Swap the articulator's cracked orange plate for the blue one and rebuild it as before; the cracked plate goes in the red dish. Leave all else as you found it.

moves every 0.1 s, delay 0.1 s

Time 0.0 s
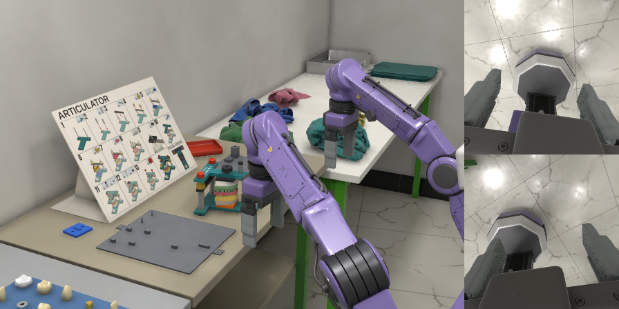C521 R568643609500600500558500581094e623632563 L515651524500600500558500581094e547630455

hold
R500499500 L500499500
R500496500e500496500 L500496500e500496500
R500492500e500492500 L500492500e500492500
R500487500e501486500 L500487500e500487500
R500482500e500482500 L500482500e500482499
R500477500e500477500 L500477500e500477500
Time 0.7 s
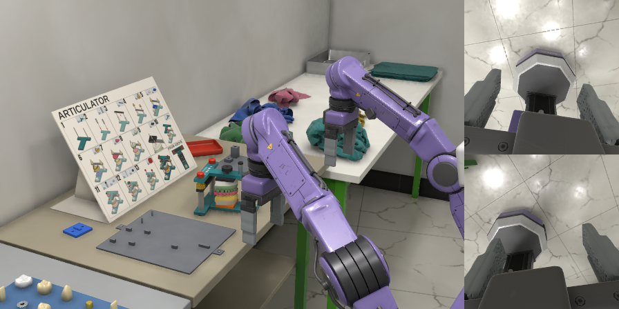C521 R568641609500600500558500581094e623630563 L515649524500600500558500581094e547629455

R500473500e499474500 L500473500e500473500
R500468500e497473502 L501469500e501472502
R500464500e495475503 L501465500e502471504
R500465500e496474503 L500465500e502471503
R500466500e497472501 L500466500e501471503
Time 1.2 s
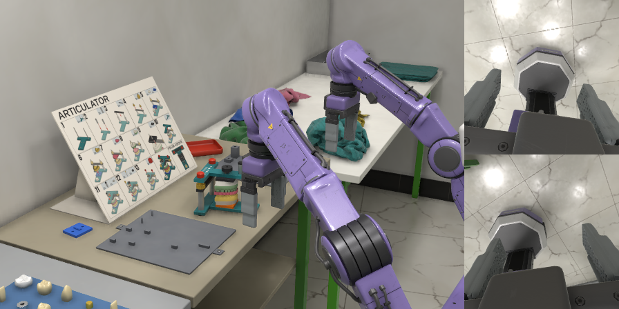C521 R569631609500600500558500581094e622621563 L516638524500600500558500581094e547619455

R500469500e499471501 L500469499e500470500
R500470500e500470500 L500470500e500470500
R500470500e500470500 L500471500e500470499
R500470500e500470500 L500470500e500470500
R500469500e500470500 L500469500e500470500
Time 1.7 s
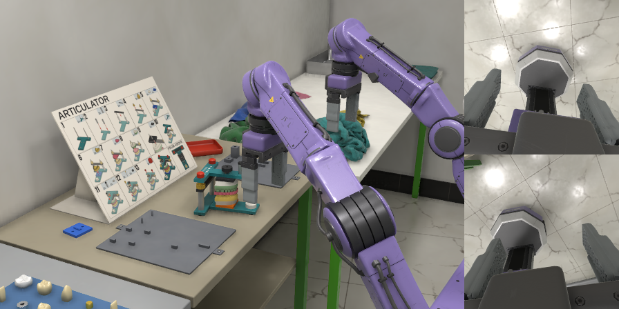C521 R569618609500600500558500581094e622609563 L516626524500600500558500581094e548607456

R500469500e500470500 L500469500e500470500
R500470500e500470500 L500470500e500470500
R500469500e500471500 L500470500e500471500
R500471500e500471500 L500471500e500470499
R500470500e500471500 L500469500e500471500
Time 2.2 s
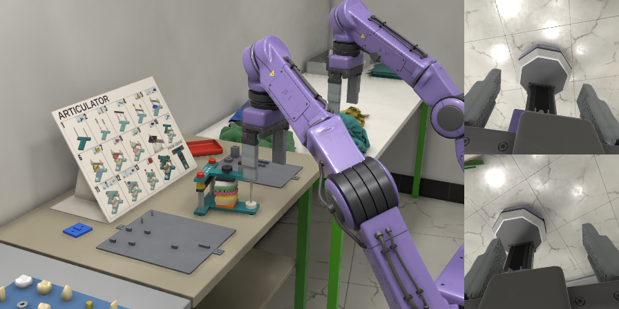C521 R569606609500600500558500581094e622597563 L516614524500600500558500581094e548595456

R500470500e500471500 L500470499e500470500
R500469500e500470500 L500469499e500470500
R500470500e500470500 L500471500e500469499
R500470500e500470500 L500470500e500470500
R500469500e500470500 L500469500e500470501
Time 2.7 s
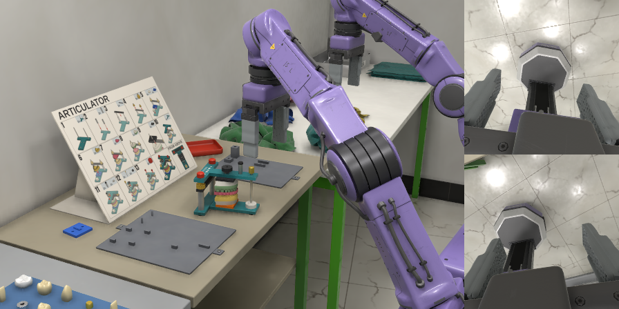C521 R569594609500600500558500581094e622586563 L516602524500600500558500581094e548584456

R500469500e500470500 L500468500e500470501
R500468500e500470500 L500469500e500470501
R500469500e500470500 L500470500e500470500
R500470500e500470500 L500470500e500470499
R500471500e500470500 L500471500e500470499
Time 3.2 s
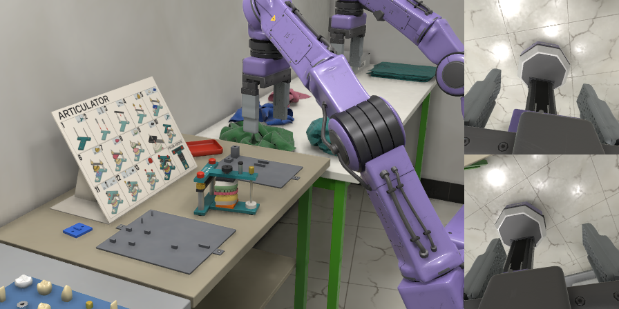C521 R569582609500600500558500581094e622574563 L516590524500600500558500581094e547572456

R500470500e500471500 L500470500e500470500
R500470500e500470500 L500470500e500470500
R500470499e500470500 L500470500e500470499
R500470499e500471500 L500470500e500470500
R500470500e500471500 L500470500e500470500
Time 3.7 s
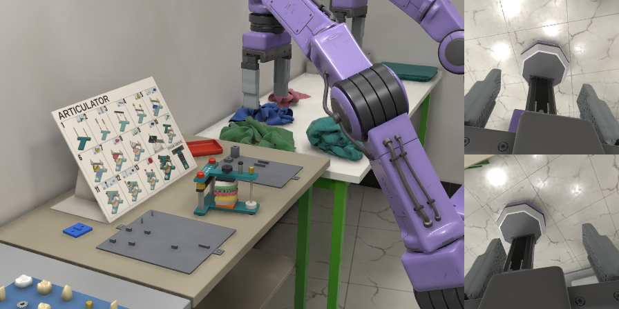C521 R569571609500600500558500581094e622562563 L515579524500600500558500581094e547560456

R500470500e500470500 L500470499e500470500
R500471500e501470500 L500471499e500470499
R500474500e503469499 L500474500e499470497
R500478500e505468497 L500478500e498472495
R500483500e505474497 L500483500e498477496
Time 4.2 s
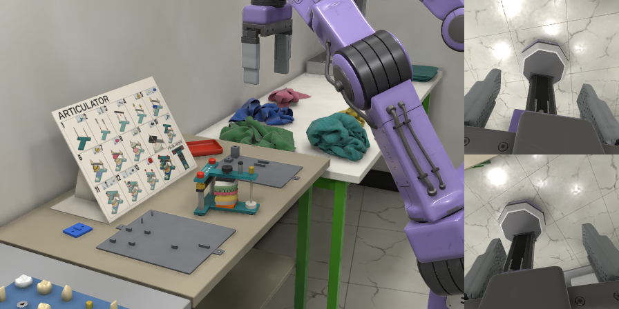C521 R569560609500600500558500581094e622550563 L515567524500600500558500581094e547548456

R500488500e503483498 L500489500e499485497
L501494500
hold
hold
L500499500
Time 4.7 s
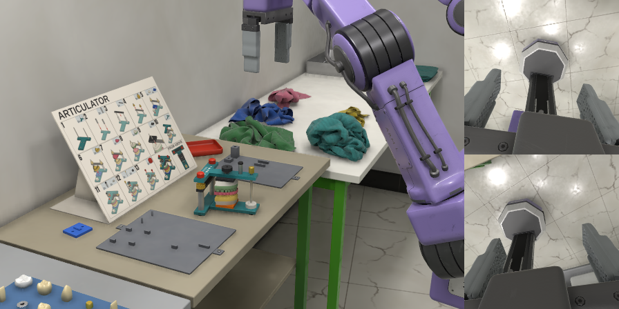C521 R568555609500600500558500581094e623544563 L516563524500600500558500581094e547542454

hold
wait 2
B503500497
B511500489
B523500476
L498501503 B537499463
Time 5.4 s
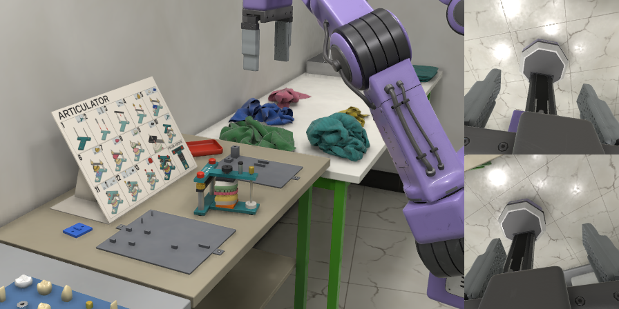C521 R570554611500600501560500580094e623544564 L515562527500600501560500580094e546542456

R497503505 B548498451
R498503506 L497502507 B558497441
B564496435
B569496431
B571495430
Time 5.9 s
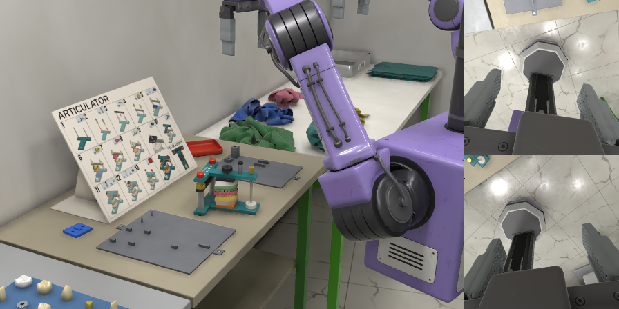C521 R576555638500600500574500568094e620543579 L506563566500600500574500568094e526542487

B571496431
B567496433
B561496440
B553497446
B543498458
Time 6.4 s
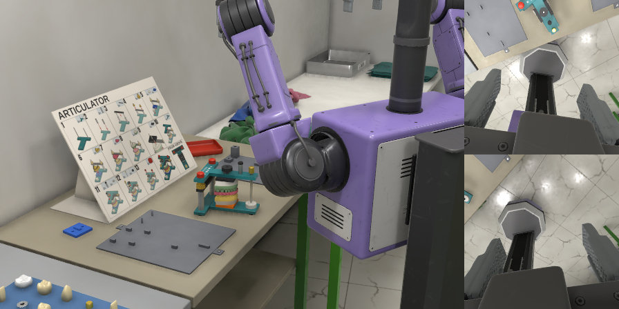C521 R590555669500600500587500549094e620543601 L506563615500600500587500549094e507542533

B531499470
L500498495 B518499482
R498498496 L499498494
hold
R499498496
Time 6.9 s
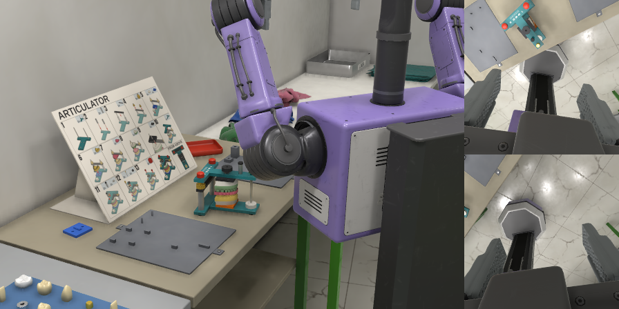C521 R596555678500600500591500542094e621543610 L509563630500600500591500542094e502542554

hold
hold
hold
hold
hold
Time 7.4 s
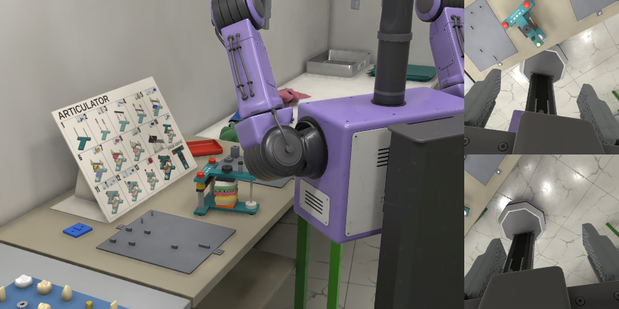C521 R596555678500600500591500542094e621544610 L509563630500600500591500542094e502542553

hold
hold
Re506501503
Re510502505
Re513503508
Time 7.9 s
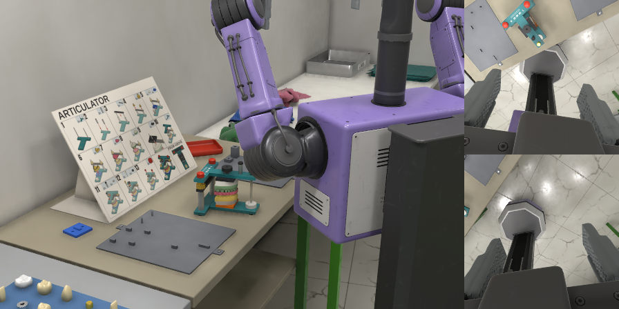C521 R596555677500600500591500542094e621544610 L509563629500600500591500542094e502542553

Re513504508
R500500499500500500460e512504508 L500500499500500500460
R500505499500500500460e516503506 L498505500500500500460
R499512499500500500467e522500502 L495512502500500500460
R498526498501499501500 L490527504500502500474
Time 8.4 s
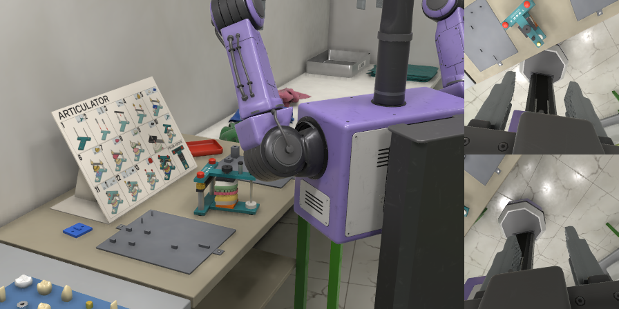C521 R596556677500600500591500542053e626545613 L508563629500600500591500542054e502542553

R495540497502497503500 L485542506500503500500
R490554494504493505500 L480556508500506500500
R484563492507489507500 L477565510500508500500e465513497
R478566489509485509500e558516501 L475570511500510500500e463518500
R472567486510483511500e553521505 L474572511500511500500e464521502
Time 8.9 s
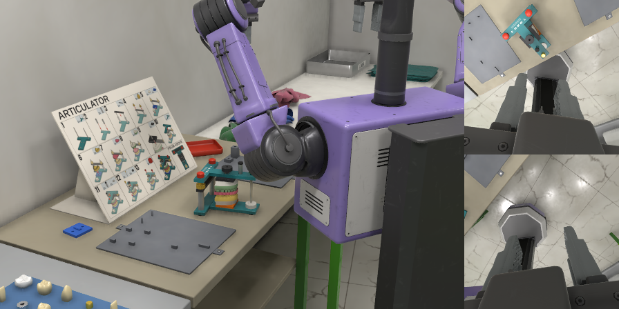C521 R593573675495600504588502548053e643545612 L502582632500600500593500537035e493544551

R466564482510483512500e544524507 L474573511501511500500e467523504
R462562479510483512500e535524509 L474573510501511500500e469525506
R458558476510483512500 L475573510501511500500e471527508
R454555475509483512500 L477574509500511500500e474528510
R450551473509483512500 L481575507500511500500e477528511
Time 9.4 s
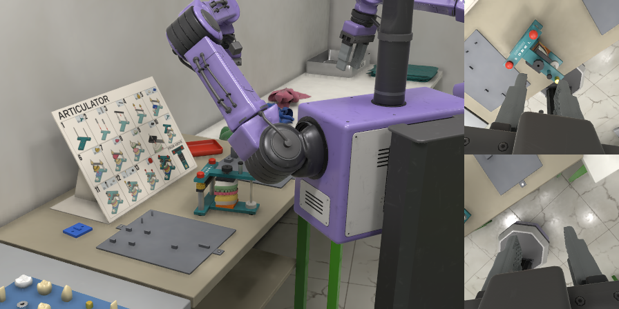C521 R580598668478597514573506568053e660553614 L492610636500600500597500523035e480553553

R448548472509483511500 L486576506500511500500e479529511
R445544470509483512500 L491574503501510500500e482528511
R444541468509483512500 L494571502501508500500e485527511
R441538467509483512500 L497559500501506500500e490522509
R440536466509483511500 L498545500e493517508
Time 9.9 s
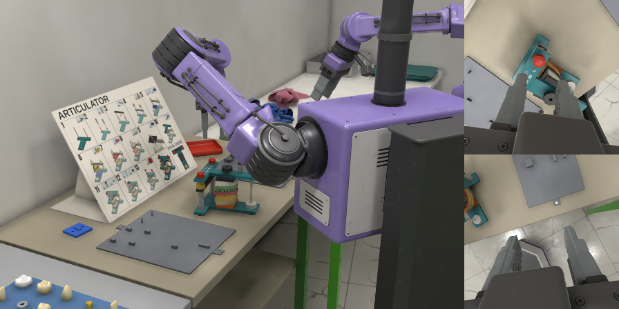C521 R559616657460590519555506584053e661558619 L487639638500600500600500509035e472564557

R439533465509483511500 L499528500e496511505
R438531465509484511500e457492510 L500514500
R437529464508485511500
R437528464507487510500
R437527464505490507500
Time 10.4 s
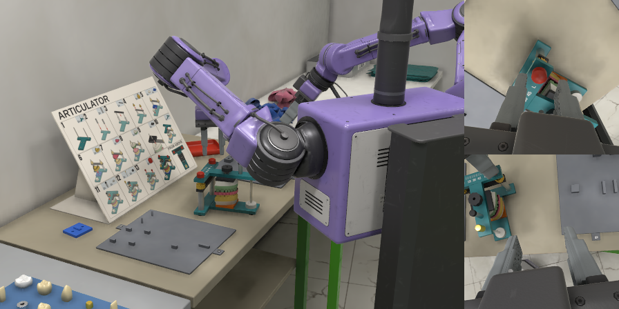C521 R535628644443580519534502594053e647557624 L487649638500600500600500507035e471569560

R438527465e428489493
R437527466501497502500
R438527466
R440528468
R445528471e432508481
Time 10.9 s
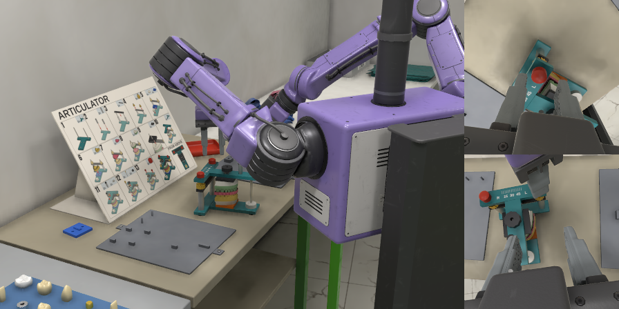C521 R511638630438577517527500596053e620553621 L487649638500600500600500507035e471569560

R455526477
R467522485
R480516492
hold
hold
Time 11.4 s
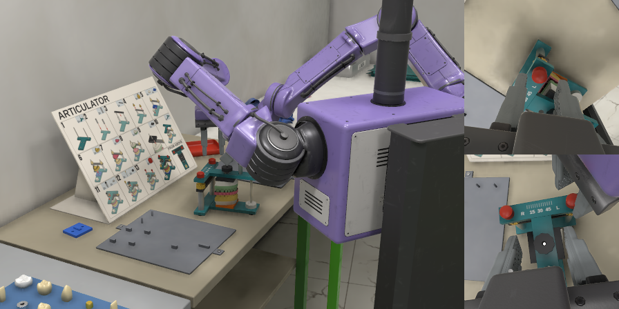C521 R496646623438577517527500596053e600556615 L487649638500600500600500507035e471569560

hold
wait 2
R499505501 L498504500
R498510502499501500500 L497508501
R498518502 L497514501499500501500
R498523501 L498516501
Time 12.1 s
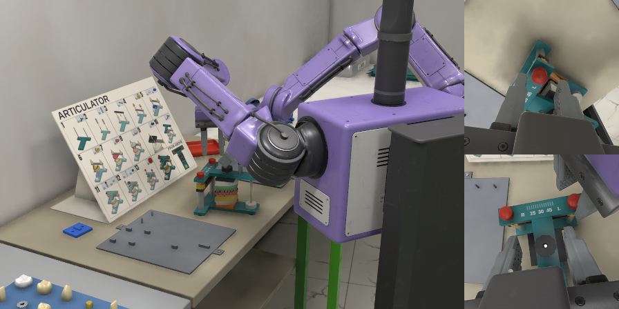C521 R495648623438577518527500596053e597557615 L487649638500600500600500507035e470569560

R499523500500500500500 L499515500
R500518500 L500512500
hold
R501505500
L500501500
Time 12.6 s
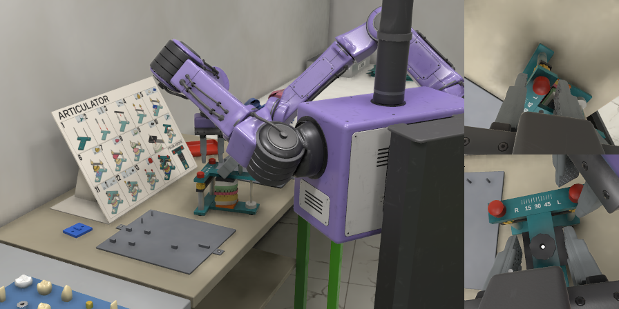C521 R495655623438577517528500596053e593559614 L486655638500600499600500507035e471571561

R501501500500500500460 L500500500500500500465
R500500500500500500460
R500500500500500500460
hold
hold
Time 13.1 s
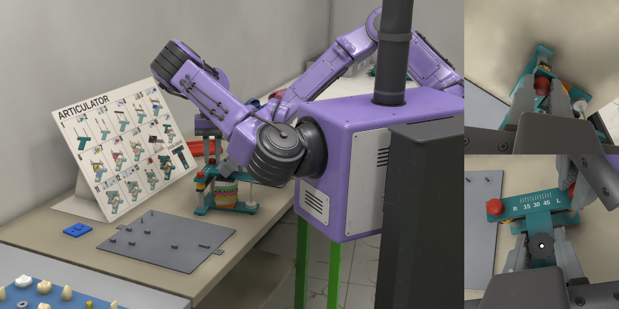C521 R495656623438577517528500596031e593559614 L486655638500600499600500507019e471571562

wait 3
R500502500
R500505500
R500507500 L500498500
R500509500 L500497500
L500495500
L500493500
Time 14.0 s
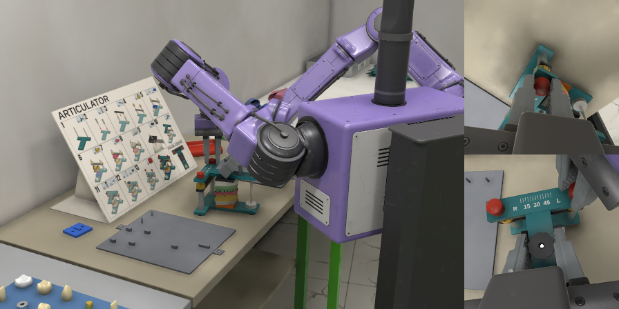C521 R495656623438576518528500596031e593560614 L486655638499600500600501507019e471571562

L500491500
L500488500
L500485500
L500488500
L499492501
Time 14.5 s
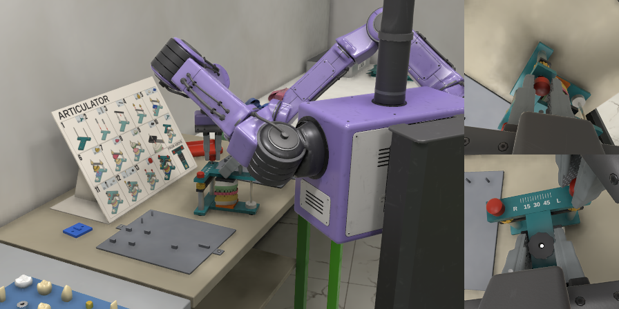C521 R495656623437576518528500596031e593560614 L486652638499600500600501507019e471570561

L499494502e498500497
L499495501
L499498501
hold
hold
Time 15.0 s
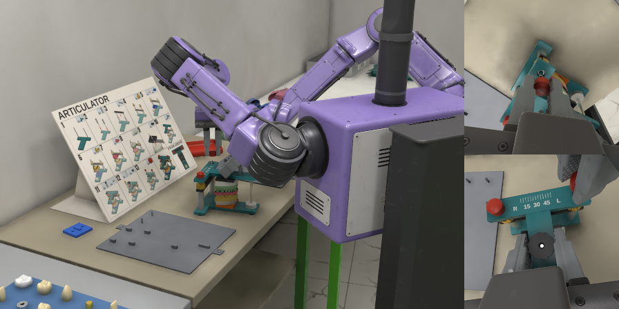C521 R495656623437576518528500596031e593560614 L486649638499600500600501507019e471569560

hold
hold
L498501502
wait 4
L493503499
L485505496
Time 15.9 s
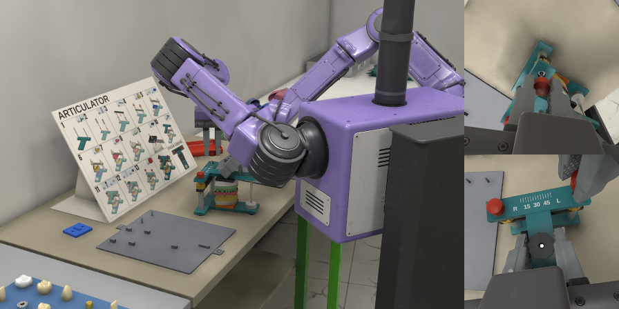C521 R495656623437576518528500596031e593560614 L486649638499600500600501507019e471570560

L471509489
L459514484
L450521477e476513475
L447527474e474516473
L452532474e476518475
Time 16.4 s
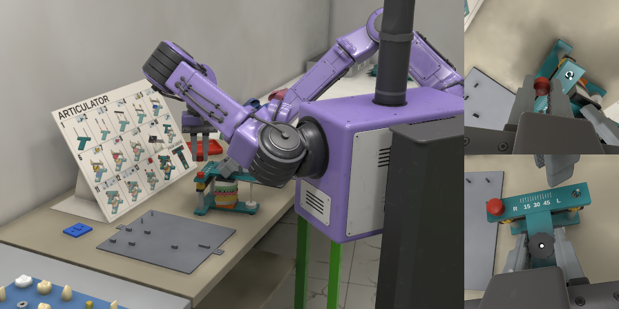C521 R495656623437576518528500596031e593560614 L476653634500600500600500507019e466571555

L460537477
L471547482
L480555487
L488556492
L494550497e496522507
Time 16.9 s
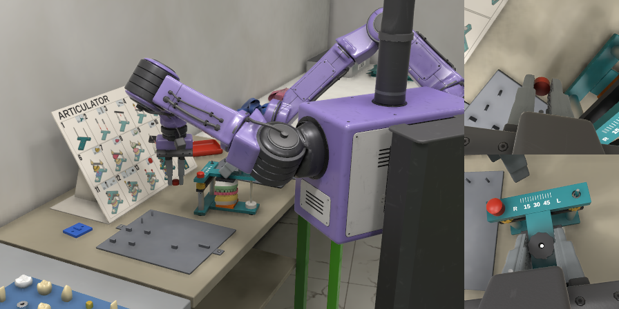C521 R495656623437576518528500596031e593560614 L461668625500600499600500507019e458579549

L497536500
L499524501
hold
hold
hold
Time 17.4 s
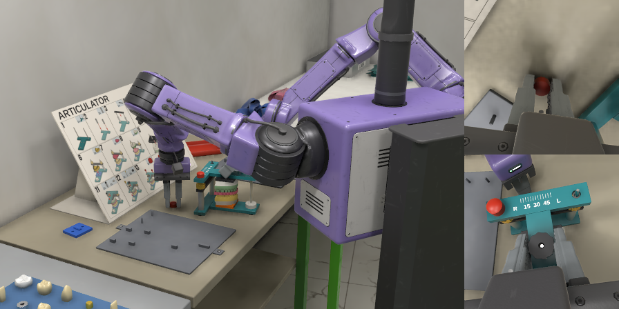C521 R495656623437576518528500596031e593560614 L460682624499600499600501507019e457585552

hold
L499502501500500500516
hold
hold
hold
L499497501
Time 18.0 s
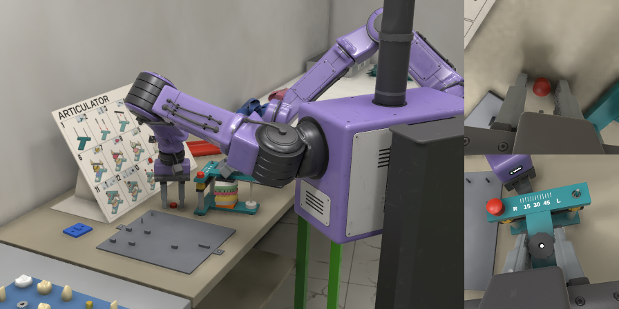C521 R495656623437576518528500596031e593560614 L459682624499600500600501507035e457585552

L499492501
L500481501
L500469501
L501455500e500481486
L503445499
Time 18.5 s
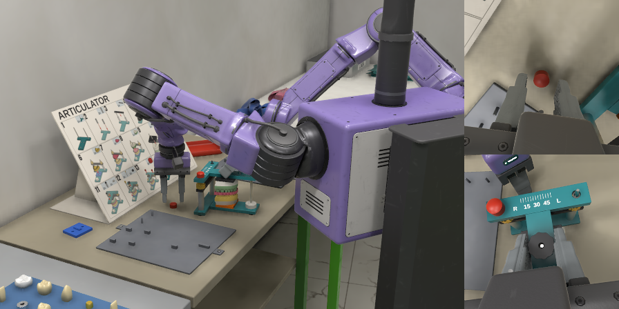C521 R495656623437576518528500596031e593560614 L460676624499600500600501507035e458583550

L507441496
L513444493
L521451490
L528459487e504479481
L534470484500500499500
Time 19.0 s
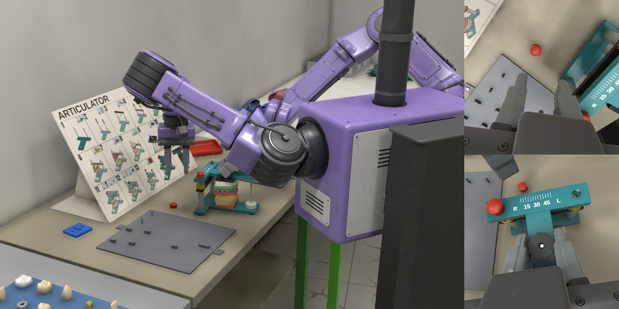C521 R495656623437576518528500596031e593560614 L464654621499600500600501507035e459573543

L538481482
L536493483
L528502487
L518507492
hold
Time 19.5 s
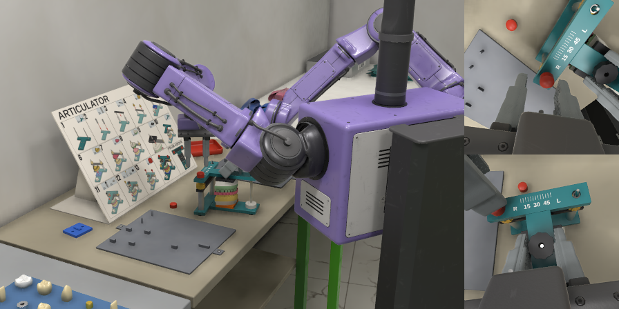C521 R495656623437576518528500596031e593560614 L478648615499600501600500507035e460567537

hold
hold
hold
L499505501
L499509501
L499514501
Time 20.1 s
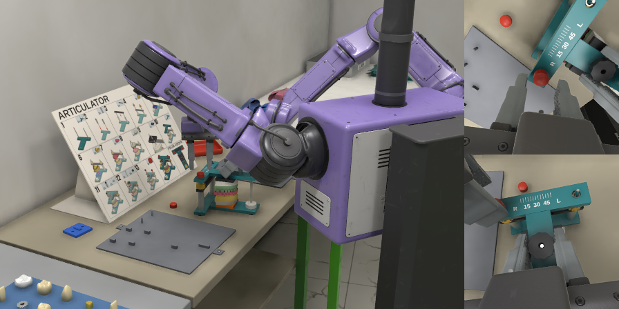C521 R495656623437576518528500596031e593560614 L479650614500600500600500507035e460567537

L499516501499500499500
L499515501
L498512501
hold
L499504501
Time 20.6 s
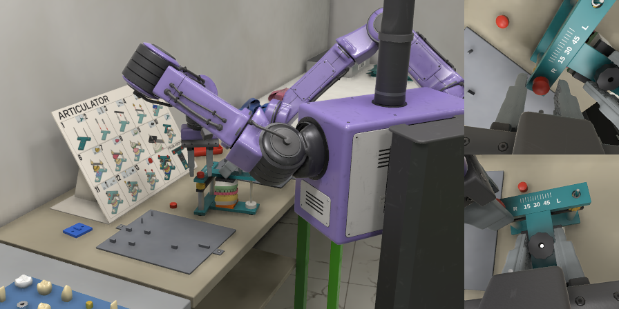C521 R495656623437576518528500596031e593560614 L479655614501600500600500507035e460569539

hold
L500501501500500500465
hold
hold
hold
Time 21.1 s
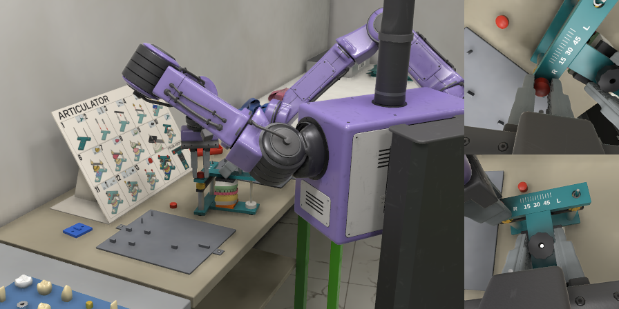C521 R495656623437576518528500596031e593560614 L479655614500600500600500507019e460569539

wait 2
L499499501
L499498501
L499496501
L499494501e499500498
L499492501e499499498
R500509500 L499489501e500498497
L499488501e501497497
L499492501
L499493502
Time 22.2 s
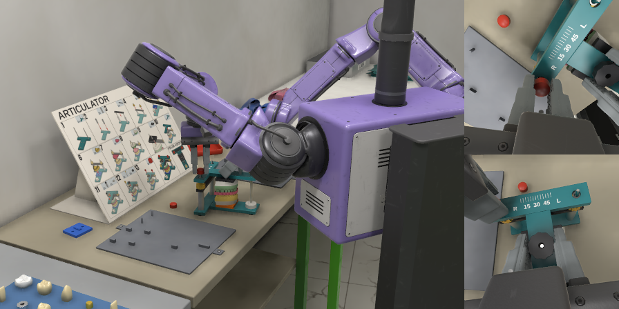C521 R495656623437576518528500596031e593560614 L479652614500600500600500507019e459568538

L499493501
L499495501
hold
hold
hold
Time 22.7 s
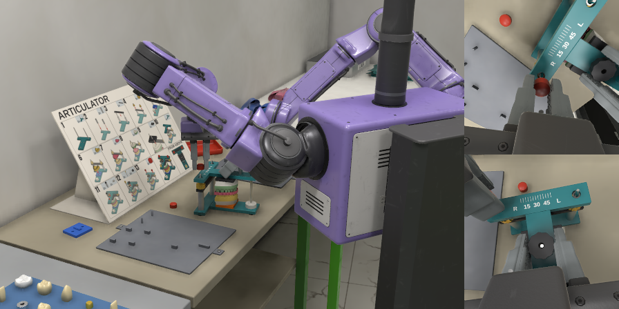C521 R495656623437576518528500596031e593560614 L479649614500600500600500507019e460567537

R500506500 L492502498
R500503500 L485503493
R500500500 L474508483
R500498500 L467514474e484516469
R500495500 L465525469e482522467
R500493500 L468537468e482527470
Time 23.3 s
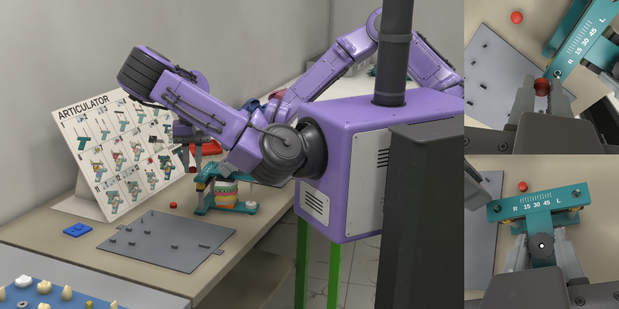C521 R495656623438576518528500596031e593560613 L473651610501600500600499507019e457570532

R500490500 L475552474e486527484
R500488500 L483562481e489526496
R500487500 L491562489e492522507
R501485500 L496554495e495518513
R501484500 L499539498e497513511
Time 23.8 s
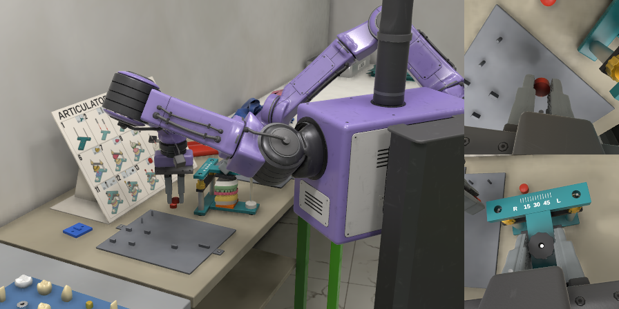C521 R495653623438577517528500596031e594558613 L463670601501600499600499507019e452580526

R501484500 L500525499e498509508
R501486500 L501513499
R500488500
hold
hold
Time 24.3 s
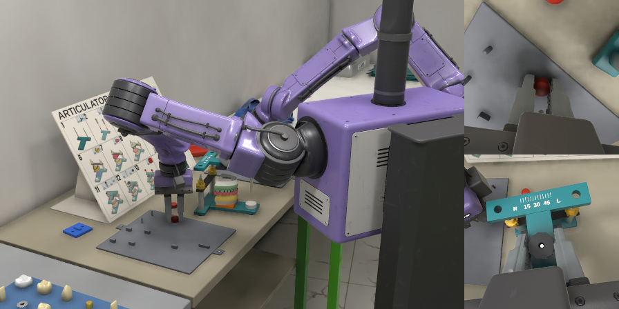C521 R495647623438577517528500596031e597556614 L463681600500600500600500507019e451583529

R500498500
hold
hold
hold
L500500500
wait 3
R503499505 L500500500500500500516
R506498511500501500500
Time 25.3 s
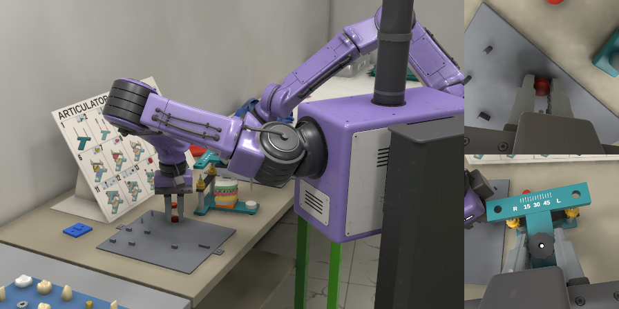C521 R495646623438577517528500596031e598556614 L463681600500600500600500507019e451583529

R512498522500503500500
R518496532500506500500
R524496544500510501500
R529494553500513501500e522497510 L501498500
R532494558500515501500 L501493500
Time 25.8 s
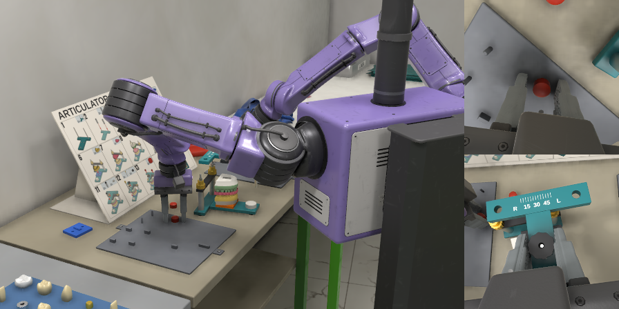C521 R499646631439577520532501595031e602556617 L463681600501600500600499507035e451583529

R532494559500515500500 L502487500
R529497553500513500500 L507477500
R524499544501510500500 L516470501500499500500
R517504530 L532465503500496500500
R511507518501504500500 L547465504500492500540e511475509
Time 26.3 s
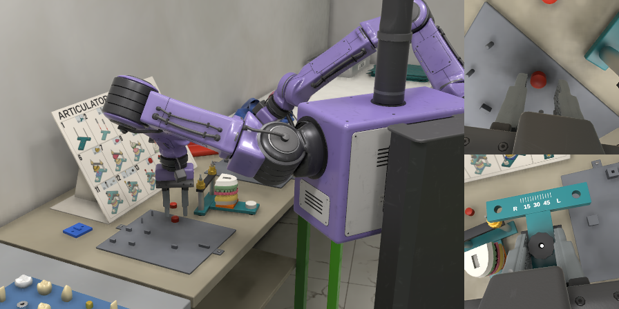C521 R511644653443576531549501587031e610556621 L464675601500600500600500507035e451581527

R506507508500502500500e500503503 L559469504500486500540e515472516
L565473505500482500538e518470522
R501501501 L562478508500481500500e522470528
L555479514500482500500e524472531
L540480525500483500500e524478533
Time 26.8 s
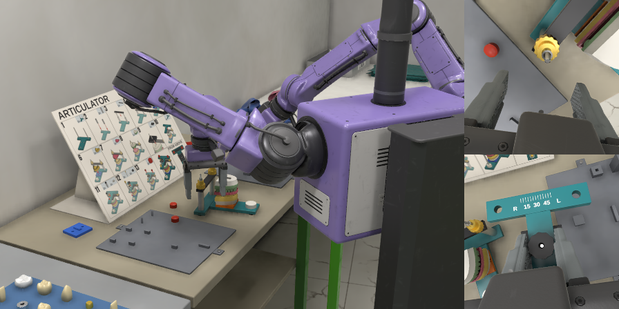C521 R513647658445576533552501585031e610556622 L485663603500600500597500524078e457570533

L526480535500484500500
L512483542500485499500
L504488542500487499500
L499497533500491499500
L498504523
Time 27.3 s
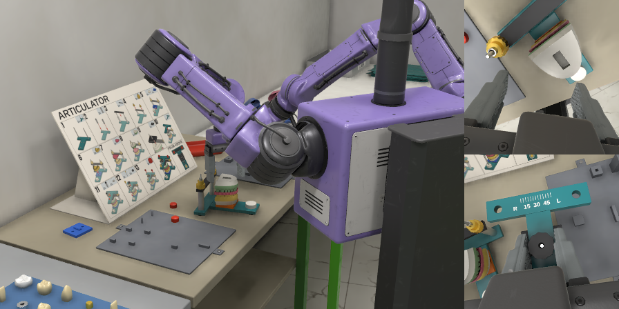C521 R513647658445576533552501585031e610556622 L496656615500600499589500545078e466563547

L499507511
hold
hold
hold
hold
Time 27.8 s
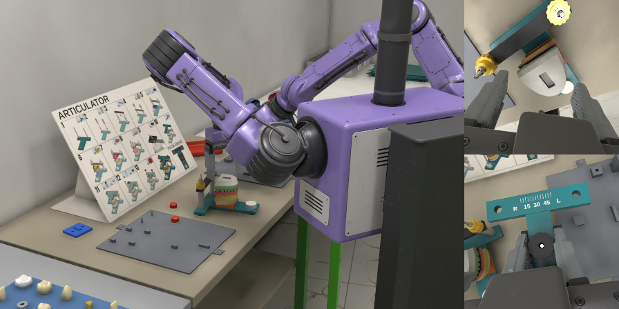C521 R513647658445576533552501585031e610557622 L495658621500600500588500548078e468564551

hold
hold
L501498499
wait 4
L500507499500499500500
L501515498e498507505
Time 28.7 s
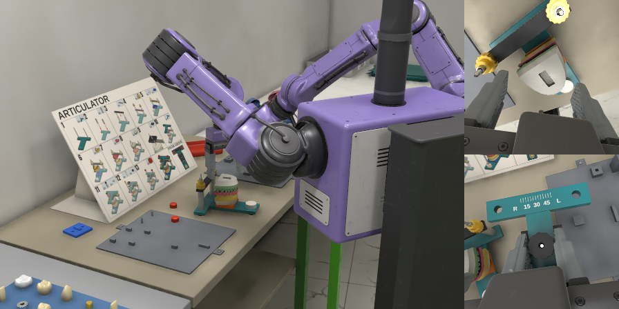C521 R513647658445576533552501585031e610557622 L496657621500600500588500548078e468564551

L501526498e498511509
L501531499500499501500e497514511
L500529500e499512511
L500522500
hold
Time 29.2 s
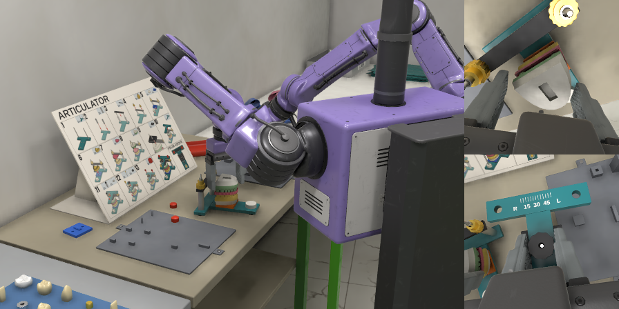C521 R513647658445576533552501585031e610557622 L496666620500600499587501549078e468568554

hold
hold
L501500499500500499488
hold
hold
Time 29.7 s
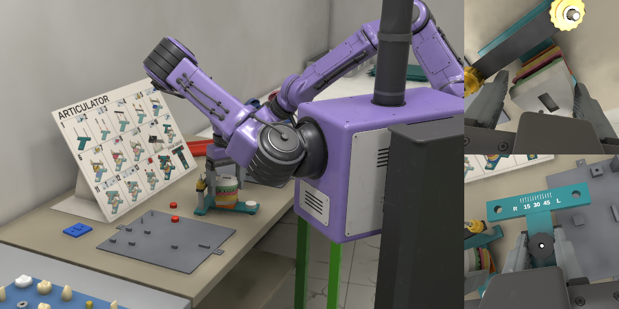C521 R513647658445576533552501585031e611557622 L496669620500600500587501550069e468569556

L500500500
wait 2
L500495500
L501490498
L503486492
L507485483
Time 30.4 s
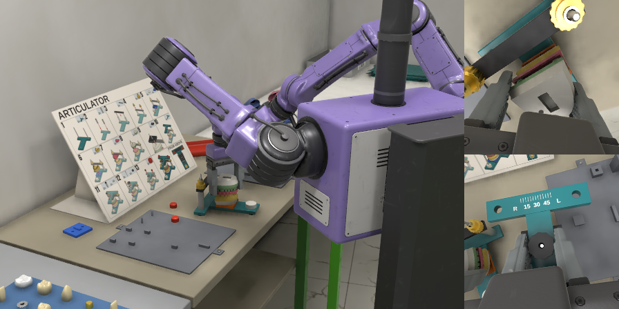C521 R513647658445576533552501585031e611557622 L496668620500600499587500550069e468569555

L510490470
L511497458e493488475
L503504451e488493468
L492508449500500500500e483498462
L476513450e479506456
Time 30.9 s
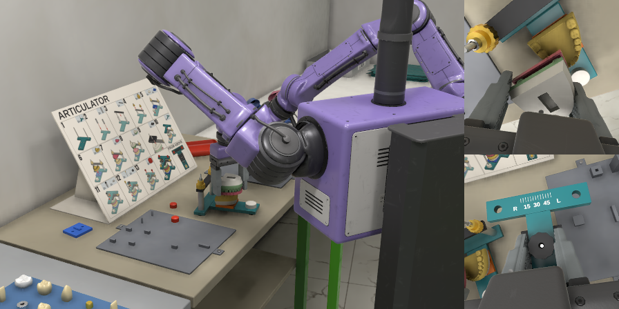C521 R513647658445576533552501585031e610556622 L499665609500600500587500550069e466564547

R500499499 L464517453e476512452
L457522458e476519453
L456526464e478523458
L464528472e483522470
L473527481e488519484
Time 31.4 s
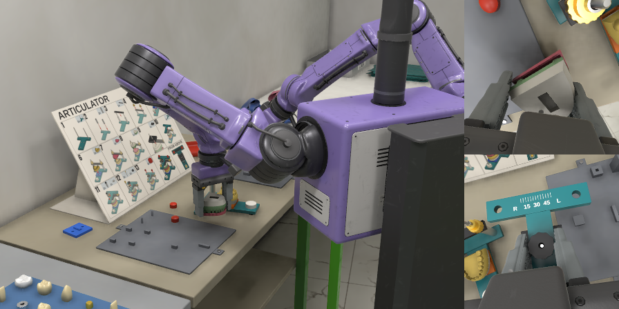C521 R513647658445576533552501585031e610557622 L486672592501600500587499550069e457568529

L484522489e493513495
L492516495
hold
hold
hold
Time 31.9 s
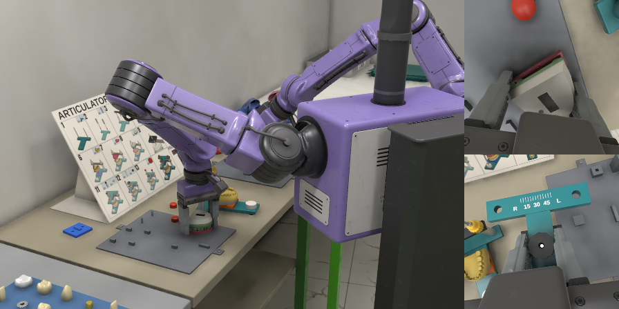C521 R513647658445576533552501585031e610556622 L479680587500600500587500550069e454574526

hold
L500501499500500500510
hold
hold
hold
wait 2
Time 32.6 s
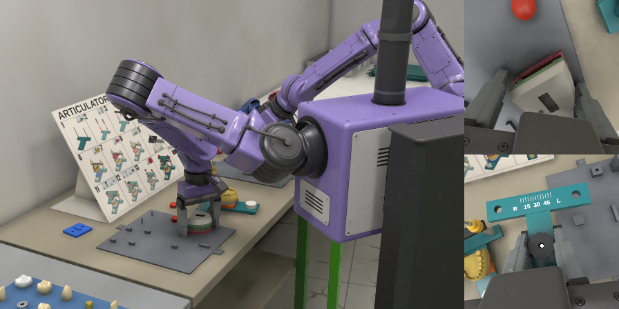C521 R513647658445576533552501585031e610556622 L479681587500600500587500550079e454574526

L500498500
L501492500
L501483500
L501469500500501500500
L501457501500502500500e506487479
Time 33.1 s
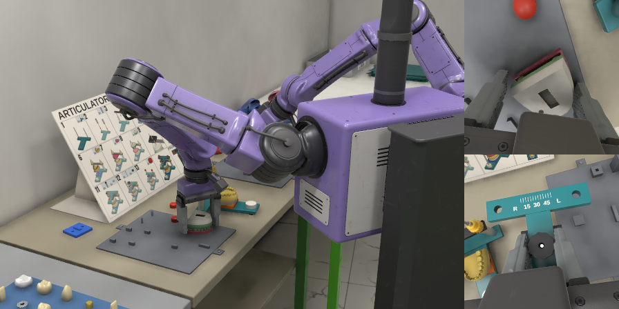C521 R513647658445576533552501585031e610556622 L479678587500600500587500550079e454573525

L503454506500506500500e506487483
L507459511500511500500e506489494
L513470521499517500500e507489513
L518481529499521500487e507491528
L524490535500524500500
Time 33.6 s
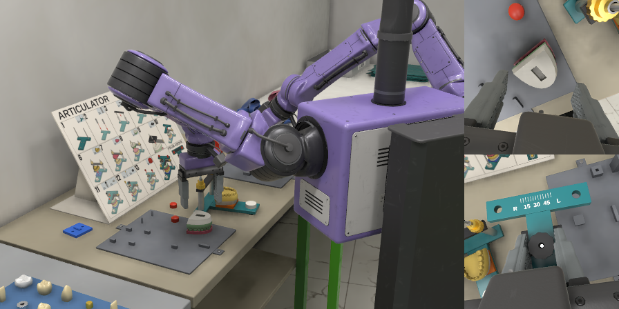C521 R513647658445576533552501585031e610556622 L481663591500600500592500539079e456568520

L529496536500525500500
L533499535501526500500
L534501533501526500500
L531504535501526499500e510505542
L525506537501526499500e509511541
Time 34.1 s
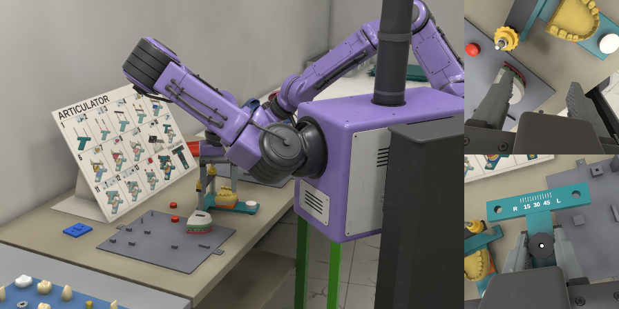C521 R513647658445576533552501585031e610556622 L492661604499600499600501505066e461566537

L515509540500524499500e507516538
L507511539501521500500
L501511535501516500500
L499509527501510500500
L498506517
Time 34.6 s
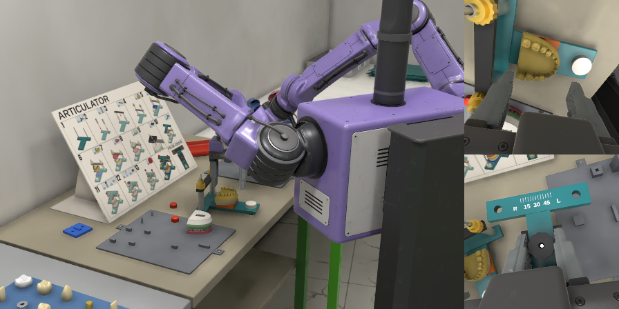C521 R513647658445576533552501585031e610557622 L497665619500600500597500476066e464570551

L499503509
hold
hold
hold
L500505499
L500510499500501500500
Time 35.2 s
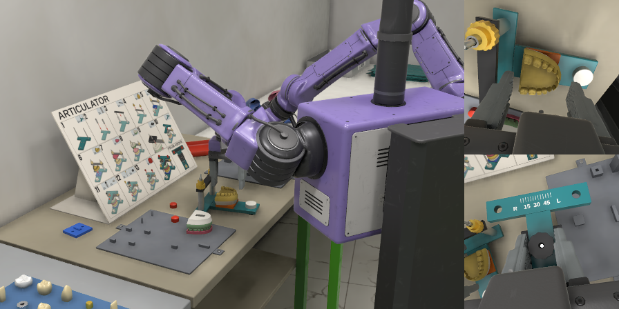C521 R513647658445576533552501585031e610557622 L497666622500600500597500474066e465572555

L500518499
L500522499
L499521500
L500516499e498510505
L499509500
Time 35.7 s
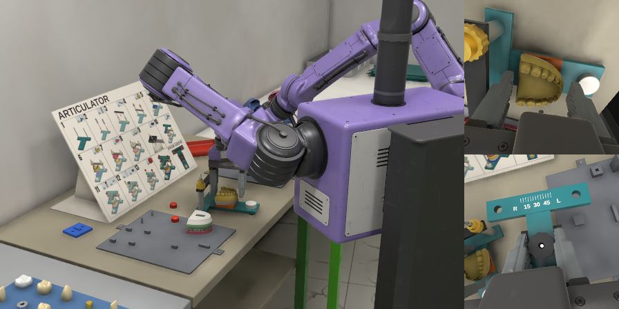C521 R513647658445576533552501585031e610557622 L497673622500600500596500473066e465575557

hold
hold
L500500500500500500483
hold
hold
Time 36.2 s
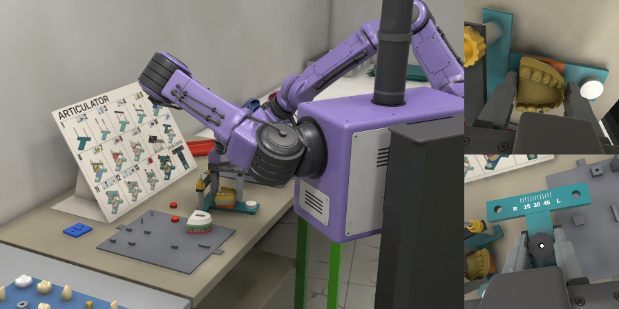C521 R513647658445576533552501585031e610556622 L497675622500600500596500473055e465576558

hold
hold
L501500499500500500493
L501500499500500500504
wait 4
L500493500
L500487498
L502483493
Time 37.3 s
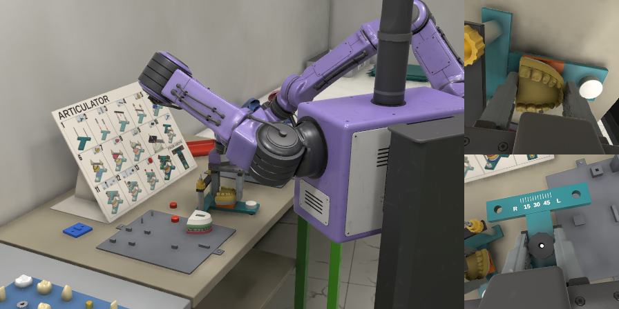C521 R513647658445576533552501585031e610556622 L497674622500600500596500473055e465576558

L505484483
L510492469
L513500457e491491477
L514507453e490494477
L513511456e491498481
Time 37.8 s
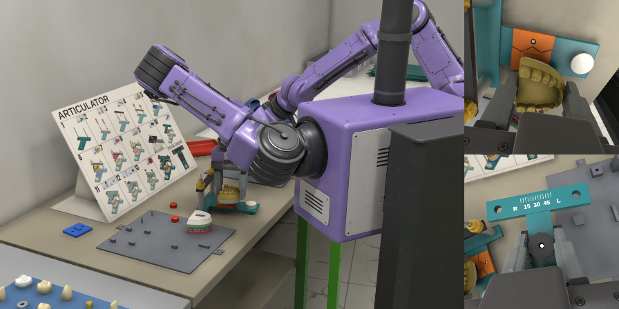C521 R513647658445576533552501585031e610556622 L500670613500600500596500473055e463572552

L510519467e494504492
L507525479
L504525489
L502519496
hold
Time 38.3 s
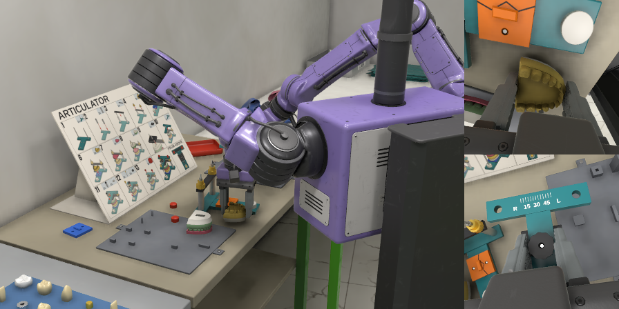C521 R513647658445576533552501585031e610556622 L503678602500600500596500473055e461573549

L500504499
hold
hold
hold
L500500500
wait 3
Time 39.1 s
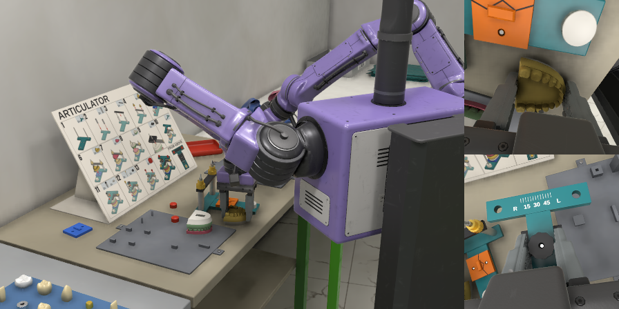C521 R513647658445576533552501585031e610557622 L503680602500600500596500473055e461574550

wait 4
L500500500500500500511
hold
hold
hold
L501498499
L500494499
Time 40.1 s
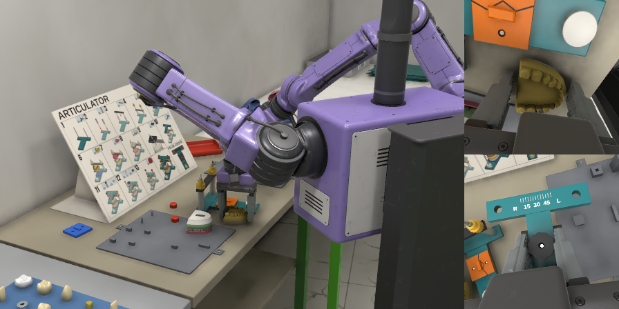C521 R513647658445576533552501585031e610556622 L503680602500600500596500473066e461574550

L500488499
L500479500
L500473502
L498475508
L495481517
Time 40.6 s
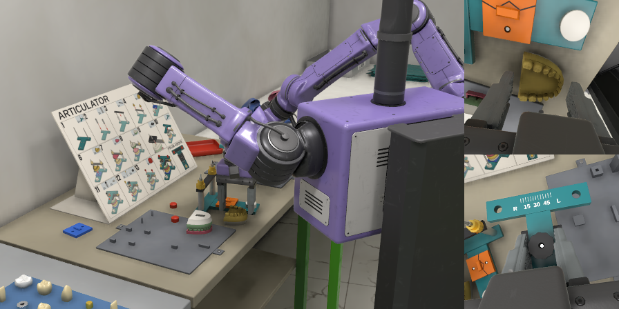C521 R513647658445576533552501585031e610556622 L503674602500600500596500473066e461571548

L490490530e503504511
L487497540500500500496e505509519
L486501545e506513524
L487503543e507512524
L490506533e506510519
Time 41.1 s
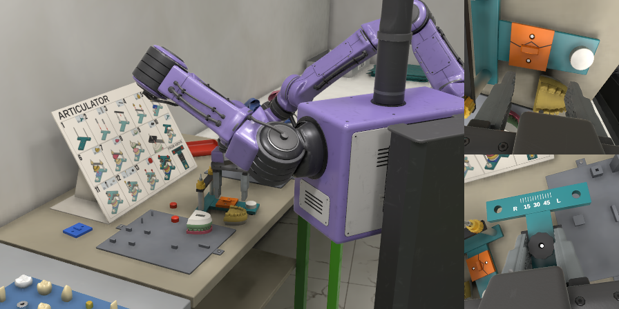C521 R513647658445576533552501585031e610557622 L499670615500600499596500473062e463572551

L494507521e504509514
L496507510
hold
L499501501
hold
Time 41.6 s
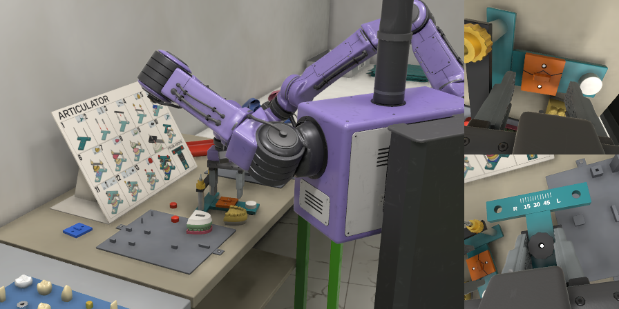C521 R513647658445576533552501585031e610556622 L496673622500600499596500473062e465575557

hold
L501503500
L501507500
L501513500
L500515500
L500514500501500500500
L500511500
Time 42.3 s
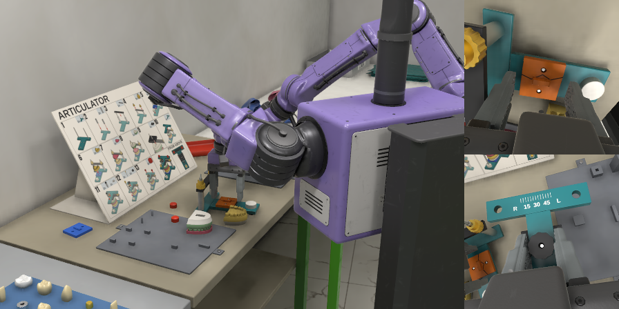C521 R513647658445576533552501585031e610556622 L496676622500600500596500473062e465577558

hold
hold
hold
L500500500500500500482
hold
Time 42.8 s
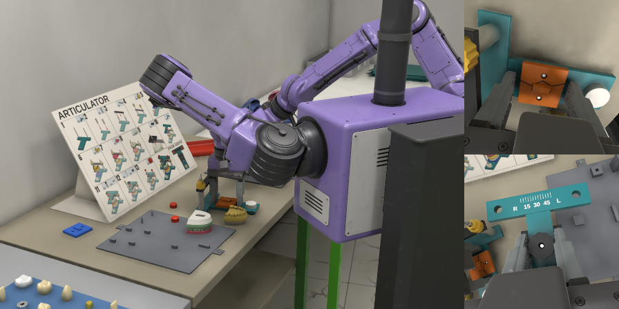C521 R513647658445576533552501585031e610556622 L496679622500600500596500473062e465578559

hold
hold
L501500499500500500493
L501500499500500500504
hold
hold
L500500500
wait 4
L500495500
L500489499
L500477498e498490490
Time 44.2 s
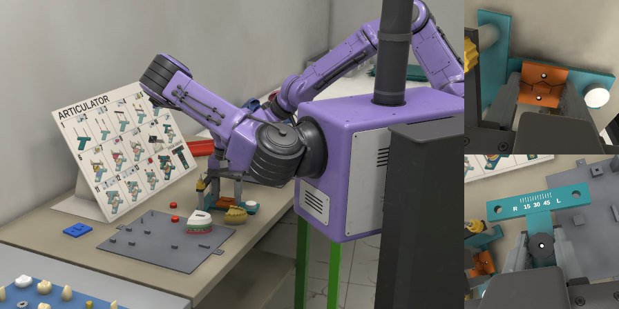C521 R513647658445576533552501585031e610556622 L496678622500600500596500473050e465578559

L500465495e497485484
L499452491e496479476
L496443486500499500500e495476469
L489441486e495477466
L480444490e494482467
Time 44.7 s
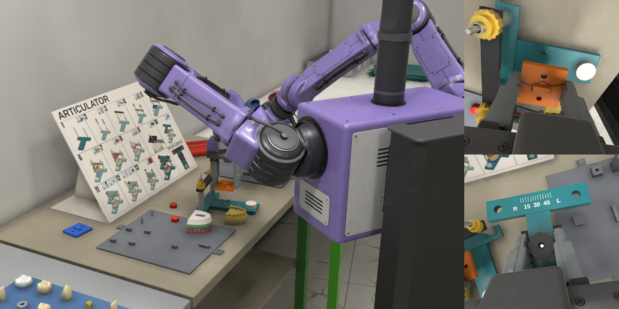C521 R513647658445576533552501585031e610557622 L496663620500600501596500474050e464572552

L466454497e493491472
L454464503e491499478
L442476508e490506484
L436487510e490511491
L436500511e491514497
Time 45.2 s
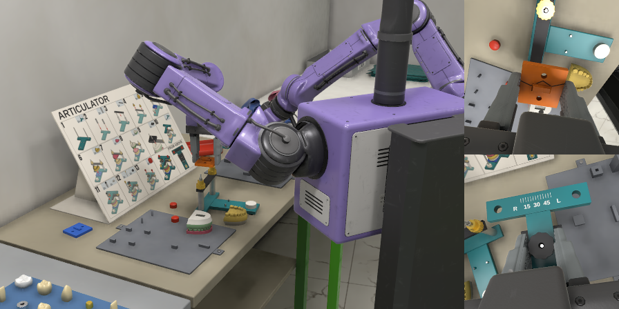C521 R513647658445576533552501585031e610557622 L478646620501600501597499474050e460569541

L441511511e491517502
L453524509e492519506
L466533506
L479534503
L490529502
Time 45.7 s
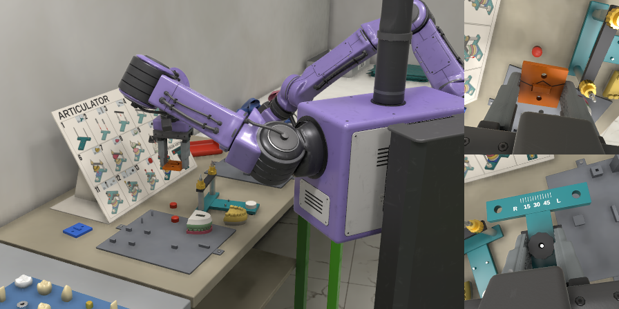C521 R513647658445576533552501585031e610556622 L461653623501600500597499474050e457575542

L496518501
hold
hold
hold
hold
B503500496
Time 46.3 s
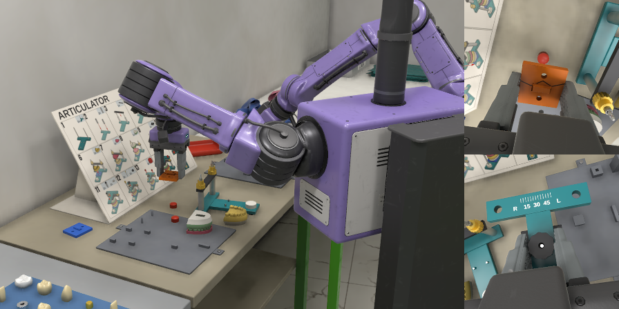C521 R513647658445576533552501585031e610556622 L459659623500600501597500474050e456578544

B510500486
B521499471
B532499459
R502502505 L502501505 B542499451
B549498443
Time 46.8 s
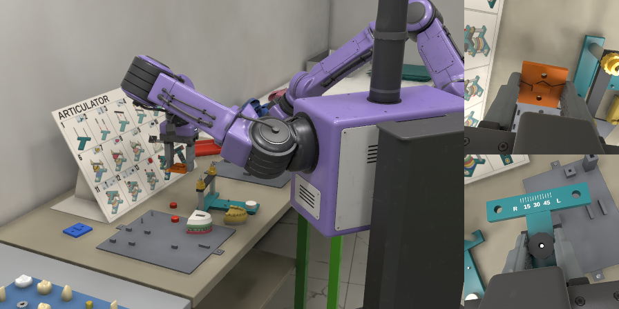C521 R523646669448576539560500580031e616556625 L466659640500600501594500465050e456578562

R501500501 L501501502 B553498432
B554498429
B553498430
B549498432
B543499440
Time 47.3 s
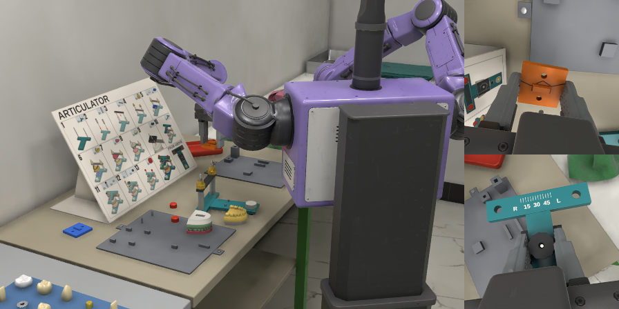C521 R551647705458576549577501564031e631556640 L488660691501600500583500444050e460578616

B534500453
L499497496501500500500 B523500467
R498496496 L498497496 B511501481
R498496496
R497496496 L497498496
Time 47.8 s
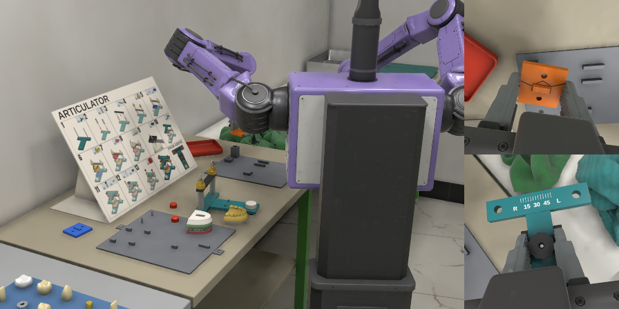C521 R572647723466577555585501552031e641556646 L508660718500600500574500432050e469577648

hold
hold
hold
hold
hold
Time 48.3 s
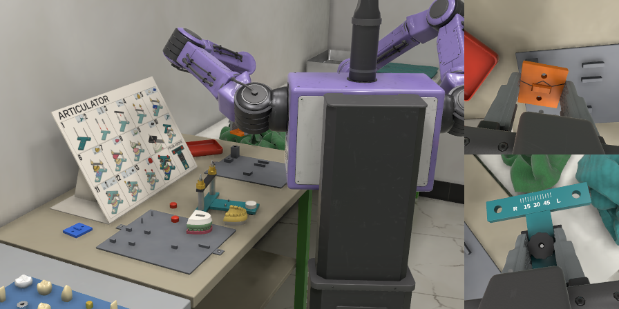C521 R572647722466576555586501552031e641556645 L508659717500600501573500432050e468578647

hold
hold
hold
L495501503 B500500500
L488502507
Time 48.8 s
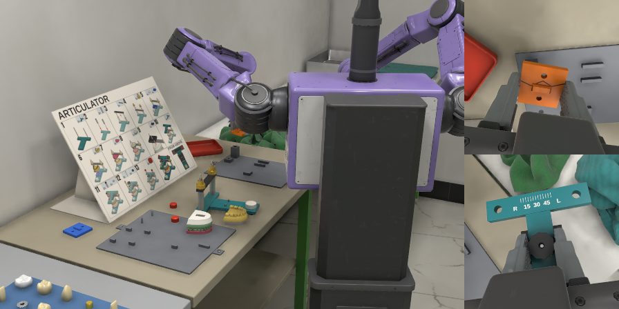C521 R572647722466576555586501551031e641556645 L508659717500600501573500432050e469578647

L476505513
L465507520
L454510526
L447512531
L444513533e503524512
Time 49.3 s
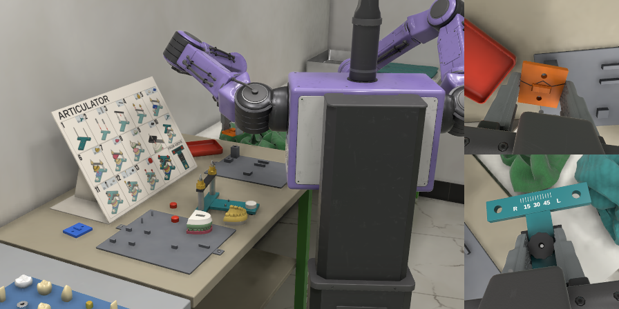C521 R572647722466576555586501551031e641556645 L499661723501600500573500432050e468580648

L445513532
L453517527
L464521520
L477523513
L488522507
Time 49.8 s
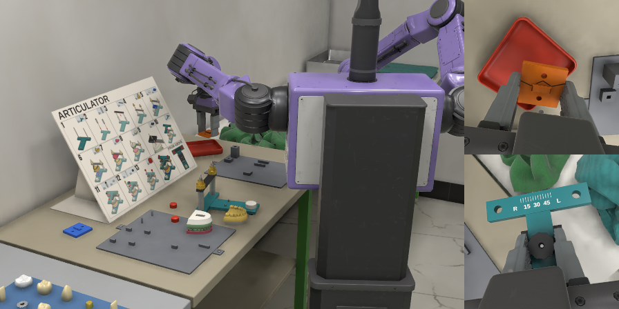C521 R572647722466576555586501551031e641556645 L479667734501600500573499432050e470590654

L495515503
hold
hold
hold
hold
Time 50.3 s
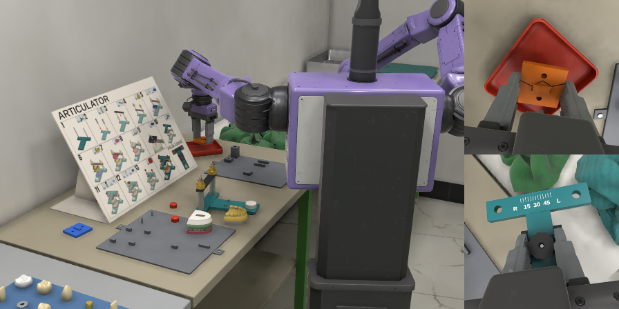C521 R572647722466576555586501551031e641556645 L476673736500600501573500432050e472593655

L498504498499500500500
L496510497
L496517497
L497520498
L499519499
L499514499
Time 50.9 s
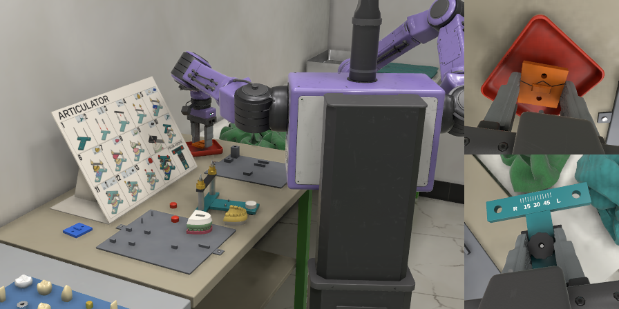C521 R572647722466576555586501551031e641556645 L475677735501600500573499432050e472595656

L500509499
hold
hold
hold
L500501500500500500510
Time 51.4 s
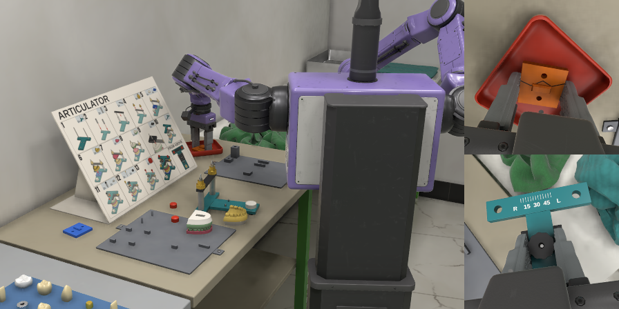C521 R572647722466576555586501551031e641556645 L475681735500600500573500432050e473597656

L500501500500500500509
hold
hold
L500498499
L500493499
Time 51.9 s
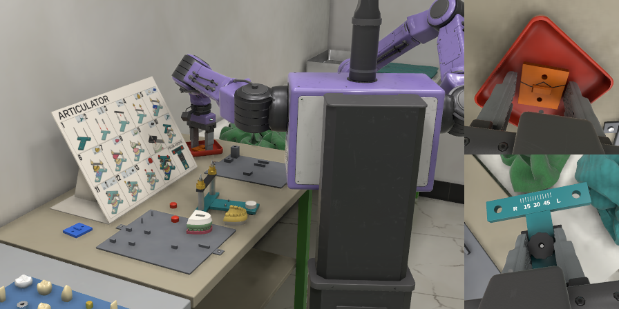C521 R572647722466576555586501551031e641556645 L475681735500600500573500432059e473597656

L500486499
L501476496
L502468491500501500500e488483490
L503464479500504500500e478477479
L505465466500507500503e469476468
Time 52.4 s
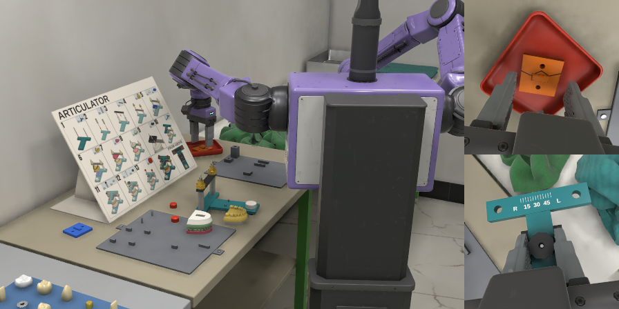C521 R572647722466576555586501551031e641556645 L475674734500600500573500432059e471594655

L503466452499510500500e462477457
L501467444499512500500
L496467440499513500500
L492468438499513500500
L491471436499513500500
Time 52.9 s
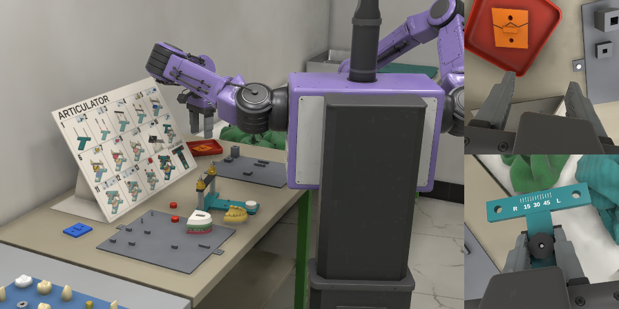C521 R572647722466576555586501552031e641556645 L475661716500600500563500422062e457585639

L492476435499513500500
L495482437499512500500
L498486443499510500500
L499491454499507500500
L500495467
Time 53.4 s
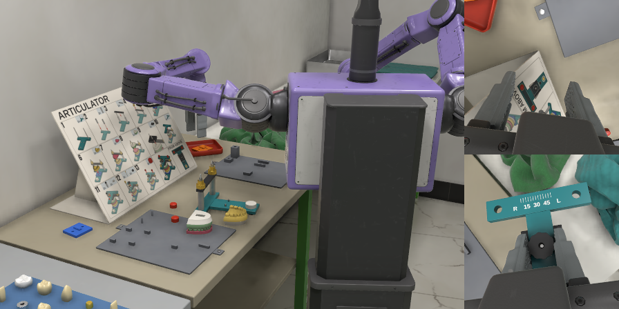C521 R572647722466576555586501552031e641556645 L472652692500600501550501413062e444594615

L500498480
hold
hold
hold
hold
B499500501
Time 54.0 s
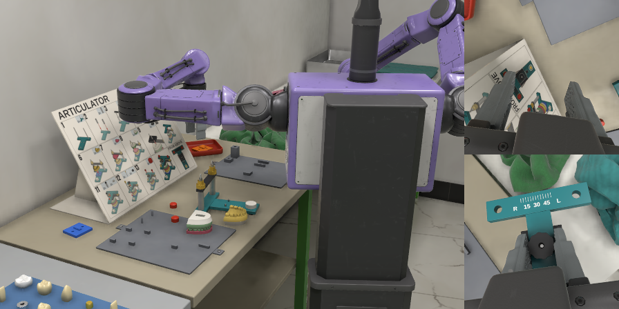C521 R572647722466576555586501551031e641556645 L472651685500600500548500412062e441603608

B494500508
B484500522
R499498498 L499499498 B471499540
L498498495 B459498556
R497495494 L497498493 B450497568
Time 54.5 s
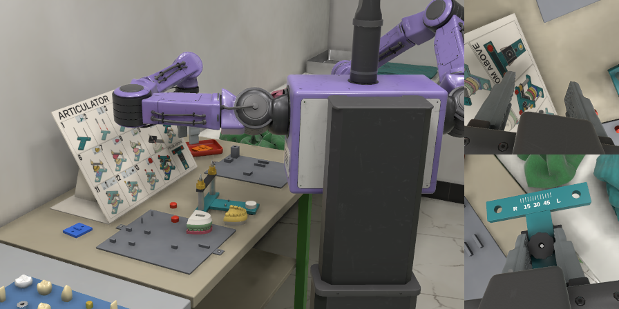C521 R562648715462577552582501557031e638556643 L465652672500600499554499416062e440603596

R498496495 B445496574
B443496577
R501499500 B444496576
B447496570
B454497561
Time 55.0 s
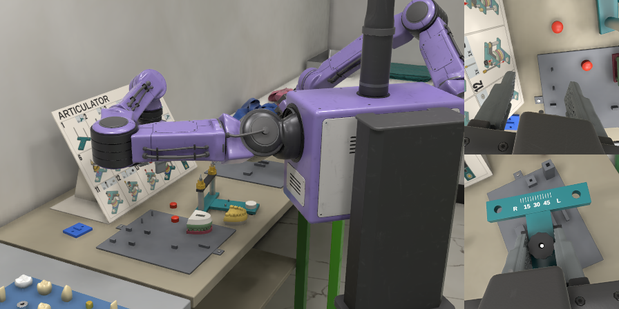C521 R528647679450576541565501576031e620556630 L446652612500600500574500432062e441604535

B463498548
R502500502 B475499532
L501501505 B487499516
R503501505 L501501506
hold
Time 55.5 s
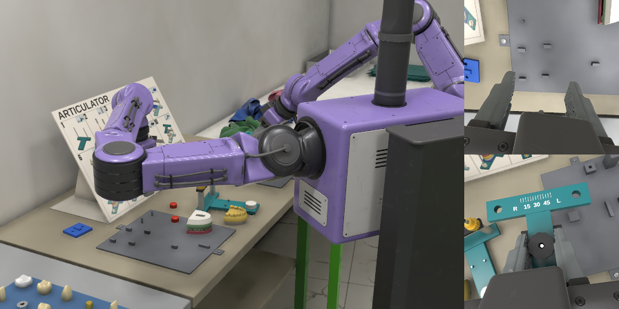C521 R516646658446576535555500584031e612556620 L443651581500600500582500442062e450604498

hold
hold
R500498497
hold
hold
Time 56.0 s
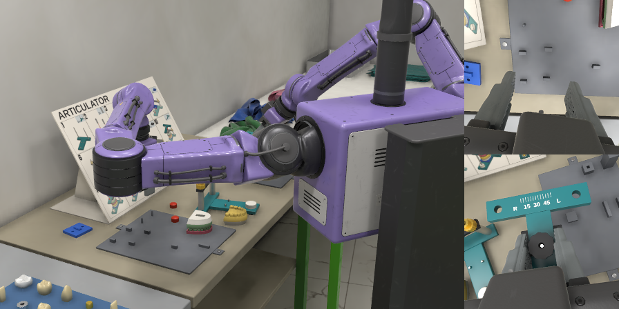C521 R517646659446576535555501584031e613556620 L443652582500600500582500442062e449603499

hold
hold
hold
L493502500
L484506502
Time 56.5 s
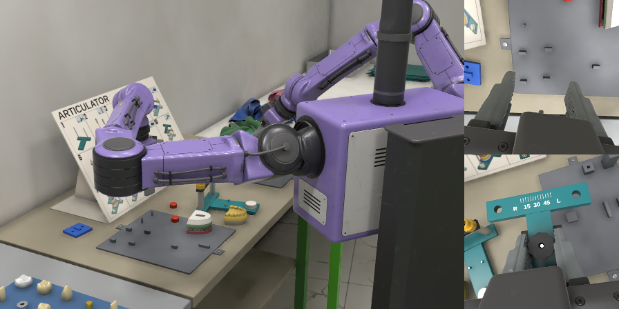C521 R517647659446576535555501584031e612556620 L443652582500600500582500442062e449603499

L468512505
L454517507
L440522508
L432525509
L429526509
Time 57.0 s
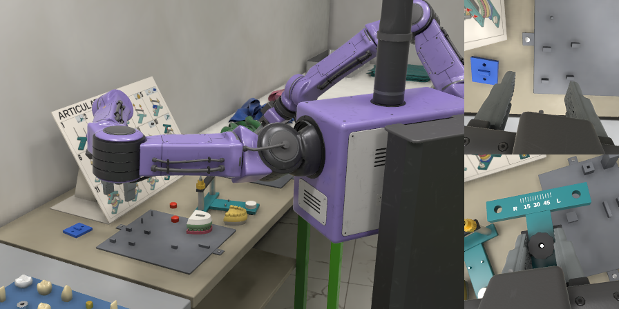C521 R517647659446576535555501584031e612556620 L428657584501600499582499442062e449598503

L432527510
L443531509
L456536507
L472535504
L485531502
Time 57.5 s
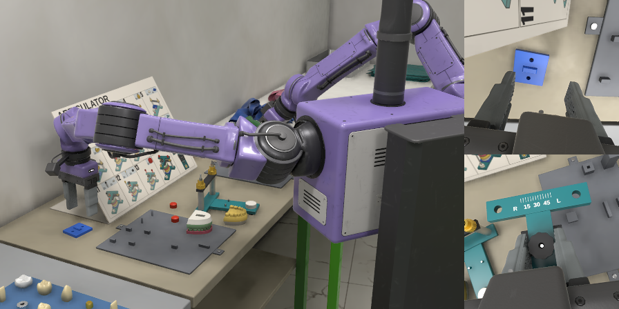C521 R517647659446576535555501584031e612556620 L405669588501600499582499442062e447591518

L494520501
hold
hold
hold
hold
L499504500501501500500
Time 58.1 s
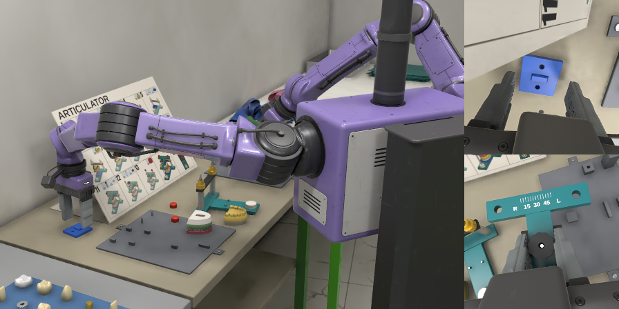C521 R517647659446576535555501584031e612556620 L403676588500600500582500442062e447592523

L499508500
L498513500
L499515500
L499514500
L500511500
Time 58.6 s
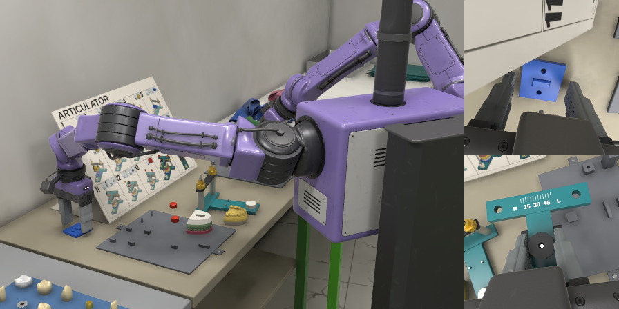C521 R517647659446576535555501584031e612556620 L402680588500600500581500441062e447593524

hold
hold
hold
L500500500500500500482
hold
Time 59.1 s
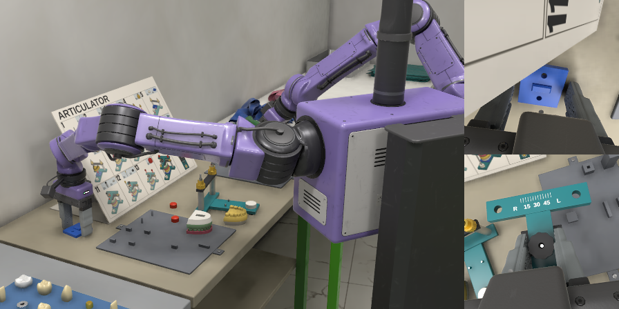C521 R517647659446576535555501584031e612556620 L402682588500600500581500442062e447594525

hold
hold
hold
L501500500500500500493
L501500500500500500504
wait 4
L500493499
L502484499e500498491
L509471500
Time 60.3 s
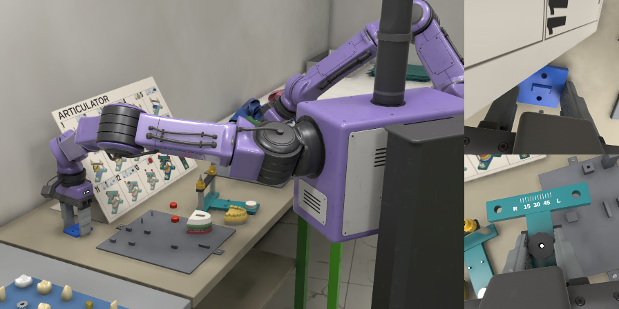C521 R517647659446576535555501584031e612556620 L402681589500600500581500442050e447594525

L520462501500499500500
L537461503500497500500
L553466505500495500500
L566477506500494500500
L574487506500493500500e502502476
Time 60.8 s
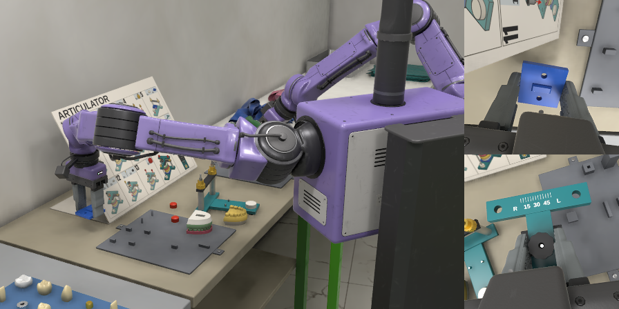C521 R517647659446576535554501584031e612556620 L413668590500600501583501444050e447591517

L578496506500492500500e501504484
L579501506500492499500e501501490
L579502506500492499500e501496500
L580503506500492499500e501491507
L580502507500492499500e501486514
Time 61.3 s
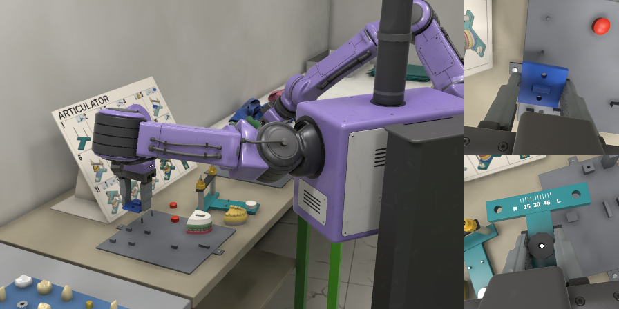C521 R517647659446576535555501584031e612556620 L443667592499600501588501453050e448591510

L580502507500492499500e502481521
L580500507500492499500e504476529
L580499508500492499500
L578497513500492499500
L574496520500492499500
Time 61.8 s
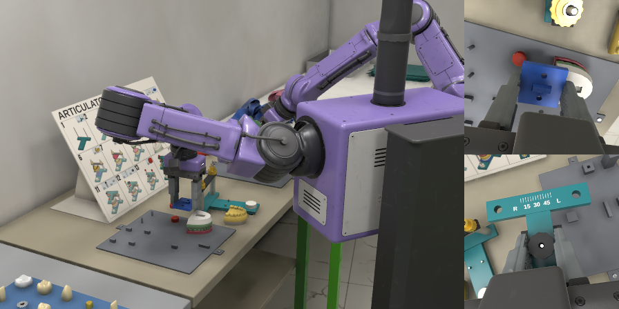C521 R517647659446576535555501584031e612556620 L473667595499600501593502463050e449584518

L563494531500492499500e521470562
L551493542500493499500e523478562
L535496552
L522502556501497498500
L512514550
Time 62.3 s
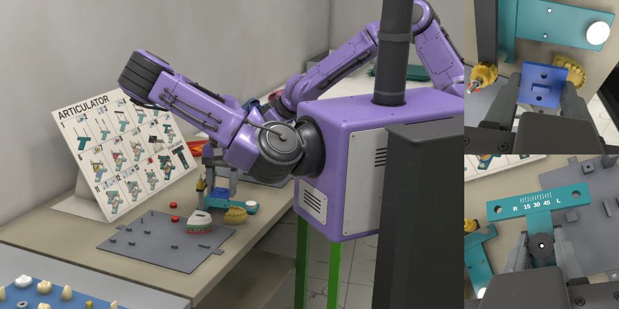C521 R517647659446576535555501584031e612556620 L494665609499600500596501471050e457572541

L507525540501499499500
L504530525
L503529513
L501520505
L501511501
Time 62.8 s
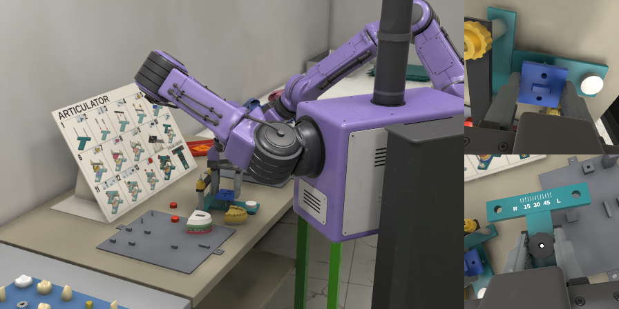C521 R517647659446576535555501584031e612556620 L496674622500600501596501473050e463575557

hold
hold
hold
L501503500e498505501
L501505500
L500507500
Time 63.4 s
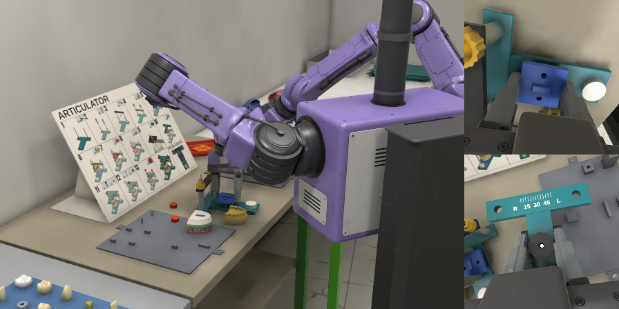C521 R517647659446576535555501584031e612556620 L496676622500600501596501472050e463577558

L500507500
L500507500
L501507500
hold
hold
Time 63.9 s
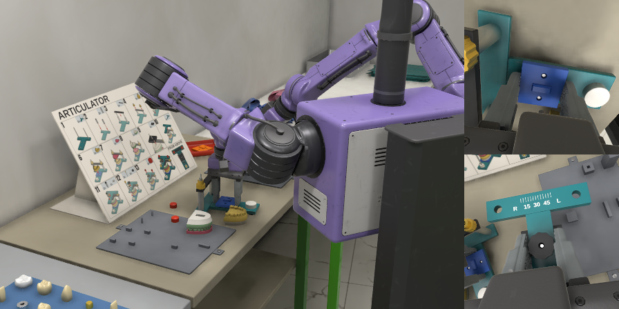C521 R517647659446576535555501584031e612556620 L496679622500600501596501472050e463579559

hold
L500501500500500500512
hold
hold
hold
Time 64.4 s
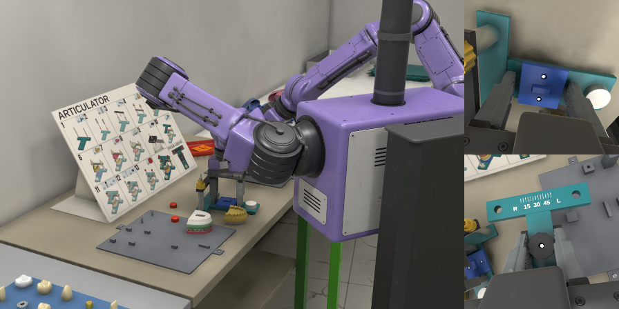C521 R517647659446576535555501584031e612556620 L496679622500600501596500472062e463579560

L500498499
L500493499
L501486498
L502478494
L504474488
L508478476e494487479
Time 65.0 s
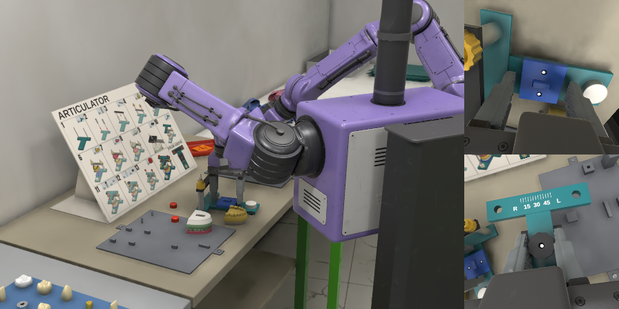C521 R517647659446576535555501584031e612556620 L497676622500600501596500472062e463577558

L512485465499500500504
L514492456
L515496453
L513501460
L510505471e494499487
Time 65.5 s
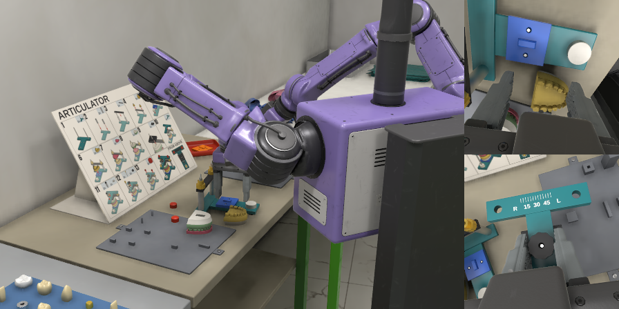C521 R517647659446576535555501584031e612556620 L500670609500600501596501472066e460572549

hold
L503504493
hold
hold
hold
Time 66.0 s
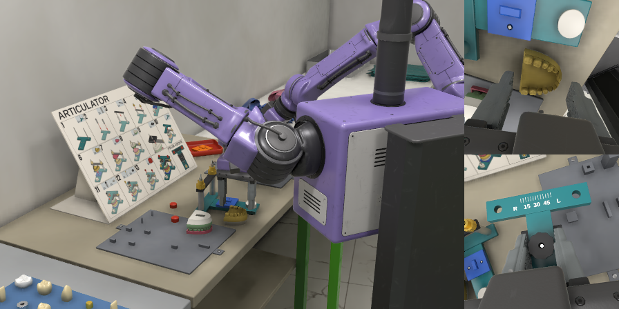C521 R517647659446576535555501584031e612556620 L503671602500600500596500472066e459572546

hold
L500505500
L500511500
L500518500500499499500
L500522500
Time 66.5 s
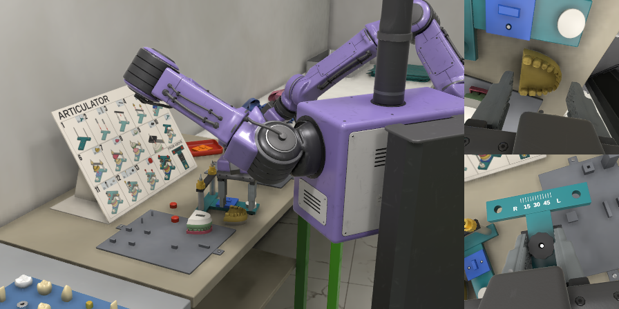C521 R517647659446576535555501584031e612556620 L503673602500600500596500473066e459572547

L500520500
L499516500500500500500
L500509500
hold
hold
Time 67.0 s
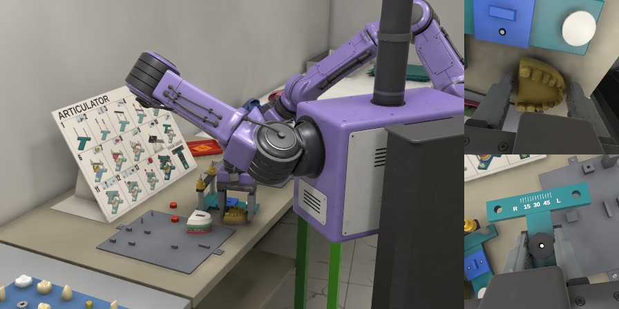C521 R517647659446576535555501584031e612556620 L503680602500600500596500473066e459575550

L500500500500500500483
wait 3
L500499500500500500493
L500499500500500500504
hold
hold
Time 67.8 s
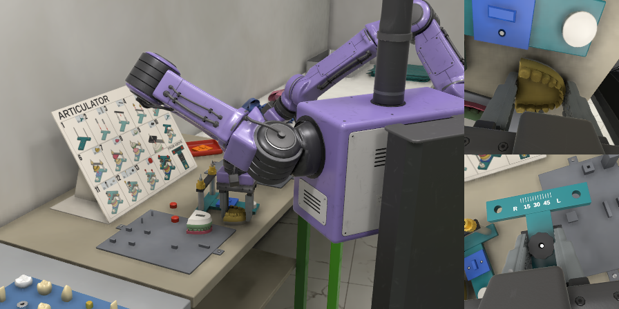C521 R517647659446576535555501584031e612556620 L503680602500600500596500473055e459575550

L501500499
hold
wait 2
L500493500
L500486501
L498477505e499493490
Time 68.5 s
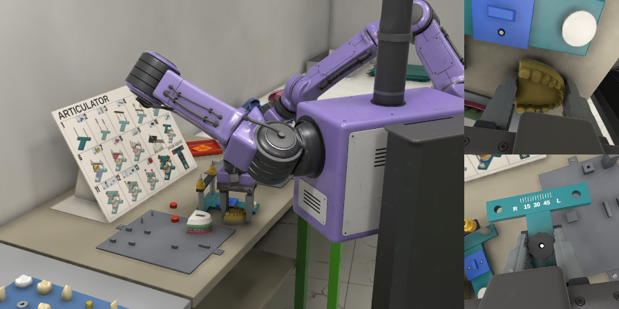C521 R517647659446576535555501584031e612556620 L503679602500600500596500473055e459575550

L496471512e500492491
L492472524e502495499
L489477537e506498510
L487488546e509503521
L487498548e510508526
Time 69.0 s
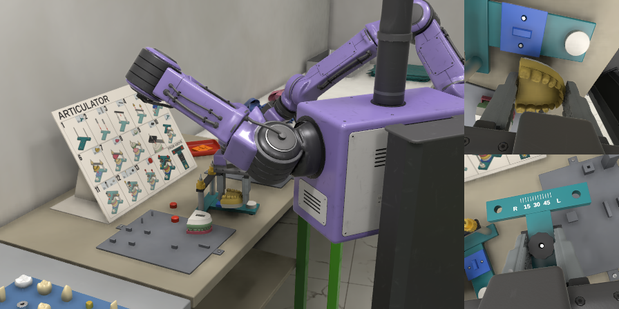C521 R517647659446576535555501584031e612556620 L500670610500600500596499473055e460572549

L490506538
L493510525
L496508512
hold
hold
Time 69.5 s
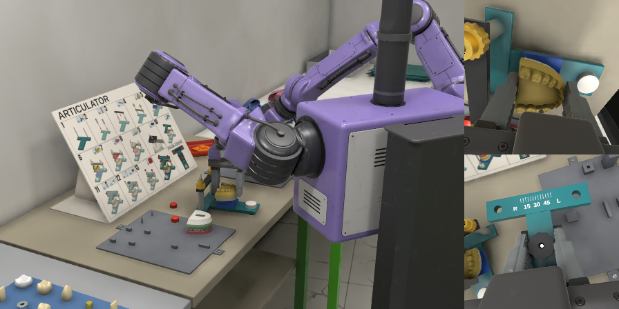C521 R517647659446576535555501584031e612556620 L497672622501600499596499473055e463576557

hold
L501500500
hold
L501501499
L500502499
L500504499
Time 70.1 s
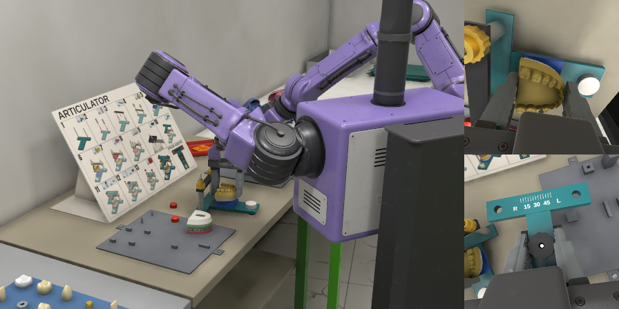C521 R517647659446576535555501584031e612556620 L497672622500600500596500473055e463576558

L500505499
L501506500
L501506500
L501505500
hold
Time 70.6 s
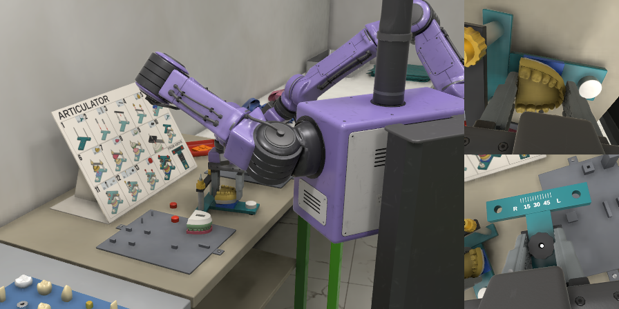C521 R517647659446576535555501584031e612556620 L497674622500600500596500473055e463577558

hold
hold
L499500499
L499501499500499500511
hold
L500500499
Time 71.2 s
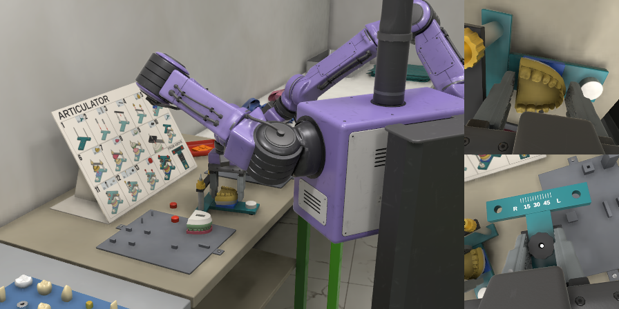C521 R517647659446576535555501584031e612556620 L497675622500600500596500473066e463577558

hold
L500498499
L500493499
L500485499
L501473498500499500500e498489489
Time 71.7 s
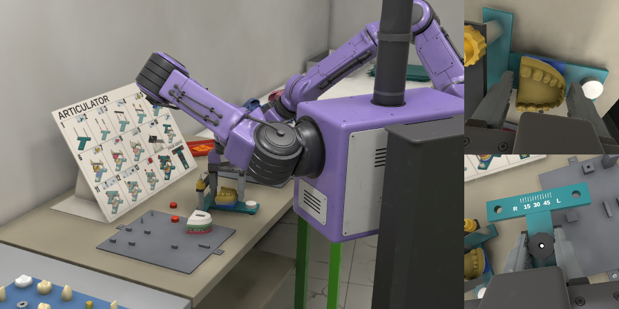C521 R517647659446576535555501584031e612556620 L497674622500600500597500474066e463577558

L501464496500497500500e498485485
L502463490500493500500
L503470482500488500500
L504483471500483500500
L503494462500478500513
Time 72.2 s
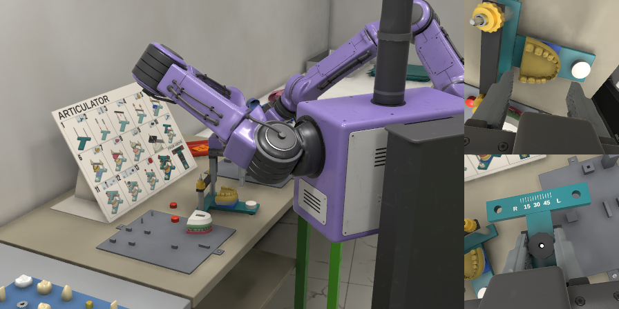C521 R517647659446576535555501584031e612556620 L497662619500600500598500482066e463571552

L499503458500476500500e492491470
L493509457499475500500
L485512459499475500500
L478514462499475500500
L473513465500475500500
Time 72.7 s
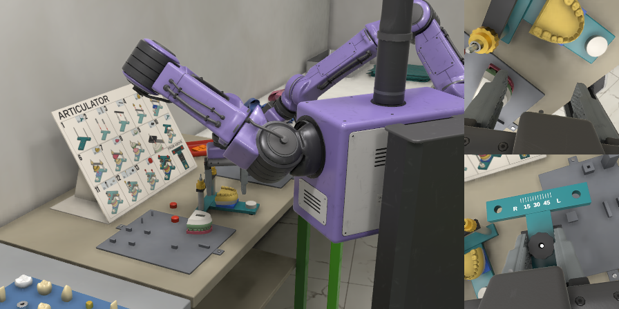C521 R517647659446576535555501584031e612556620 L495664603500600500599500514079e460567541

L470511467500475500500e488508461
L469508469500477500500e488510460
L470506472499479500500e490510462
L474505477499485500500e492510467
L479504482499491501500e494509474
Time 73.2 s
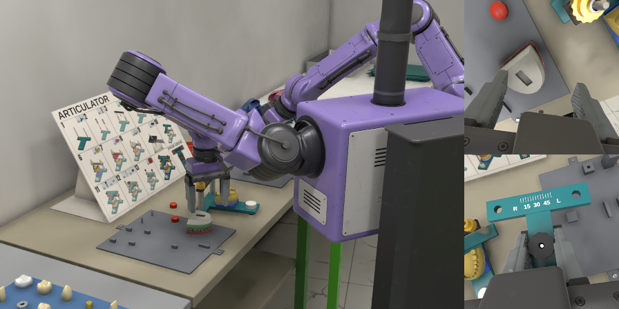C521 R517647659446576535555501584031e612556620 L483668591501600501590499544079e455570526

L487503489e496506483
L493501494e498504492
Le500500497
L500500499500500500500
hold
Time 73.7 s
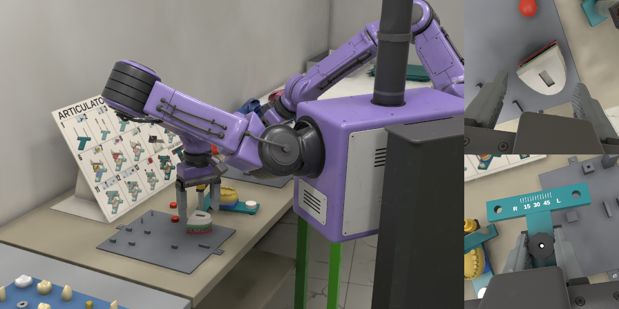C521 R517647659446576535555501584031e612556620 L479669587500600500587500549079e453572519

hold
L500506499
L500514499
L500525499
L500531500
L500529500
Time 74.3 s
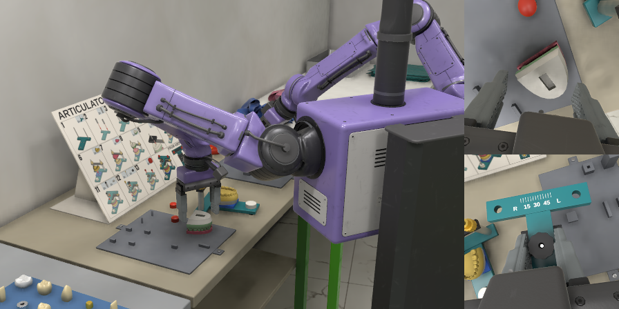C521 R517647659446576535555501584031e612557620 L479672587500600500587500549079e453573520

L500522500e496508511
hold
hold
hold
L500501499500499500488
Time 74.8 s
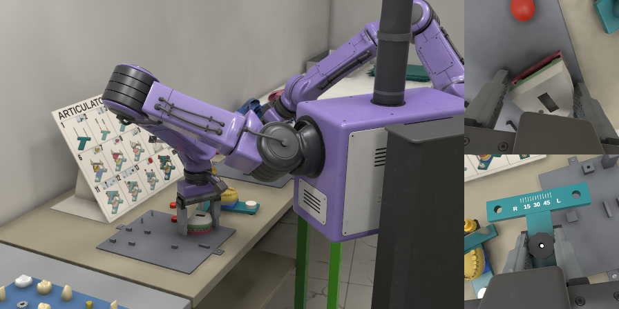C521 R517647659446576535555501584031e612556620 L479680587500600500587500549079e452576525

hold
hold
L500500500
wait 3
L501495501
L504488503
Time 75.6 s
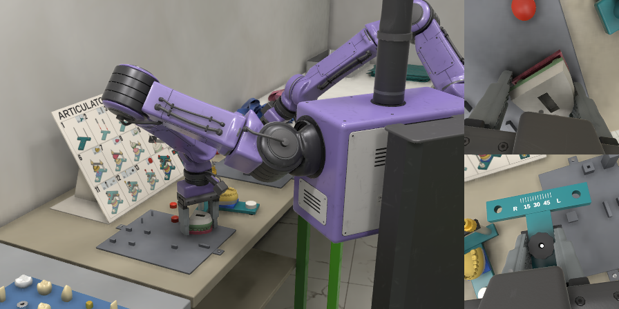C521 R517647659446576535555501584031e612556620 L479680587500600500587500550069e452576525

L512480510
L523473518e511482518
L537470526e516477531
L547469531e521475540
L549471534e524477543
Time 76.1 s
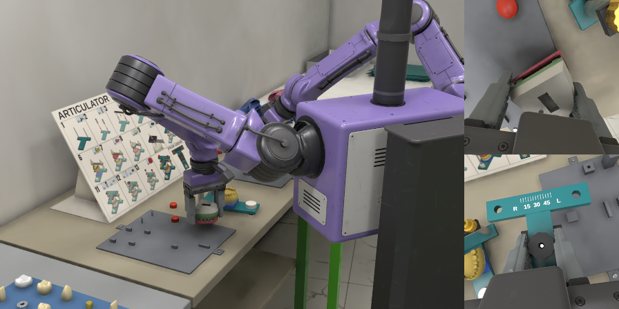C521 R516647659446576535555501584031e612556620 L484673591500600500587500550069e455571529

L544475537e524481542
L530480542e521490539
L514486547e516498536
L498493550e511506532
L489500548e507511529
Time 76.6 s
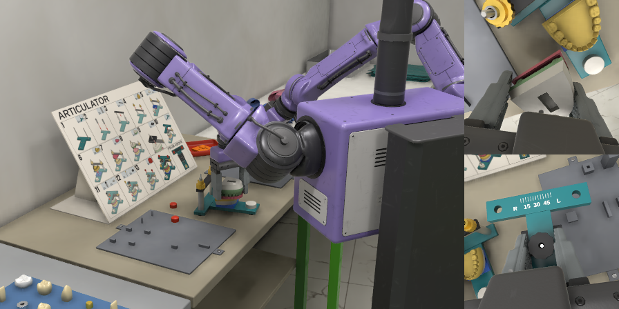C521 R517647659446576535555501584031e612556620 L499664606500600499587501550069e464564545

L488506537
L491510524
L495509511501501500500
hold
hold
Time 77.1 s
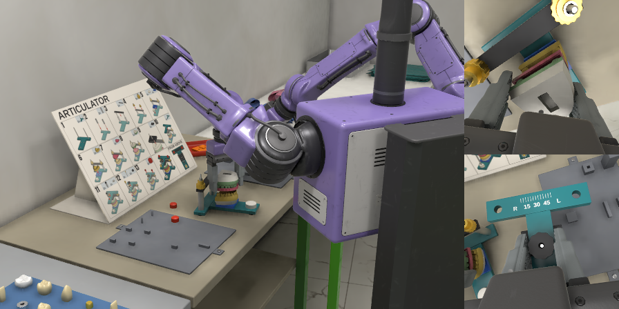C521 R517647659446576535555501584031e612556620 L496666620500600499587500550069e466568554

hold
hold
L500501501
L501503501501499500500
L501504501
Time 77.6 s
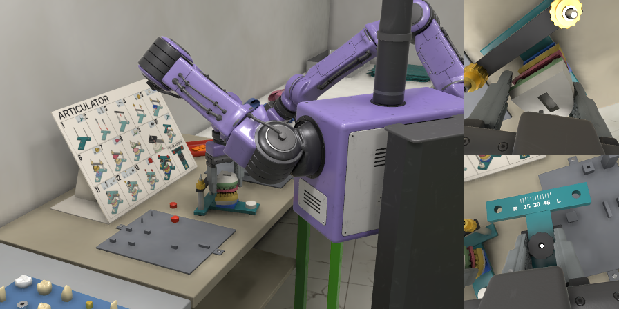C521 R517647659446576535555501584031e612556620 L495667620500600500587500549069e466568555

L501505501
L500505500
L500504500
hold
hold
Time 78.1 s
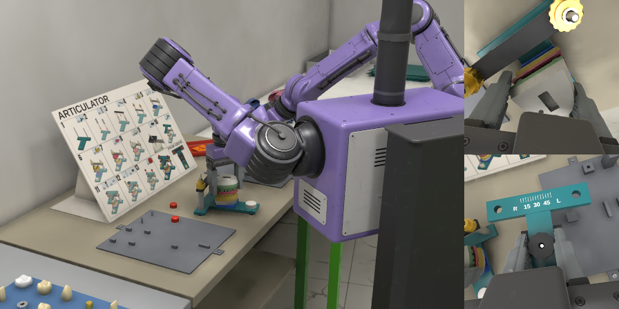C521 R517647659446576535555501584031e612556620 L496669621500600501587499550069e466569556

hold
hold
L500501499499500500510
hold
hold
L501500499500500500500
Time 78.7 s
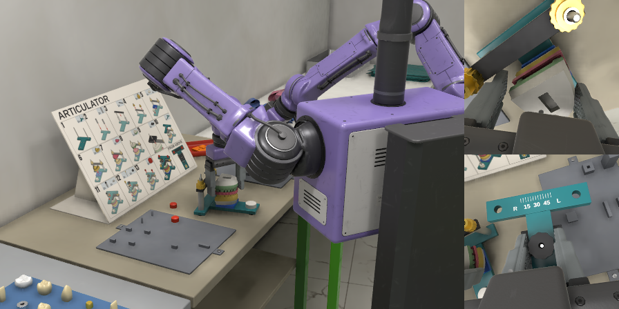C521 R517647659446576535555501584031e612556620 L496669621500600500587500550079e466569556

L501498499
L501493499
L500485500
L500473500
L500463499e500487485
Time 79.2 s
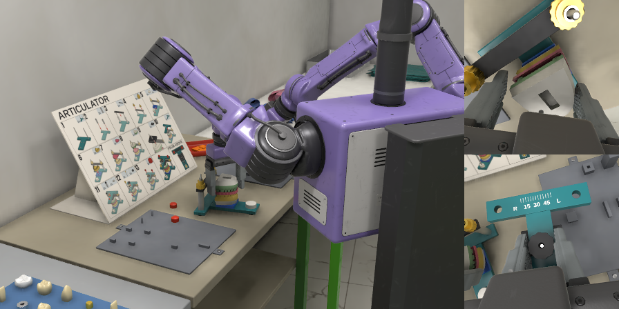C521 R517647659446576535555501584031e612556620 L496668620500600500587500550079e466568555

L500462494500501500500e498487481
R500499498 L500468488500502500500e496489478
R497498494 L500482476500505500500e492493474
R493498488500499500500 L499496465500509500460e487499471
R486496477500496500500 L494509459500512500460e482506468
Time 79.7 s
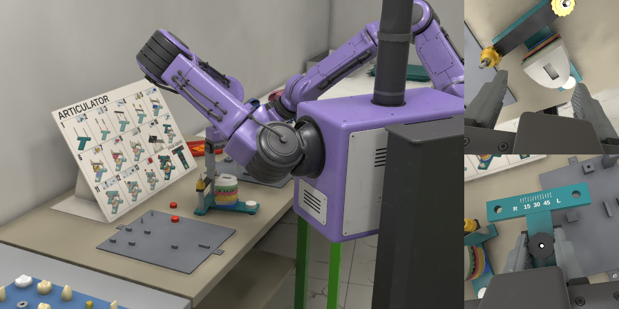C521 R517647659446576535555501584031e612556620 L496655618500600501588499548079e465564548

R480494465500493500500 L486518458500514500471e479513467
R472493453500489500500 L472525465499515500500e476521467
R466492444500486500500 L459529474499517500500e476528469
R463492440500485500500 L447531485499518500500e477533473
R464493439500485500500 L441531492500519501500e480533476
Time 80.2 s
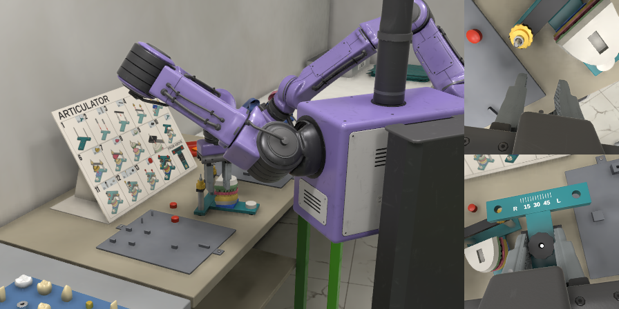C521 R508645646443576529546501589031e608555617 L489662603501600501595499531036e457569535

R468496446500486501500 L441529495500517501500e483531480
R475502455500488501500 L446525495500515501500
R483511469500491501500 L457519495500510501500
R490518481 L469514496500506501500
R495520490 L482508498
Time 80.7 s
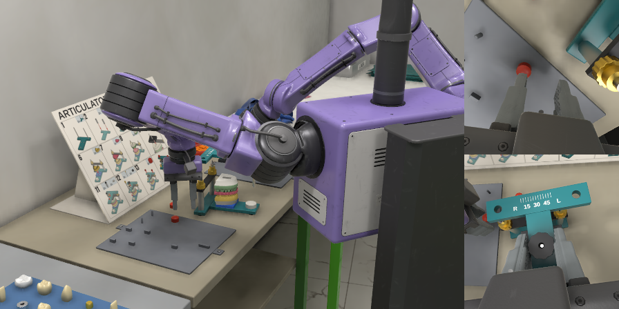C521 R496645626438576519530500596031e601556614 L467673601501600500600499510036e450580527

R498518496500499500500
R500515498e490504496
R501512499
R501508499
hold
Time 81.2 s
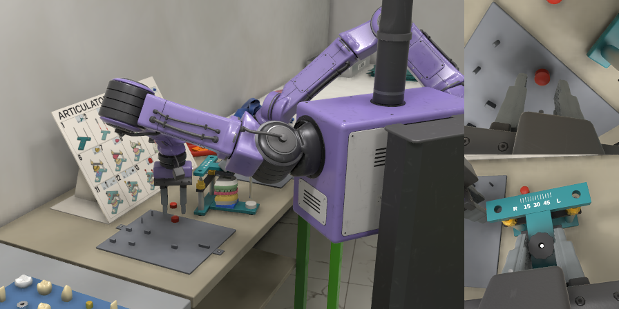C521 R495652623438576517528501596031e595558612 L463675600500600500600500507036e450582526

hold
R501499500
hold
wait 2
R501501500e501502503 L501503500
R501502501e502505506 L501508500
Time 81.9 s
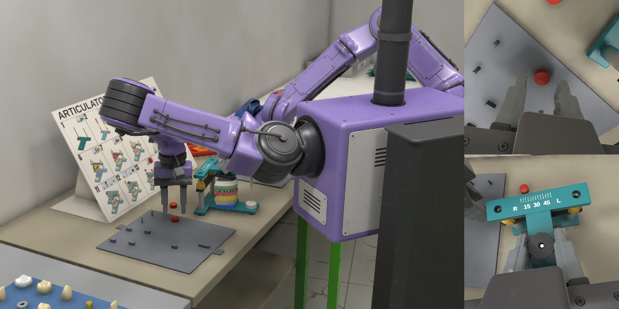C521 R495653623438576517527501596031e594558611 L463675600500600500600500507036e450582526

R501504500e503507509 L501513500
R501504501e503508510 L500515500
R501504500 L500513500
L500511500
hold
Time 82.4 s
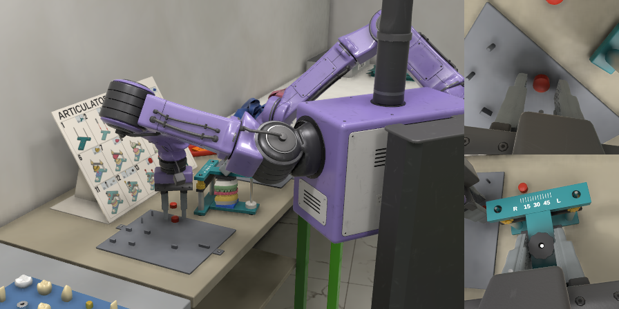C521 R495655623438576517527501596031e595561614 L463679600500600500600500508036e450583528

hold
R500499500
L500500500500500500465
hold
hold
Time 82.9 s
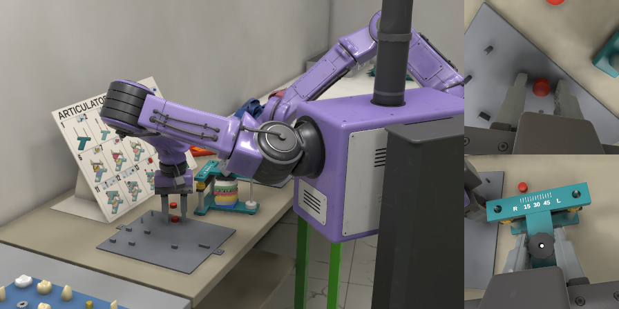C521 R495655623438576517527501596031e595561614 L463681600500600500600500508027e450584529

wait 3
R501501500 L501494499
R501503500 L501487499
L501474500
R500503500500500500522 L502462501e502491488
L503450503e503488486
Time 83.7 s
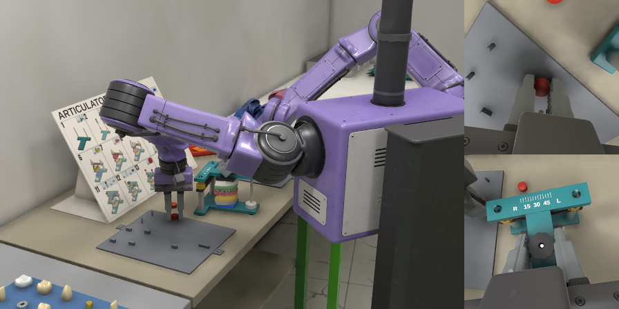C521 R495656623438576517527501596031e595561615 L463678600500600500600500508019e450583527

L507445505
R500500500500500500500 L511448509
L516455513
R501500500 L525462520499499500500
R501499500 L532467527e515475528
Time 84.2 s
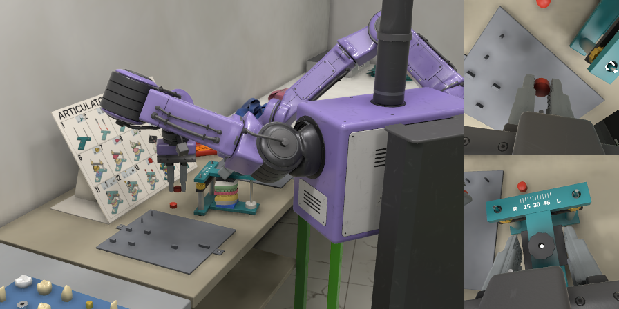C521 R495656623438576517527501596053e595561615 L466658603500600501600500508019e452576524

R501494500 L536477529
R501487500 L534488528
R501474500 L526499520
R502463499 L516506513
R506457498 L508507506
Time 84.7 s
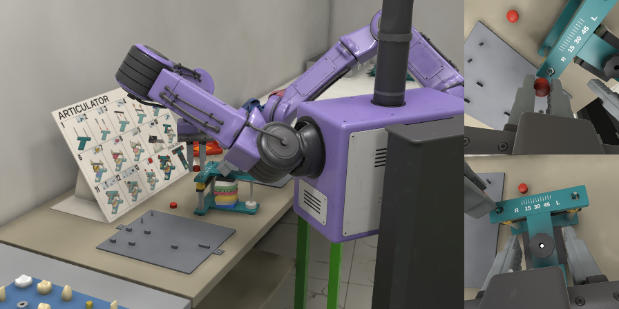C521 R495653623438576517527501596053e596560614 L478650613500600499600500508019e458568536

R512459495
R522468493
R531478490e531480496
R543485487e536476491
R550489484e540474487
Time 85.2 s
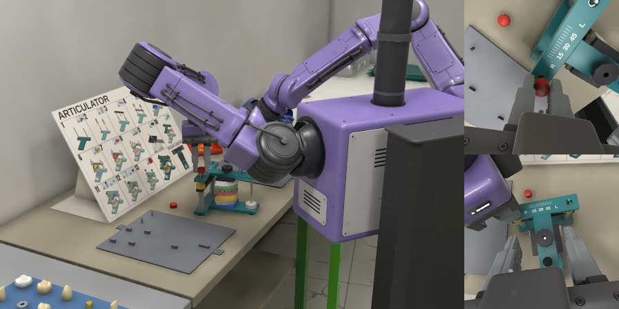C521 R501639622438576517527501596053e607553614 L480652614500600500600500508019e458568538

R552492484e540476485
R547495485e536481486
R534502489
R522507493
R511508497
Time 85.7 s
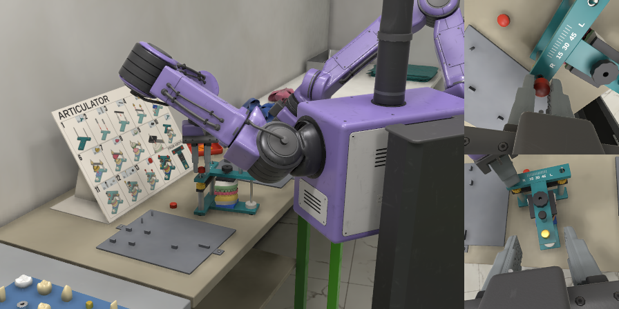C521 R519635616437576518527500596053e621544608 L480652614500600500600500508019e458568538

L499500500
hold
hold
hold
L500502500
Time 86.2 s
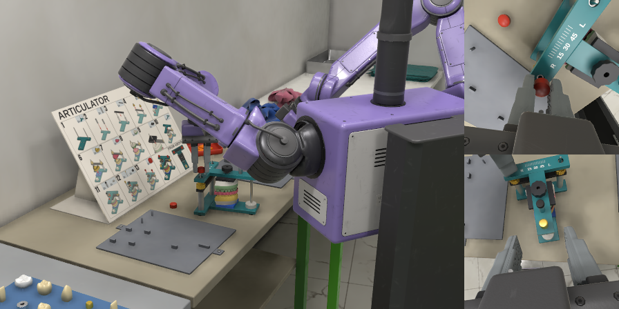C521 R521637615437576517527501596053e622543608 L480652614500600500600500508019e458568538

L499504500
L498506500501501500500
L499507500
L500507500
L500506500500500500500
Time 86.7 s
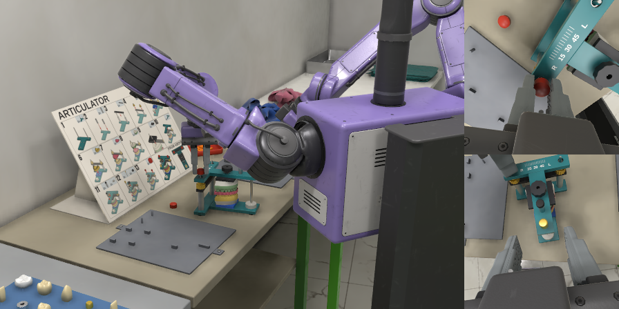C521 R521637615438576517527501596053e622543608 L479653614500600501600500508019e458568538

L500506500
L500506500
L500506500
L500507500
L500508500
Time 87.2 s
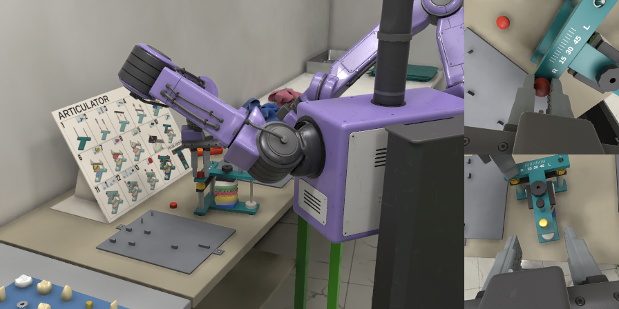C521 R522637615438576517527501596053e622543608 L479655614500600501600500508019e458569539

L500510500
R499501501
hold
hold
hold
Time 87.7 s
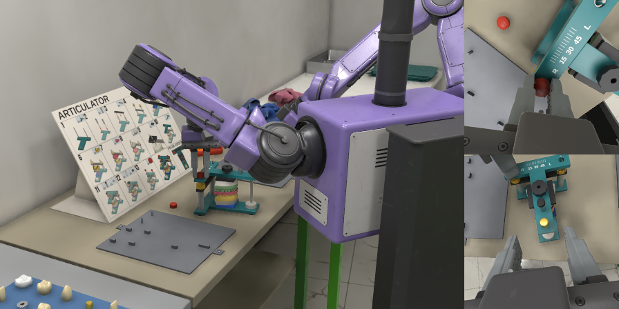C521 R522637615437576517527501596053e622543608 L479655614499600501600501508019e458569539

L500506500
L500503500e497504499
L500500500
L501498500
hold
L501497500
hold
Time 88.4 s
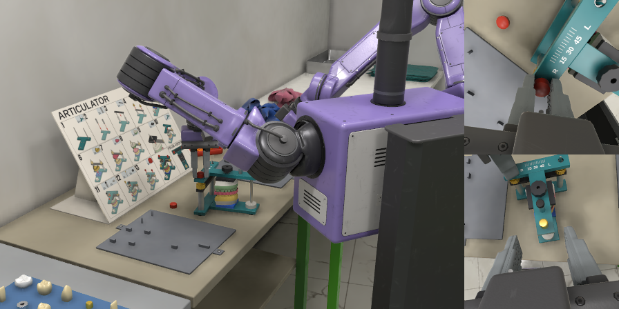C521 R521637615438576517527501596053e622543608 L479655614500600501600500508019e457570539

hold
hold
L501500499 B500500500
hold
hold
L501499500
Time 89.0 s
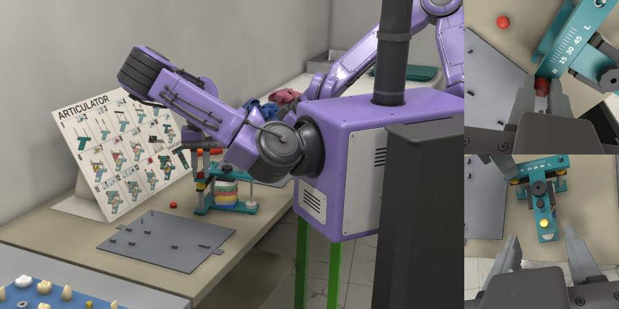C521 R521637615438576517527501596053e622543608 L479655614500600501600500508019e457570539

hold
hold
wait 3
L501500500500500500517
hold
hold
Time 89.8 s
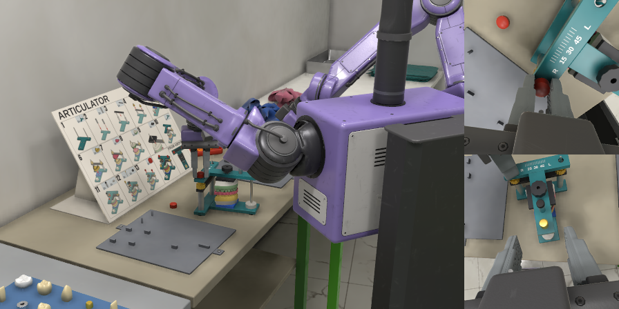C521 R521637615438576517527501596053e622543608 L479655614500600500600500508020e457570539

L500500500
L499498500
L499491500
L498484501
L495478502
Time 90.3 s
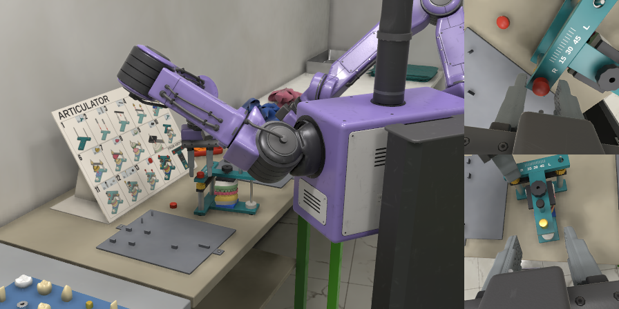C521 R521637615438576517527501596053e622543608 L479654614500600500600500508036e458569539

L489478505
L478484510
L469496516
L463514519e495515513
L462530520
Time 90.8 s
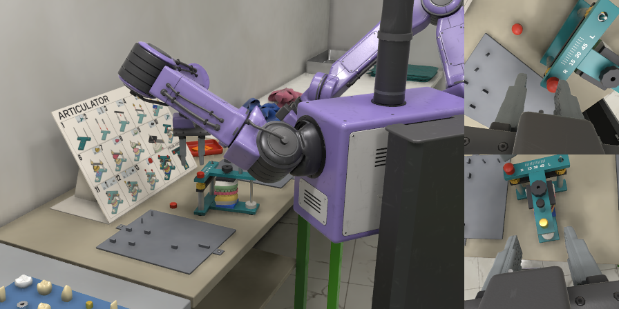C521 R522637615438576517527501596053e622543608 L472648617500600500600500508036e458568538

L466546518
L471555514500500500500
L480558510e496528521
L488554506e497525517
L494544503e497521512
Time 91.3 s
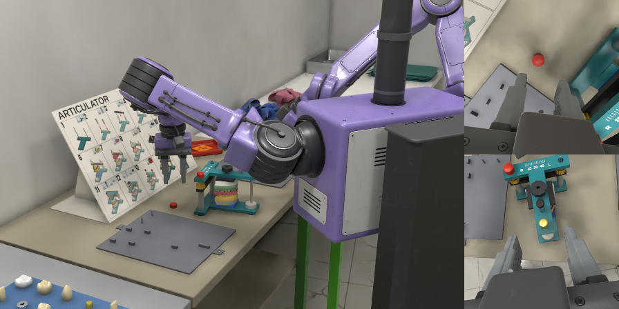C521 R521637615438576517527501596053e621543608 L461666624501600500600499508036e456577546

L498531501
L499518500
L500508500
hold
hold
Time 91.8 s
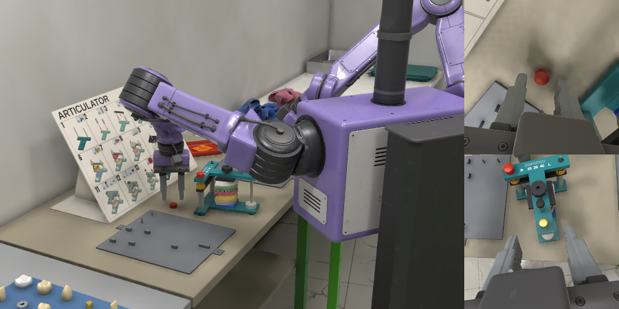C521 R521637615438576517527501596053e621543608 L459676624500600500600500508036e456583549

L500507500500501500500
L501514500
L500518500
L500517500
L500511500
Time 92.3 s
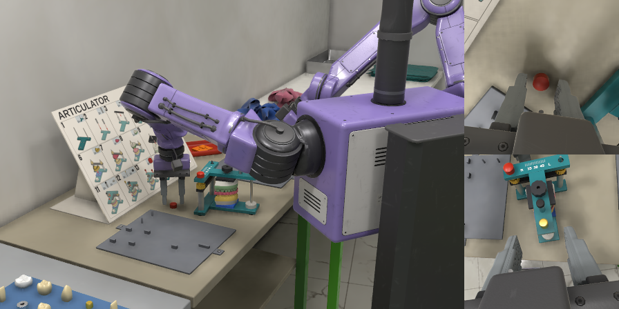C521 R521637615438576517527501596053e621543608 L460680624500600500600500507036e456584551

hold
hold
L500501500500500501464
hold
L500500500
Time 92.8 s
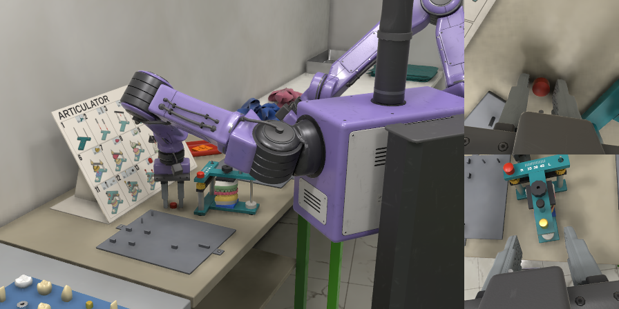C521 R521637615438576517527501596053e621543608 L460682624500600500600500507020e456585552

L500500500500500500500
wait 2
L500494500
L500487500
L501472500
L503460501e500485489
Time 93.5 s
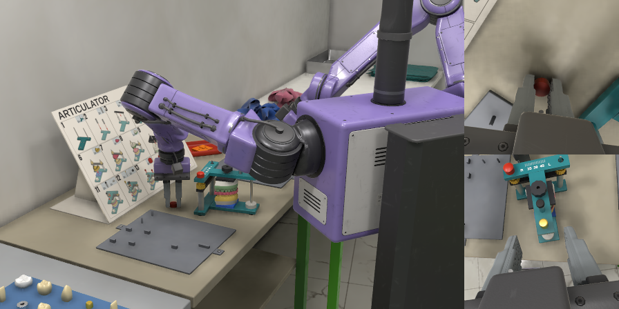C521 R521637615438576517527501596053e621543608 L460681624500600500600500507019e456584551

L507449503
L511445506
L518451510
L526460514
L536467519e516484515
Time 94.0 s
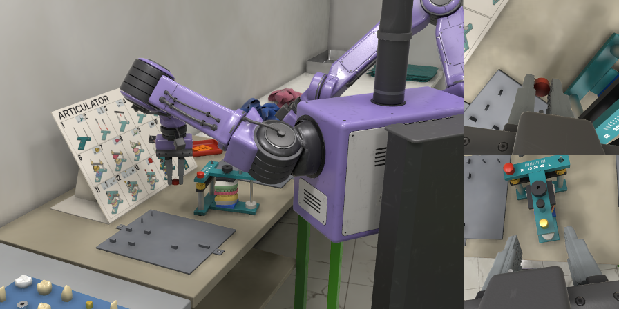C521 R521637615438576517527501596053e621543608 L462663626500600501600500507019e457577548

L543469523e520484521
L547470525e522485524
L546472525e523486524
L540481521
L531492516
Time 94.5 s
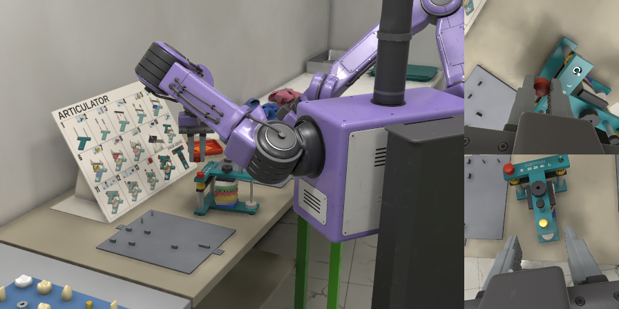C521 R521637615438576517527501596053e621543608 L478650634500600500600500507019e465570555

L520504510
L511512506
L504512502
hold
hold
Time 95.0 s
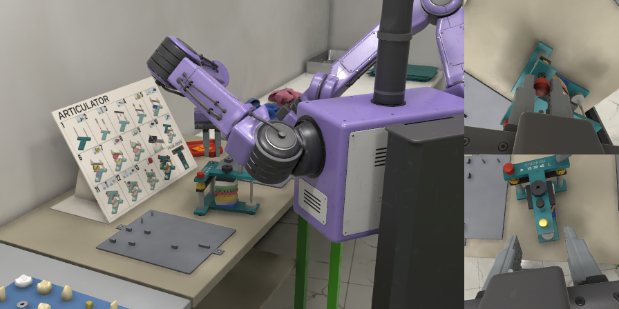C521 R521637615438576517527501596053e621543608 L486651639500600500600500507019e469569561

L500500500
hold
hold
L500502501
L500505501
L500507501
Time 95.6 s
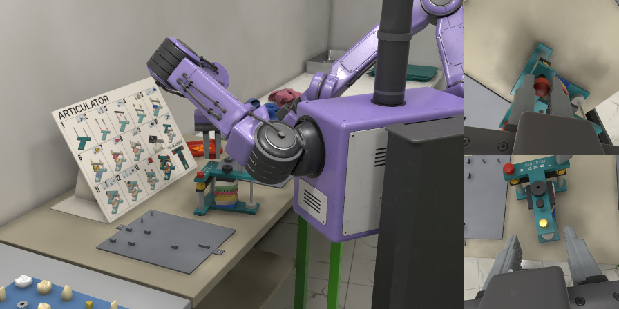C521 R521637615438576517527501596053e622543608 L486652639500600500600500507019e469570561

L500507500
L499506500
L500506499
L500507500
L500507500
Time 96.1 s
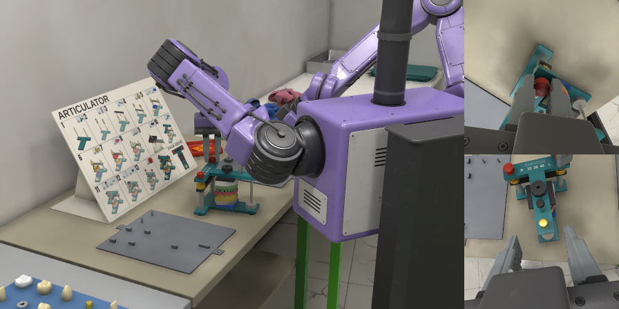C521 R521637615438576517527501596053e622543608 L486654639500600500600500507019e469571562

L500507500
L500508500
L500510500
L500511500
L500512500
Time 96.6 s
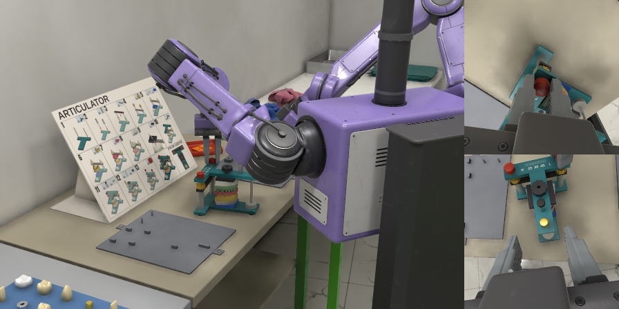C521 R522637615437576517527501596053e621543608 L486655639500600501600500507019e469571562

hold
L500511500
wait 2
L500507500
L500503500
L500500500e498502499
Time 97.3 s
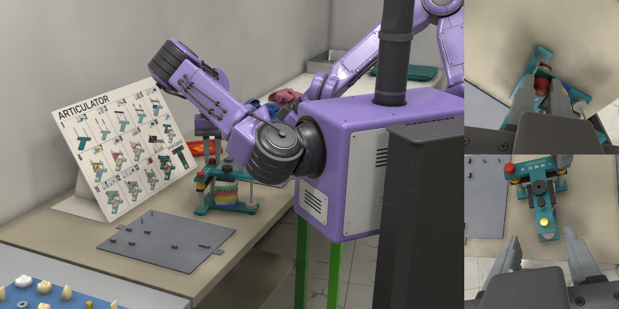C521 R522637615437576517527500596053e621543608 L486655639500600501600500507019e469571562

L500498500
L500497500
hold
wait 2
L500500500
hold
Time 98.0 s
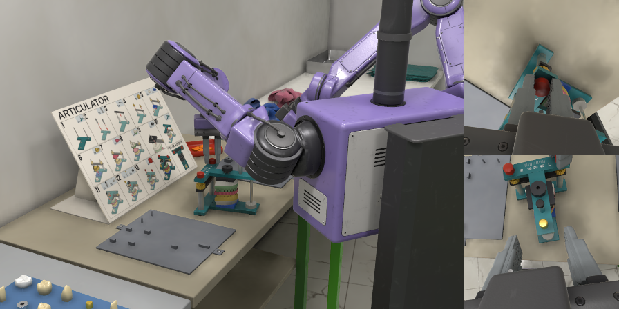C521 R521637615438576517527501596053e622543607 L486655639500600500600500507019e469571562

hold
hold
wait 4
L500500500500500500516
hold
hold
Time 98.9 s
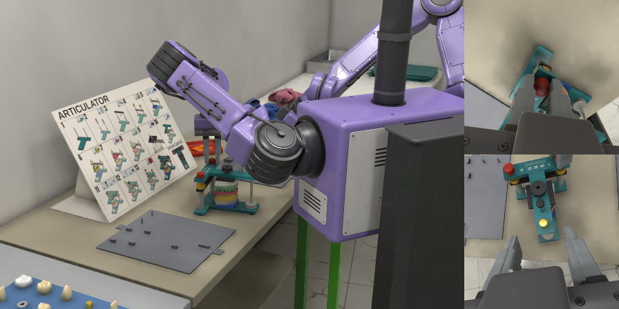C521 R521637615438576517527501596053e622543608 L486655639500600500600500507024e469571562

hold
L500498500
L500490500
L500479499
L499464497
L497455493
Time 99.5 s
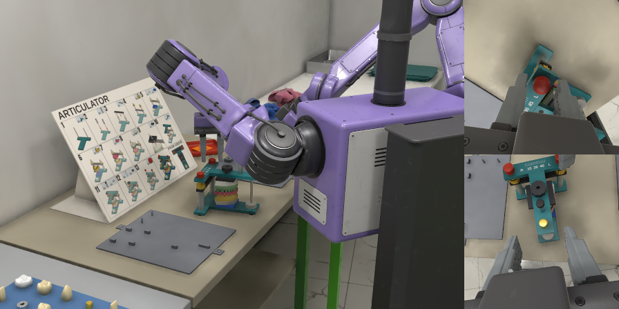C521 R521637615438576517527501596053e622543608 L486653639500600500600500507035e469570561

L493456486e496483478
L489465476500500501535e490486471
L482475463e482491460
L476481452
L473485447
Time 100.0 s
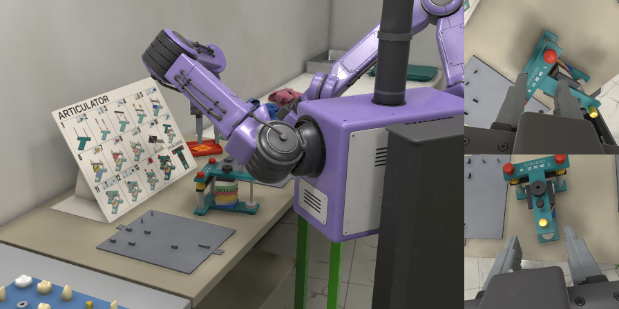C521 R522637615438576517527501596053e621543608 L483638633499600501600501507035e467564552

L475489450
L481498462
L488504475
L494507488
hold
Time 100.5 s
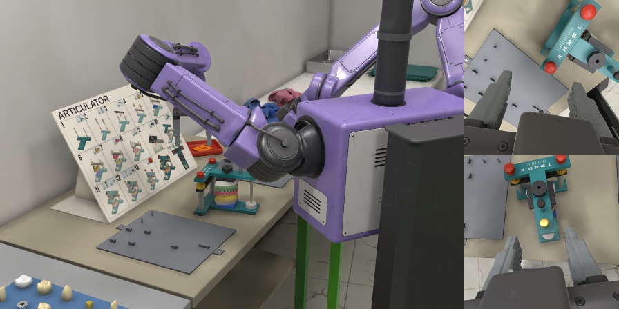C521 R521637615438576517527501596053e622543608 L474634615499600501600501507070e459564534

hold
hold
hold
hold
hold
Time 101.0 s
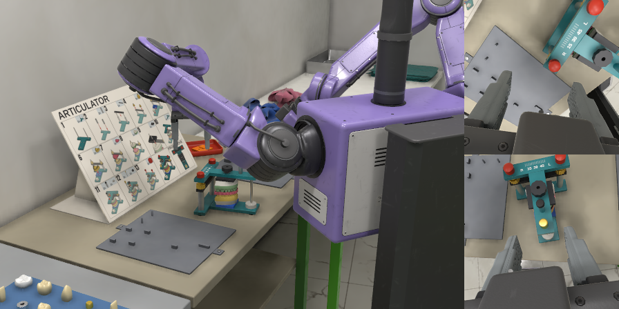C521 R521637615438576517527501596053e621543608 L474636614499600500600501507070e459565533

hold
hold
hold
hold
hold
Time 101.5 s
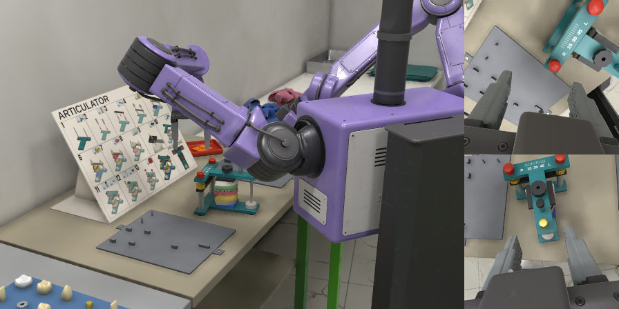C521 R521637615438576517527501596053e621543608 L474636614499600500600501507070e459565533

done
